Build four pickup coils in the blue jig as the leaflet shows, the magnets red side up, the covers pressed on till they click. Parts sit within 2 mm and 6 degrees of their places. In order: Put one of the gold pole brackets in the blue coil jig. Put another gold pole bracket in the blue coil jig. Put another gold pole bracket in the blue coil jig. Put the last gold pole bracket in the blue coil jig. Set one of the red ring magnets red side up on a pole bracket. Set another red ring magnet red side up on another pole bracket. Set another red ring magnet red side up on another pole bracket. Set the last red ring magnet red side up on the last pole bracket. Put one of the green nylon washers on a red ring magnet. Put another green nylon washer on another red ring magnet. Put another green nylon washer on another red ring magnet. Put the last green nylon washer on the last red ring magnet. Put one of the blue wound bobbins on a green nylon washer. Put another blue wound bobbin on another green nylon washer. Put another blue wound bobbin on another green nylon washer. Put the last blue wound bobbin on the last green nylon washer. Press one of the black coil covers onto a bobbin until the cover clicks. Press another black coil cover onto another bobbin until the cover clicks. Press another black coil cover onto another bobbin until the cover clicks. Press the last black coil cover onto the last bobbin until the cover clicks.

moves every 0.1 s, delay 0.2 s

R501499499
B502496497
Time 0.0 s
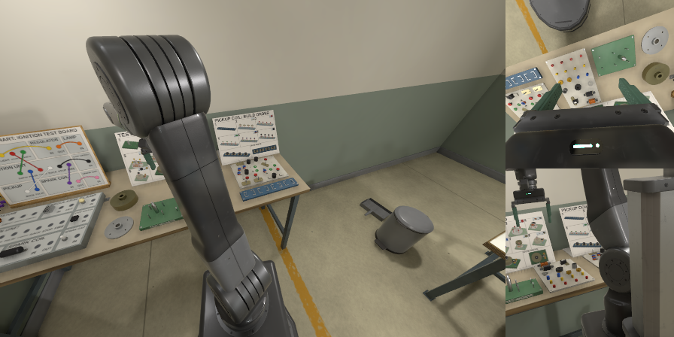C540 R424605374500600500401500485110e475515304

B506487490
R502500501 B512474481
B517462472
B521452465
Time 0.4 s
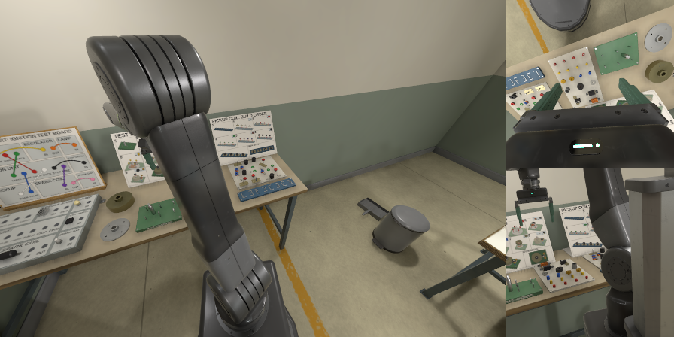C540 R425604374500600500401500485110e476515304

B523446461
B524444459
B523446460
B521451464
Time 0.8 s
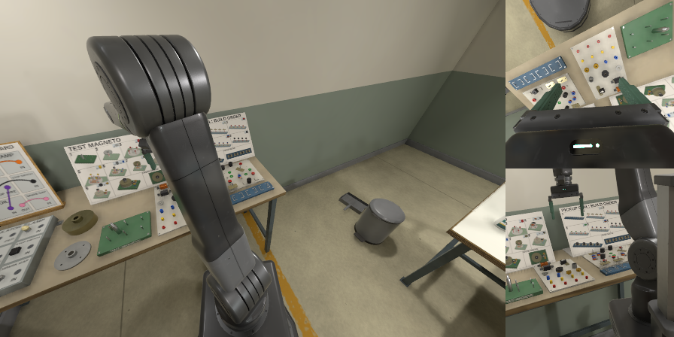C540 R425605374500600500401500485110e472515301

B518460470
R500499498 B514471478
B508483487
hold
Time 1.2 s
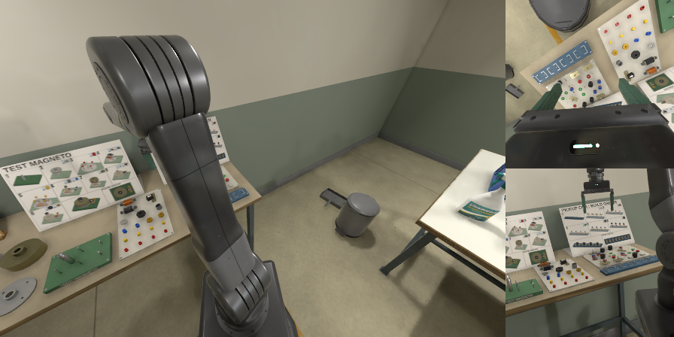C540 R424605374500600500401500485110e474515303

hold
hold
hold
hold
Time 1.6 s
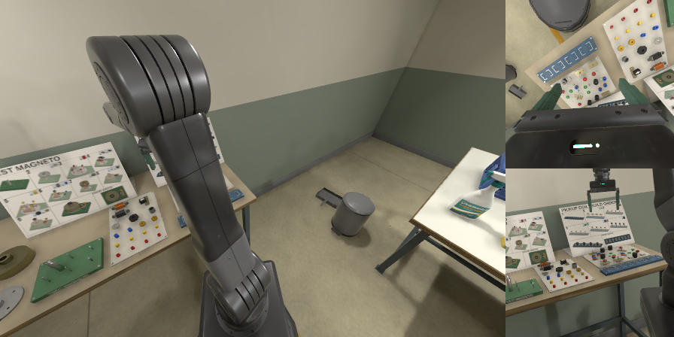C540 R424604374500600500401500485110e475515303

hold
hold
R500516501500498500460
R498534504500495500460
R496547507500490500460
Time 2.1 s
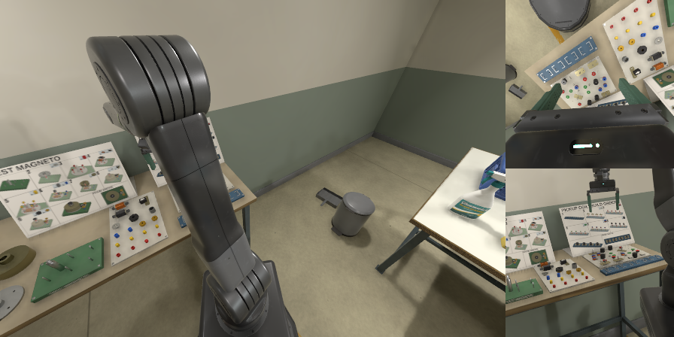C540 R424605374500600500401500485110e475515304

R496553508500486500500
R496556507500484500460
R496557507500483501460
R496557506501483501460
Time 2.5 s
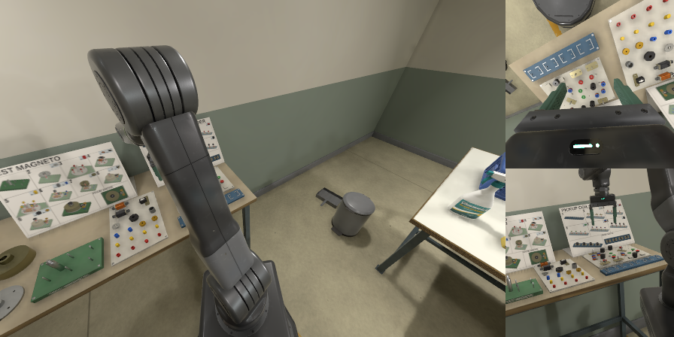C540 R423620377500600500403500474091e468519311

R497555506501484501477
R499549503500488500500
R500539501500493500500
R500522500501496500500
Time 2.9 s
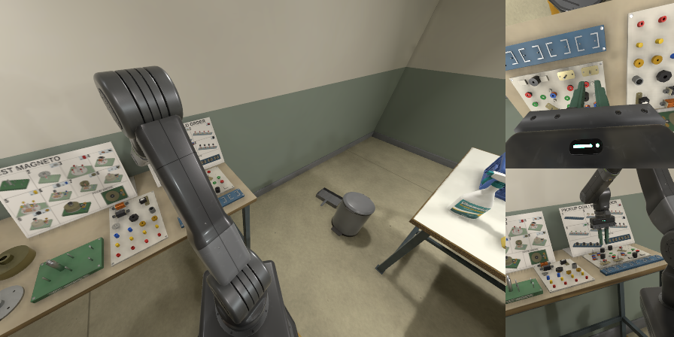C540 R421648380500600500414500449018e457527322

hold
hold
hold
hold
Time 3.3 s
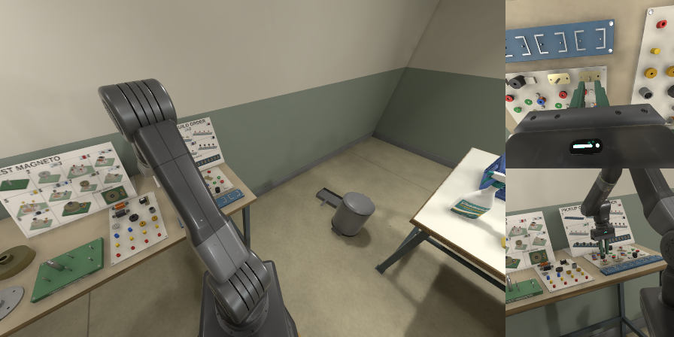C540 R420659380501600500418500442018e451531327

hold
R502499499
R502498499
hold
R501499499
hold
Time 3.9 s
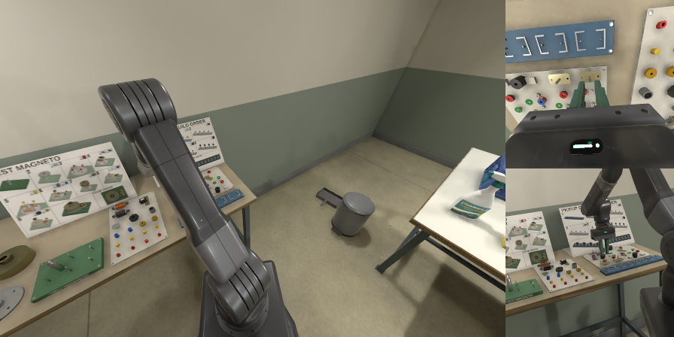C540 R421659380500600500418500443018e452531327

hold
R501508499
R501516500
R500520500
R500518500500500501482
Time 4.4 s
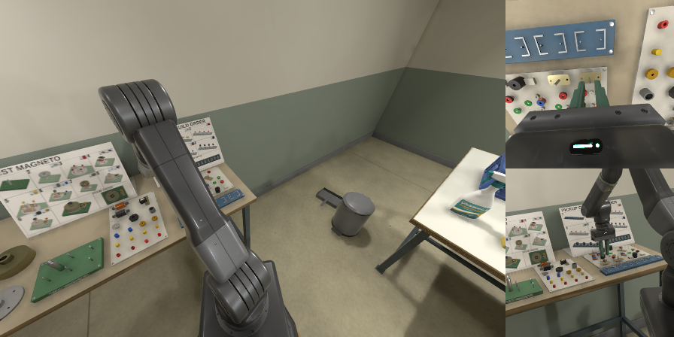C540 R420661380501600500418500443018e451532328

R501512499
R502505499
hold
hold
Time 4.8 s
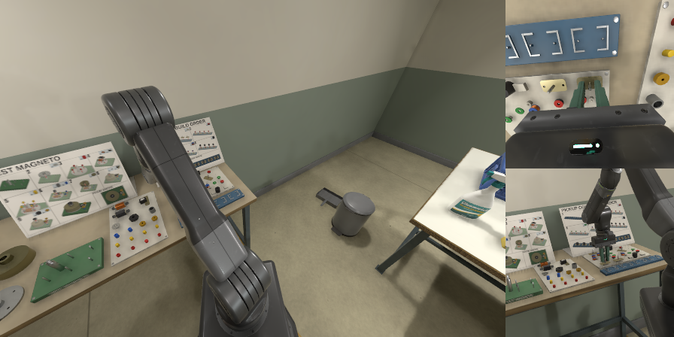C540 R420668380500600500418500443014e448536331

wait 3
R502485497
R505473491
R514479474
R522496460
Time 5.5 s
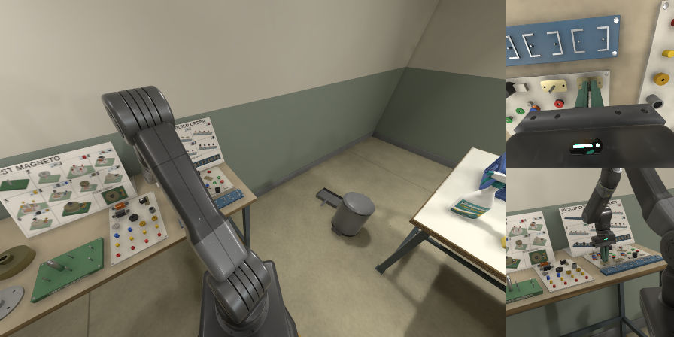C540 R421666380500600500418500443004e449535330

R522510462
R517516472
R509512485
hold
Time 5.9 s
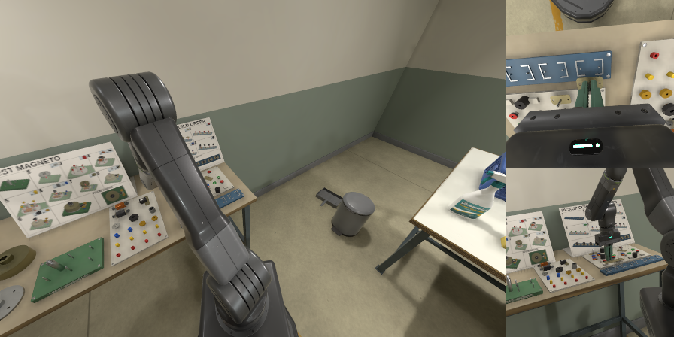C540 R428663367500600501418500443004e454528322

hold
hold
hold
R501502500
R501504499500501500500
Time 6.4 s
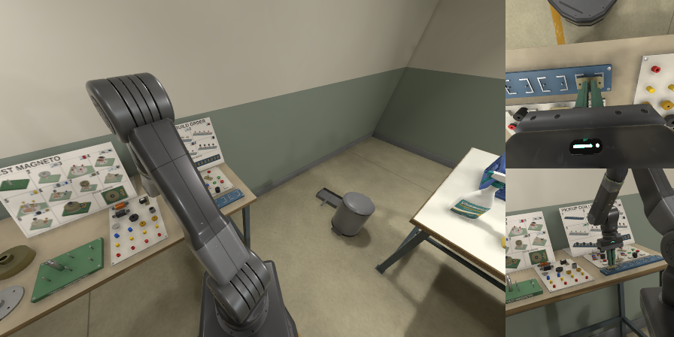C540 R430666363500600500418500443004e453528322

R501505499
R500504499
R501504500
R501503500
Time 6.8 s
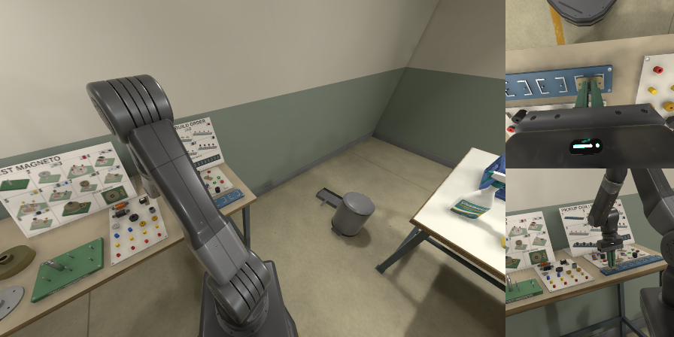C540 R430668363500600500418500443004e452529323

R501502500
hold
hold
R500496500497500498500
R500492500494499496500
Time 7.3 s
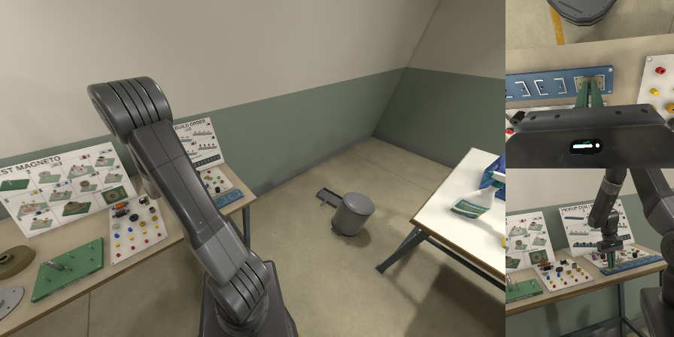C540 R430669364500600500418500443004e451530324

R500493500495499496500
hold
hold
hold
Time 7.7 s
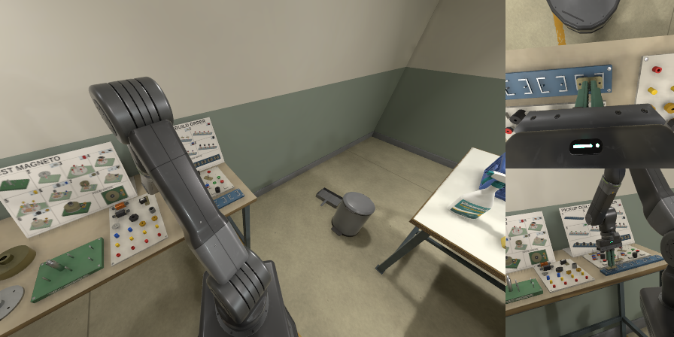C540 R430667364505600494418500443004e451530324

R502498499503500503500
R502498499506499505500
R502499499505499504500
R501502499
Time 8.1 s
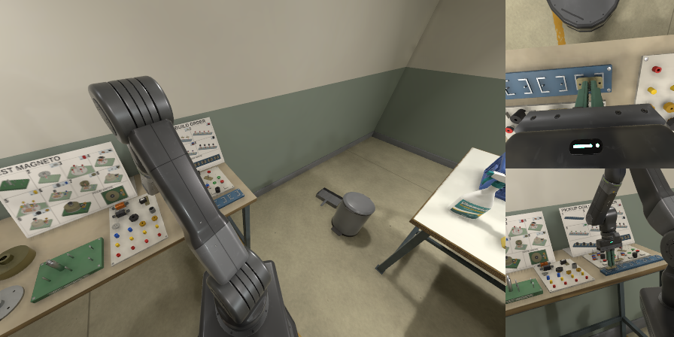C540 R430667364502600497418500443004e451530324

R501504499
R501505500
R501504500
R501503500
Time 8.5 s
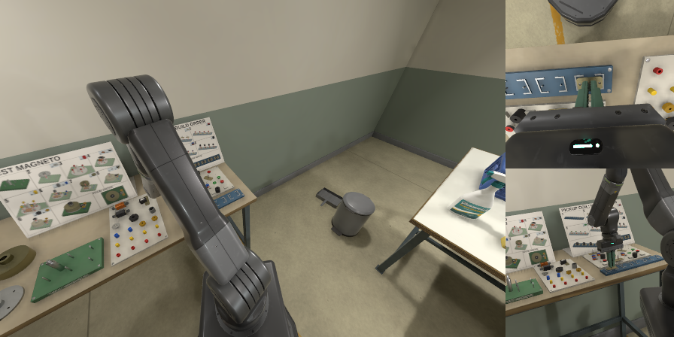C540 R430668363500600500419500442004e452529323

hold
hold
R501500499500500500510
hold
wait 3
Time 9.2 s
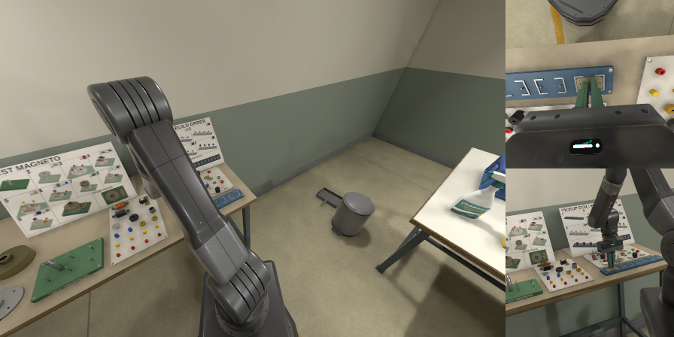C540 R430669364500600500419500442004e451530324

hold
R500491500
R499475501
R494467512500500500504
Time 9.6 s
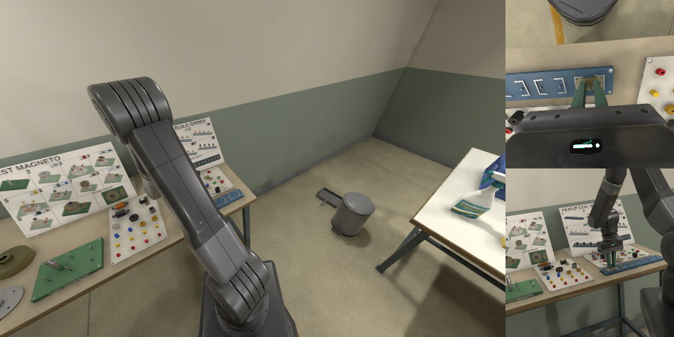C540 R430669363500600500419500442014e451530324

R486470529
R478479544
R474487550500499500500
R473493551
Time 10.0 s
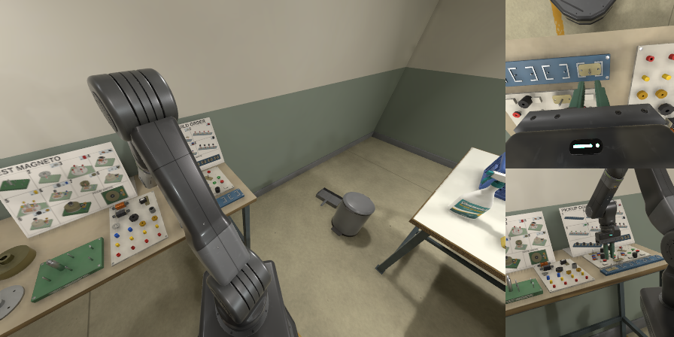C540 R428659368500600500419500442018e455526321

R473496550
R474500551
R474503551501499500500
R474506550
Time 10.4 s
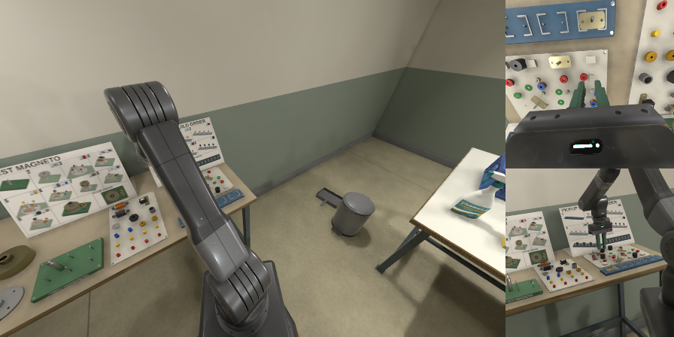C540 R415654391500600499419500441018e450534332

R474510549
R478516543
R484522532501499501500
R491519519
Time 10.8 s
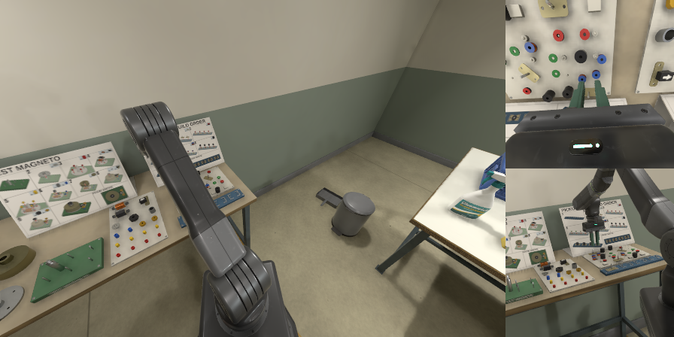C540 R403657413501600500420500440018e442550345

R496509507
hold
hold
hold
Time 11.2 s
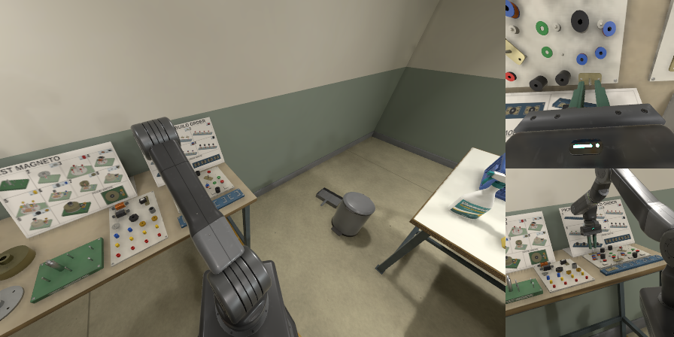C540 R398665423500600500420500440018e438561352

R501504500
R501508499
R501511499
R501510499500500500482
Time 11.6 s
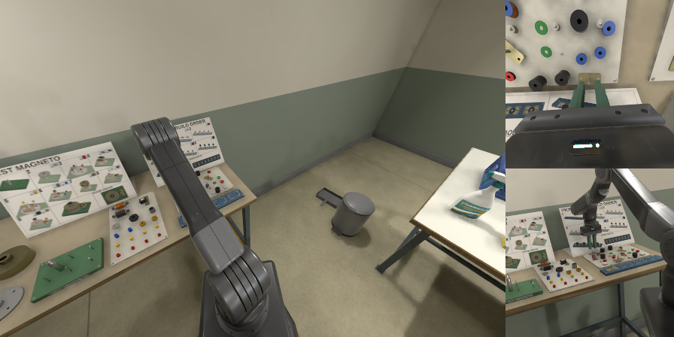C540 R398665423500600500420500440018e437561352

R501507500
R501503500
R501501499
hold
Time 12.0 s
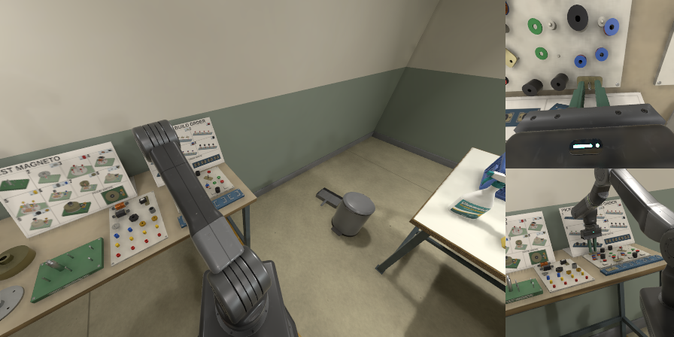C540 R398670423500600500420500440018e436563353

hold
hold
hold
R502483498
R505468494
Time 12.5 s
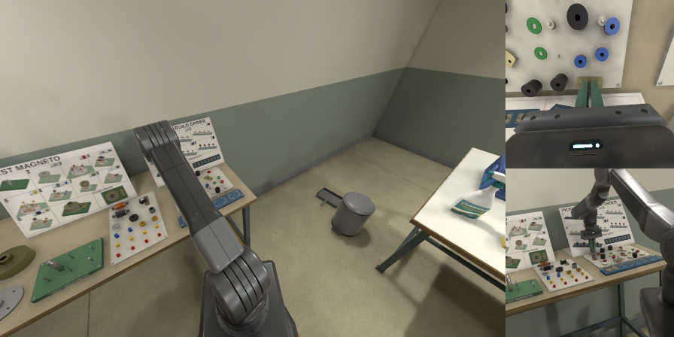C540 R398670423500600500420500440004e436563353

R518466482
R532475468500499500500
R540483461
R542490459499499500500
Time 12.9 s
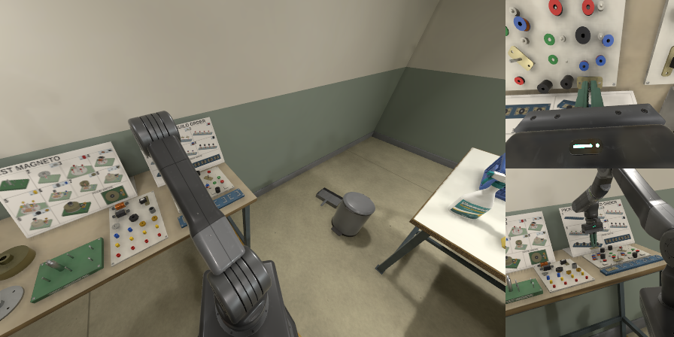C540 R403659418500600501420500440004e440555349

R542496458499499500500
R542498458
R543501458500499499500
R543504458
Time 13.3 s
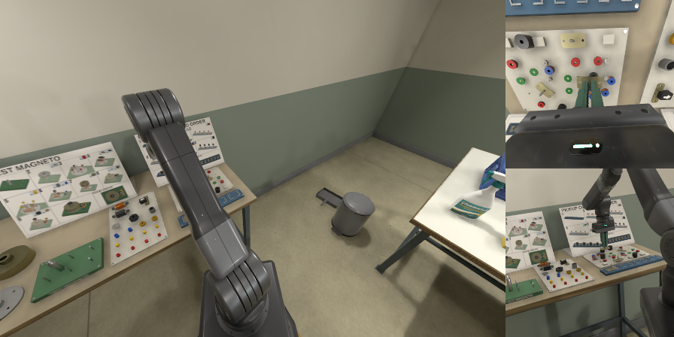C540 R420656400499600500421500438004e451538338

R541508459500499500500
R539512461500498500500
R532519468
R522522477
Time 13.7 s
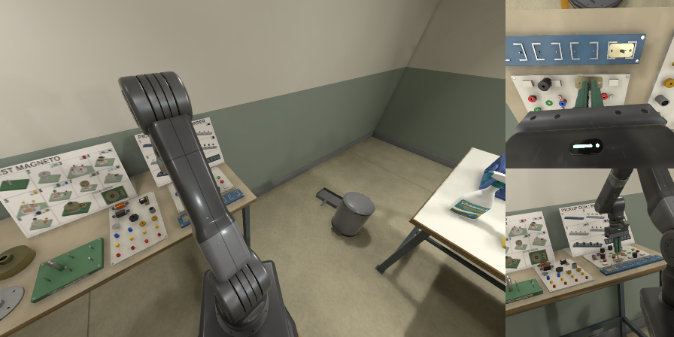C540 R438659383500600501422500437004e459529330

R512515488
hold
hold
hold
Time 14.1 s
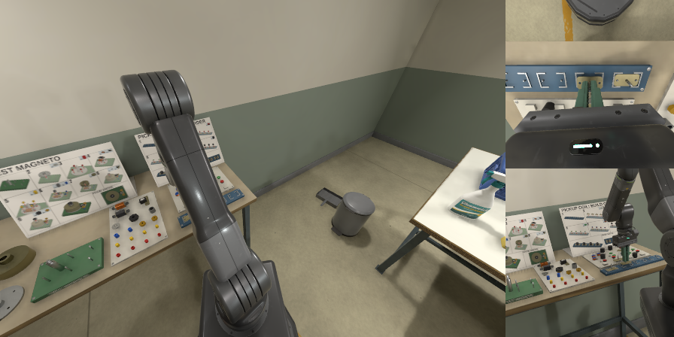C540 R446666375500600500423500436004e461528329

hold
R500502500500499500500
R501505500
R501505500
R501505499
R501504499
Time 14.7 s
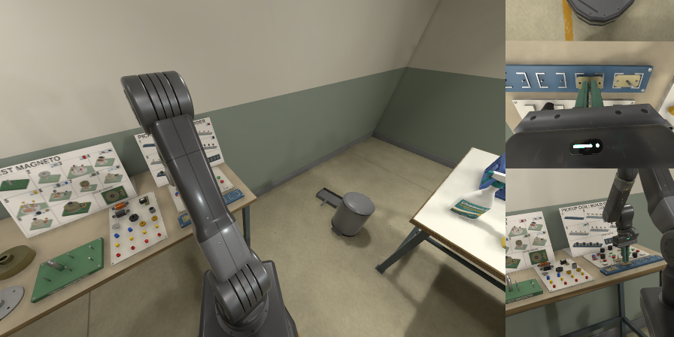C540 R446667375500600500424500436004e460529330

R500504499
hold
hold
R501500500
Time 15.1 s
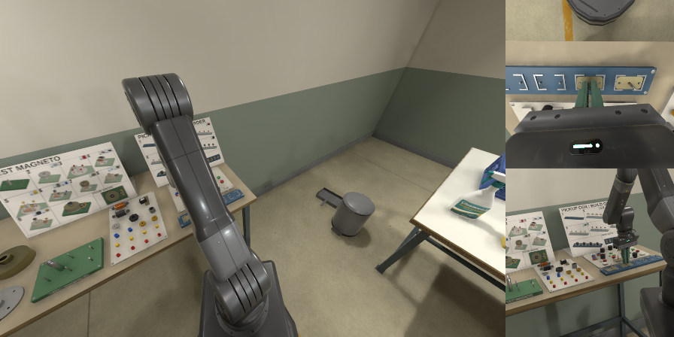C540 R446669375500600500424500436004e459530331

hold
R501500500500500500510
hold
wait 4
R500497499500500500504
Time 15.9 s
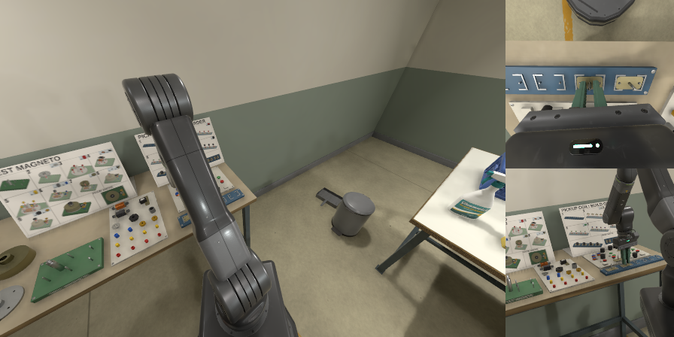C540 R446669375500600500424500436014e459530332

R500485500
R497474504500501500500
R488478519500503500500
R478489535500505500500
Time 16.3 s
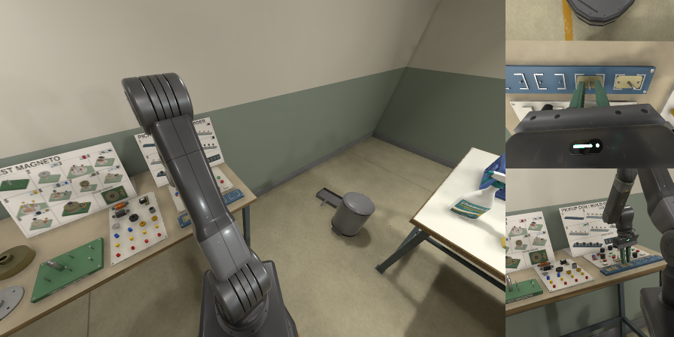C540 R446667375500600500424500436018e460529330

R477500537500506500500
R482504529500505500500
R490503515500503501500
R497500505
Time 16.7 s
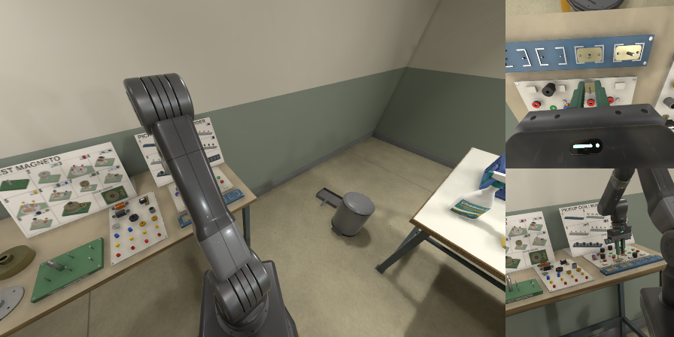C540 R438661387500600500419500441018e459531333

hold
hold
R501505499
R501510498
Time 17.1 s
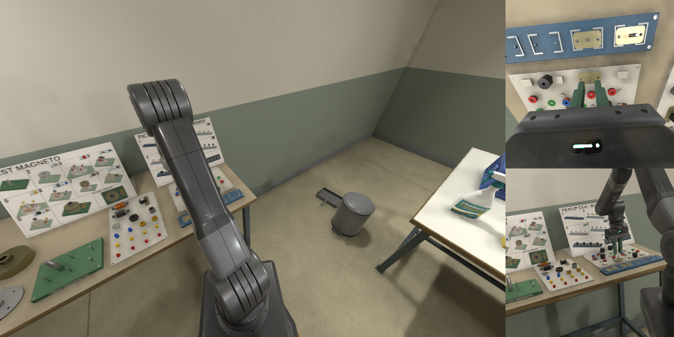C540 R435662391500600500418500443018e457533336

R501512498
R501511499501500500482
R501507499
R501504499500500500500
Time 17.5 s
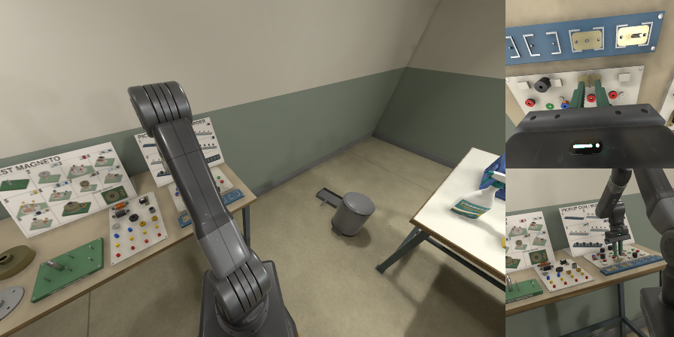C540 R436666391500600500418500443018e456535337

hold
hold
hold
hold
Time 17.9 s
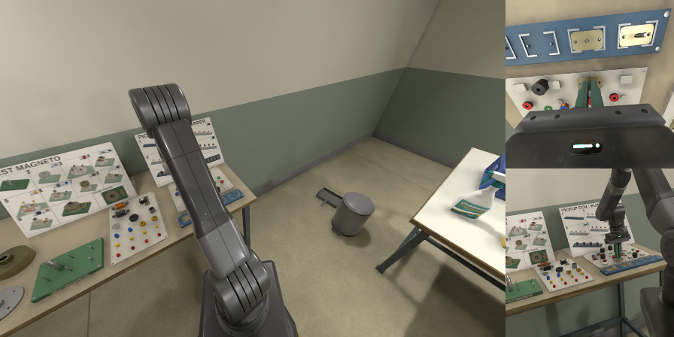C540 R436668391500600500418500443004e455536338

R508486498
R519474496
R540479492
R556495489
R556510489
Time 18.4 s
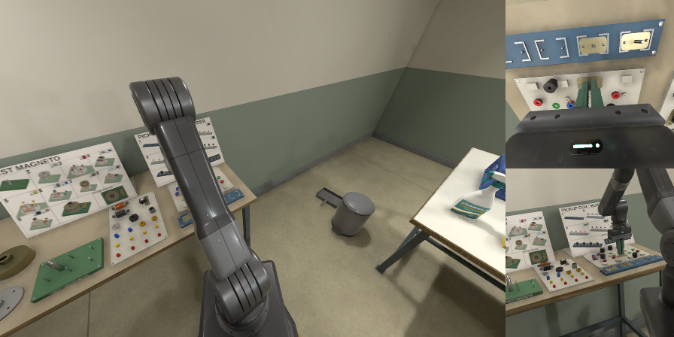C540 R441661390500600500418500443004e459532335

R544516491
R524511494
R508503497
R501500499
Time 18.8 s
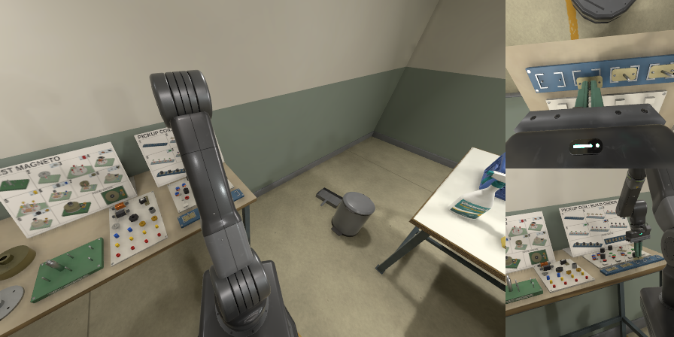C540 R462665386499600500418499443004e469529336

hold
hold
hold
R500501499
R501503499
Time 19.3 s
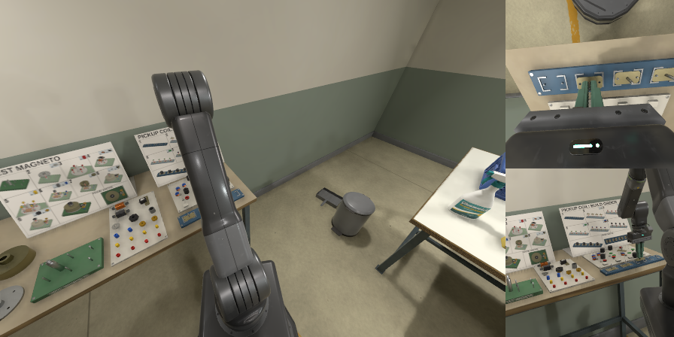C540 R463666386500600500418500443004e469529337

R501504499
R501504499
R500504499500499500500
R500503499
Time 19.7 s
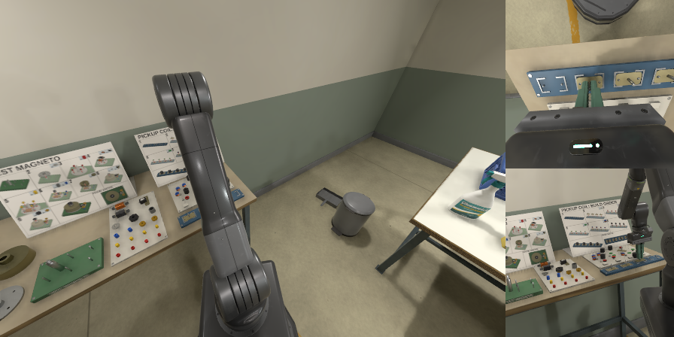C540 R463667386500600500418500443004e469530338

hold
R501500499
hold
hold
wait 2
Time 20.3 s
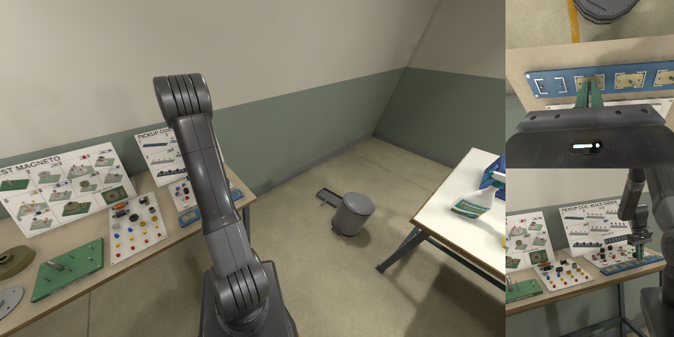C540 R463669386500600500418500442004e468531339

R500500499
hold
hold
R500500499500500500510
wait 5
R501491499
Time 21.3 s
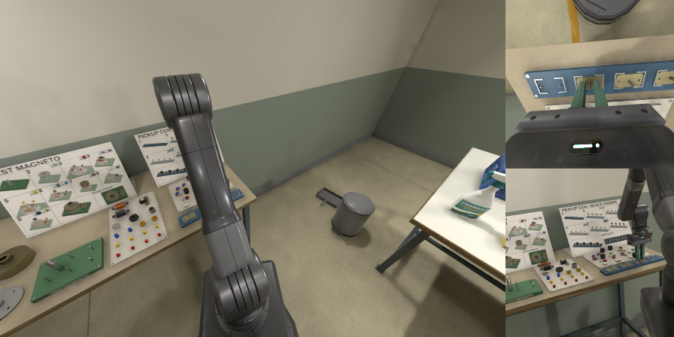C540 R462669386500600500418500442014e468531339

R500475500500501500500
R495464509500507501504
R487464525499516501500
R480472539498523501500
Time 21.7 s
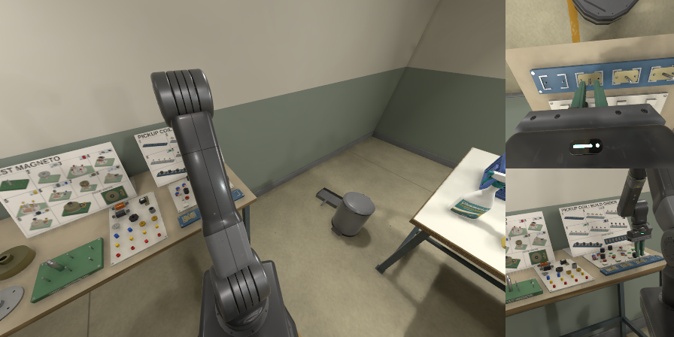C540 R462664386500600500418500443014e470528336

R476482546498526501500
R474492549499526501500
R473499550499526502500
R474506549499526502500
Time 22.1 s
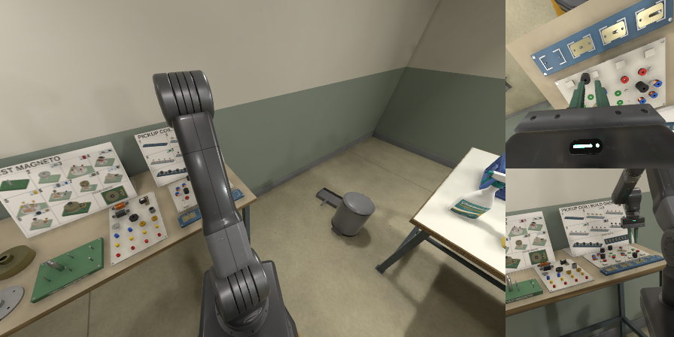C540 R453652404498600498403498475018e470529337

R475513548499526502500
R479520540499523502500
R485527528499518501500
R492524515500511501500
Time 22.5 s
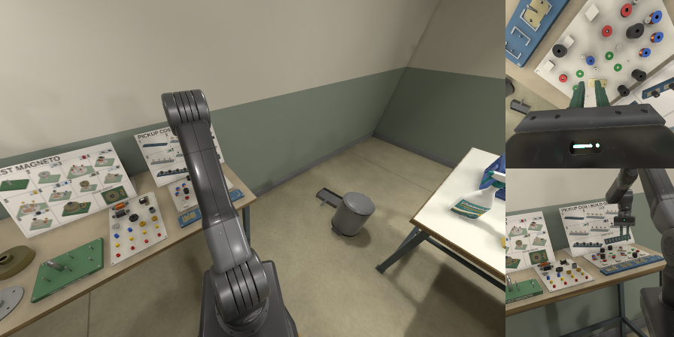C540 R442656425495600497401495513018e464542351

R497512506
hold
R502498499501500500500
hold
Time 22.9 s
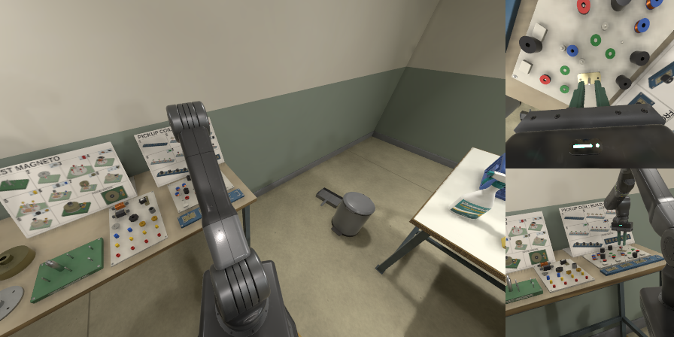C540 R438664431494600497404495527018e460551359

hold
R500505499
R500510498
R500513498
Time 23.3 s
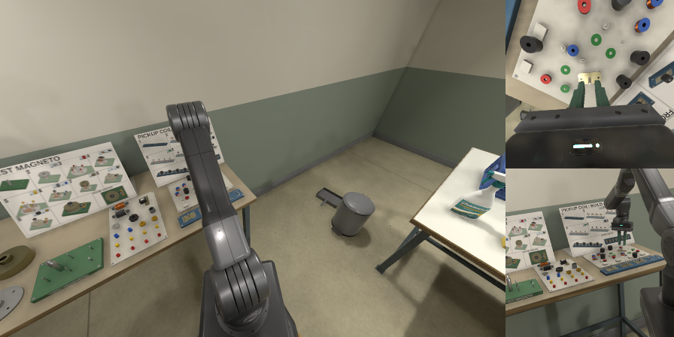C540 R439663431494600498404495527018e460551359

R500512499
R500508499
R500503499
hold
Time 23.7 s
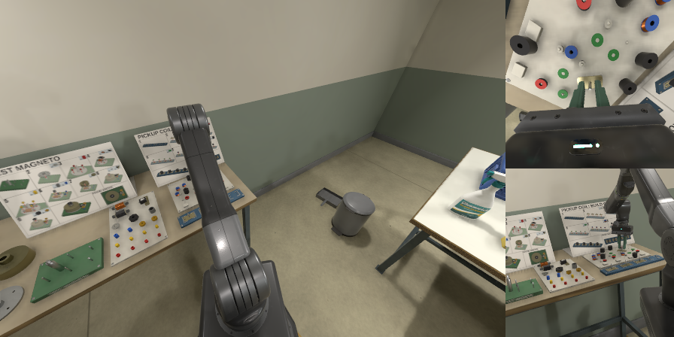C540 R438669430494600497404495527018e459554360

hold
R501499500500500500482
hold
hold
hold
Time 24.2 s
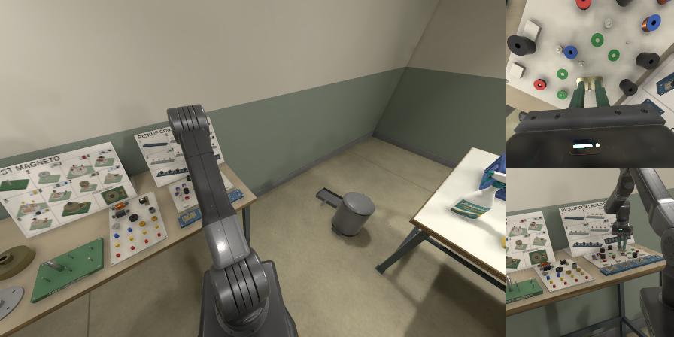C540 R438670431494600497404495527018e459554360

hold
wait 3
R505484496500497500500
R511470491501492500500
R527472478501483500500
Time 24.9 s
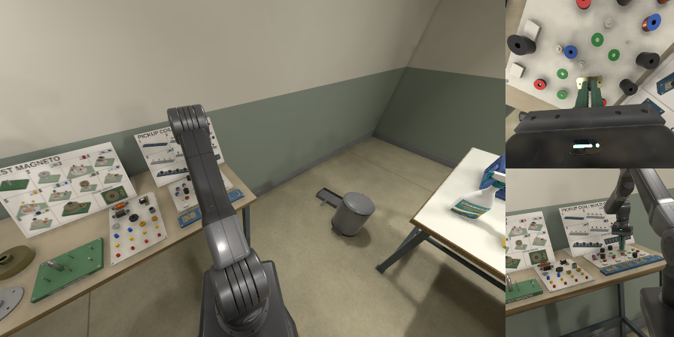C540 R438670431494600497404495527004e459554361

R543486465501475499500
R550494459502471498500
R550498458502471498500
R550503458501472498500
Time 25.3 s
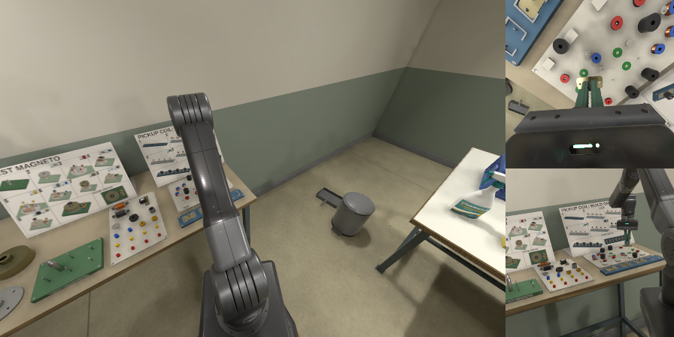C540 R449660422495600498400495503004e466543353

R549507459501472497500
R541513465501475498500
R531516473501479498500
R518511485501487499500
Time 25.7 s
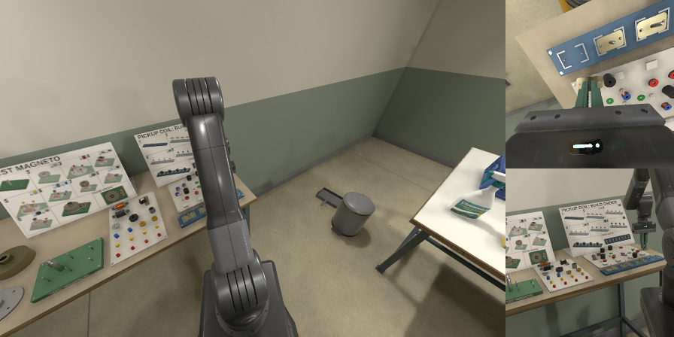C540 R468661407498600499406497466004e475533345

R506503494
hold
hold
hold
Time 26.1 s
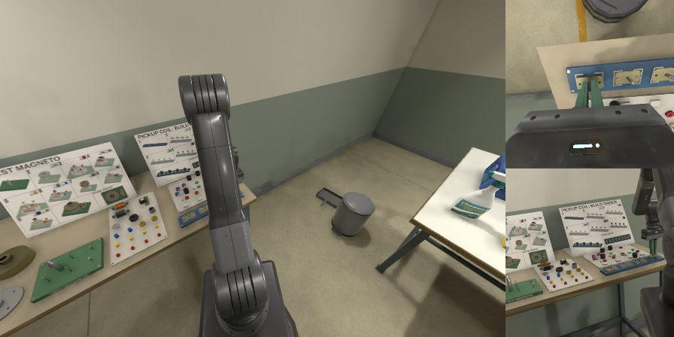C540 R479666398499600500418500443004e478532344

R500502499500499500500
R500505500500498500500
R500506500
R500505499
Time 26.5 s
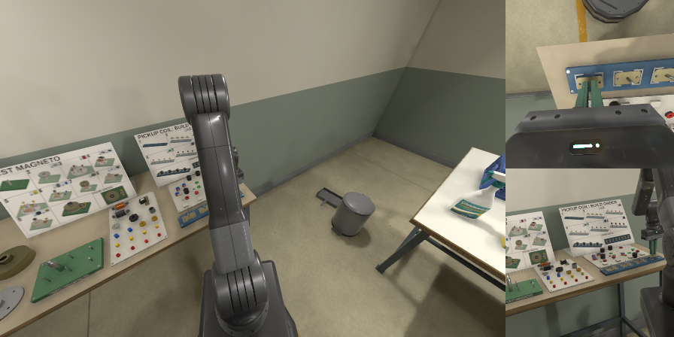C540 R479667398500600500418500443004e478532344

R500504499
R500503499
hold
R501501499
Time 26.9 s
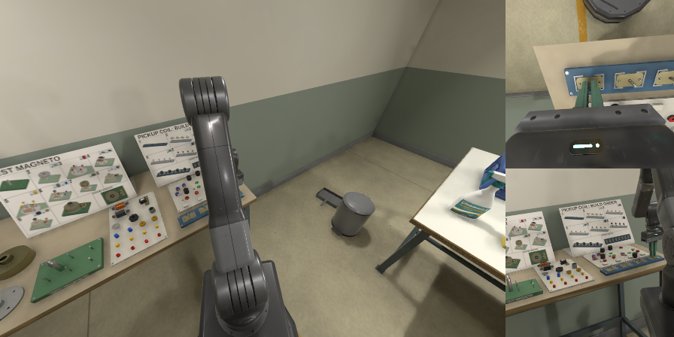C540 R479669398500600500419500442004e477533346

hold
hold
R500501499500500500510
hold
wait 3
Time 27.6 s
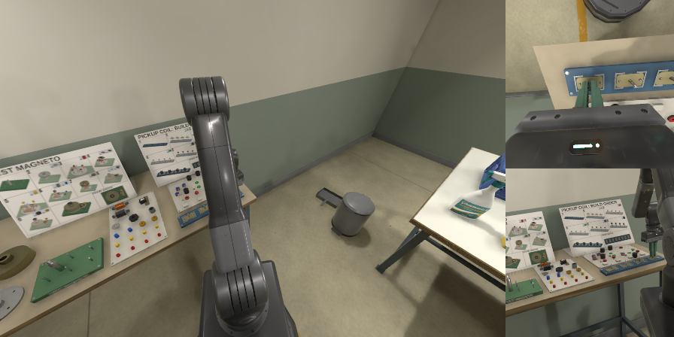C540 R479669398500600501419500442004e477533346

hold
R500491500
R499478501
R492474511500499500516
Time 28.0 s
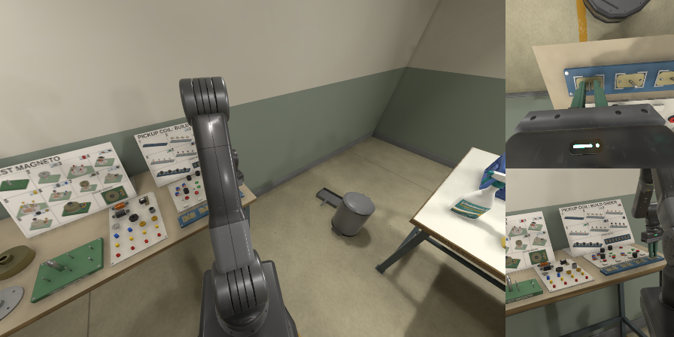C540 R479669398500600500419500442014e477534346

R479483527500497500500
R469495539500496500500
R466501542500496500500
R470505538500497500500
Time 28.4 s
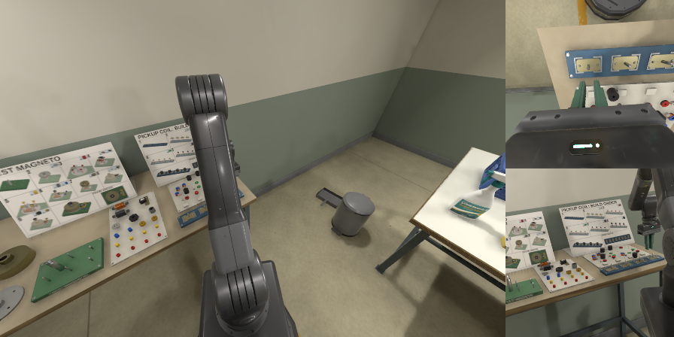C540 R472661406500600500420500440014e477532344

R476511530500498500500
R485511518500498500500
R494505507
hold
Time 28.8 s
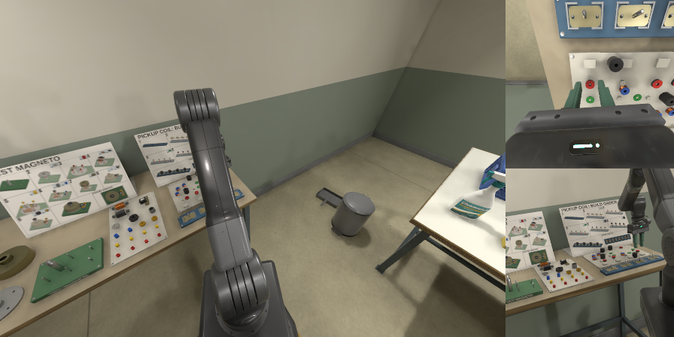C540 R461665421500600499423500436030e470541353

hold
hold
R500508500
R500515499501500500470
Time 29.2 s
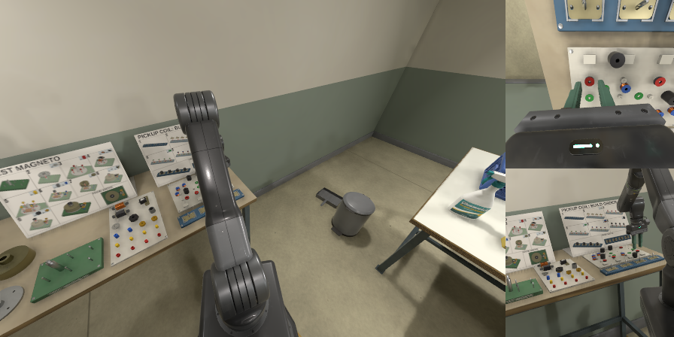C540 R460665422500600500423500436030e469543355

R501513499
R501505499
hold
hold
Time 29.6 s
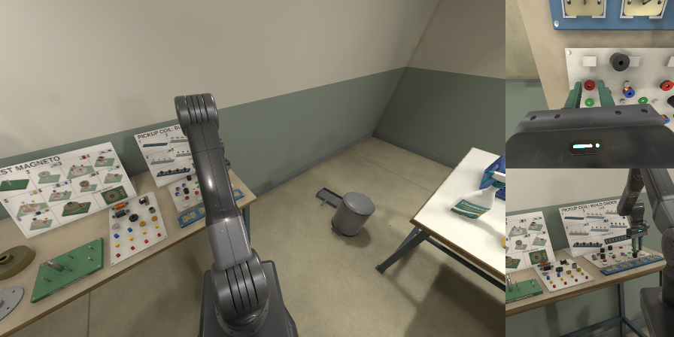C540 R460670422500600500423500436030e468545356

hold
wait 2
R502485496500497500500
R506472491500491500500
R517476478500480500500
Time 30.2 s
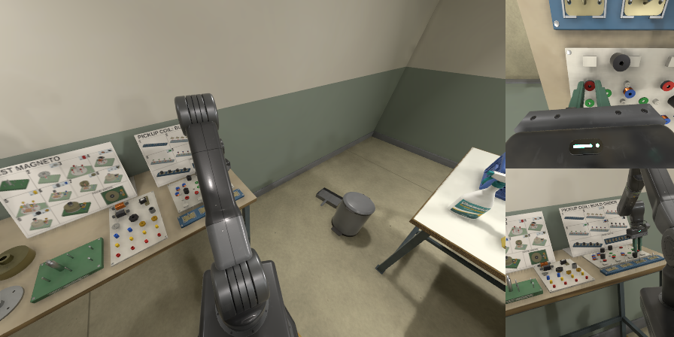C540 R460670422500600500423500436020e468545357

R527489466499470500500
R532497460499465500500
R532499459500465500500
R527502465500469500500
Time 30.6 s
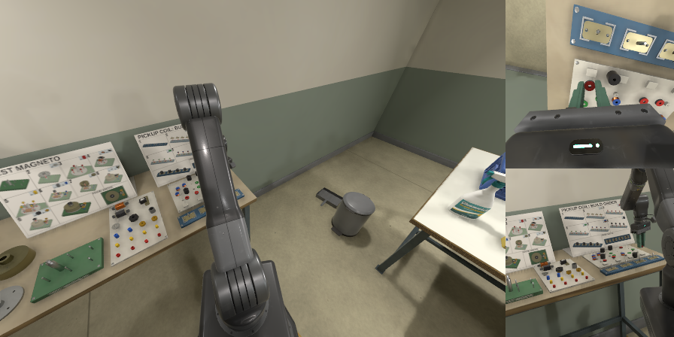C540 R466662413500600500444500417020e473537349

R520504473500475500500
R511503485500485500500
hold
hold
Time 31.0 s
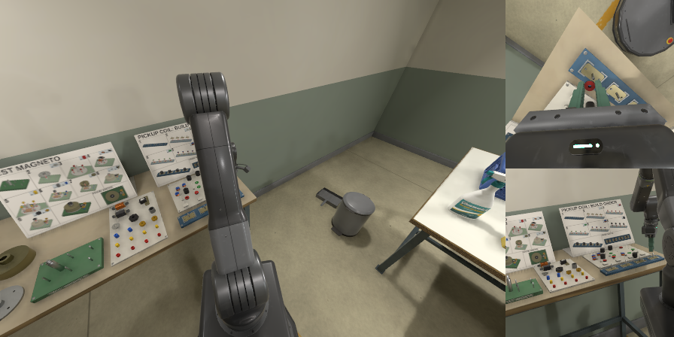C540 R478663399499600500486500401020e478531343

hold
hold
R501501499
R501503500
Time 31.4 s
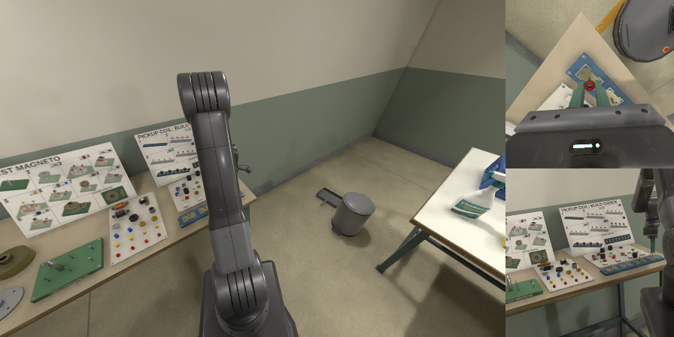C540 R479663398500600500491500400020e479530342

R500504500
R500505499
R500507498
R501510499
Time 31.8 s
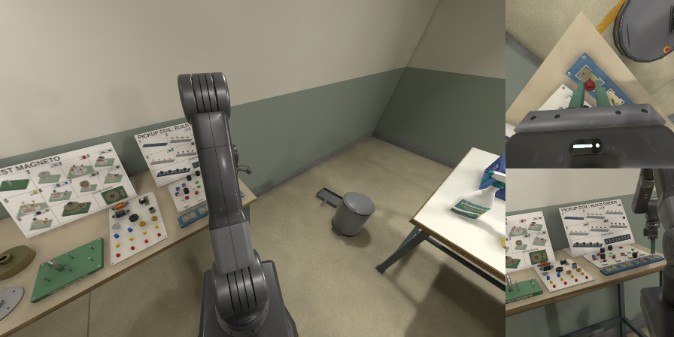C540 R479664398500600500491500400020e479531343

R500511499
R500510499
R500507499
R501505499
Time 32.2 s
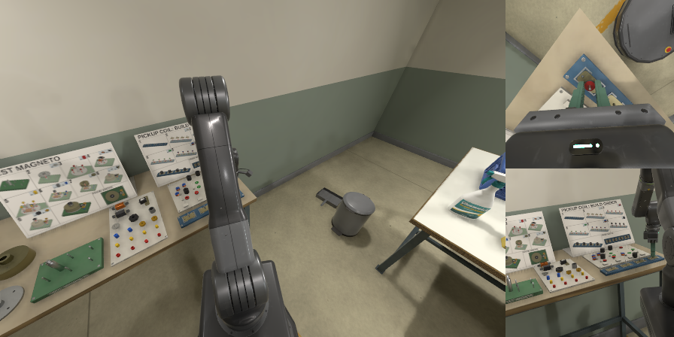C540 R479668398500600500491500400020e478533346

hold
hold
R500500499500500500510
R500500499500500500508
hold
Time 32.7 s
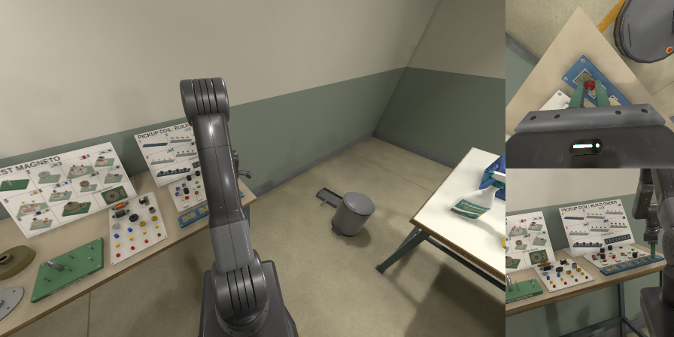C540 R479671398500600500491500400020e477534347

hold
hold
hold
R500496500
R500482500
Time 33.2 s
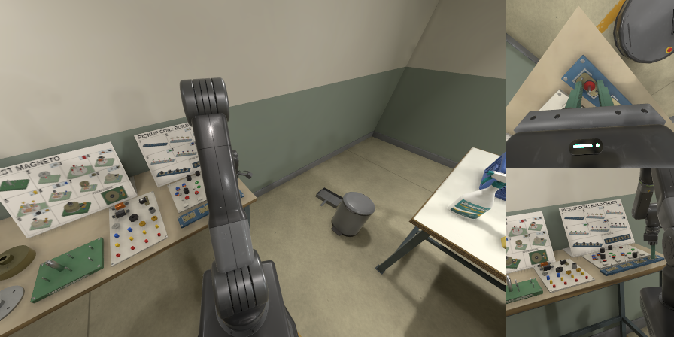C540 R479671398500600500491500400028e477534347

R497468503500502500500
R486463514500508500503
R474467528500514500500
R466477538500516500500
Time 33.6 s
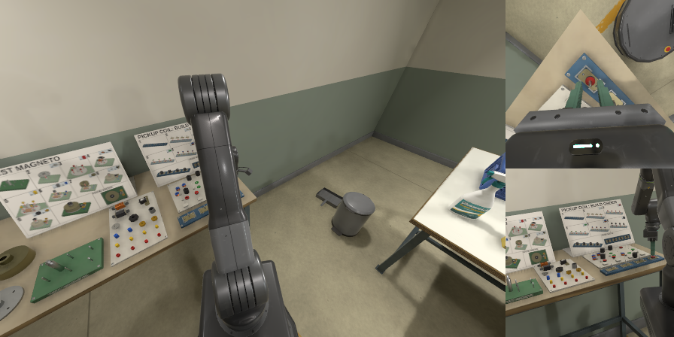C540 R478664398500600500490500401028e478531343

R463486541499517500500
R462494542500517500500
R462498543500517500500
R461503542500516500500
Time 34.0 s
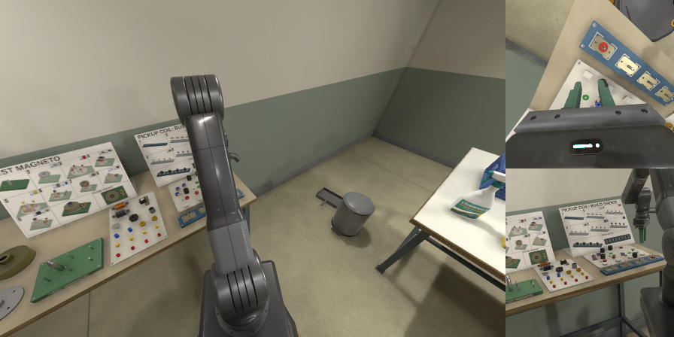C540 R465653413500600500468500405031e473533345

R462508542501516500500
R463514540501516500500
R466520538501516501500
R474528528501513501500
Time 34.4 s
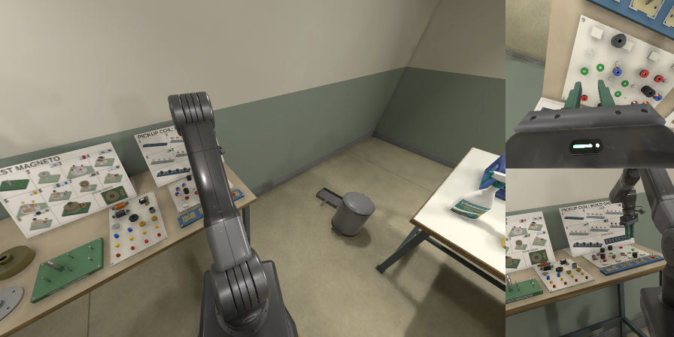C540 R448655431501600500445500416031e464546355

R485530517500510501500
R494519508
R499506502
R501499499501500500500
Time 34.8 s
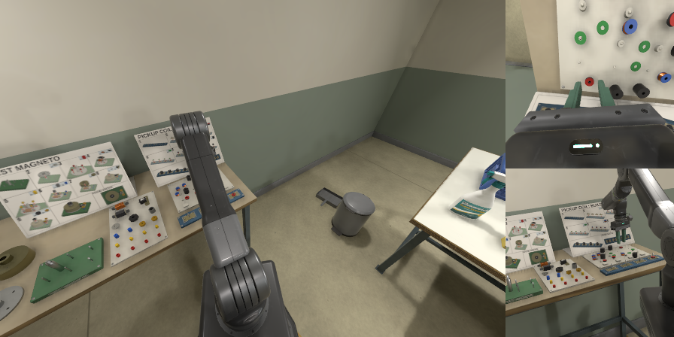C540 R437664443500600500431500428031e457562365

hold
hold
R500508499
R500515499500500500469
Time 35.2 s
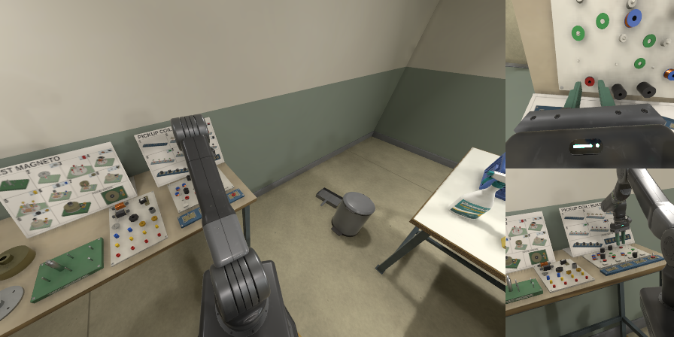C540 R436667445500600500429500430031e456563366

R500513499
R501504500
R501500499
hold
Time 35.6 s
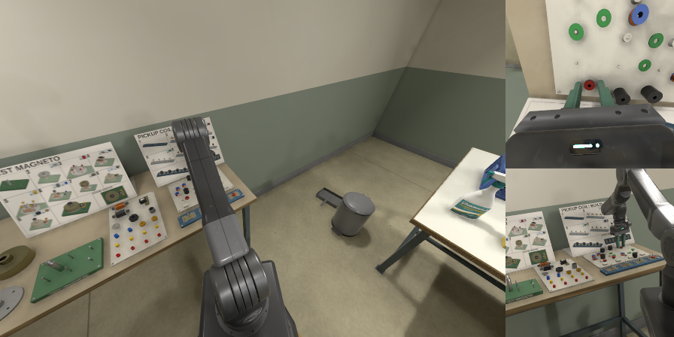C540 R436672445500600500429500430031e456566367

hold
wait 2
R502483496500498500500
R505469489500495500500
R513469471501489500500
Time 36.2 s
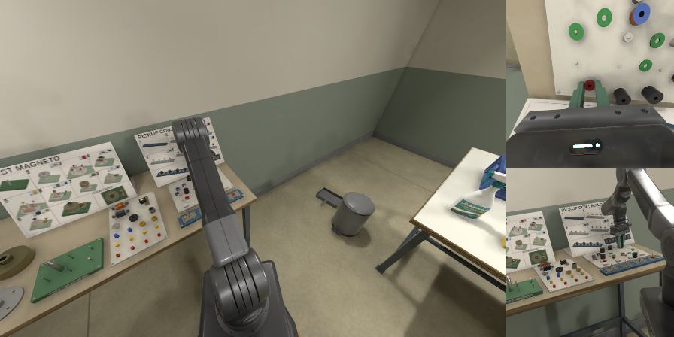C540 R436672445500600500429500430019e456566367

R521482453500484500500
R525490443500482500500
R526494442499482500500
R526496442499482500500
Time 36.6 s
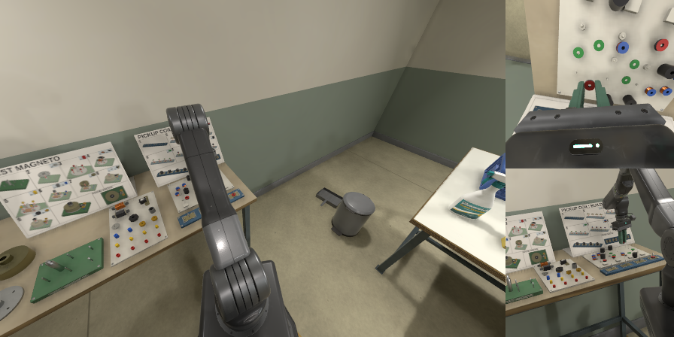C540 R440662436500600501438501422019e460551358

R526498443499482500500
R526500442500482500500
R525502444500482500500
R522505451500483500500
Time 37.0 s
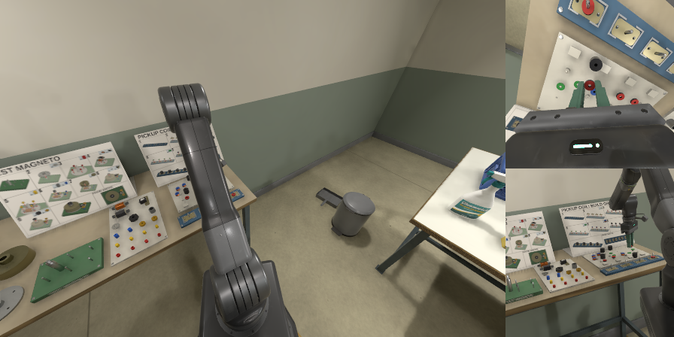C540 R451660412500600500461500408019e466536345

R518507461499486499500
R510505477499492499500
R503501492500497500500
hold
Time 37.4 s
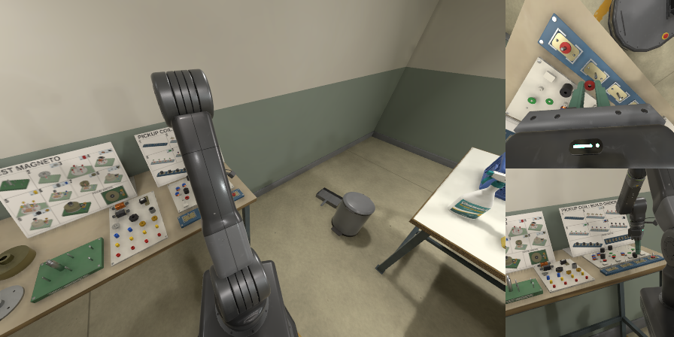C540 R461662388500600500488500401019e470528336

hold
hold
hold
R501501499
R501503499
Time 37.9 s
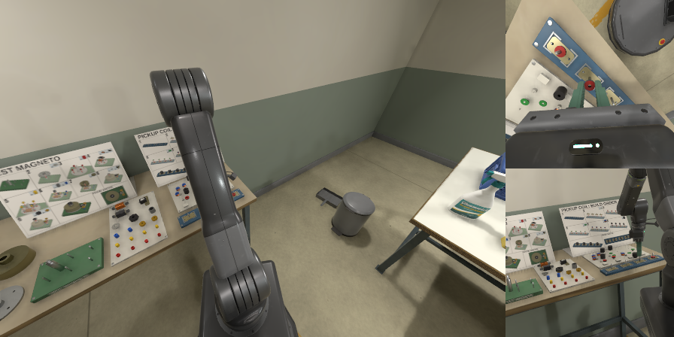C540 R462663386500600500491500400019e470528335

R501505499
R501505499
R500507499
R500510499
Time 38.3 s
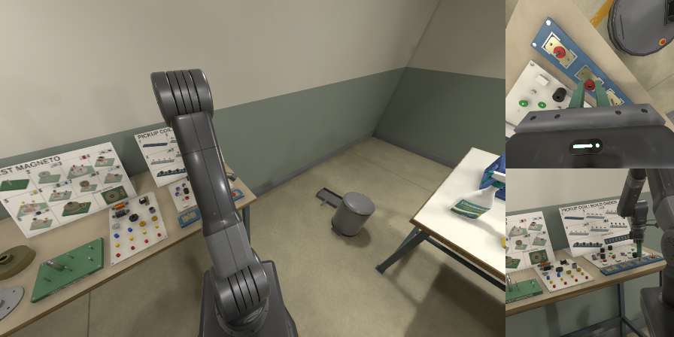C540 R462664386500600500491500400019e470528336

R500511499
R501510500
R501507499
R501505499
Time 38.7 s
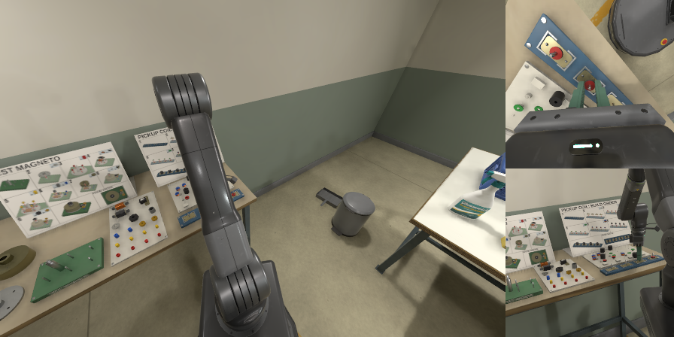C540 R462669386500600500491500400019e468531339

hold
hold
R500500499500500500510
R500500499500500500509
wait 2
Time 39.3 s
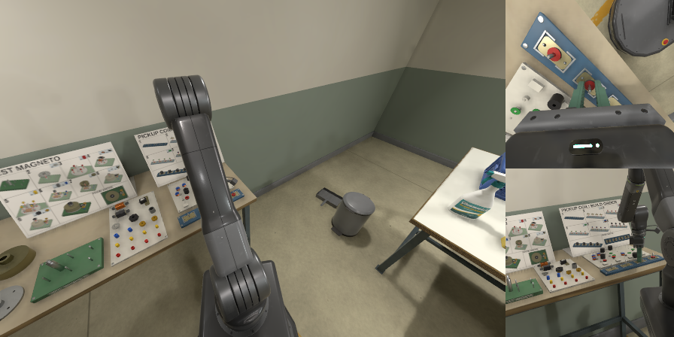C540 R462671386500600500491500400019e467532340

R501497499
R500484499
R497469501
R484463506
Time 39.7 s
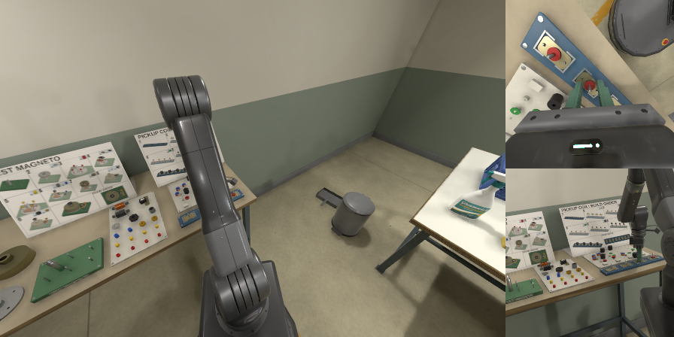C540 R462671386500600500491500400028e468532340

R470466513
R458478518
R452491521
R450505521
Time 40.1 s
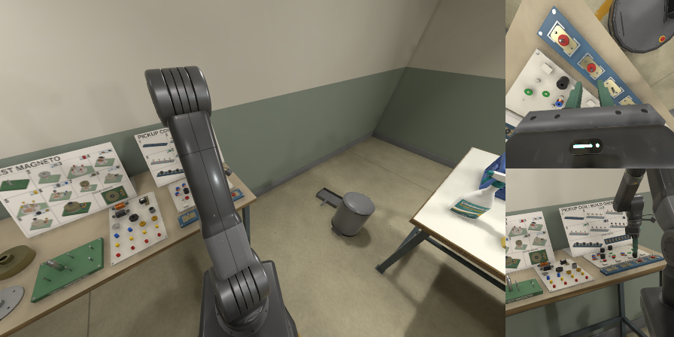C540 R455657389500600500491500400028e469527332

R453515519
R466524514
R480527508
R492518503
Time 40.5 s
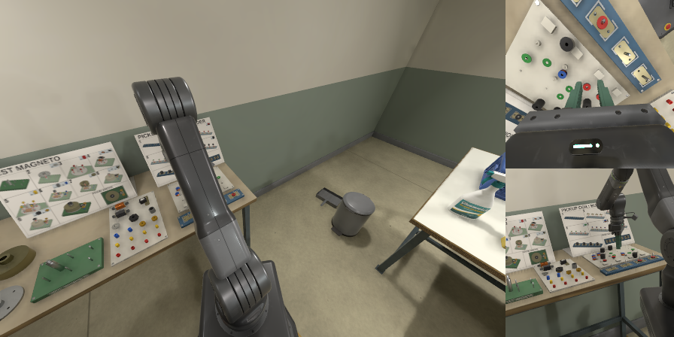C540 R437656397500600500491500400028e458534337

hold
hold
hold
hold
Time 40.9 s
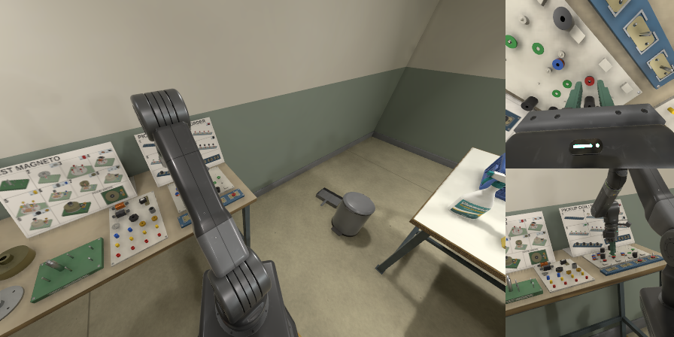C540 R429665400500600500491500400028e453539341

hold
R501507500
R501514500500500500472
R501513500
R501505499
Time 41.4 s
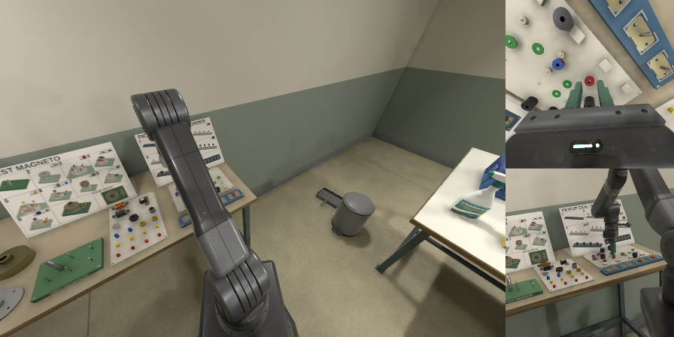C540 R429666400500600500491500400028e453540342

hold
R501500499
hold
hold
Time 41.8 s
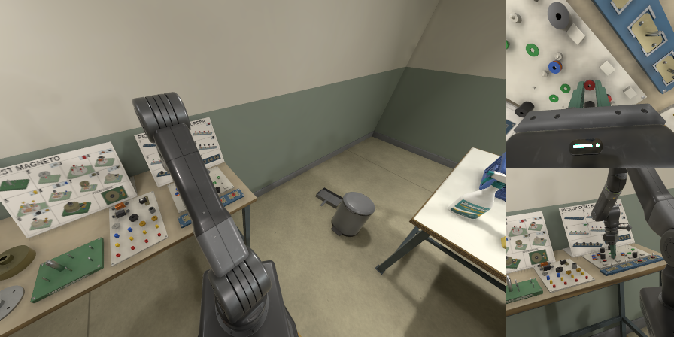C540 R429670400500600500491500400020e452542343

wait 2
R501485498
R504473494
R514474479
R524485464
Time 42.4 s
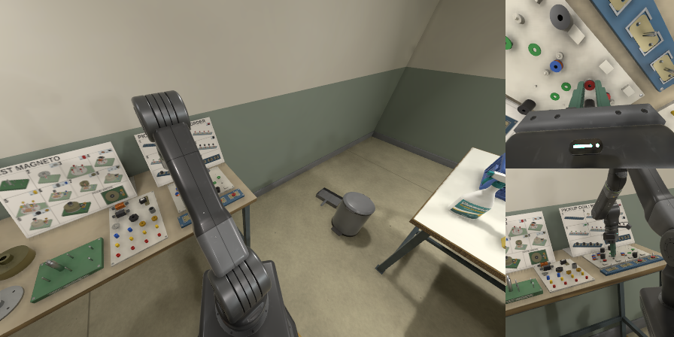C540 R429666400500600500491500400020e452541342

R529493456
R529499455
R525504462
R520506471
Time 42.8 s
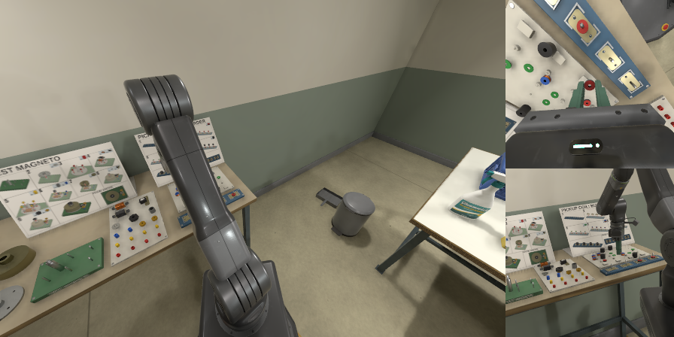C540 R439661385500600500491500400020e459531333

R511504483
R504501494
hold
hold
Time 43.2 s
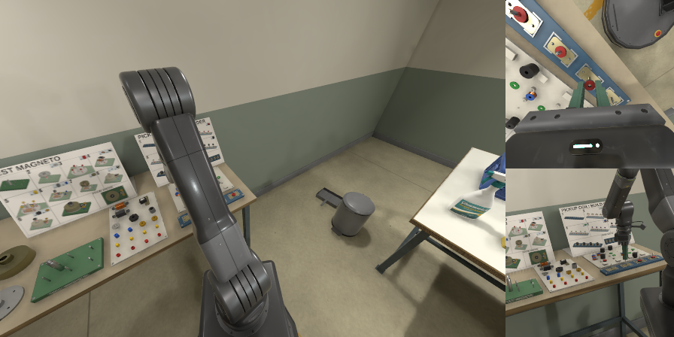C540 R446663375500600500491500400020e462527327

R501501499
R501503500
R501505500
R501505500
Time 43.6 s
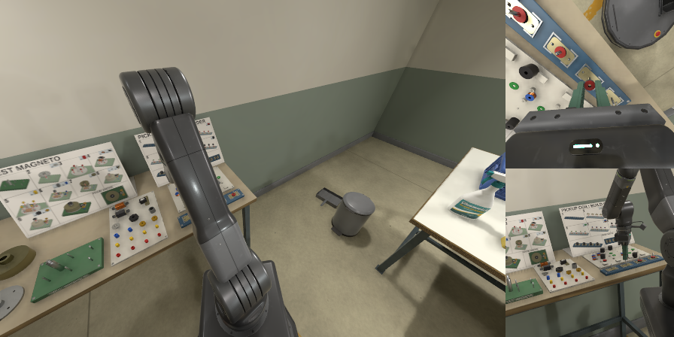C540 R446663375500600500491500400020e462527328

R501507499
R500510499
R500511499
R501510499
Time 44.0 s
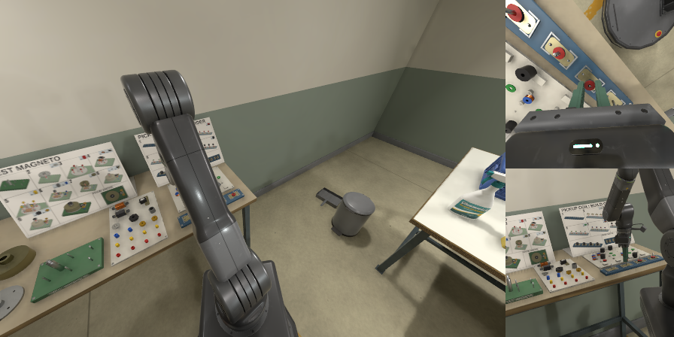C540 R446666375500600500491500400020e461528329

R501508499
R501504500
R501501500
hold
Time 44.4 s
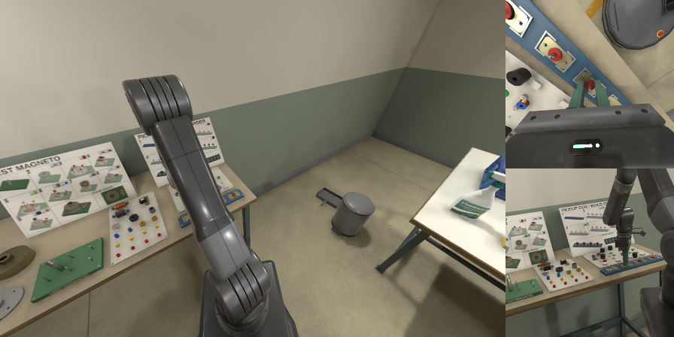C540 R446671375500600500491500400020e459531332

R500500499
hold
R501500499500500500510
R501500499500500500508
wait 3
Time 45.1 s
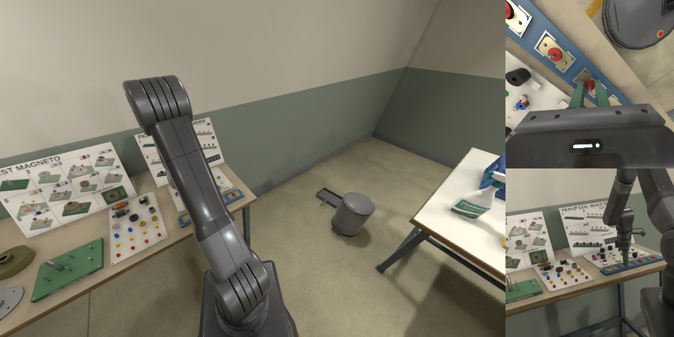C540 R446671375500600500491500400020e458531333

hold
R500496500
R499479501500499500500
R494462503500497500500
R478459514500491501503
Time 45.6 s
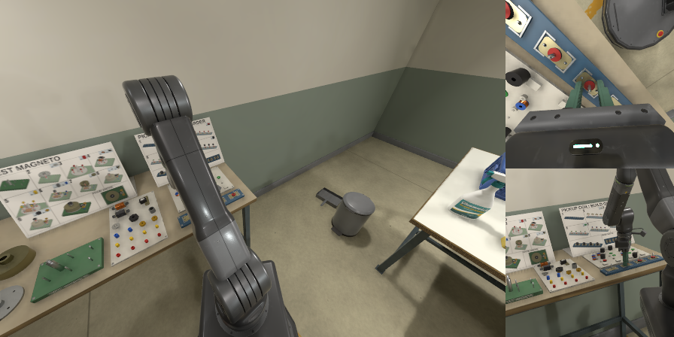C540 R446670375500600500491500400028e458531332

R461469526500486500500
R450488533500483500500
R448507533500482500500
R460524526500486500500
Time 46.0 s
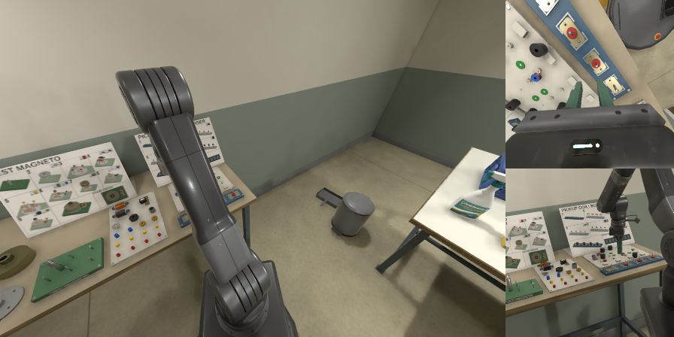C540 R436655382500600500503500400028e461527327

R475532516500490500500
R489522507500495501500
R497508501
R501499499501500501500
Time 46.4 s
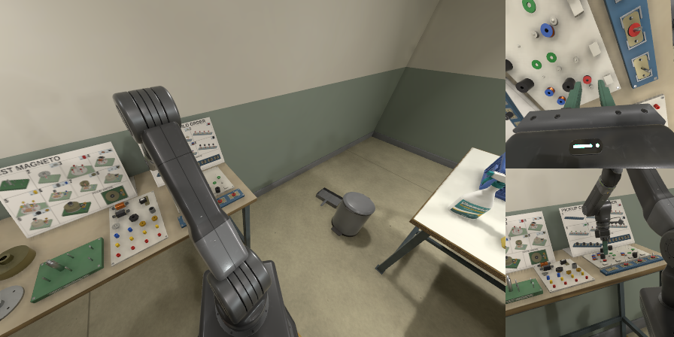C540 R419663392501600499524499403031e449538336

hold
R501500500
R501506499
R501511499
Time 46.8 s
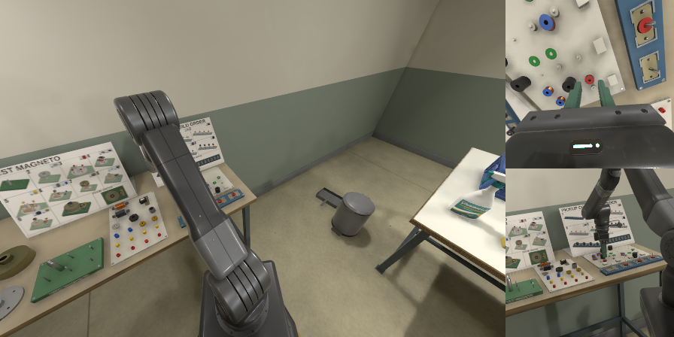C540 R418665393500600500525500403031e448539337

R501513499
R501512499500500500469
R502508499
R501504499
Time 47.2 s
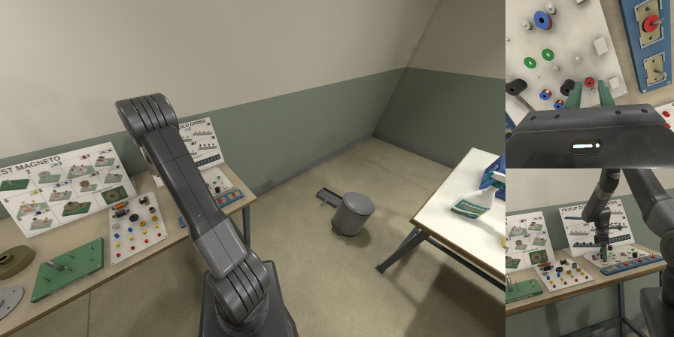C540 R418670393500600500525500403031e446541339

hold
hold
hold
hold
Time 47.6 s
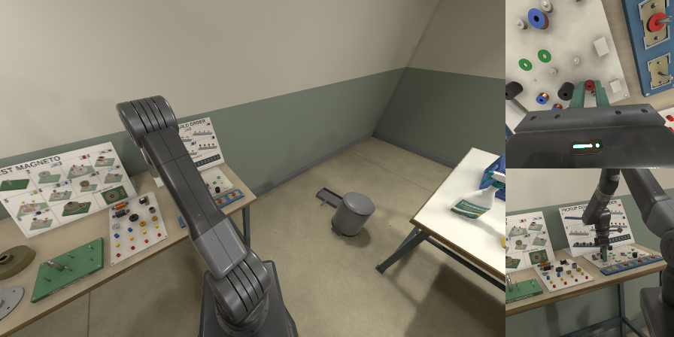C540 R418672393500600500525500403018e445543340

hold
R502485498
R503472494500502500500
R510472477500508500500
R516483459500514500500
R520491450500516500500
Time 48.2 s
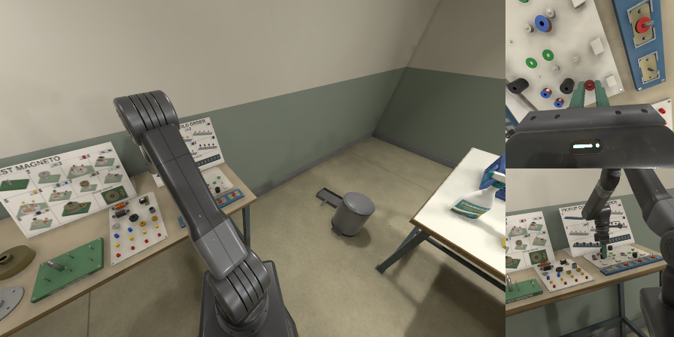C540 R419665391500600500523500403018e448539336

R520496449500516500500
R518501456500514500500
R514503466500512500500
R508502481499507500500
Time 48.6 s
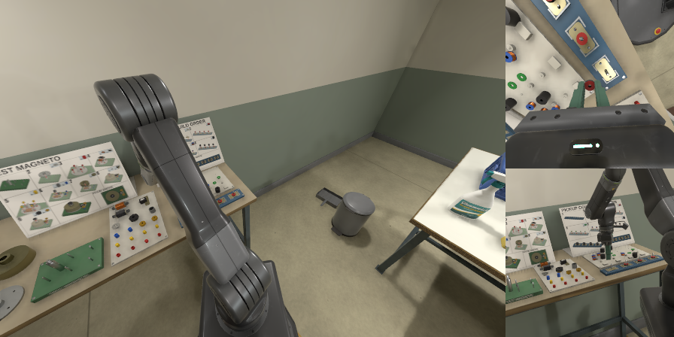C540 R427662370500600501500501400018e453529324

R503501493
hold
hold
hold
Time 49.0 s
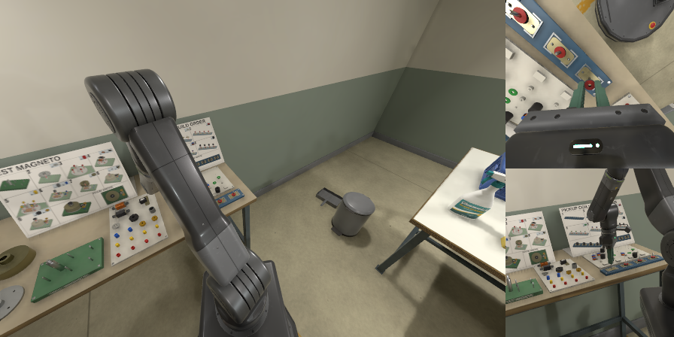C540 R430663364500600500491500400018e455526320

hold
R501501500
R500503500
R500504499
R500505499
R501507499
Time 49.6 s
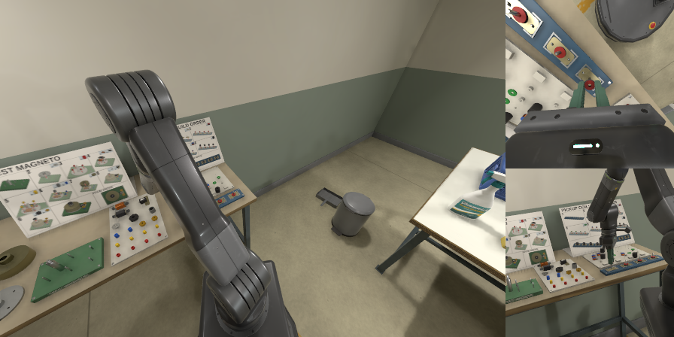C540 R430664364500600500491500400018e454527321

R501510500
R501511500
R501510500
R501508499
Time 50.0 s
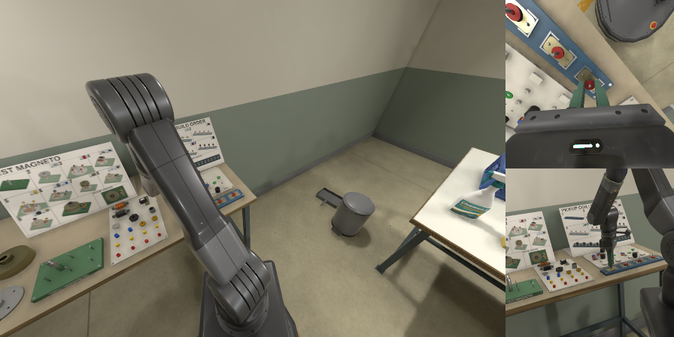C540 R429667364500600500491500400018e452529322

R500505499
hold
hold
R500502499500500500510
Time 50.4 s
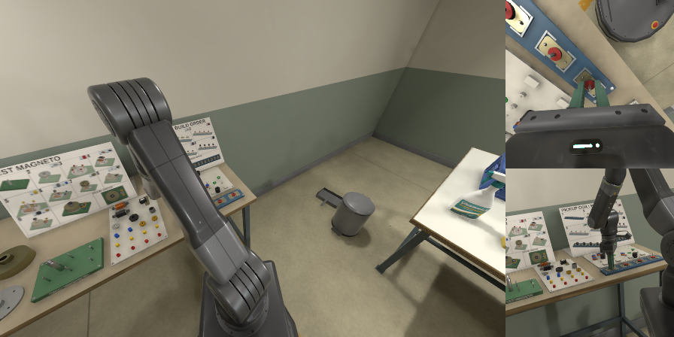C540 R429670364500600500491500400018e450530324

hold
hold
hold
R501501500
hold
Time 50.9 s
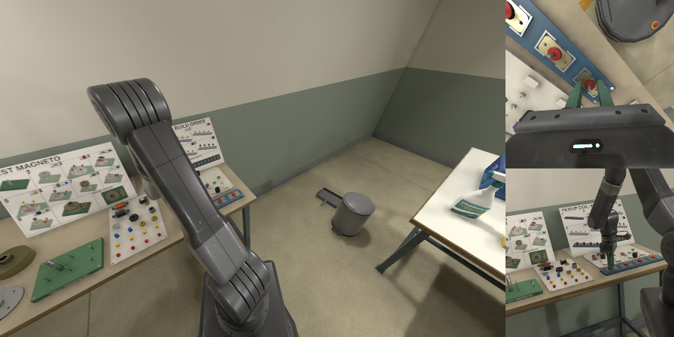C540 R429671364500600500491500400028e450531324

R501488501
R500470502
R499460515
R498463535
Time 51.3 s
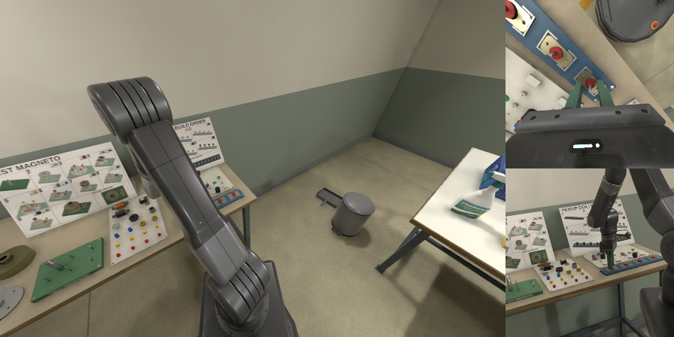C540 R429669364500600500491500400028e451530324

R496474553
R494485561
R494494564
R494501564
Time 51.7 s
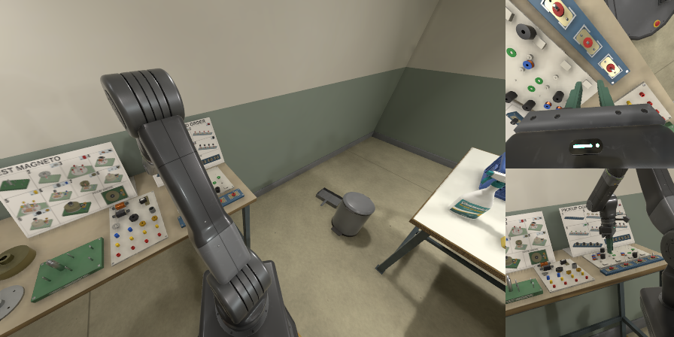C540 R427654381500600500491500400028e458527324

R495509563
R495517561
R496526551
R497534535
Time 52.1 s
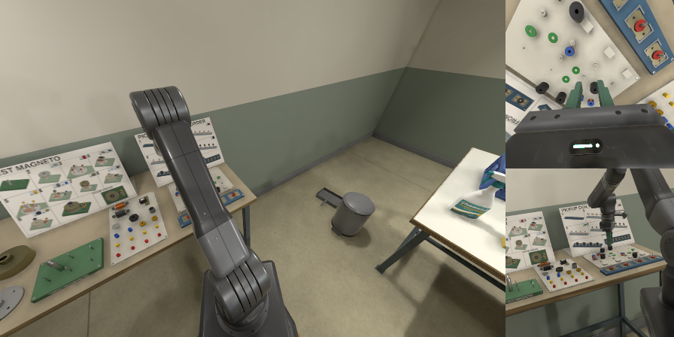C540 R425656408500600499491499400028e454538340

R498529519
R500514506
hold
R501499498
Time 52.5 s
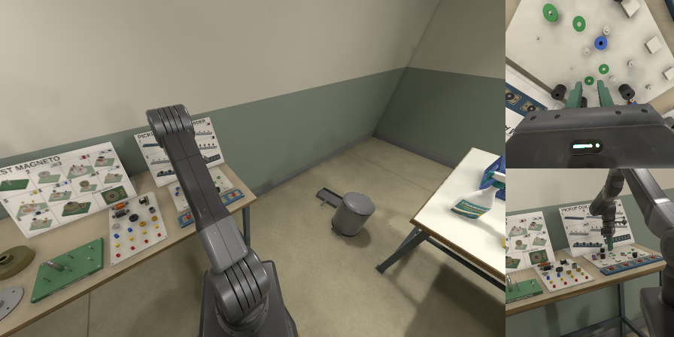C540 R423667421501600499491499400028e450552353

hold
R500504500
R500511499
R501514499500500500497
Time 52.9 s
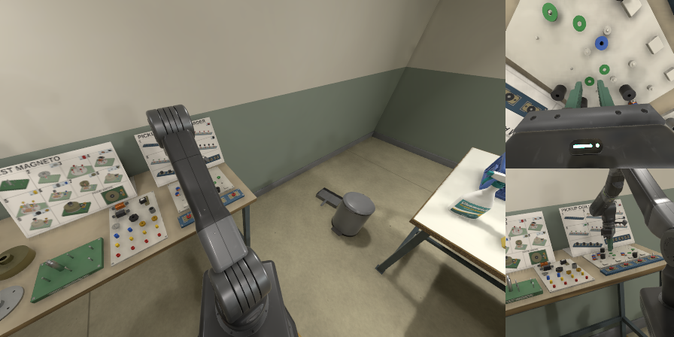C540 R423668422500600500491500400028e450552354

R501509499
R501503499
R501501499
R501501499500500500497
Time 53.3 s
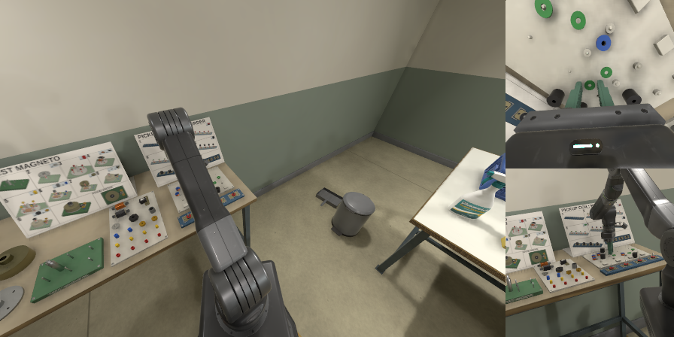C540 R423673422500600500491500400025e448555355

hold
R501501499500500500497
hold
R501501499500500500497
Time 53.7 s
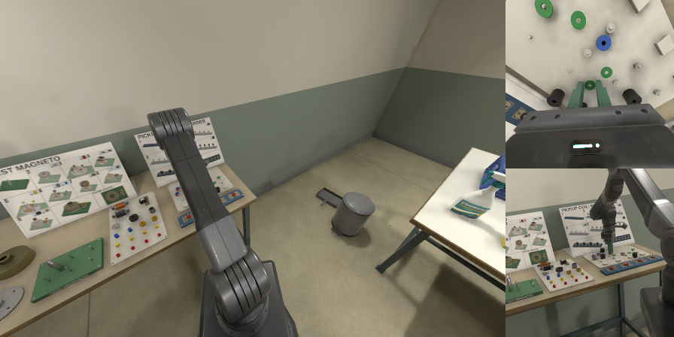C540 R423673422500600500491500400020e448555355

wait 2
R504482496500502500500
R509465491500503500500
R524463477500506500500
R540476463500510500500
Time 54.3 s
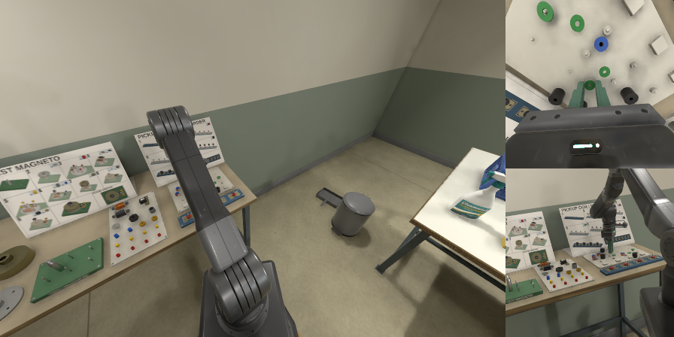C540 R424668421500600500489500401020e449553354

R548486457500512500500
R549493455500512500500
R549499455500511500500
R548503456499511500500
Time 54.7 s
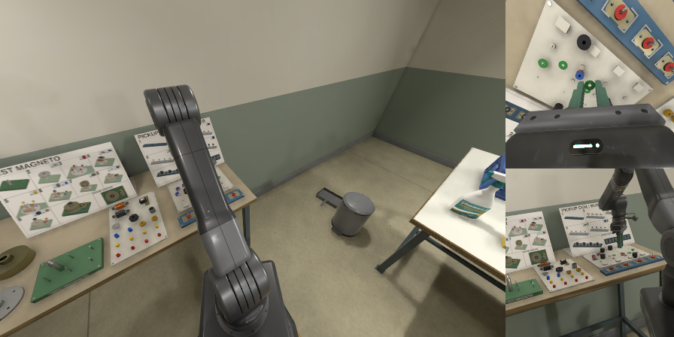C540 R441659406500600500475500403020e459538343

R542509462499511500500
R533513470500509500500
R518510482500505499500
hold
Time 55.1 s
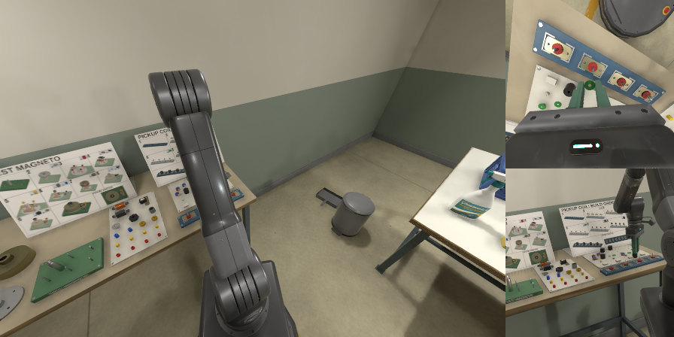C540 R459662389499600500460500408020e469529336

R500500499
hold
hold
R501501500
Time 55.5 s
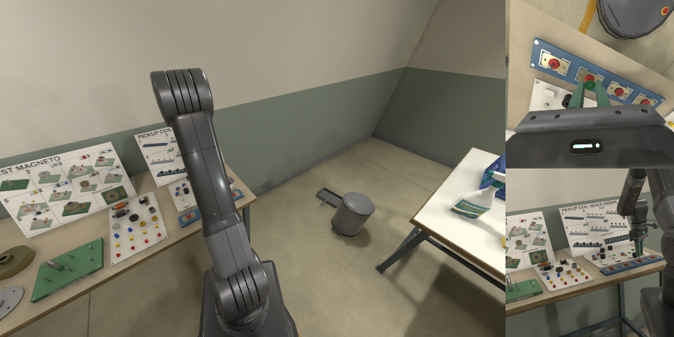C540 R462663386500600500457500410020e470528335

R501503500
R501504500
R500505499
R500509499
R501512499
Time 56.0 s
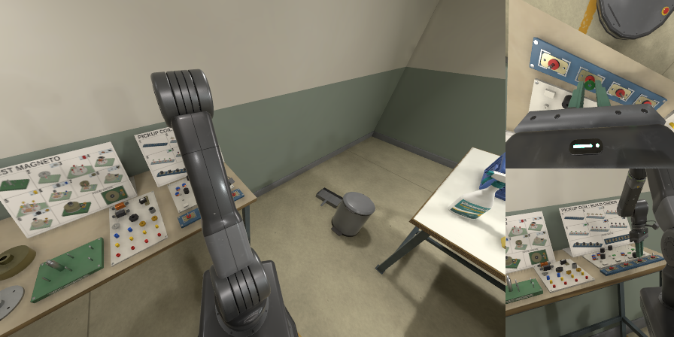C540 R462665387500600500458500409020e470529336

R501510499
R500506499
hold
R501501499
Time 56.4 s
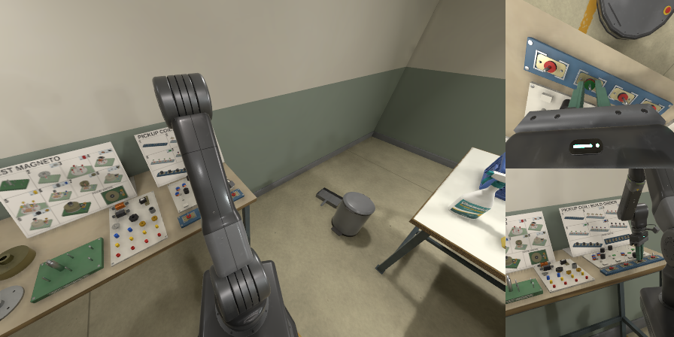C540 R462669386500600500458500409020e468531339

R501500499
hold
R501500499500500500508
hold
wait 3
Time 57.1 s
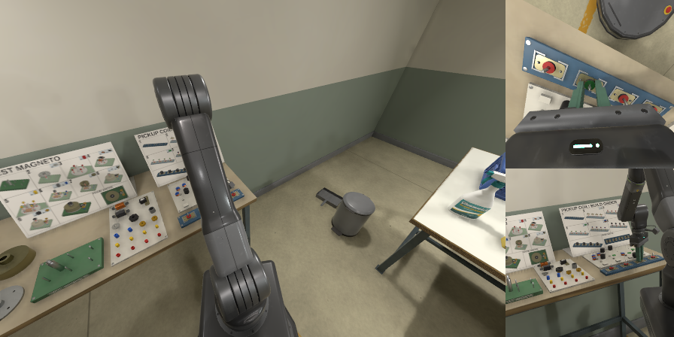C540 R462670386500600500458500409020e468531340

hold
R500496500
R500481501
R499467506
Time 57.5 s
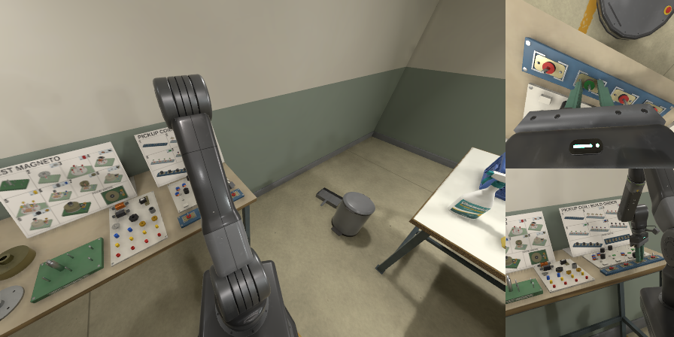C540 R462670386500600500458500409028e468532340

R495466525
R491475546
R489487558
R489496560
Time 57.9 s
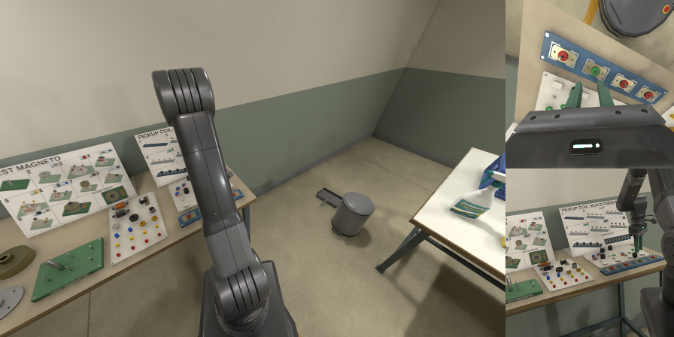C540 R461659392500600500458500409028e471528336

R489505559
R490512556
R492521544
R495526530
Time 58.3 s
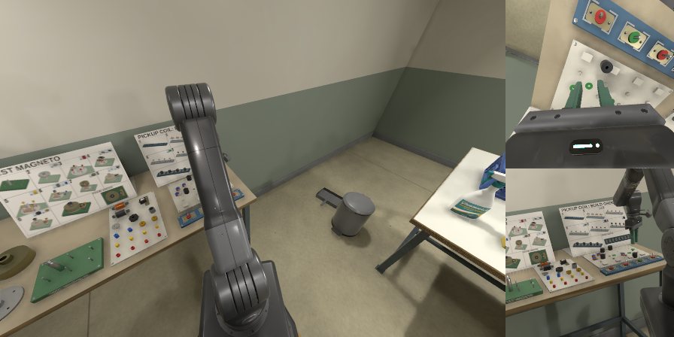C540 R456657417500600500458500409028e468537348

R497518514
R500506504
hold
hold
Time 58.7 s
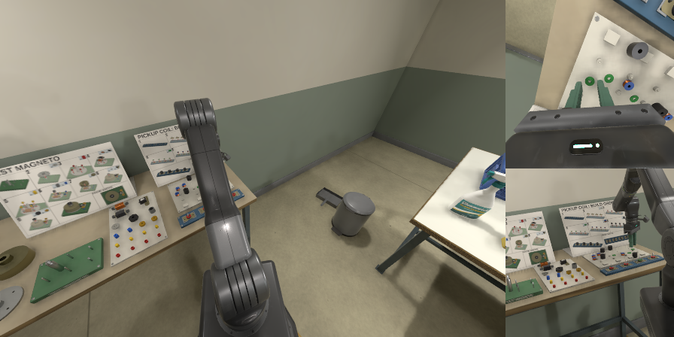C540 R454666431500600499458500409028e465549359

R500508499
R500515499500500500497
R500513499
R500505499
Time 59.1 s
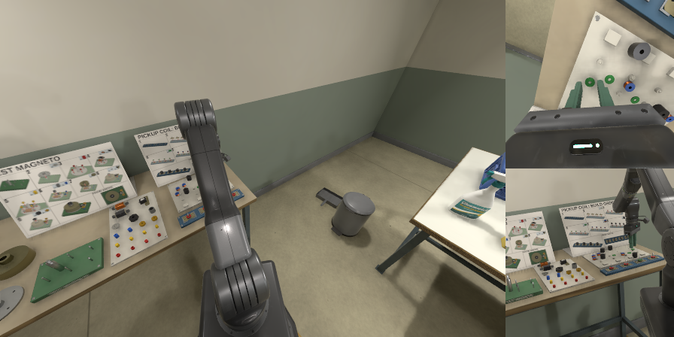C540 R454667431500600500458500409028e465550360

R501501498
R501500499
R501499500500500501497
hold
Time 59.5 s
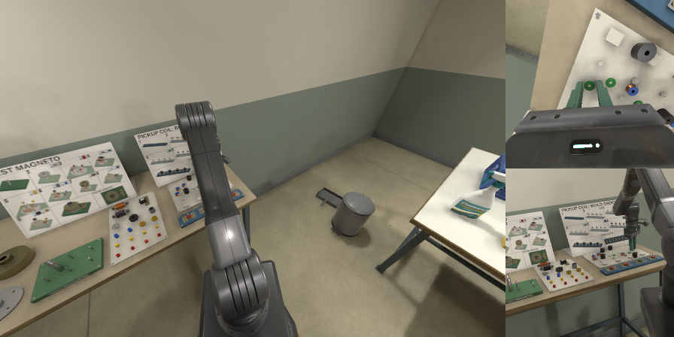C540 R454671431500600500458500409025e464552361

R500499499500500500497
hold
R500500499500500500497
hold
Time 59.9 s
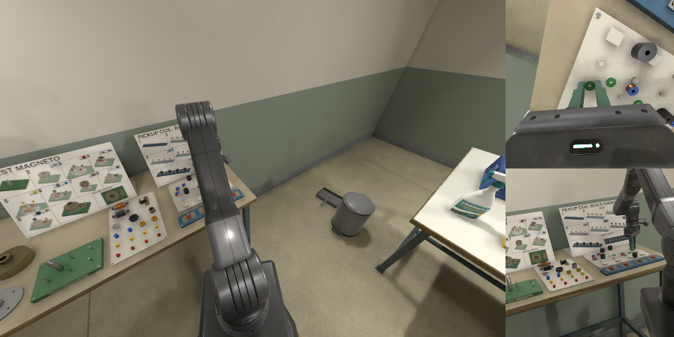C540 R453671431500600500458500409020e465552361

R501499499
R502497498
R505484494500501500500
R510471487501503500500
R523474470501505500500
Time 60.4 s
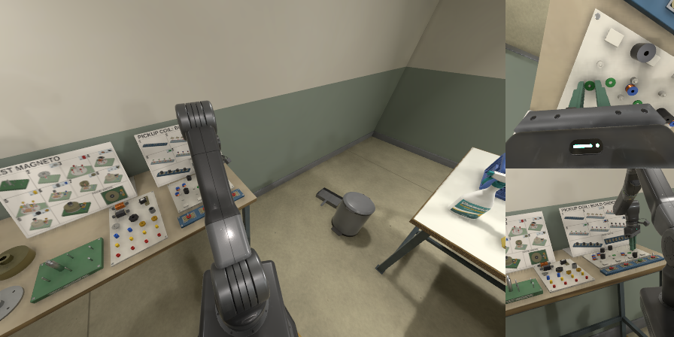C540 R454670430500600500457500410020e465552361

R535487454500506500500
R540496447500507500500
R539499447500507500500
R535503453499507500500
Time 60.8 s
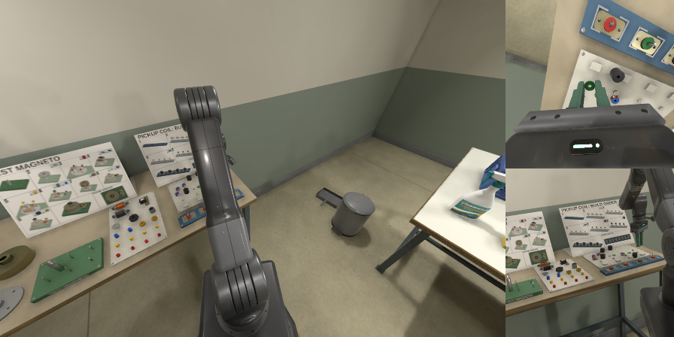C540 R465662416500600501451500413020e471540352

R528506462499506500500
R516505479
R505501492500501499500
hold
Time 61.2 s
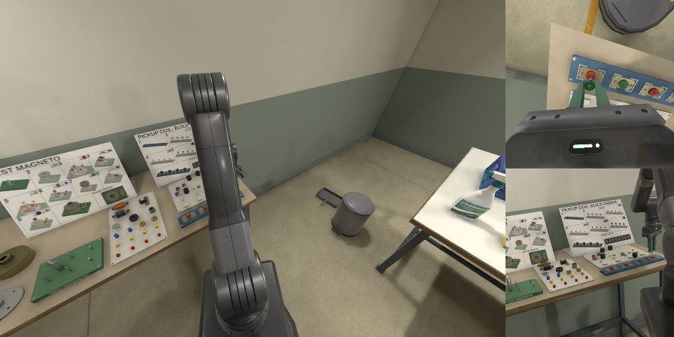C540 R478663398499600500443500418020e478531343

R500499499
R501500499
R501502499
R500503499
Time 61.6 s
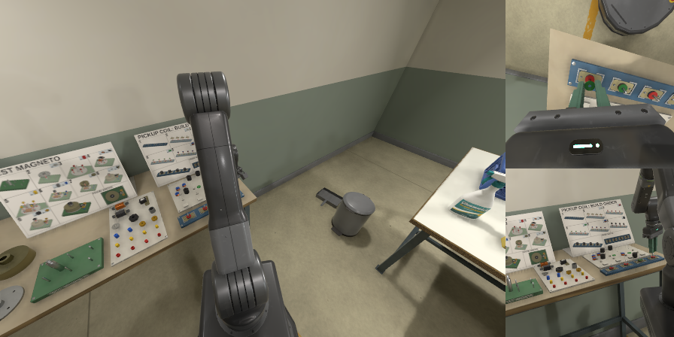C540 R479663398500600500442500418020e479530342

R500504499
R500505499
R500509499
R500512499
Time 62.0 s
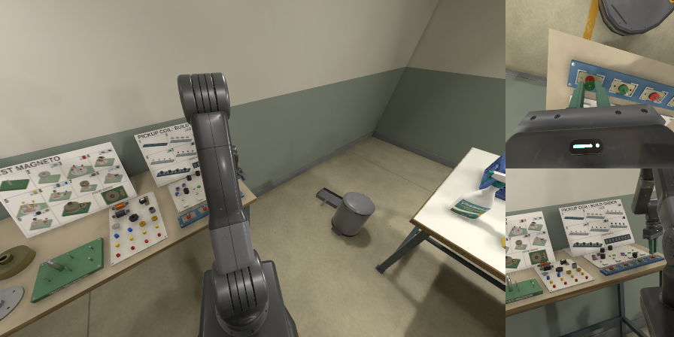C540 R479665398500600500442500418020e478531343

R500510499
R501506499
hold
hold
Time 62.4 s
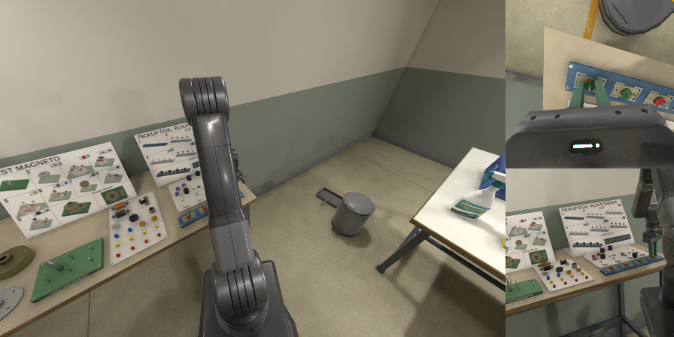C540 R479670398500600500442500418020e477533346

R500501499500500500508
hold
hold
hold
hold
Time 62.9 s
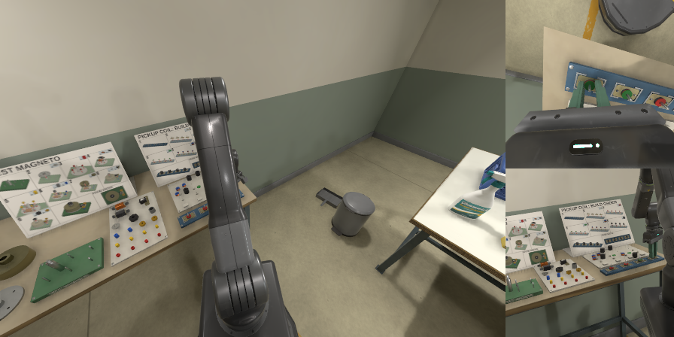C540 R479670398500600500443500418020e477534347

hold
R501496499
R500483500
R497470502
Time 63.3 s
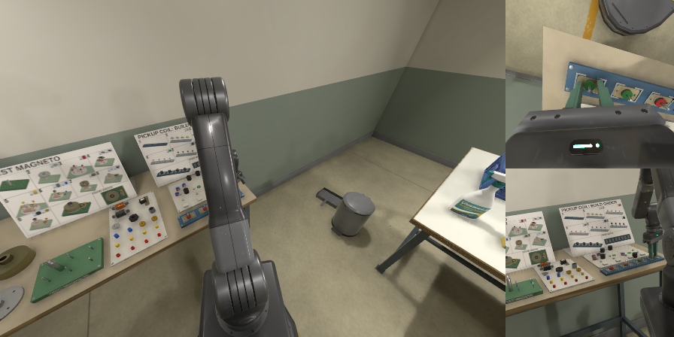C540 R479670398500600500443500418028e477534347

R483468513500500500503
R469475525
R459487532
R457497533
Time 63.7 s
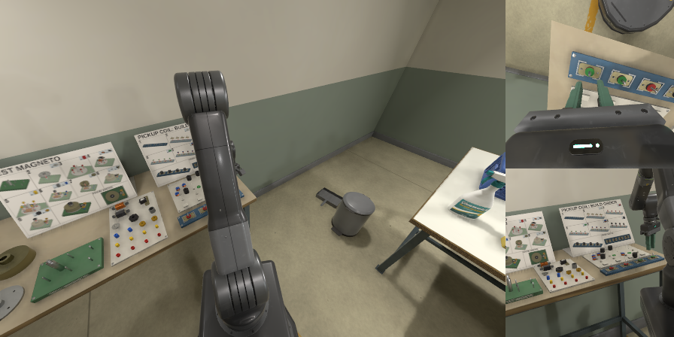C540 R476660400500600500442500418028e477530342

R458507533
R461515531
R470523523
R482526514
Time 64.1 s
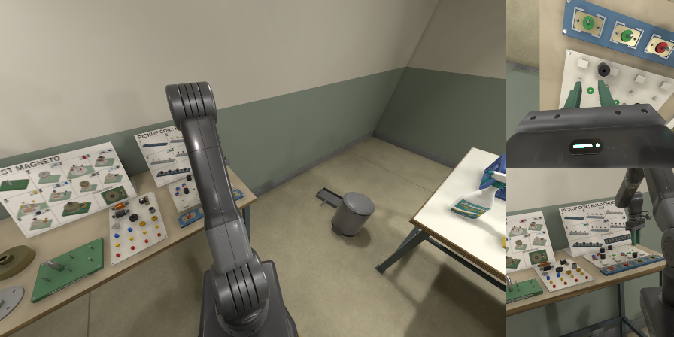C540 R456659416501600500443500418031e469537347

R492518506
hold
hold
hold
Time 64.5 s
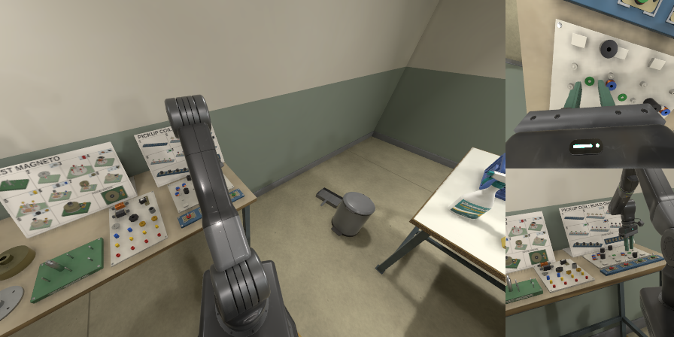C540 R449668421500600500443500418031e462546355

hold
hold
R501508499
R501515499500500500497
R501513499
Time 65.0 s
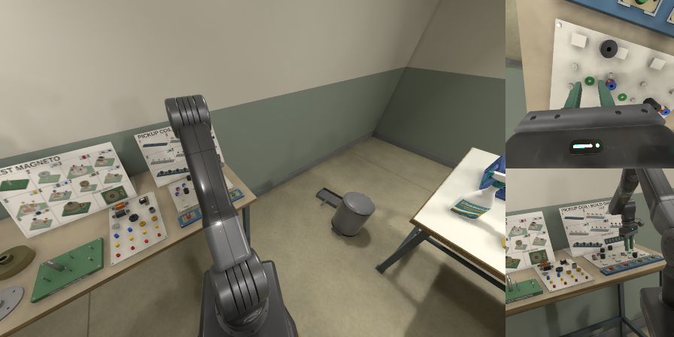C540 R449668421500600500443500418031e462546355

R500506500
hold
R501501499500500500497
hold
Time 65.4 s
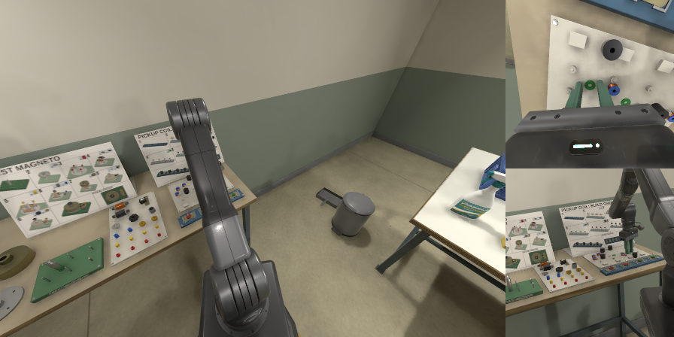C540 R449673422500600500442500418027e461549357

R501501499500500500497
hold
R501501499500500500497
hold
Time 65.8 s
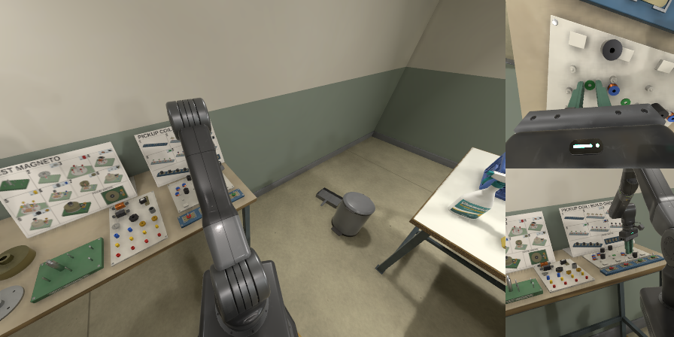C540 R449673422500600500443500418020e461549357

hold
R500486496500501500500
R500472490
R499472472500503500500
R498483453500505500500
R496491443500506500500
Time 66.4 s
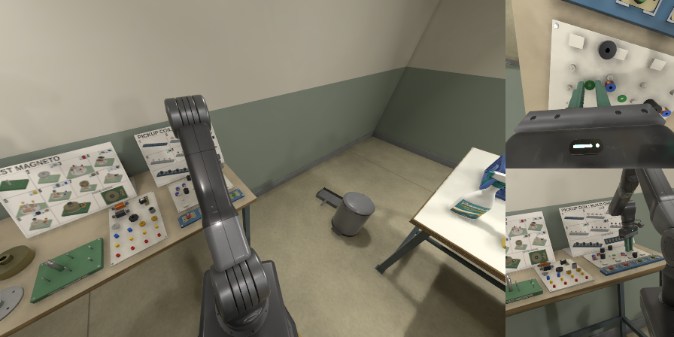C540 R449669420500600500442500419020e463545353

R496495442500506500500
R497498442500506500500
R497499443499505500500
R498501450499505500500
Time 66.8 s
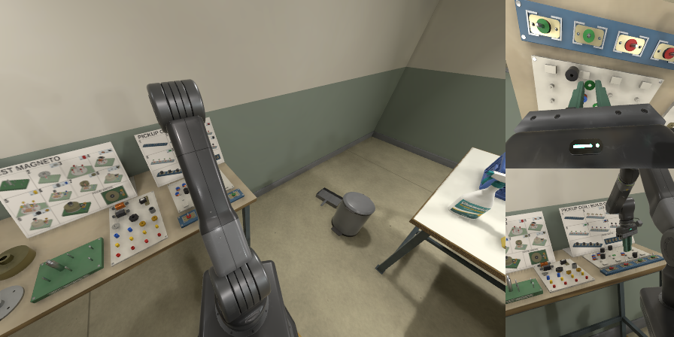C540 R447662398500600501435500424020e463533340

R498503461500505500500
R499503478
R500501492
hold
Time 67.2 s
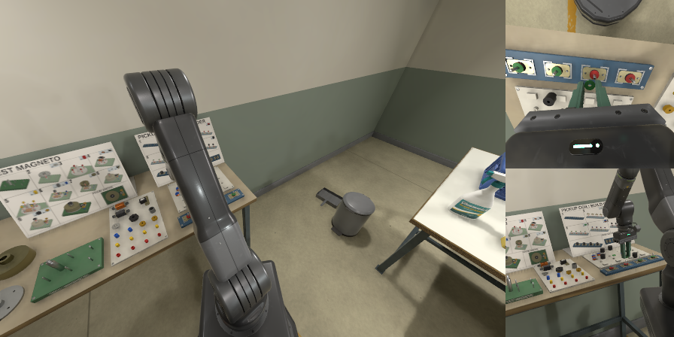C540 R446663379500600500430500429020e462527329

hold
hold
R501501499
R501503499
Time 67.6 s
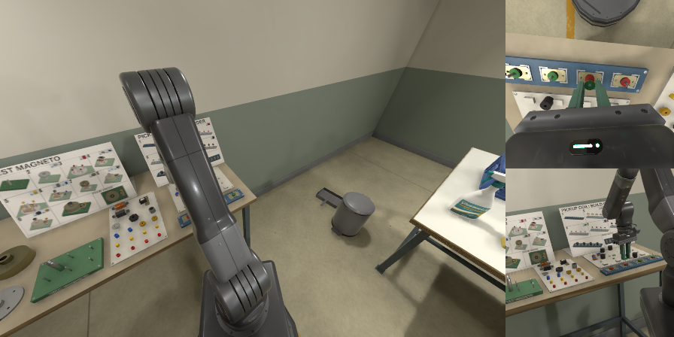C540 R446663375500600500429500429020e462527328

R501504499
R501505499
R501509499
R501512499
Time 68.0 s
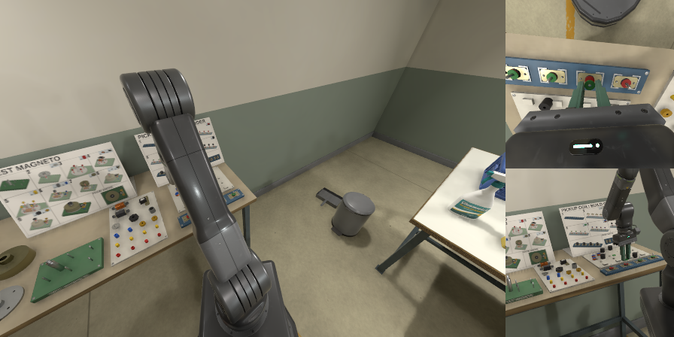C540 R446664375500600500429500429020e462527328

R500510500
R500506500
hold
R501500499
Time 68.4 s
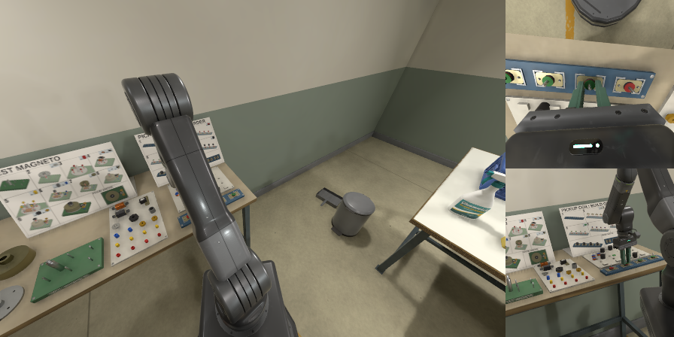C540 R446669375500600500429500429020e459530331

hold
hold
R501500499500500500508
hold
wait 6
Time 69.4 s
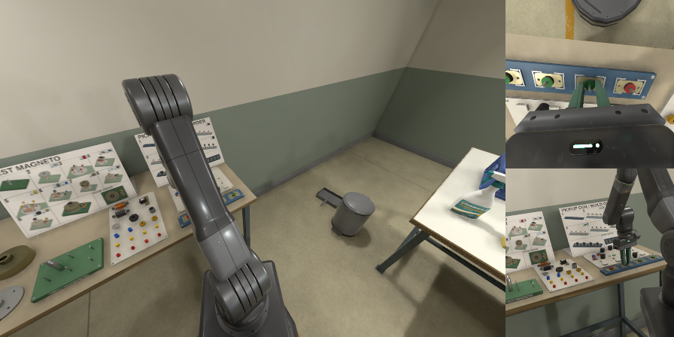C540 R446670375500600500429500429020e459530332

R500497500
R500484501500499500500
R498473506500496500500
R491477522500487501500
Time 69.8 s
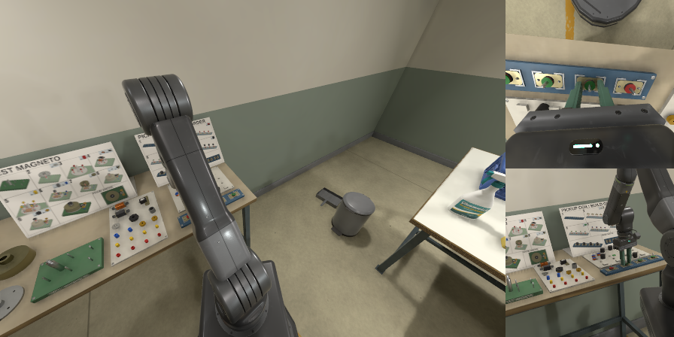C540 R446670375500600500429500429028e459530332

R482487539500479500500
R478496549500476500500
R477501551500476500500
R478505550500476500500
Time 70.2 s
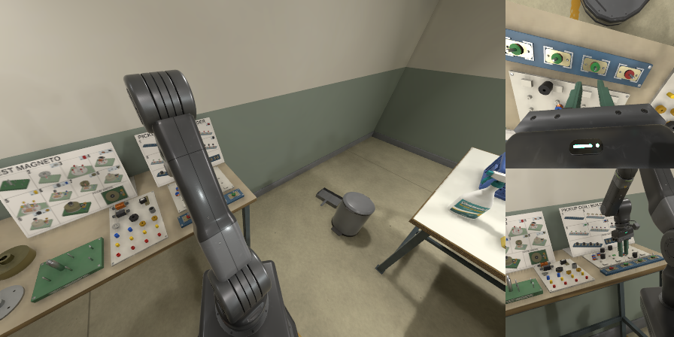C540 R443661382500600500439500421028e461529332

R478508547500476500500
R483513538500479500500
R488517527501484501500
R494512514501491501500
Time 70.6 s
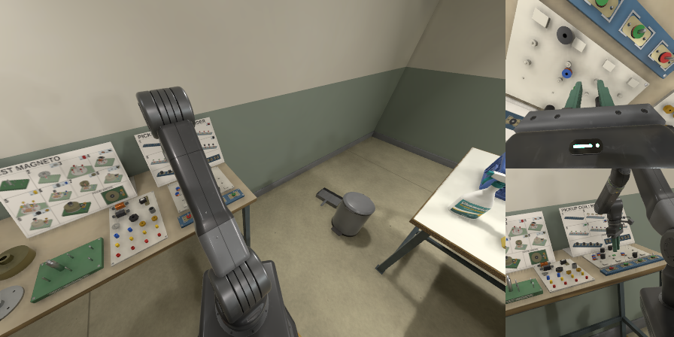C540 R432663406500600499476499403028e455540344

hold
hold
hold
R501507500
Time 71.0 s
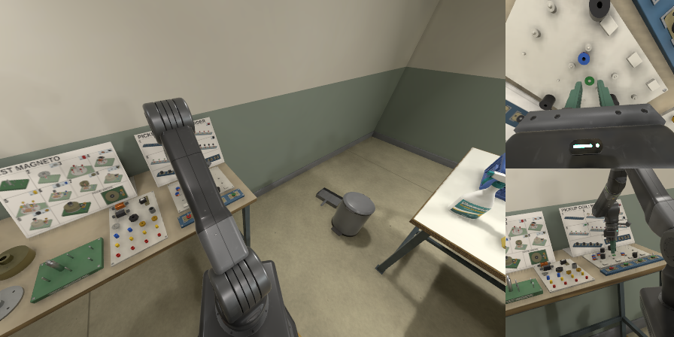C540 R428668413500600499491499400028e452547349

R501514500500500500497
R501513499
R501506499
hold
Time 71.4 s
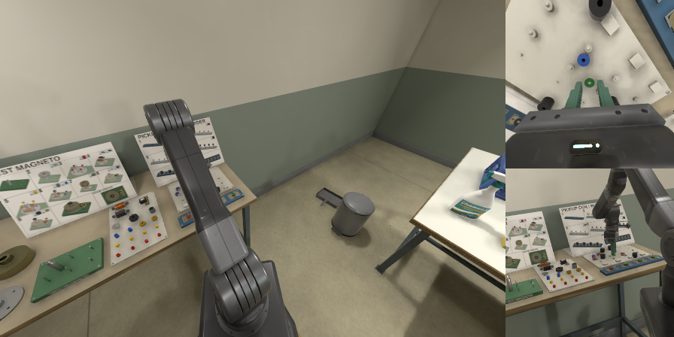C540 R428671413500600500491500400028e451548351

hold
R501500499500500500497
hold
R501500499500500500497
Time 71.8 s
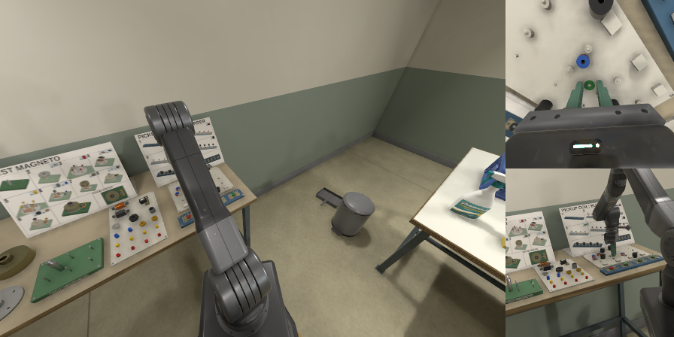C540 R428673413500600500491500400025e451549351

hold
R501500499500500500497
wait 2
R501483496500501500500
R501467489500503500500
R501466470500506500500
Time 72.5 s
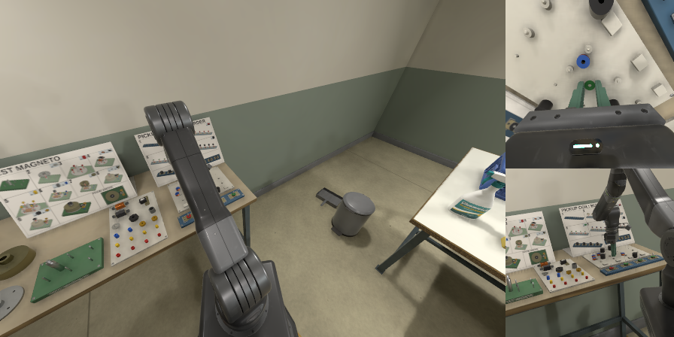C540 R428672413500600500491500400020e451549351

R502477450500510500500
R501487439500512500500
R502493437500512500500
R502499437500511500500
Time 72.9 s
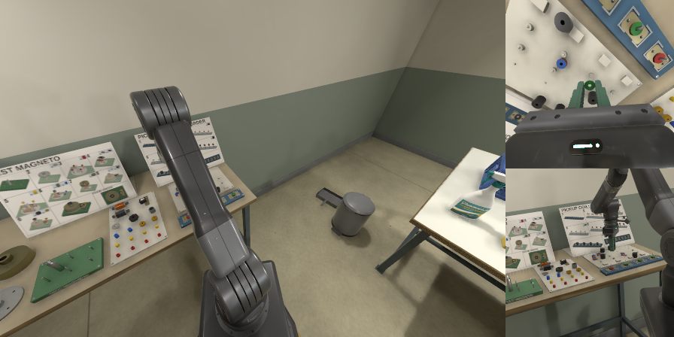C540 R429660398500600500480500402020e454538340

R502502438500511500500
R502508447499510500500
R502511459499509500500
R502509477
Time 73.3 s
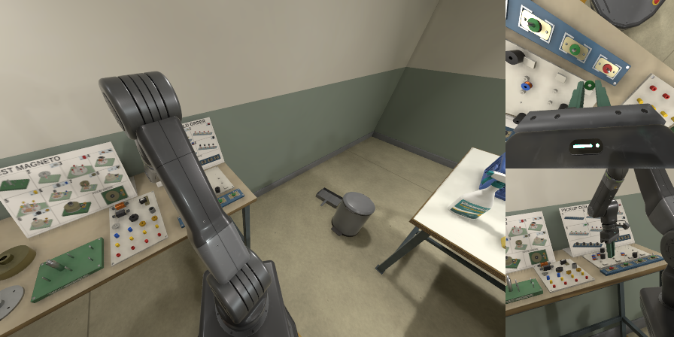C540 R429660372500600501463501407020e456528325

hold
R501500499
hold
hold
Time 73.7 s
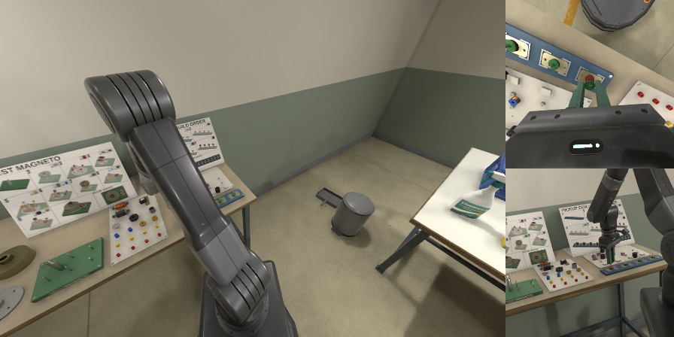C540 R430663364500600500458500409020e454527320

R501501499500501500500
R501503499
R501504500
R501505500
R501509500
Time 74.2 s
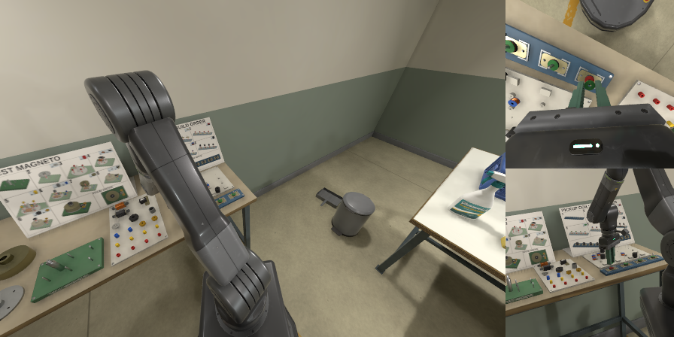C540 R430664364500600500457500410020e454527321

R501512499
R501510499
R501506500
R501502500
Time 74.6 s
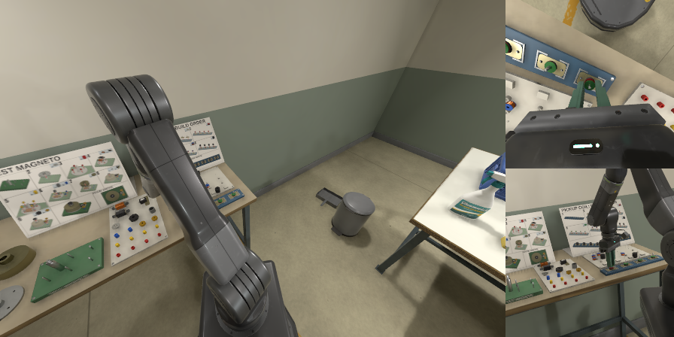C540 R430668364500600500457500410020e451529323

hold
hold
R501500499500500501508
hold
R501500499500500500500
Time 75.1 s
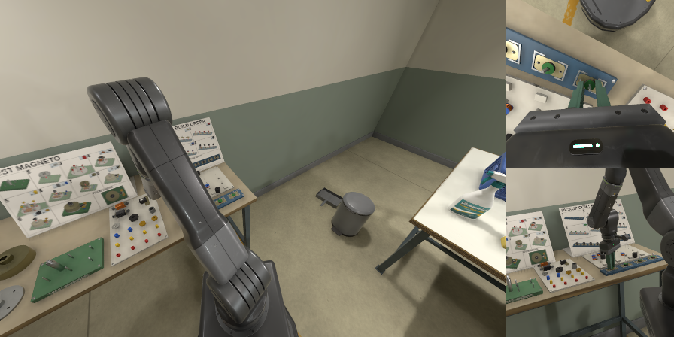C540 R430670364500600500457500410020e450530324

hold
hold
hold
R500490501500499500500
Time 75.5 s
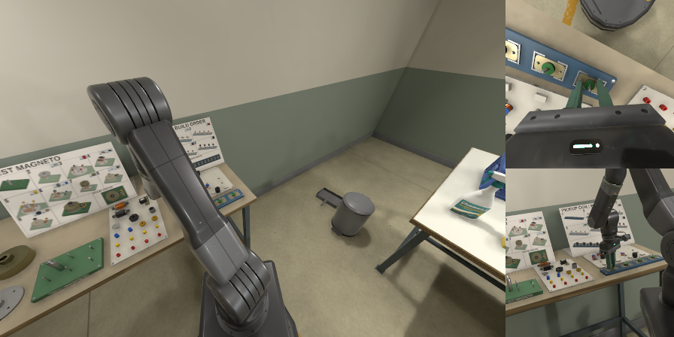C540 R430670364500600500457500410028e450530324

R499474502500498500500
R492468512500493500500
R480475529500485500500
R469486542500479500500
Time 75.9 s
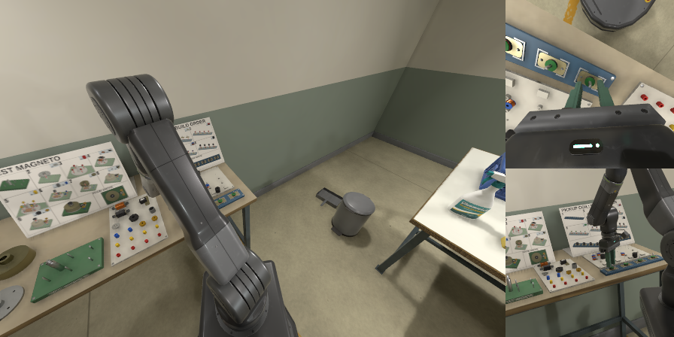C540 R429665364500600500459500409028e453528321

R465495547500478500500
R466502547500478500500
R467509546500479501500
R471516539500481501500
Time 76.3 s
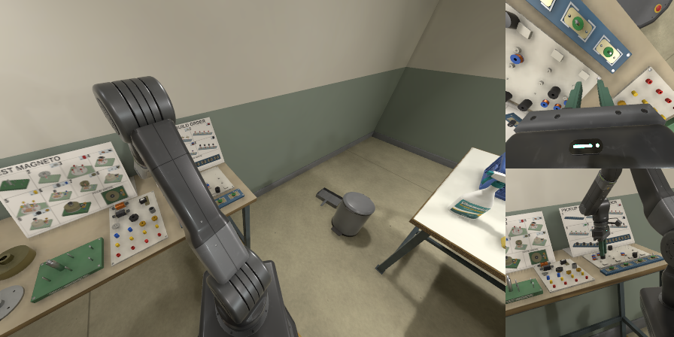C540 R419658377500600500481500402028e451531327

R479522529501484500500
R488520517501489500500
R496509507
hold
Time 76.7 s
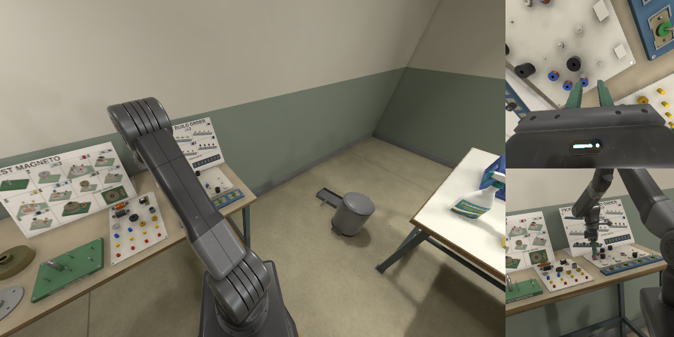C540 R405664397501600499513499401028e441544338

R501499499
R501500499
R501504499
R501511499
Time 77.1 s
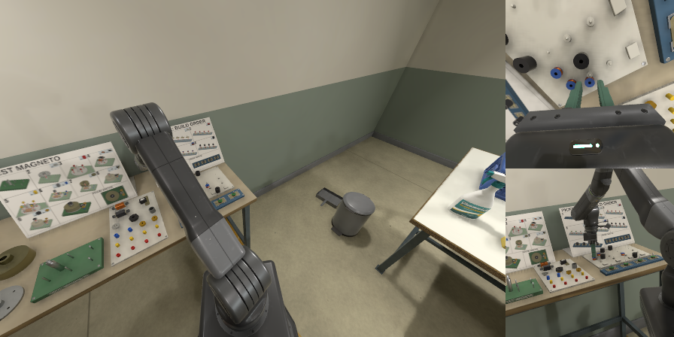C540 R404667399500600500517500401028e440547340

R501514499500500500472
R501509499
hold
hold
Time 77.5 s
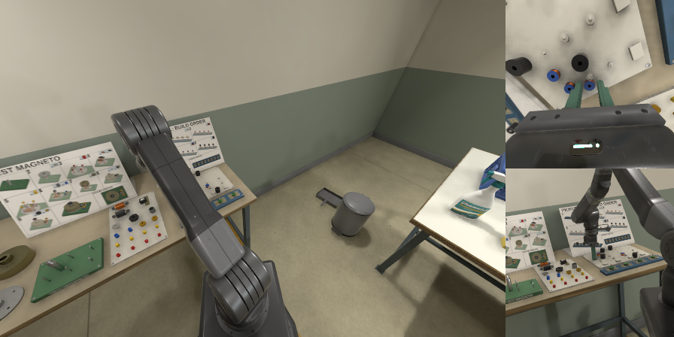C540 R404671399500600500517500401028e439549341

hold
hold
hold
hold
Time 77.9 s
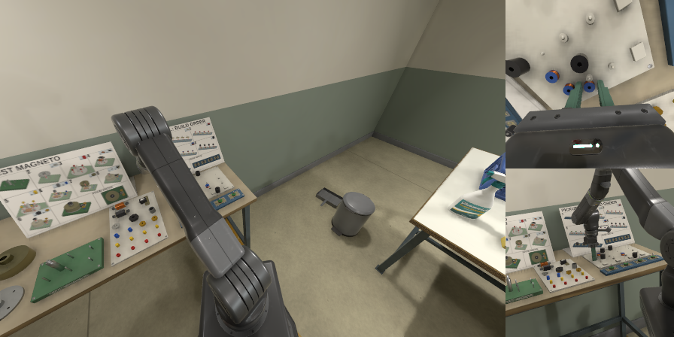C540 R404672398500600500517500401028e438549341

hold
R502484498
R505470495500502501500
R516470480500508501500
R527480464500513500500
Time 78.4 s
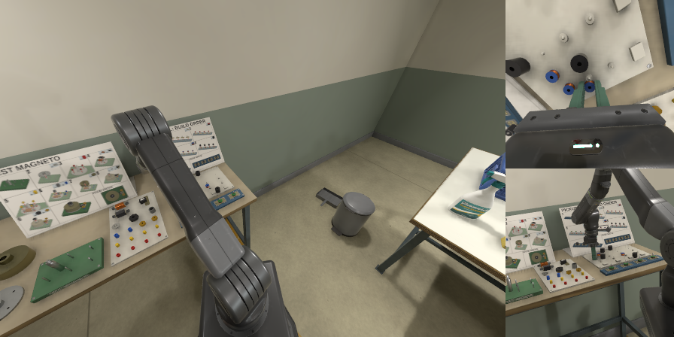C540 R404670398500600500517500401018e439548340

R532488456500515499500
R533493455500515500500
R533498455500514500500
R533501455500514500500
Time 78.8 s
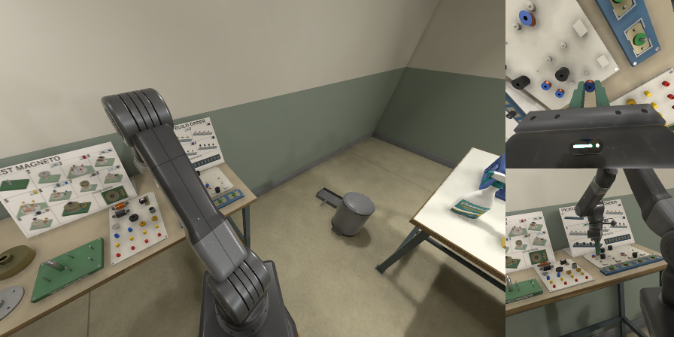C540 R413660386500600500501500400018e447535331

R529505461499513500500
R523507470499511500500
R513505484500507499500
hold
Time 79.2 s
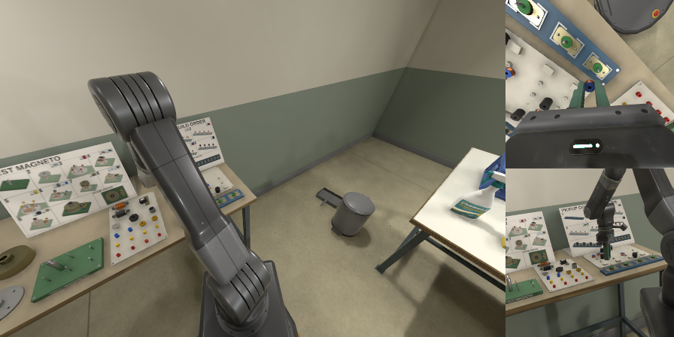C540 R425661369499600501482500402018e454527321

R501500499
hold
hold
R501501500
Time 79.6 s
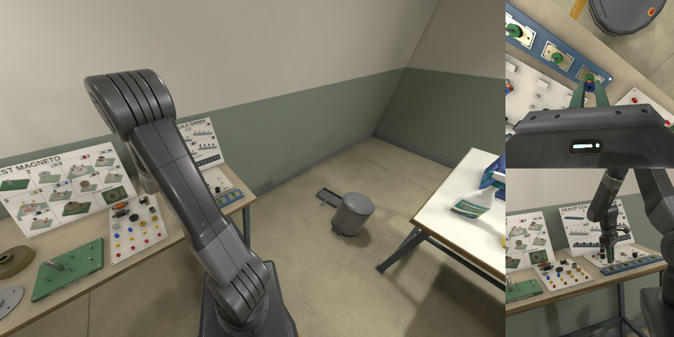C540 R430663364500600500474500404018e455526320

R501503500
R501504500
R501505499
R501508499
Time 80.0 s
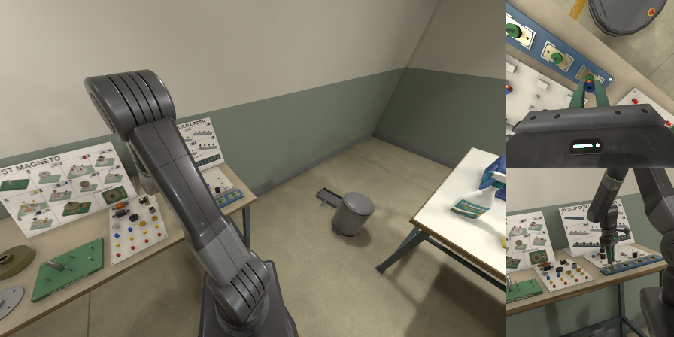C540 R430663364500600500474500403018e454527320

R501511500
R501509500
R500505500
R500502499
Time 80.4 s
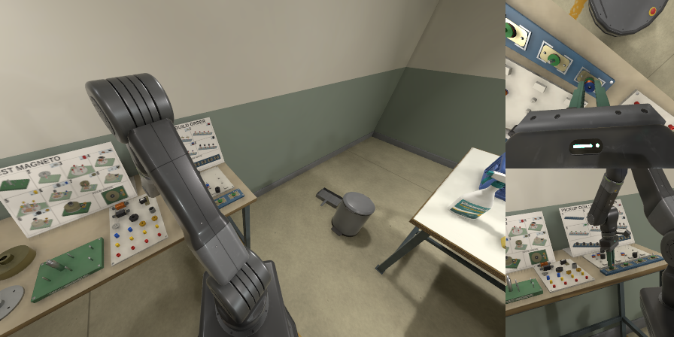C540 R430667364500600500474500403018e452529322

hold
hold
R501500499500500501510
hold
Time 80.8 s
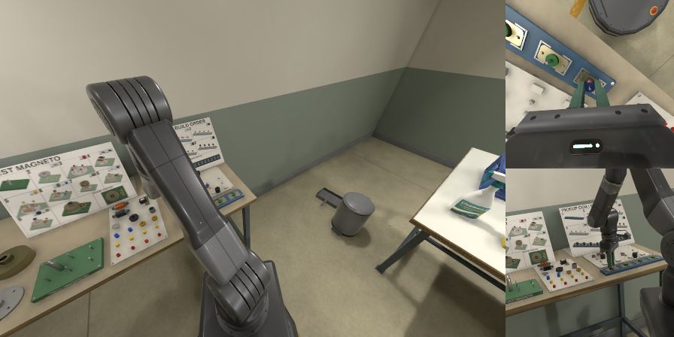C540 R429669364500600500474500403018e451530323

hold
hold
hold
R501499500
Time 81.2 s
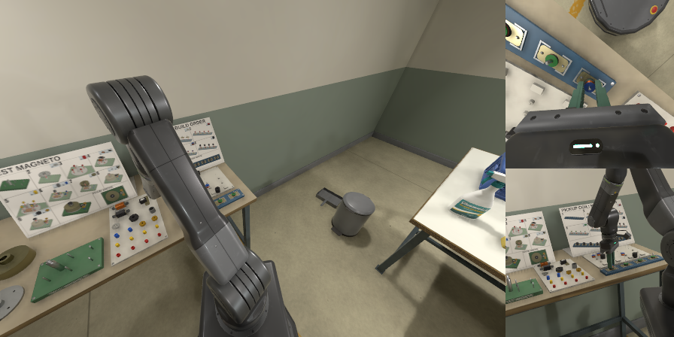C540 R430669364500600500474500403028e451529323

R501496500
R500483501
R498470504500499500500
R489469519500496500500
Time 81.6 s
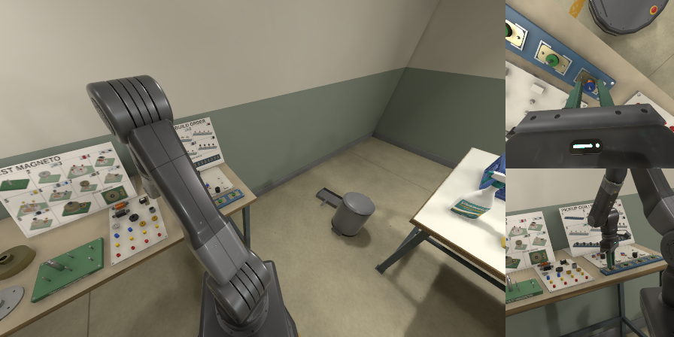C540 R430667364500600500474500403028e452529323

R478477536500493500500
R471487546499492500500
R470494548500493500500
R471500548500493500500
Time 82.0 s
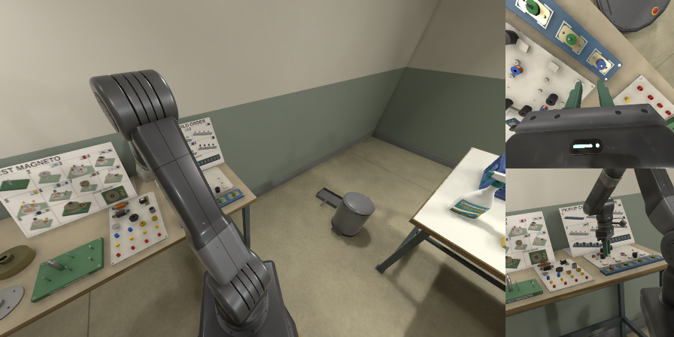C540 R424657372500600500479500402028e455527322

R470504547500493500500
R471511547501493500500
R473516544501493500500
R479523533501494501500
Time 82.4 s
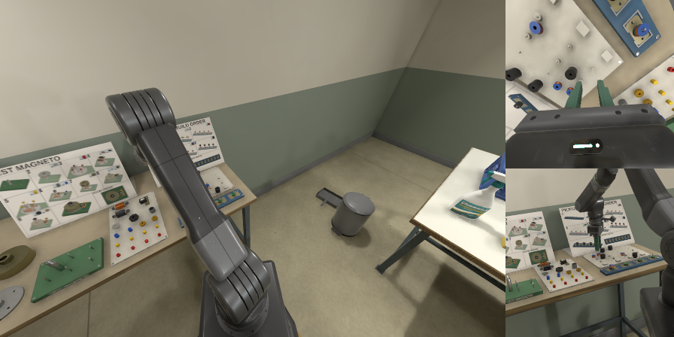C540 R411656393500600499490499401028e447537333

R487526521501495501500
R495517509
R499505502
hold
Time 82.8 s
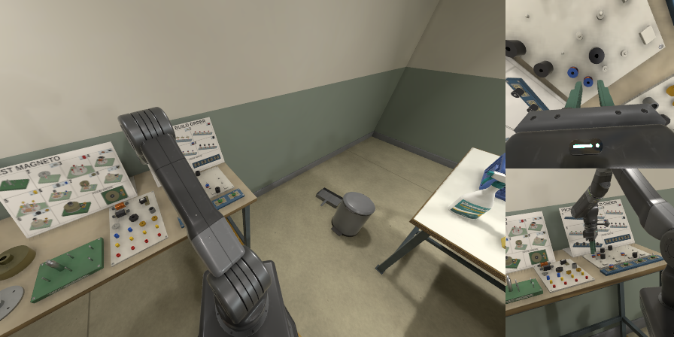C540 R402666407500600500499500400028e439551344

hold
R501507500
R501514500500500500472
R501512499
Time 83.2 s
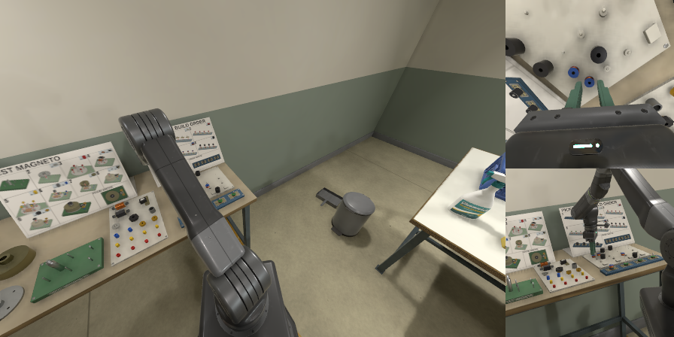C540 R401667408500600500500500400028e439552345

R501505499
hold
hold
hold
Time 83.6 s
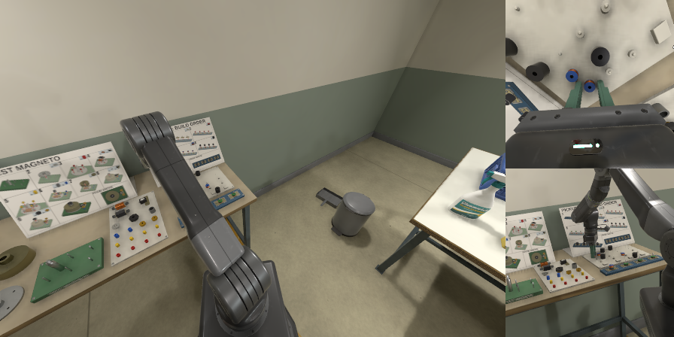C540 R401672408500600500500500400025e437554346

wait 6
R502482499
R506468496500501500500
R521467485500505500500
R536476474500509500500
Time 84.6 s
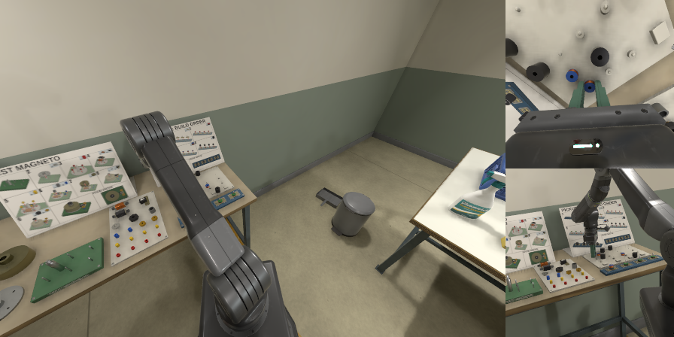C540 R401670408500600500500500400019e438553345

R544484467500510500500
R546490465499509500500
R546495465499509500500
R547498466500509500500
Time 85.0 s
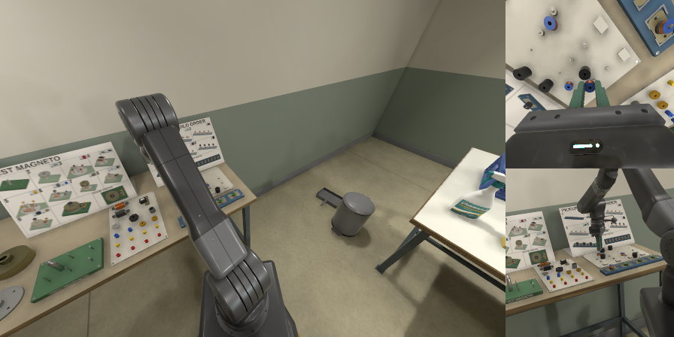C540 R414659399500600501489501401019e448539337

R547502465500509499500
R545505466500510499500
R538509471500509500500
R529512478500507500500
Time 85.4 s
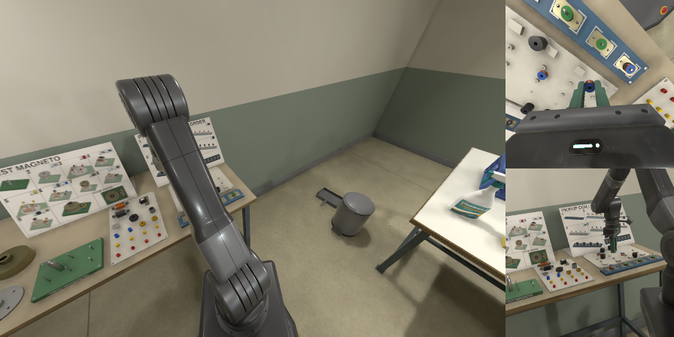C540 R431658386499600500477500403018e458529329

R516509488
hold
hold
hold
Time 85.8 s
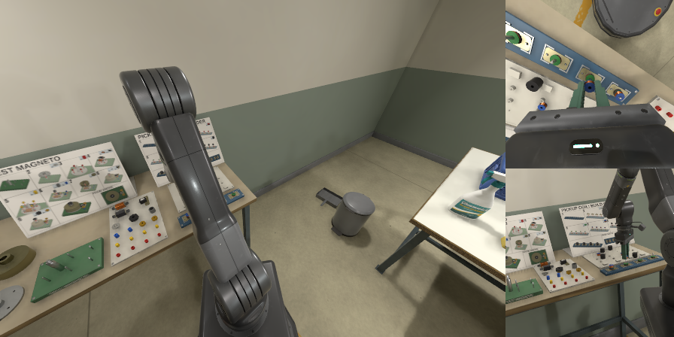C540 R446662375500600500466500406018e463526327

hold
R501501499
R501504499500501500500
R501505499
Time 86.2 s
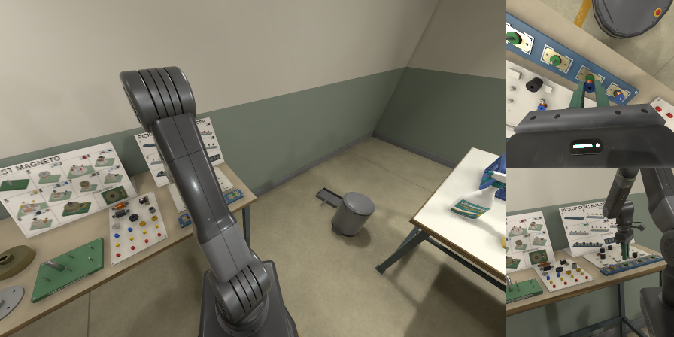C540 R446663375500600500466500406018e463526327

R501505500
R501508500
R501511499
R501509499
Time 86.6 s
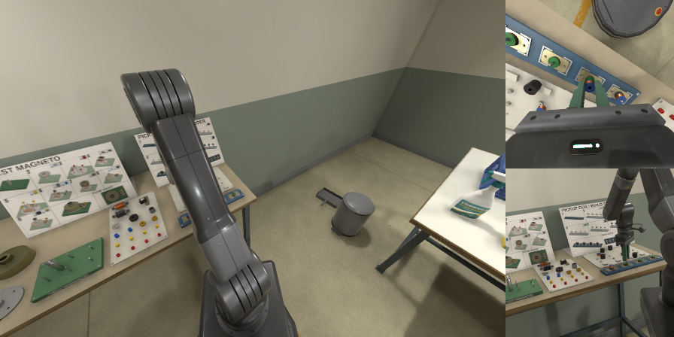C540 R446665375500600500465500406018e462527329

R500505499
hold
hold
hold
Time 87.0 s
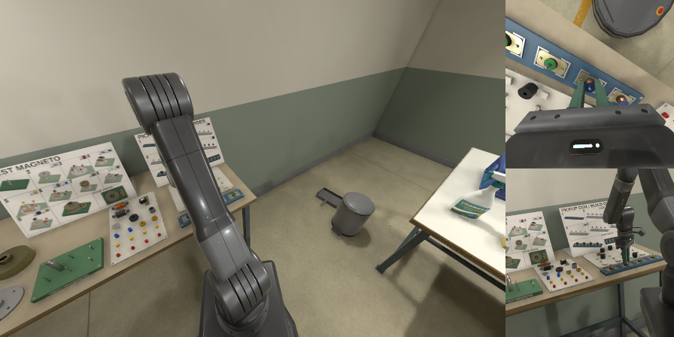C540 R446669375500600500465500406018e460529331

R501500500500500500510
hold
hold
hold
R501499499
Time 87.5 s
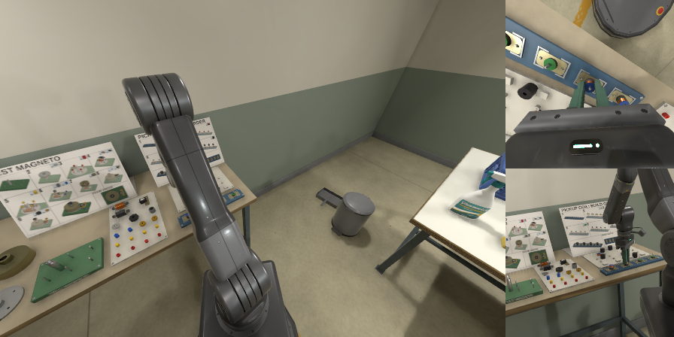C540 R446669375500600500465500406026e460530331

hold
R500490500
R498476502
R489470511
R475477526
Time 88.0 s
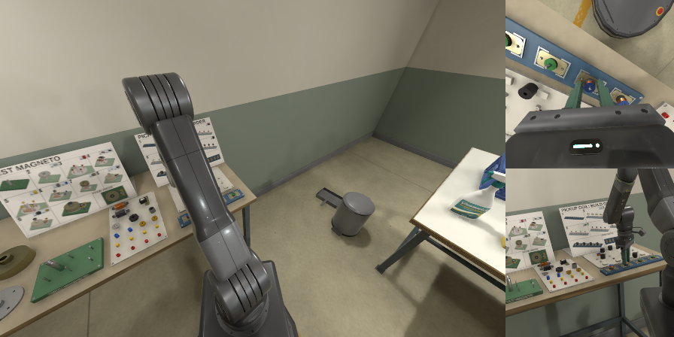C540 R446667375500600500465500406028e460529330

R464487538
R461495542
R461499541
R460502541
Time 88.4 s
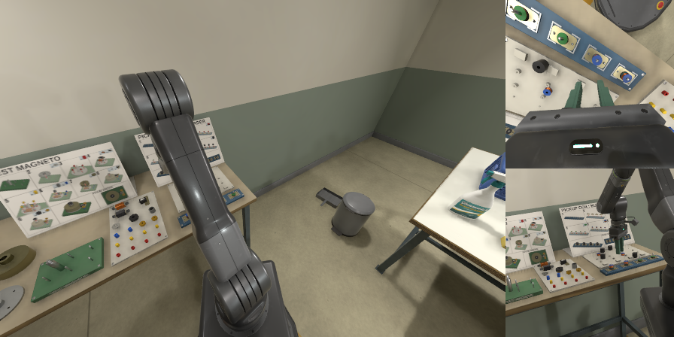C540 R436658385500600500465500406028e460529330

R460505541
R462510540
R467515535
R475521526
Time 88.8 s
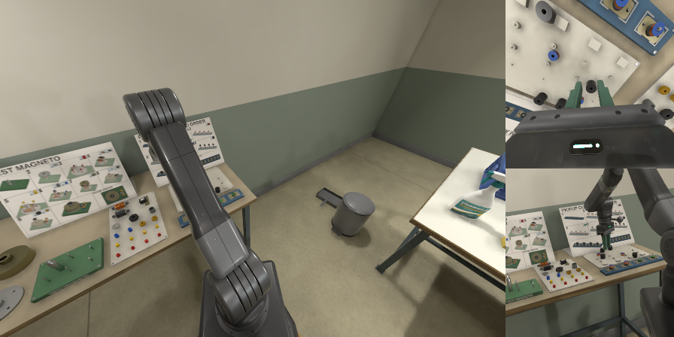C540 R419659403501600500465500406028e450540340

R485518516
R495509506
hold
hold
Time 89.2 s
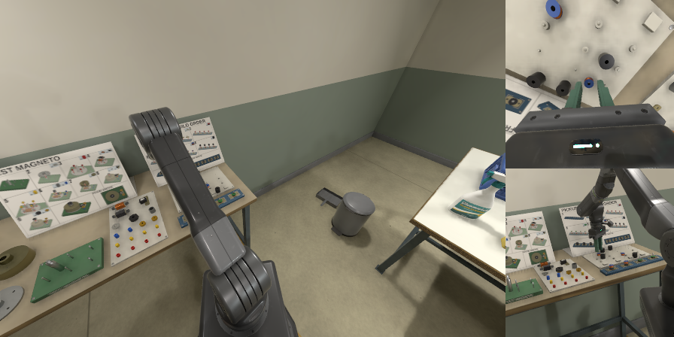C540 R408667415501600500465500406028e442553348

hold
R501507499
R501514499500500500472
R501513499
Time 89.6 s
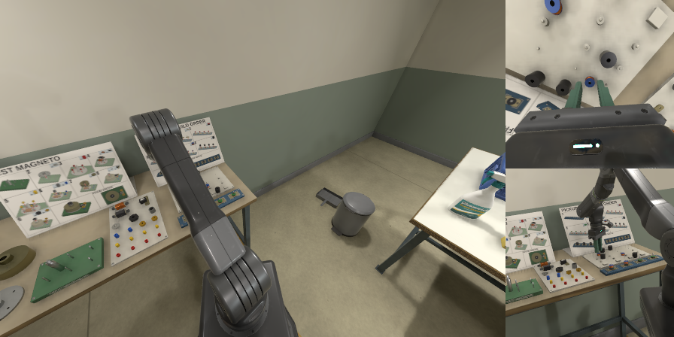C540 R407667415500600500465500406028e442553349

R501506500
hold
hold
hold
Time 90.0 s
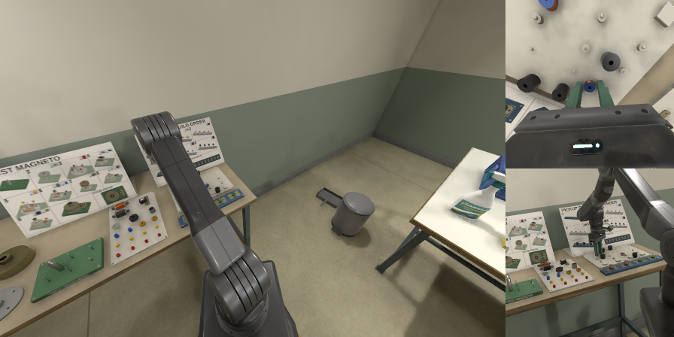C540 R407672415500600500465500406028e441556350

hold
hold
R504483497
R510470494500501500500
R528472485500504500500
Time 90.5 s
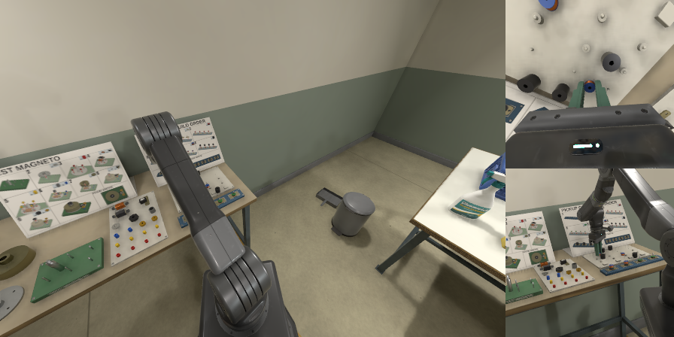C540 R407672415500600500465500406020e441556350

R545484476500507500500
R553491472500507501500
R554494471500507500500
R555497471499507499500
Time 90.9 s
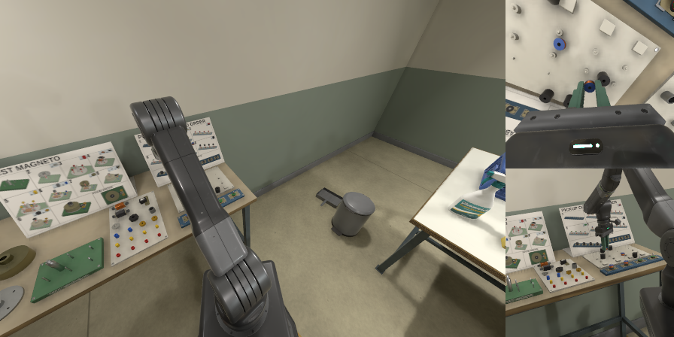C540 R421662408500600501459500409020e449544345

R555498471499506499500
R554499471500506500500
R553501471500507500500
R547503474500507500500
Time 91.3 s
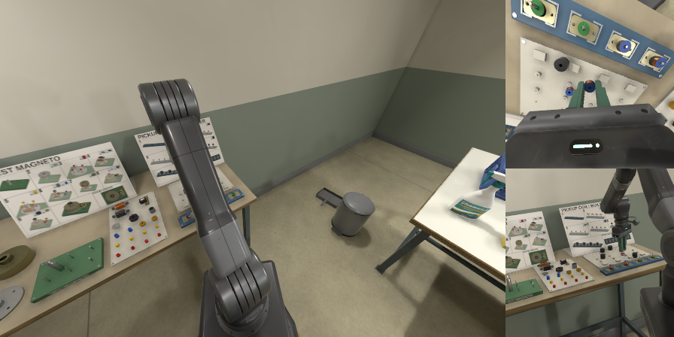C540 R441661398500600500451500413020e461534339

R537505480500505499500
R521504488500503499500
R507501496
hold
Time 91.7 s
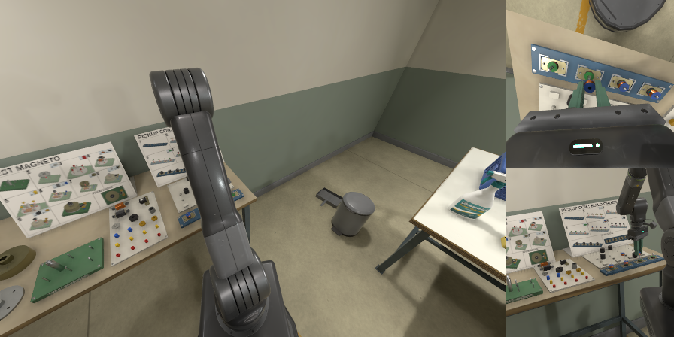C540 R461662387499600500443500418020e470528335

hold
hold
hold
R500501499
R500503499
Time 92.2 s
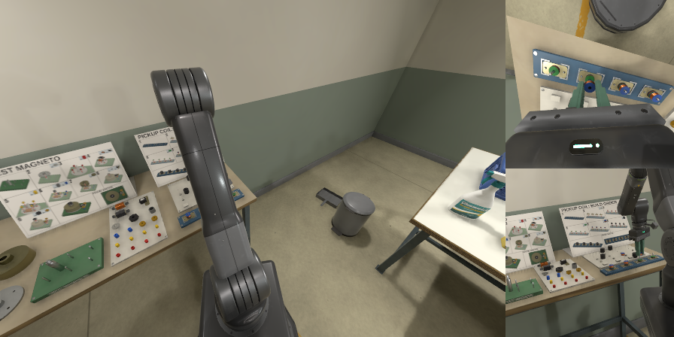C540 R463663386500600500442500418020e471528335

R501504499
R501505499
R501508499
R500511499
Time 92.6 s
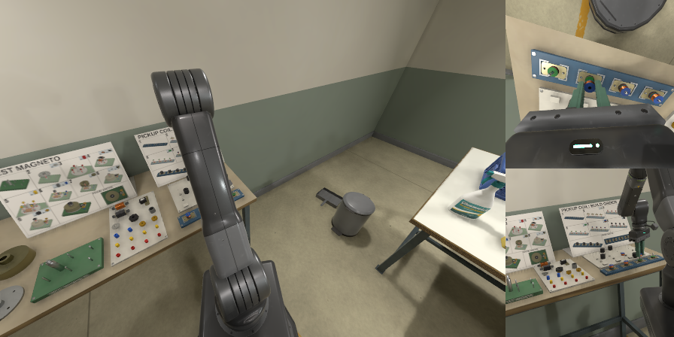C540 R463664386500600500442500418020e470528336

R500509499
R500505500
hold
R501500499
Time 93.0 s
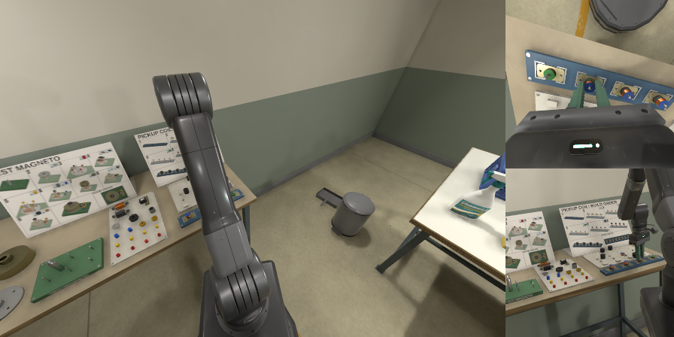C540 R463668386500600500442500418020e469530338

hold
hold
R501500499500500500510
R501499499500500500508
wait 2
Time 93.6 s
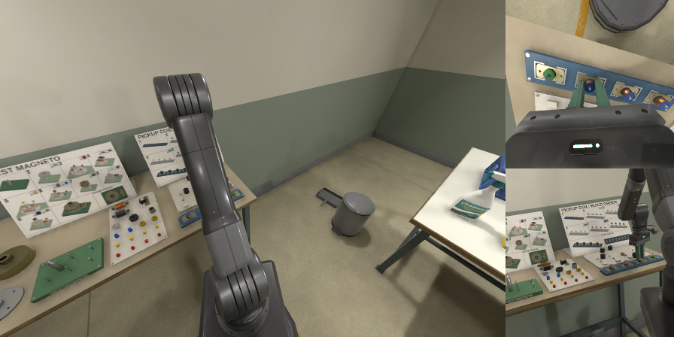C540 R463669386500600500442500418020e469531339

R500500499
hold
R500491499
R500475500
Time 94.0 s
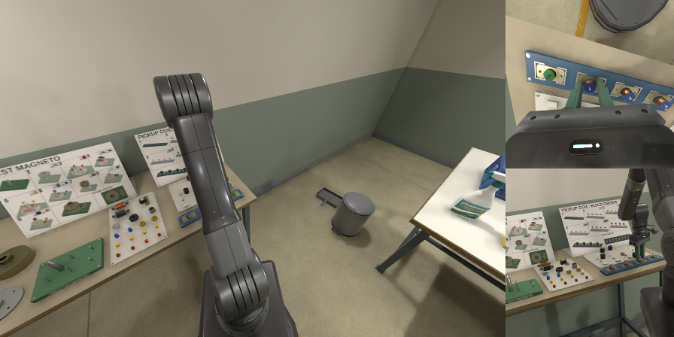C540 R463669386500600500442500418028e469531339

R494466508
R483467521500500500503
R473477533
R468490540
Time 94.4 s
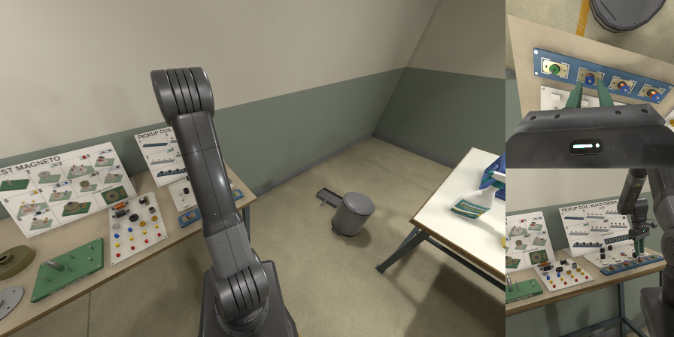C540 R462660388500600500442500418028e471527334

R467504542
R468515540
R475524532
R484530520
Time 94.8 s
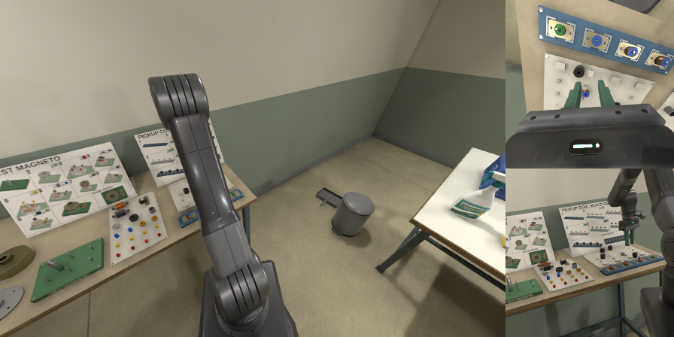C540 R449655404500600500442500418031e466532340

R492525509
R498512503
R500502500
R501499499
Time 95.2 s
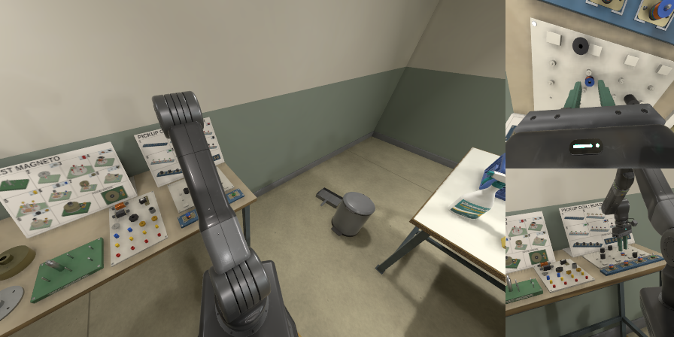C540 R441666414500600499442500418031e459543350

hold
R501504499
R501512499
R500514499500500500469
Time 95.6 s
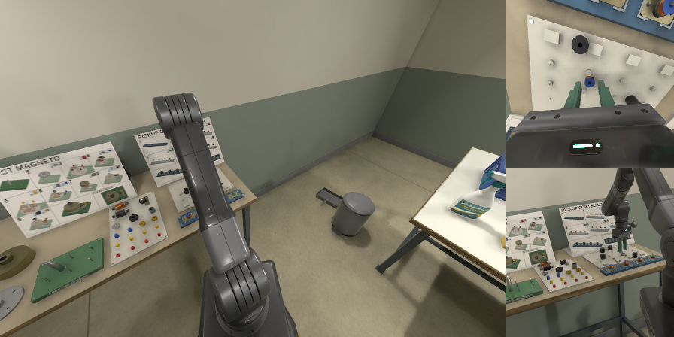C540 R440667414500600500442500418031e458543350

R500509499
hold
R501500499
hold
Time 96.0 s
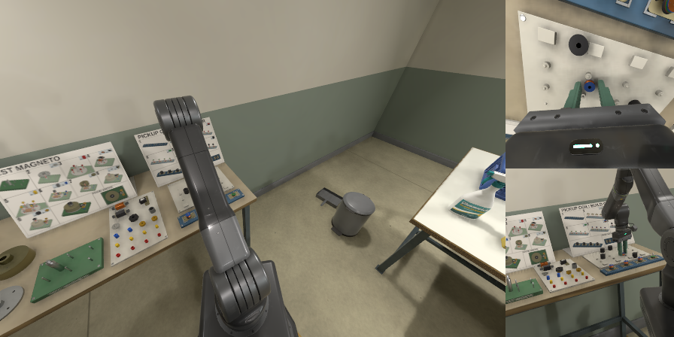C540 R440672414500600500442500418031e457546352

hold
hold
hold
R502484499
R505469498
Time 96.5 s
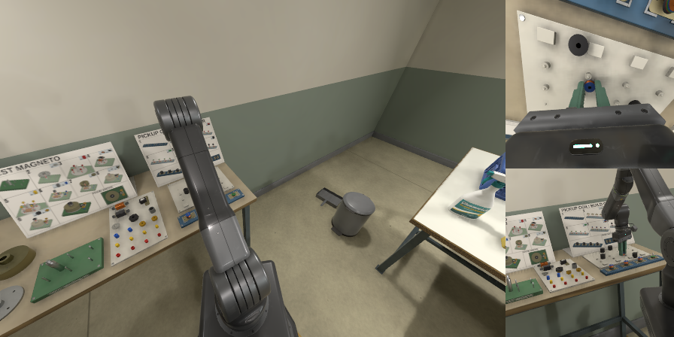C540 R440672414500600500442500418019e457546352

R521466491500503500500
R538474483500506500500
R549483479500506500500
R551491478500506500500
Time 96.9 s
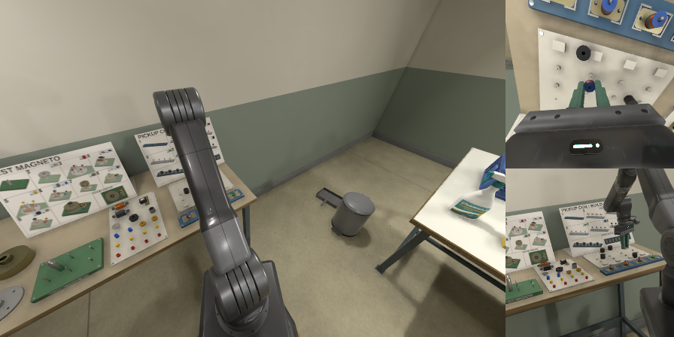C540 R446661411500600500440500420019e461540347

R552498477500506500500
R550503478500506500500
R542510482500505500500
R531514486500504499500
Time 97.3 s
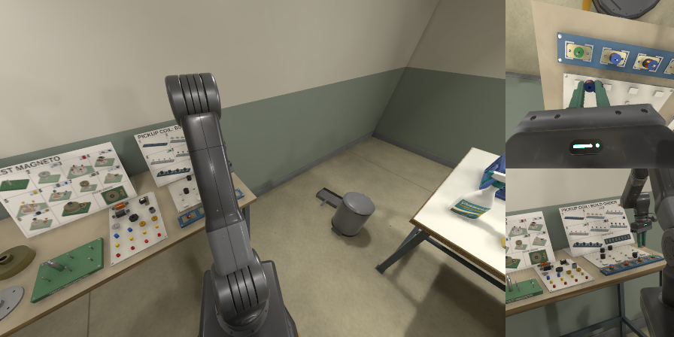C540 R468658402499600501433500426019e473531341

R517510492500503499500
hold
hold
hold
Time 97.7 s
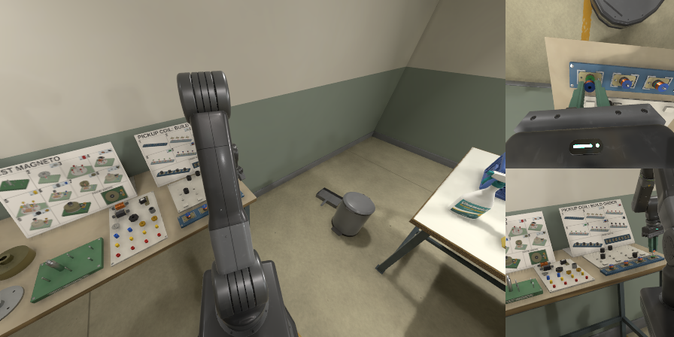C540 R479663398500600500429500430019e479530342

hold
hold
R499500499
hold
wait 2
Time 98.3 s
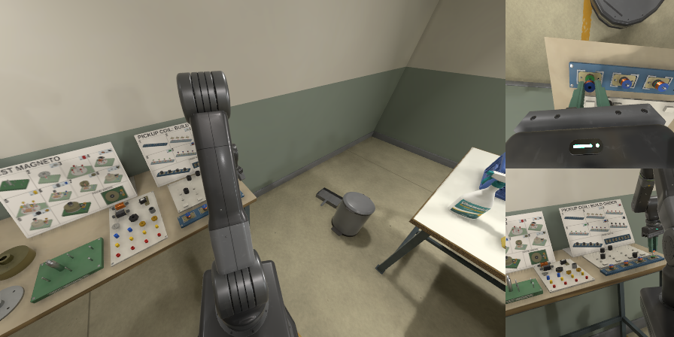C540 R479663398500600500429500430019e479530342

R501501500
R501502500
R500504499
R500505499
R500508499
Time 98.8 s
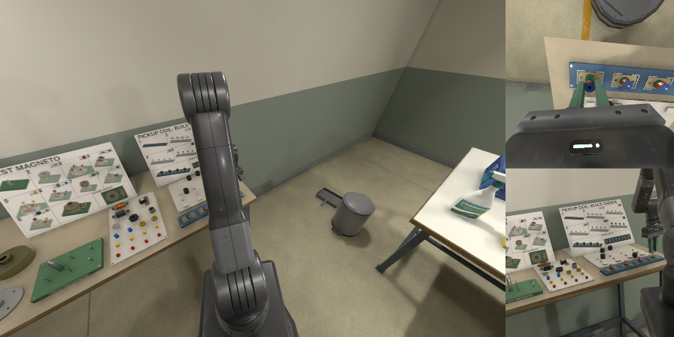C540 R479664398500600500429500430019e479531342

R500510499
R500509499
R500505499
R501502499
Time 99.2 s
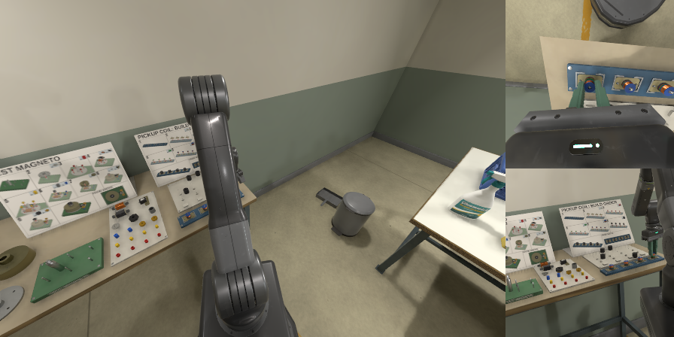C540 R479667398500600500429500430019e478532345

hold
hold
R500500499
hold
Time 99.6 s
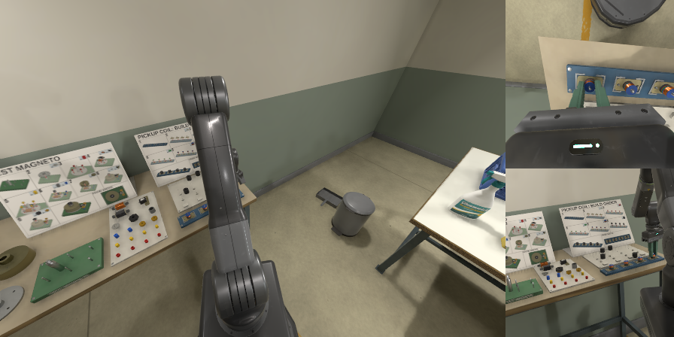C540 R479669398500600500429500430019e478533346

hold
R500499499500500500510
R500499499500500500509
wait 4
R500492499
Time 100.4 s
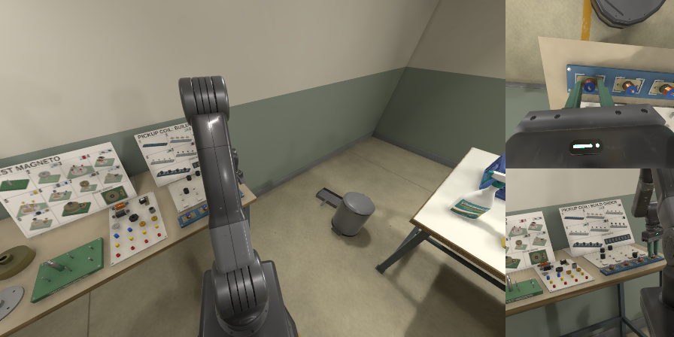C540 R479668398500600500429500430028e477533346

R500478500
R491468503500500500508
R475468508
R461480512
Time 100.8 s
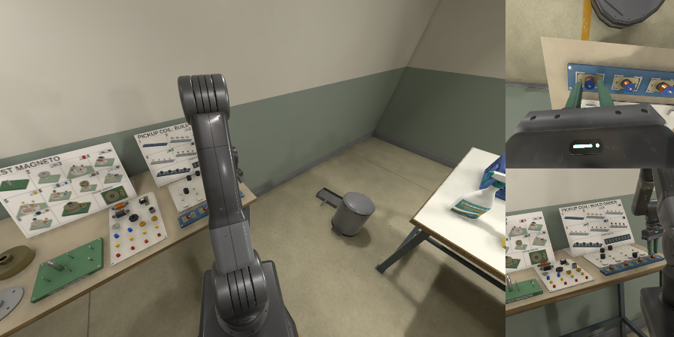C540 R479664398500600500429500430028e478531343

R454498515
R459513513
R473524509
R487522504
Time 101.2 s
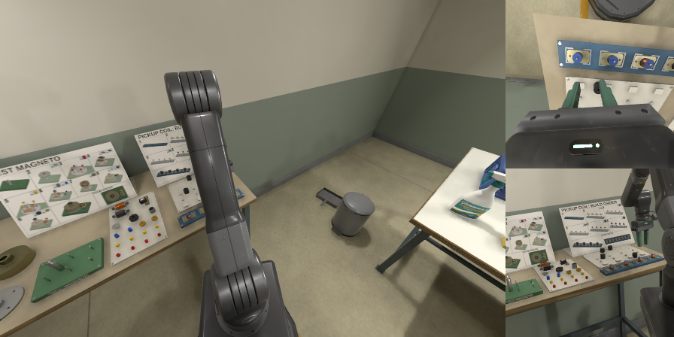C540 R467656402500600500429500430036e473530340

R496511501
hold
hold
hold
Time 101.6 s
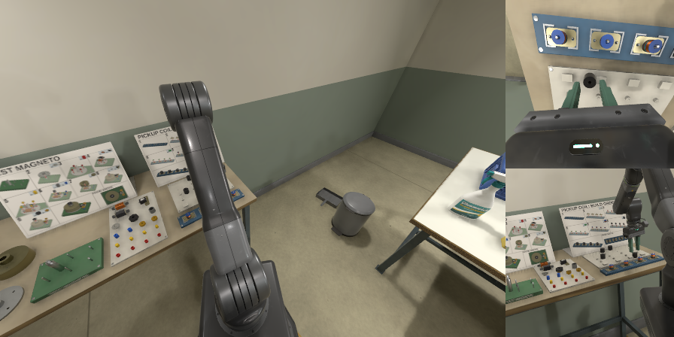C540 R456664405500600500429500430036e467536345

R500508499
R500515499500500500464
R500512499
R501505499
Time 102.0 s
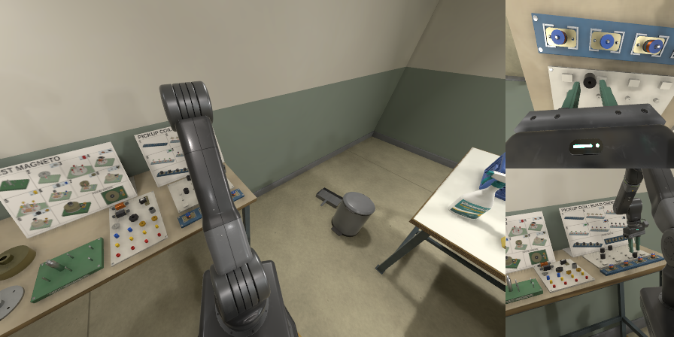C540 R456666405500600500429500430036e466536346

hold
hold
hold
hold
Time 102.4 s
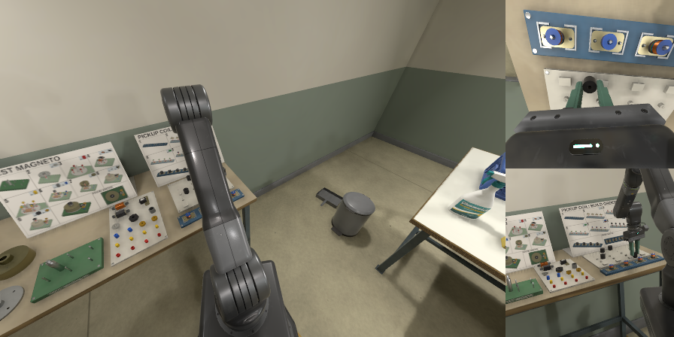C540 R456669405500600500429500430026e466538348

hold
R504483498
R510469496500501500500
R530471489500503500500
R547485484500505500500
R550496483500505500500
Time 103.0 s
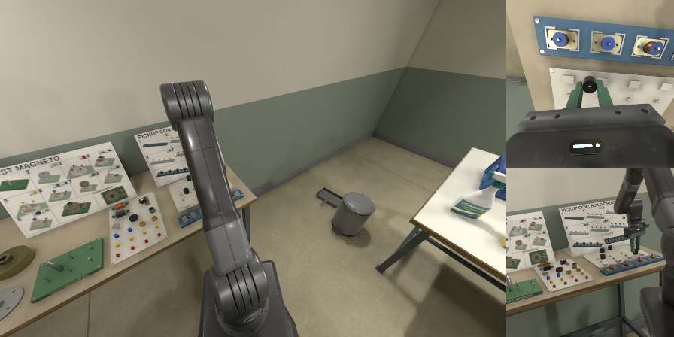C540 R458663405500600500428500430026e468534344

R541502486500505500500
R523503491
hold
hold
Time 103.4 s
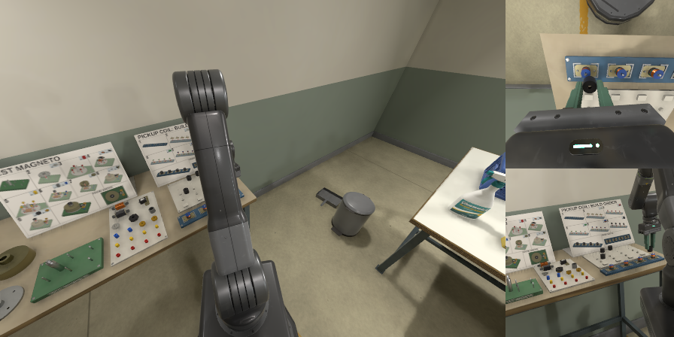C540 R477659399499600500424500435026e478529340

hold
R500503499
R501507499
R501508499
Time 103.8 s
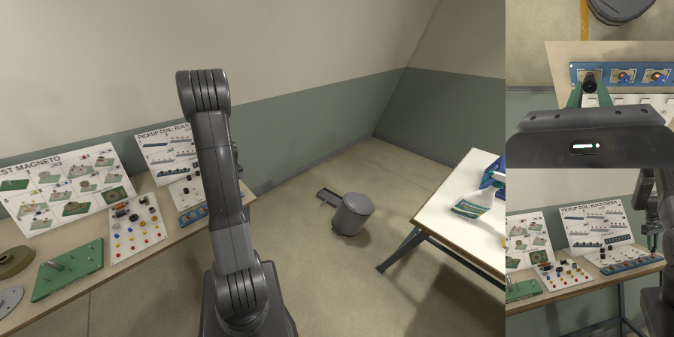C540 R479660398500600500423500436026e479529340

R500507500
R500507499
R500508499
R500508499
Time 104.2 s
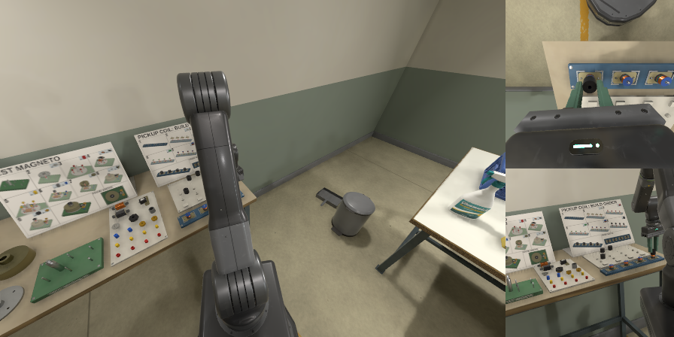C540 R479663398500600500423500436026e479530342

R500507499
hold
hold
hold
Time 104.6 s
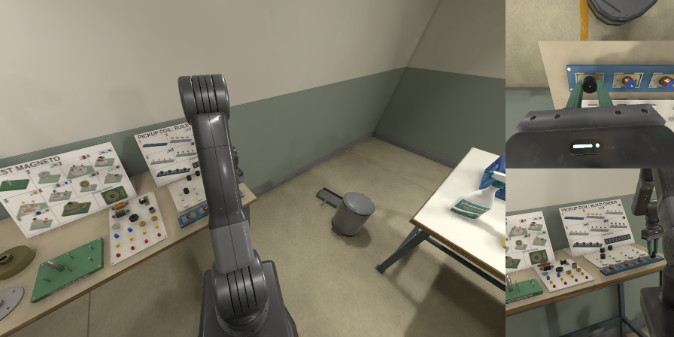C540 R479667398500600500423500436026e478532345

R500502499
R500505500
R500506500
R501508500
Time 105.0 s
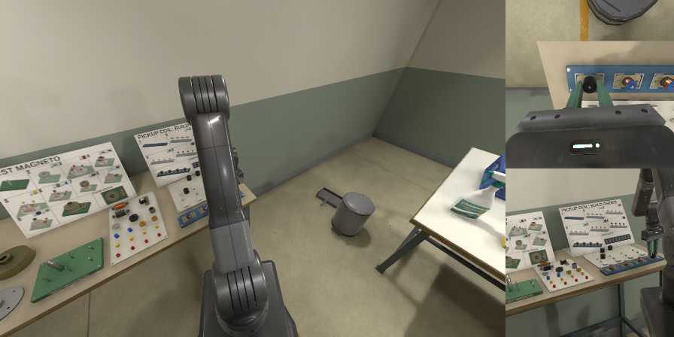C540 R479667398500600500423500436026e478532345

hold
R500508500
hold
hold
R500504499
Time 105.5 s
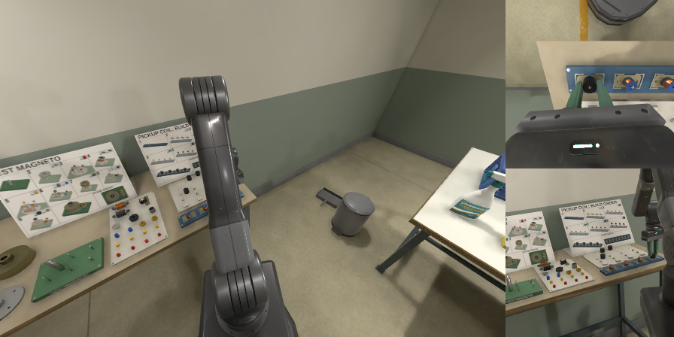C540 R479668398500600500423500436026e478533346

R500500499500500500510
R500500499500500500508
hold
hold
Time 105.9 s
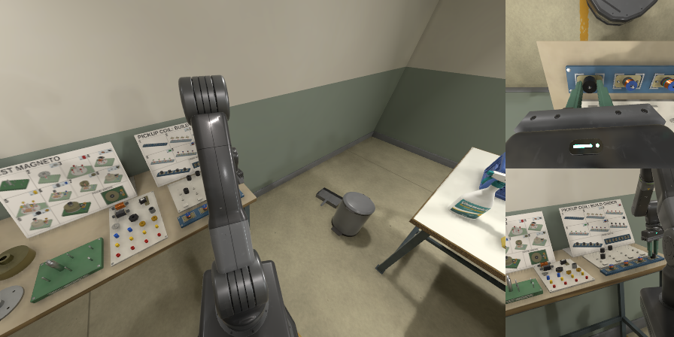C540 R479667398500600500423500436026e478533345

R500497500
R498484501
R493472505
R477475516500501500500
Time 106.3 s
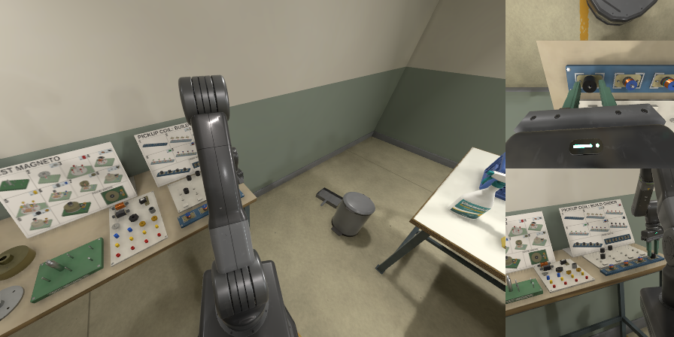C540 R478667398500600500423500436034e478533345

R461486527500502500500
R453495533500502500503
R453498533500502500500
R453499533500502500500
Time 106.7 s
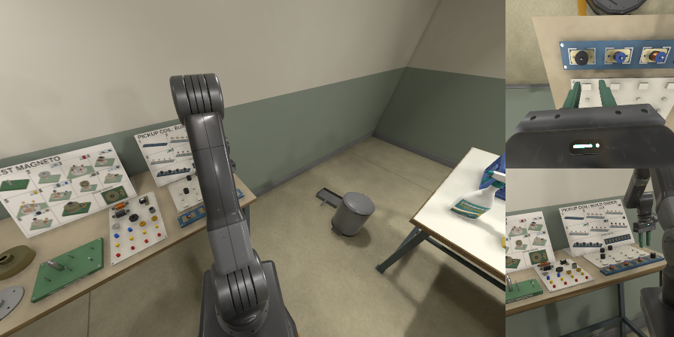C540 R466658407500600500422500437034e475531343

R453500533500502500500
R453502533500502500500
R454504533501502501500
R454506533501502501500
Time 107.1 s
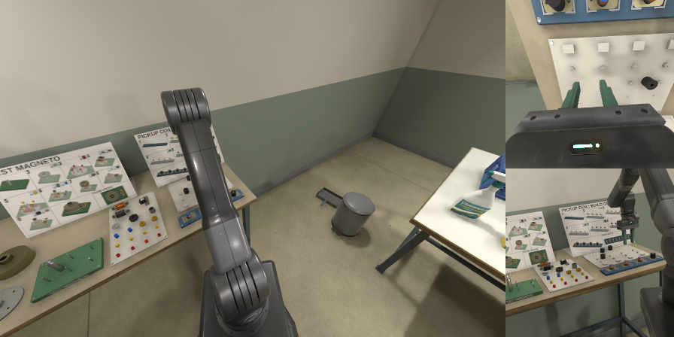C540 R446658421501600499420500440037e464540350

R455508532
R463513526500502501500
R473516519
R486511510
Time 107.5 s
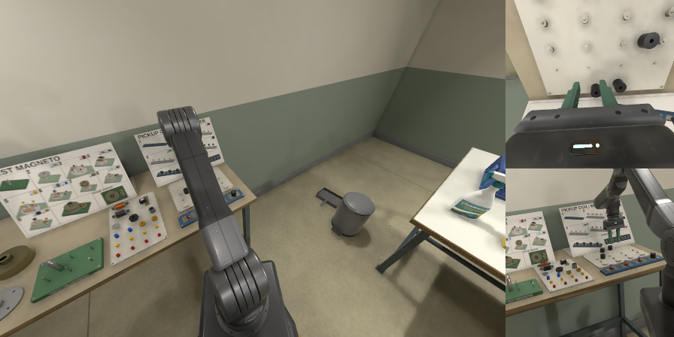C540 R426661435500600500419500442037e453555358

R496503503501500500500
hold
hold
hold
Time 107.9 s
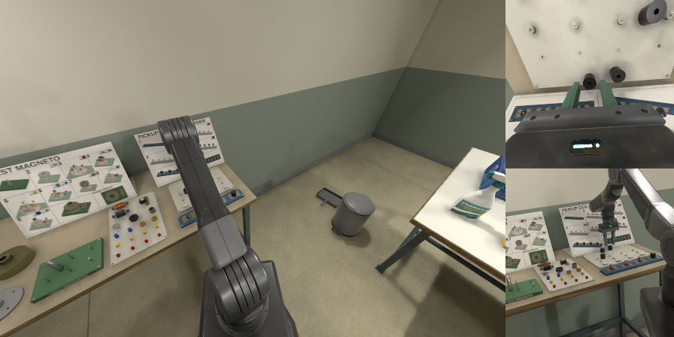C540 R421665439500600500418500443037e449563362

hold
R502499499
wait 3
R501508499
R501516499500500500463
R501514499
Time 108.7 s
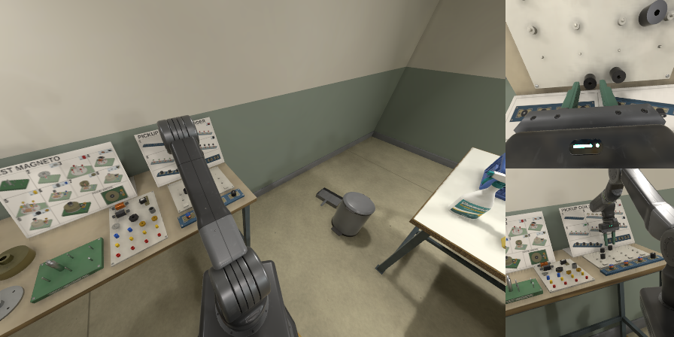C540 R421665439500600500418500443037e449563362

R501505499
R501500499
hold
hold
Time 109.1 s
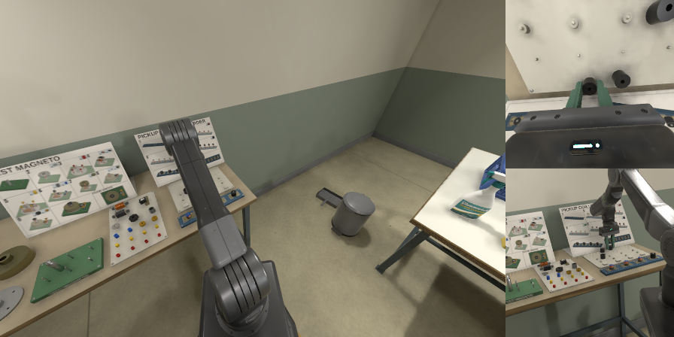C540 R421671439500600500418500443026e448565363

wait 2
R503482496
R508465490
R521464474
R534477458
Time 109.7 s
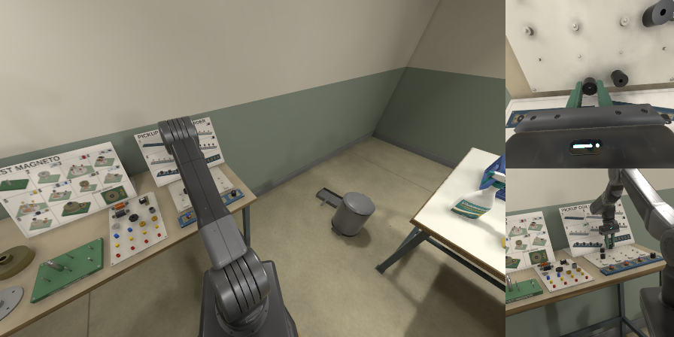C540 R422666438500600500418500443026e449564362

R540487450
R542492448
R542496447
R542498447
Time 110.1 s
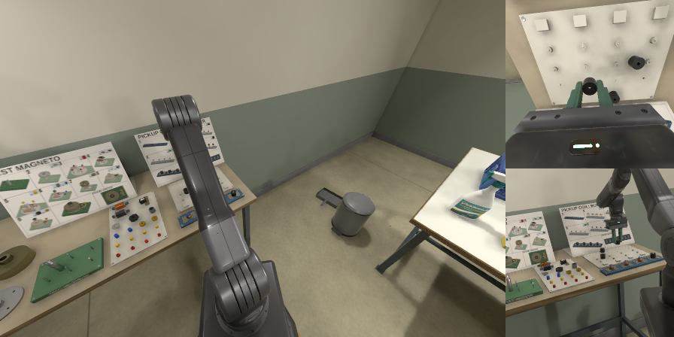C540 R433657423500600501418500443026e457545351

R541501447
R540504449
R535510456
R527513465
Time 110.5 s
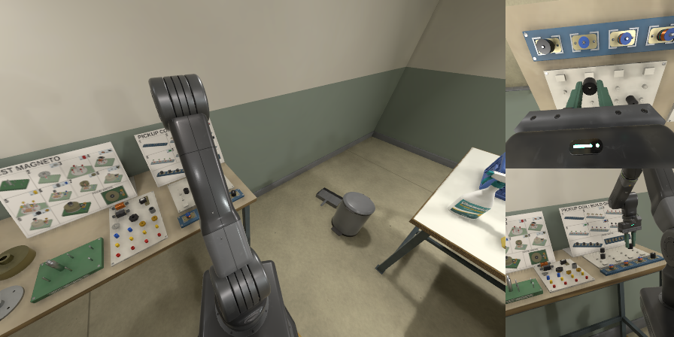C540 R453657398500600500418500443026e467531339

R515509480
R506503493
hold
R500499500
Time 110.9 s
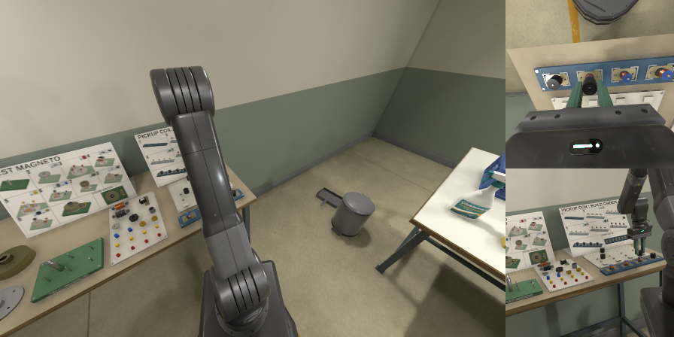C540 R463661386500600500418500443026e471527334

hold
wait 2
R499499499
hold
hold
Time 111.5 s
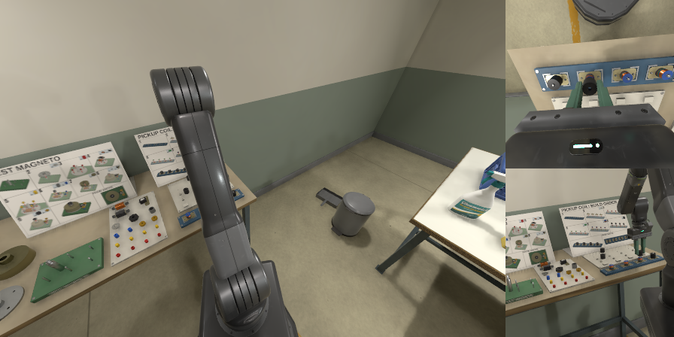C540 R463661386500600500418500443026e471527334

hold
R501504500
R501508500
R501508499
R501506499
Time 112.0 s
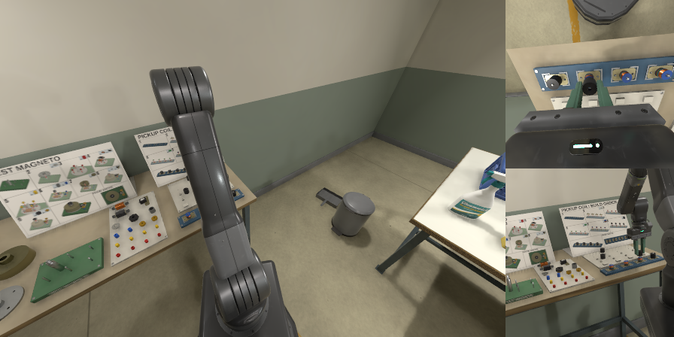C540 R462662387500600500418500443026e471527334

R501507499
R500509499
R500509499
R500507499
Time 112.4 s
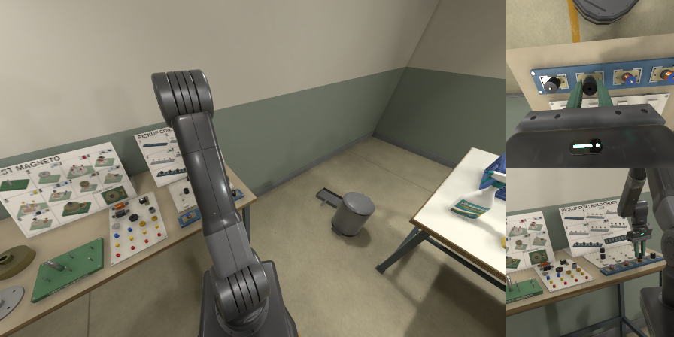C540 R463665387500600500418500443026e470529337

hold
R501500499
hold
hold
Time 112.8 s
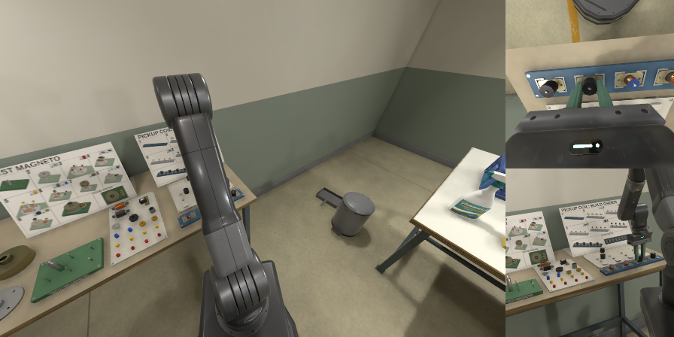C540 R462669386500600500418500443026e468531339

R501502499
R501505499
R500506499
R500508499
R501509499
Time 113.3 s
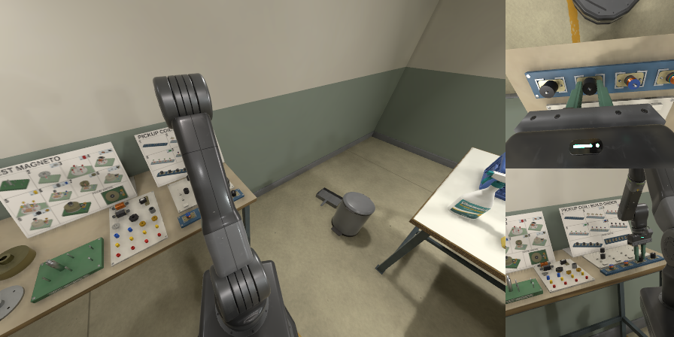C540 R463669387500600500418500443026e468531339

R501508499
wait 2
R501504499
R500500499500500500510
R500500499500500500508
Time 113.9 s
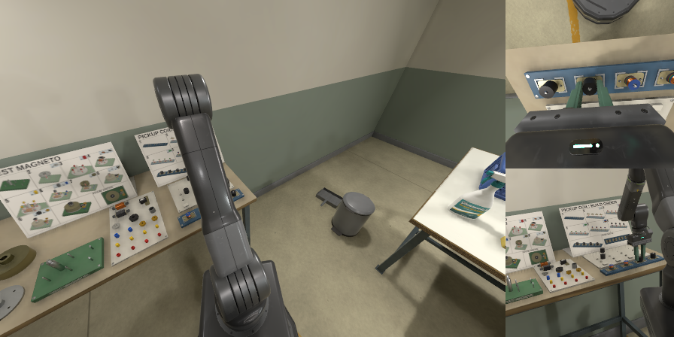C540 R462669387500600500418500443026e468531340

hold
hold
R501496500
R500482500
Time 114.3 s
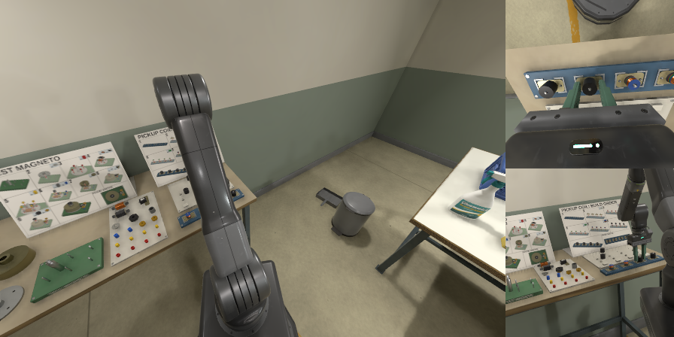C540 R462669386500600500418500443034e468531339

R496469503
R482467514
R467474527500500500503
R458484534
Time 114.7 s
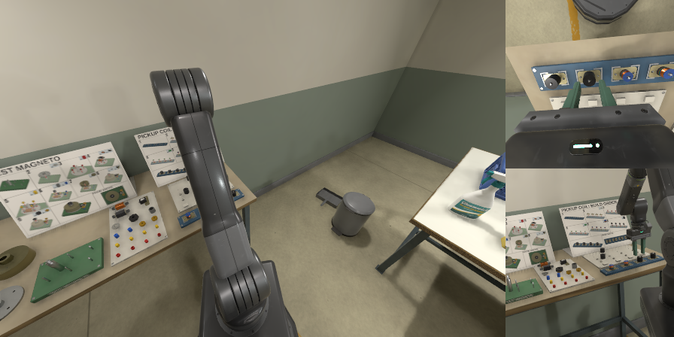C540 R461660388500600500418500443034e470528335

R456491536
R455496536
R455499536
R456502536
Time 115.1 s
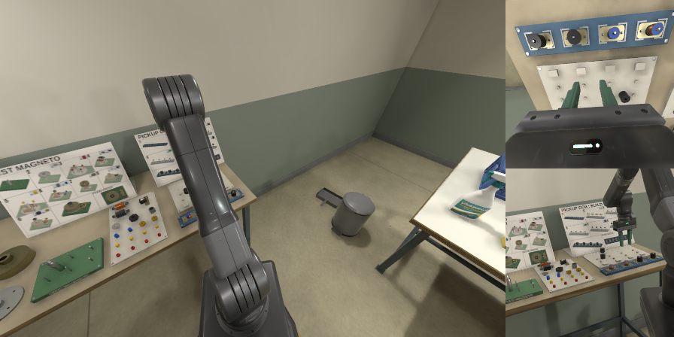C540 R445654401500600500418500443037e464531337

R457505536
R457510536
R459515534
R468521526
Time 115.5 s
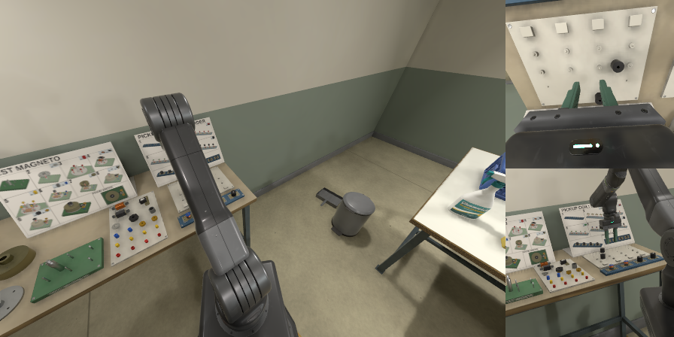C540 R423656418501600500418500443037e454543346

R478524517
R490516508
R498505502
hold
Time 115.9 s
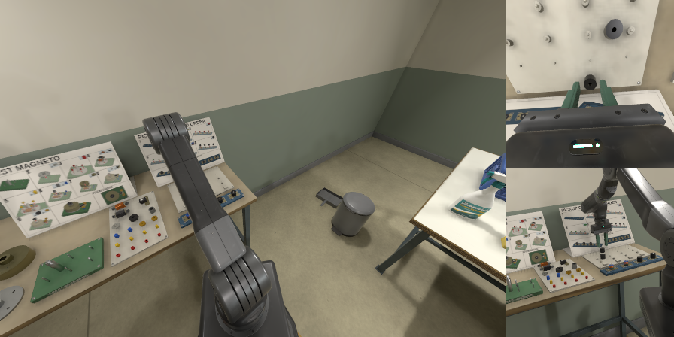C540 R411665428501600500418500443037e444558355

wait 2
R501499500
R501504500
R501512500
R501515499500500500463
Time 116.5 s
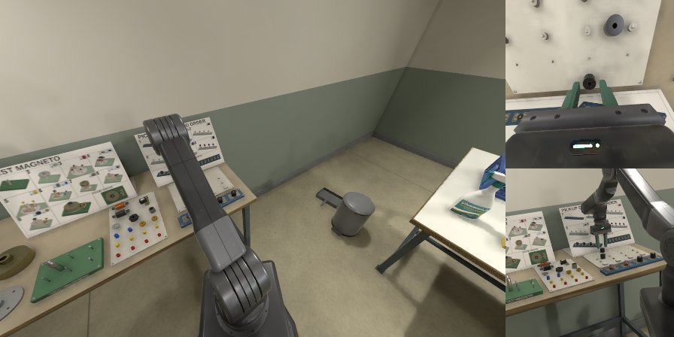C540 R411665429500600500418500443037e444560356

R501509499
R501502499
hold
hold
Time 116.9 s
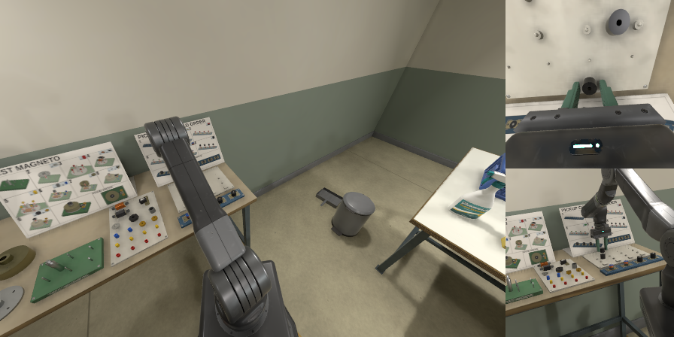C540 R411671429500600500418500443031e443562357

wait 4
R502499499
hold
hold
hold
R503482496
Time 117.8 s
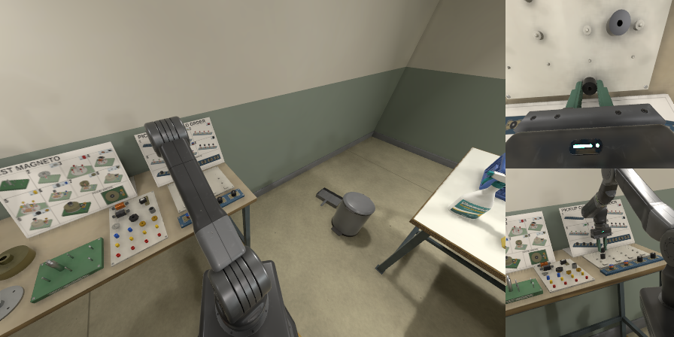C540 R411671429500600500418500443026e443562357

R507467490
R518468473
R529481457
R534489449
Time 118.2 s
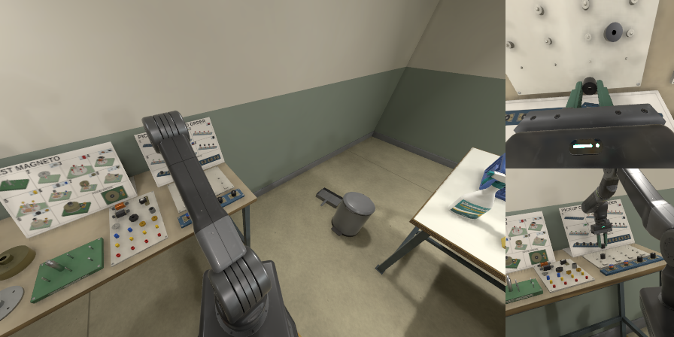C540 R413662426500600500418500443026e445557354

R535493447
R535497446
R535498446
R535500447
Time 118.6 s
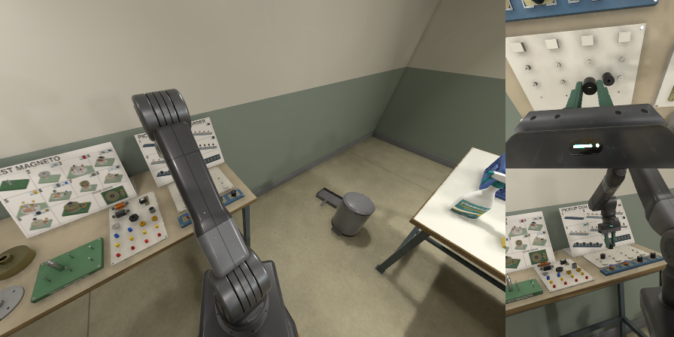C540 R427658404500600501418500443026e453540342

R534502449
R530507455
R524509464
R514506479
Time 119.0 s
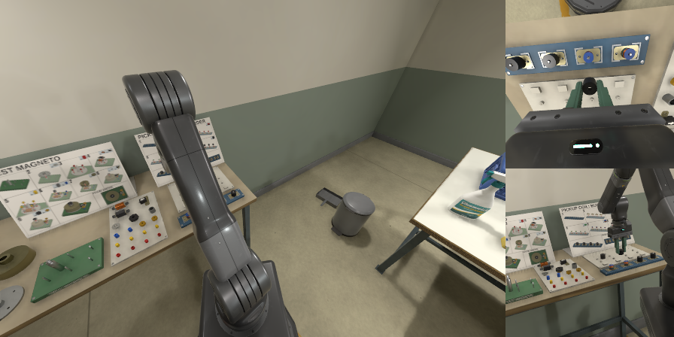C540 R441659382500600501418500443026e461528330

hold
R501500499
hold
hold
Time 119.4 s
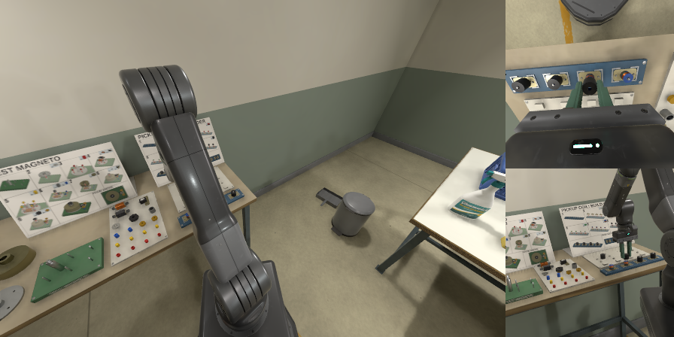C540 R446661375500600500418500443026e463526326

hold
R500504499
R500508499
R500508500
R501506500
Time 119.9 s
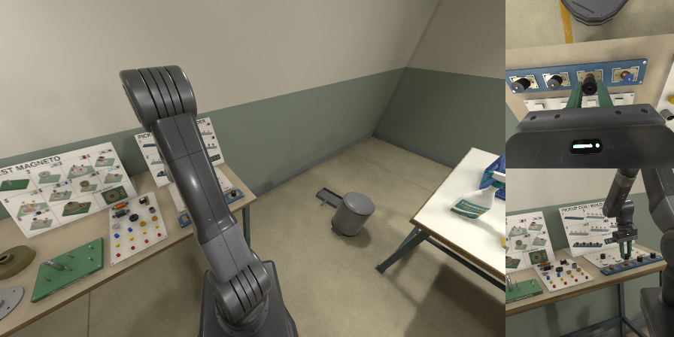C540 R446661375500600500418500443026e463526327

R501507499
R501509499
R501509499
R501506499
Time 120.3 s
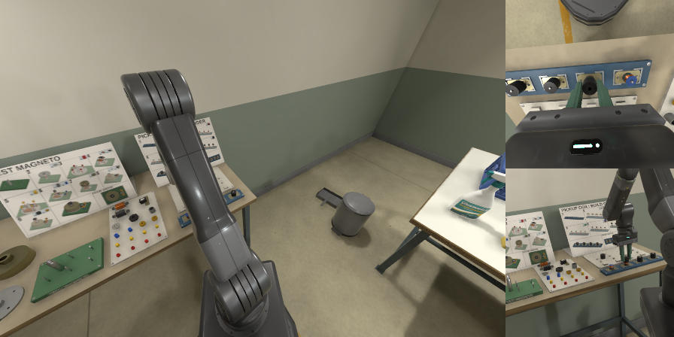C540 R446666375500600500418500443026e461528329

R501503499
hold
hold
hold
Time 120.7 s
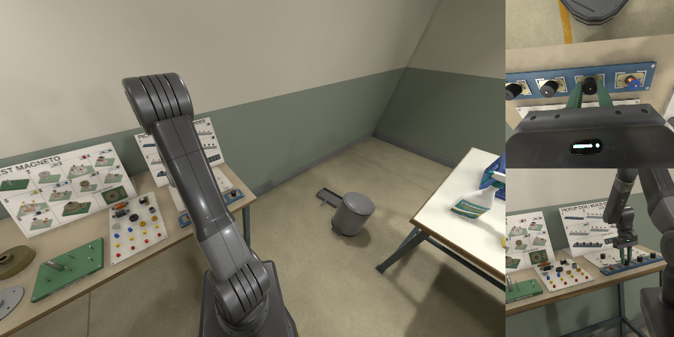C540 R446669375500600500418500443026e460530331

R500502500
R500504500
R500506500
R500508500
R501508500
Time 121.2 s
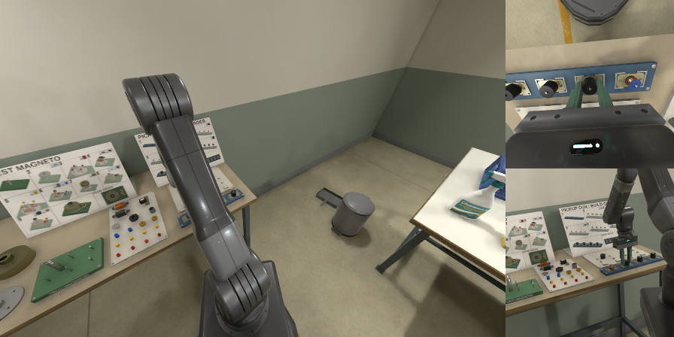C540 R446669375500600500418500443026e459530332

R501508500
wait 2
R501504500
R501500499500500500510
R501500499500500500508
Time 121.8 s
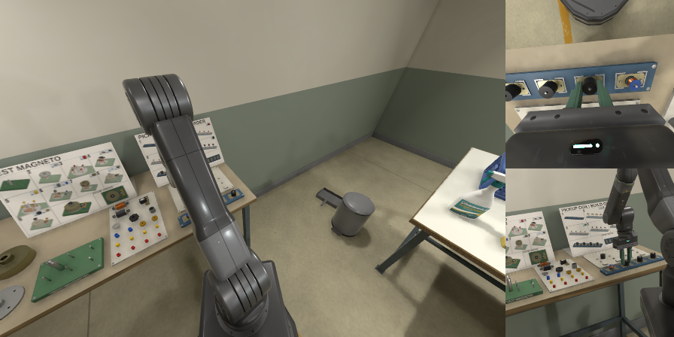C540 R446669376500600500418500443026e459530332

hold
hold
R501496500
R500483501
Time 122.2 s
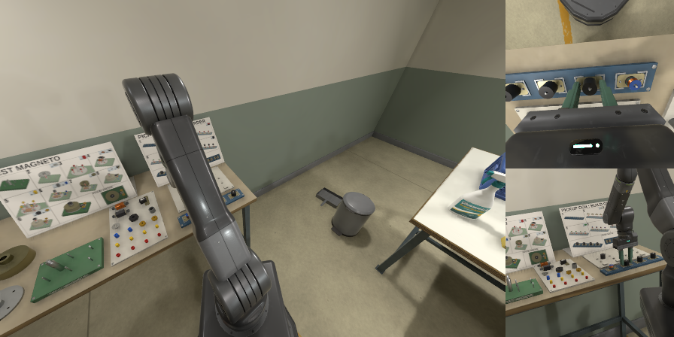C540 R446669375500600500418500443034e459530332

R496472504500497500500
R482474515500489500500
R467483529500481500503
R460493536500478500500
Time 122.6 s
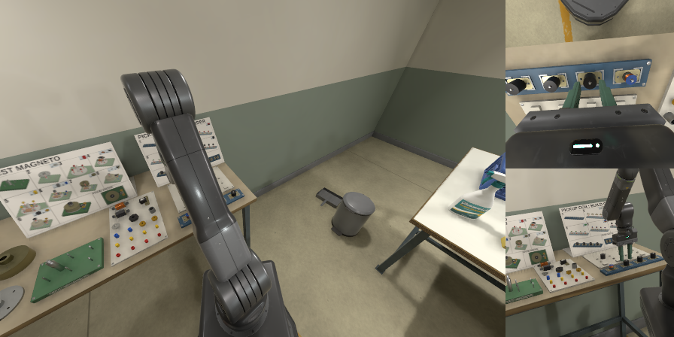C540 R446663376500600500419500441034e462527328

R459499537500478500500
R459504537500479501500
R461508535500480501500
R469513528500482501500
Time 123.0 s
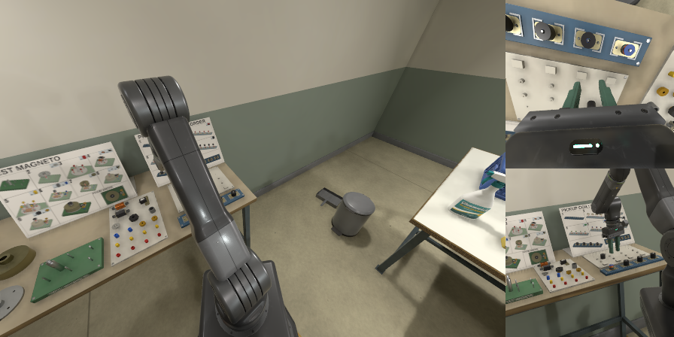C540 R432659388501600500437500422034e456532333

R478517520501486500500
R489512510501492500500
hold
hold
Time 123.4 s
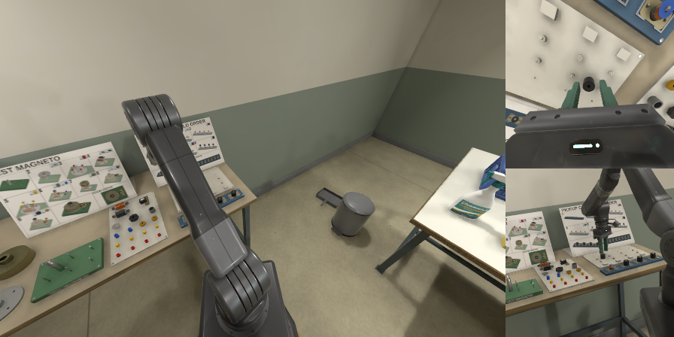C540 R416664402501600500463500407037e447543341

R501499499
R501501500
R501508499
R501514499500500501463
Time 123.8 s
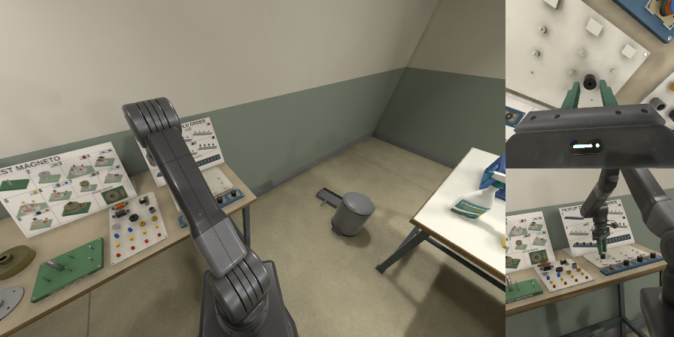C540 R415665403500600500465500406037e446544342

R501512499
R501505499
R501501499
hold
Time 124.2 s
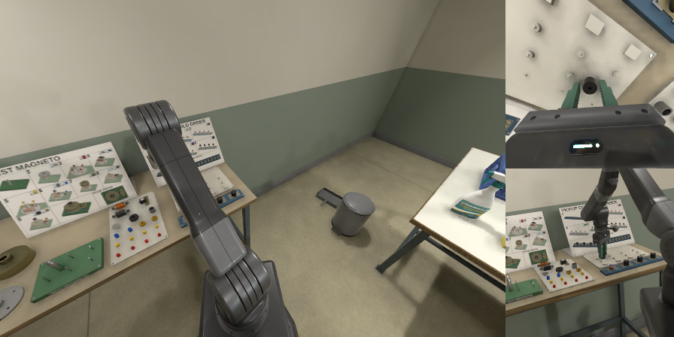C540 R415670403500600500465500406037e445547344

hold
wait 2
R501484498
R502470494500501500500
R509467478500504500500
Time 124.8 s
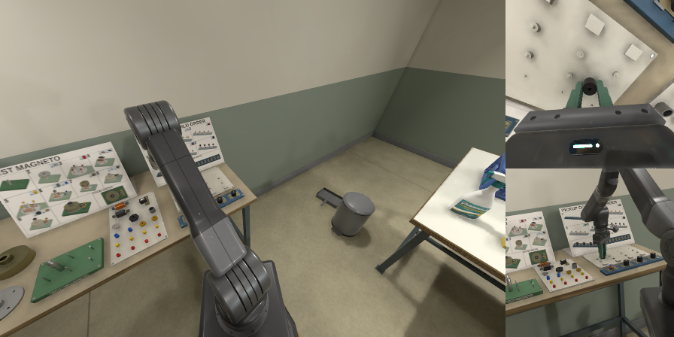C540 R415670403500600500465500406026e444547344

R516476461500508500500
R519484451500509500500
R520492448500509499500
R520498447500509499500
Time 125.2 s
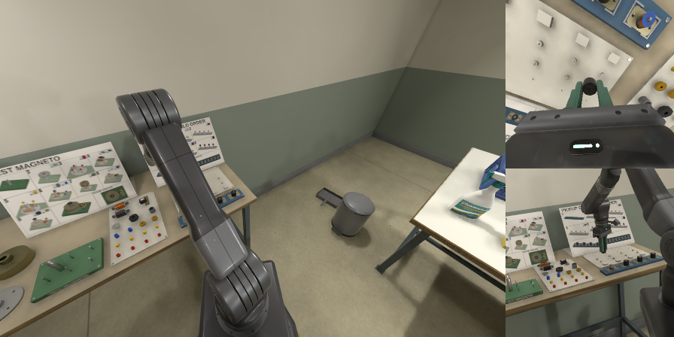C540 R418659394499600500460500409026e450536335

R520502448499509500500
R518508456499508500500
R514512467500507500500
R507508482
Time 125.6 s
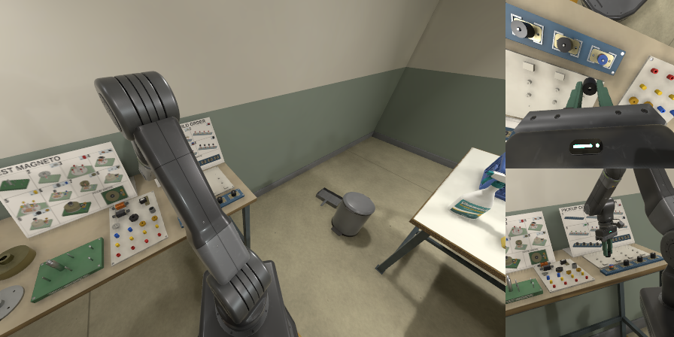C540 R426658372500600500448500415026e456527322

hold
R501500500
hold
hold
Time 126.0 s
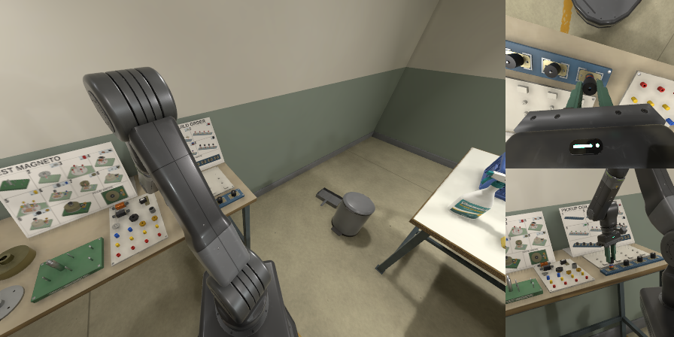C540 R430661363500600501442500418026e456525319

hold
R501503499
R501507499
R501508499
R501507500
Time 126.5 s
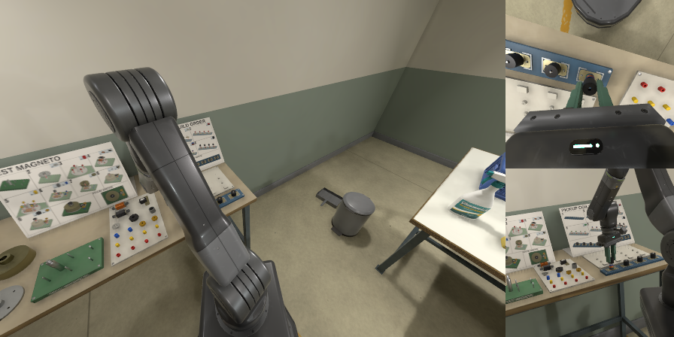C540 R430662364500600500442500418026e455526319

R501508500
R501509500
R501508499
R501506499
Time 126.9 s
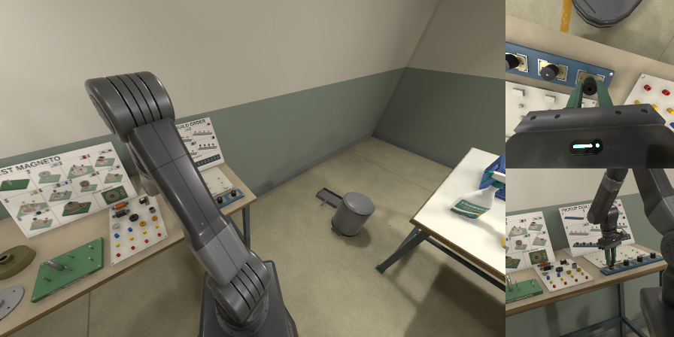C540 R430665364500600500442500418026e453528321

hold
hold
hold
R501502500
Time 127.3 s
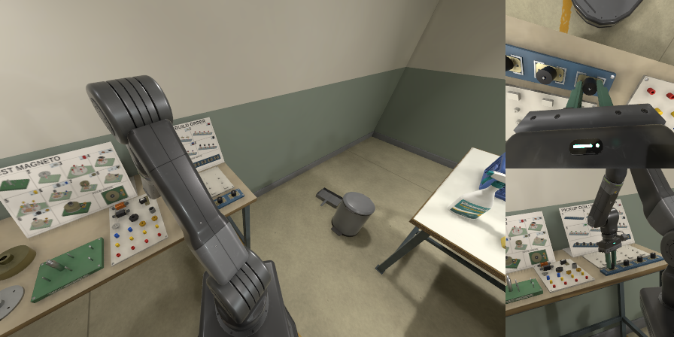C540 R430668363500600500442500418026e451529323

R501505500
R500506500
R500509500
hold
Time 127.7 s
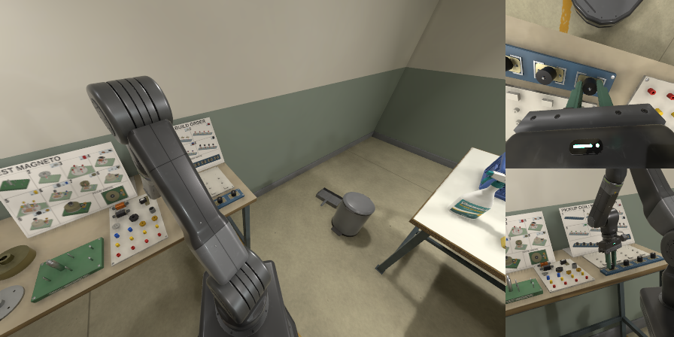C540 R430669364500600500443500418026e451530324

hold
R501503500
R501499500
R501498499
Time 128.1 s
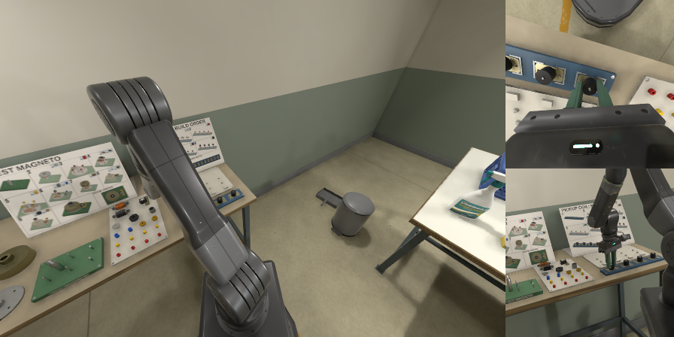C540 R429669364500600500443500418026e450530324

hold
hold
R501499500
hold
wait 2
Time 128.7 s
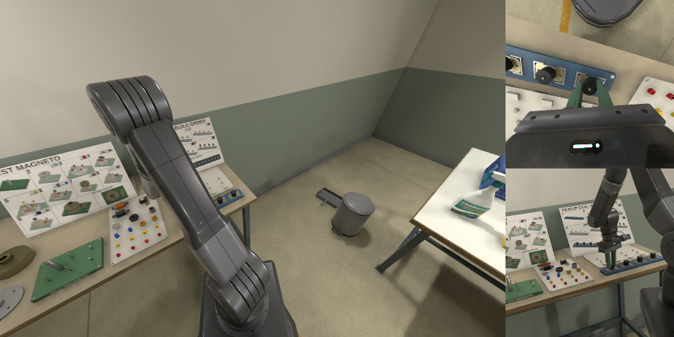C540 R430669364500600500443500418026e451529323

hold
R501501499500500500510
R501501499500500500508
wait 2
R501497500
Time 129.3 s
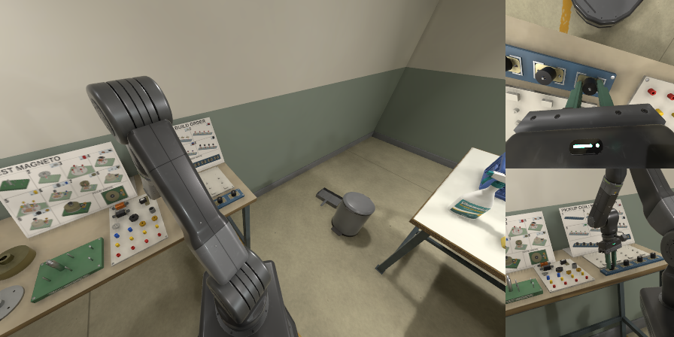C540 R430669363500600500442500418035e451530323

R501484500
R501469500500501500536
R507458503500505501500
R513453507500509500500
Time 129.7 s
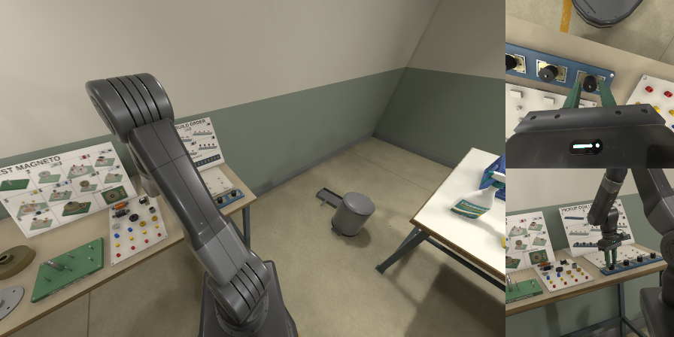C540 R430665364500600500442500418034e453528322

R513456508500509500500
R509465506500508500500
R505480503
hold
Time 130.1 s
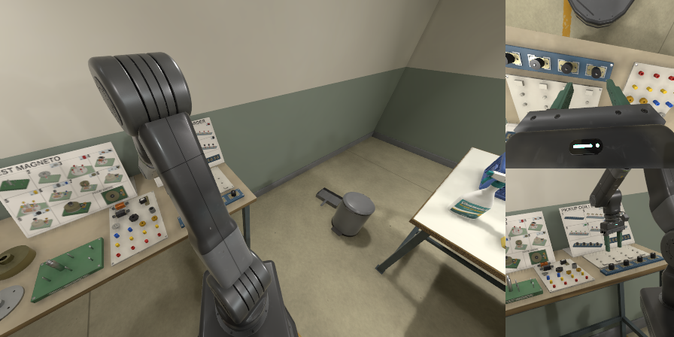C540 R434646367500600500433500425070e465520313

hold
hold
hold
hold
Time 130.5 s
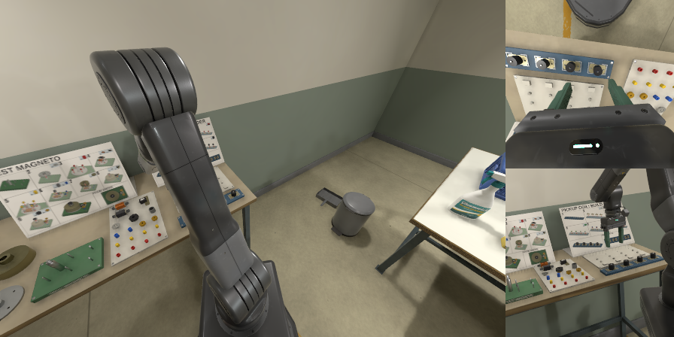C540 R435643367500600500432500427070e468518311

hold
hold
hold
R501500500
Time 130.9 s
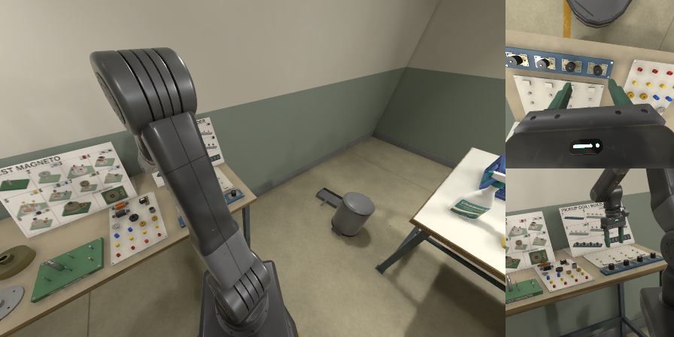C540 R435643367500600500432500427070e468518311

hold
hold
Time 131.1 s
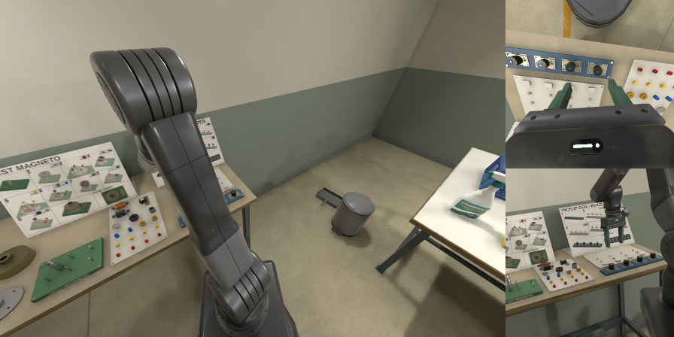C540 R435643367500600500432500427070e468518311

hold
hold
hold
hold
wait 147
done
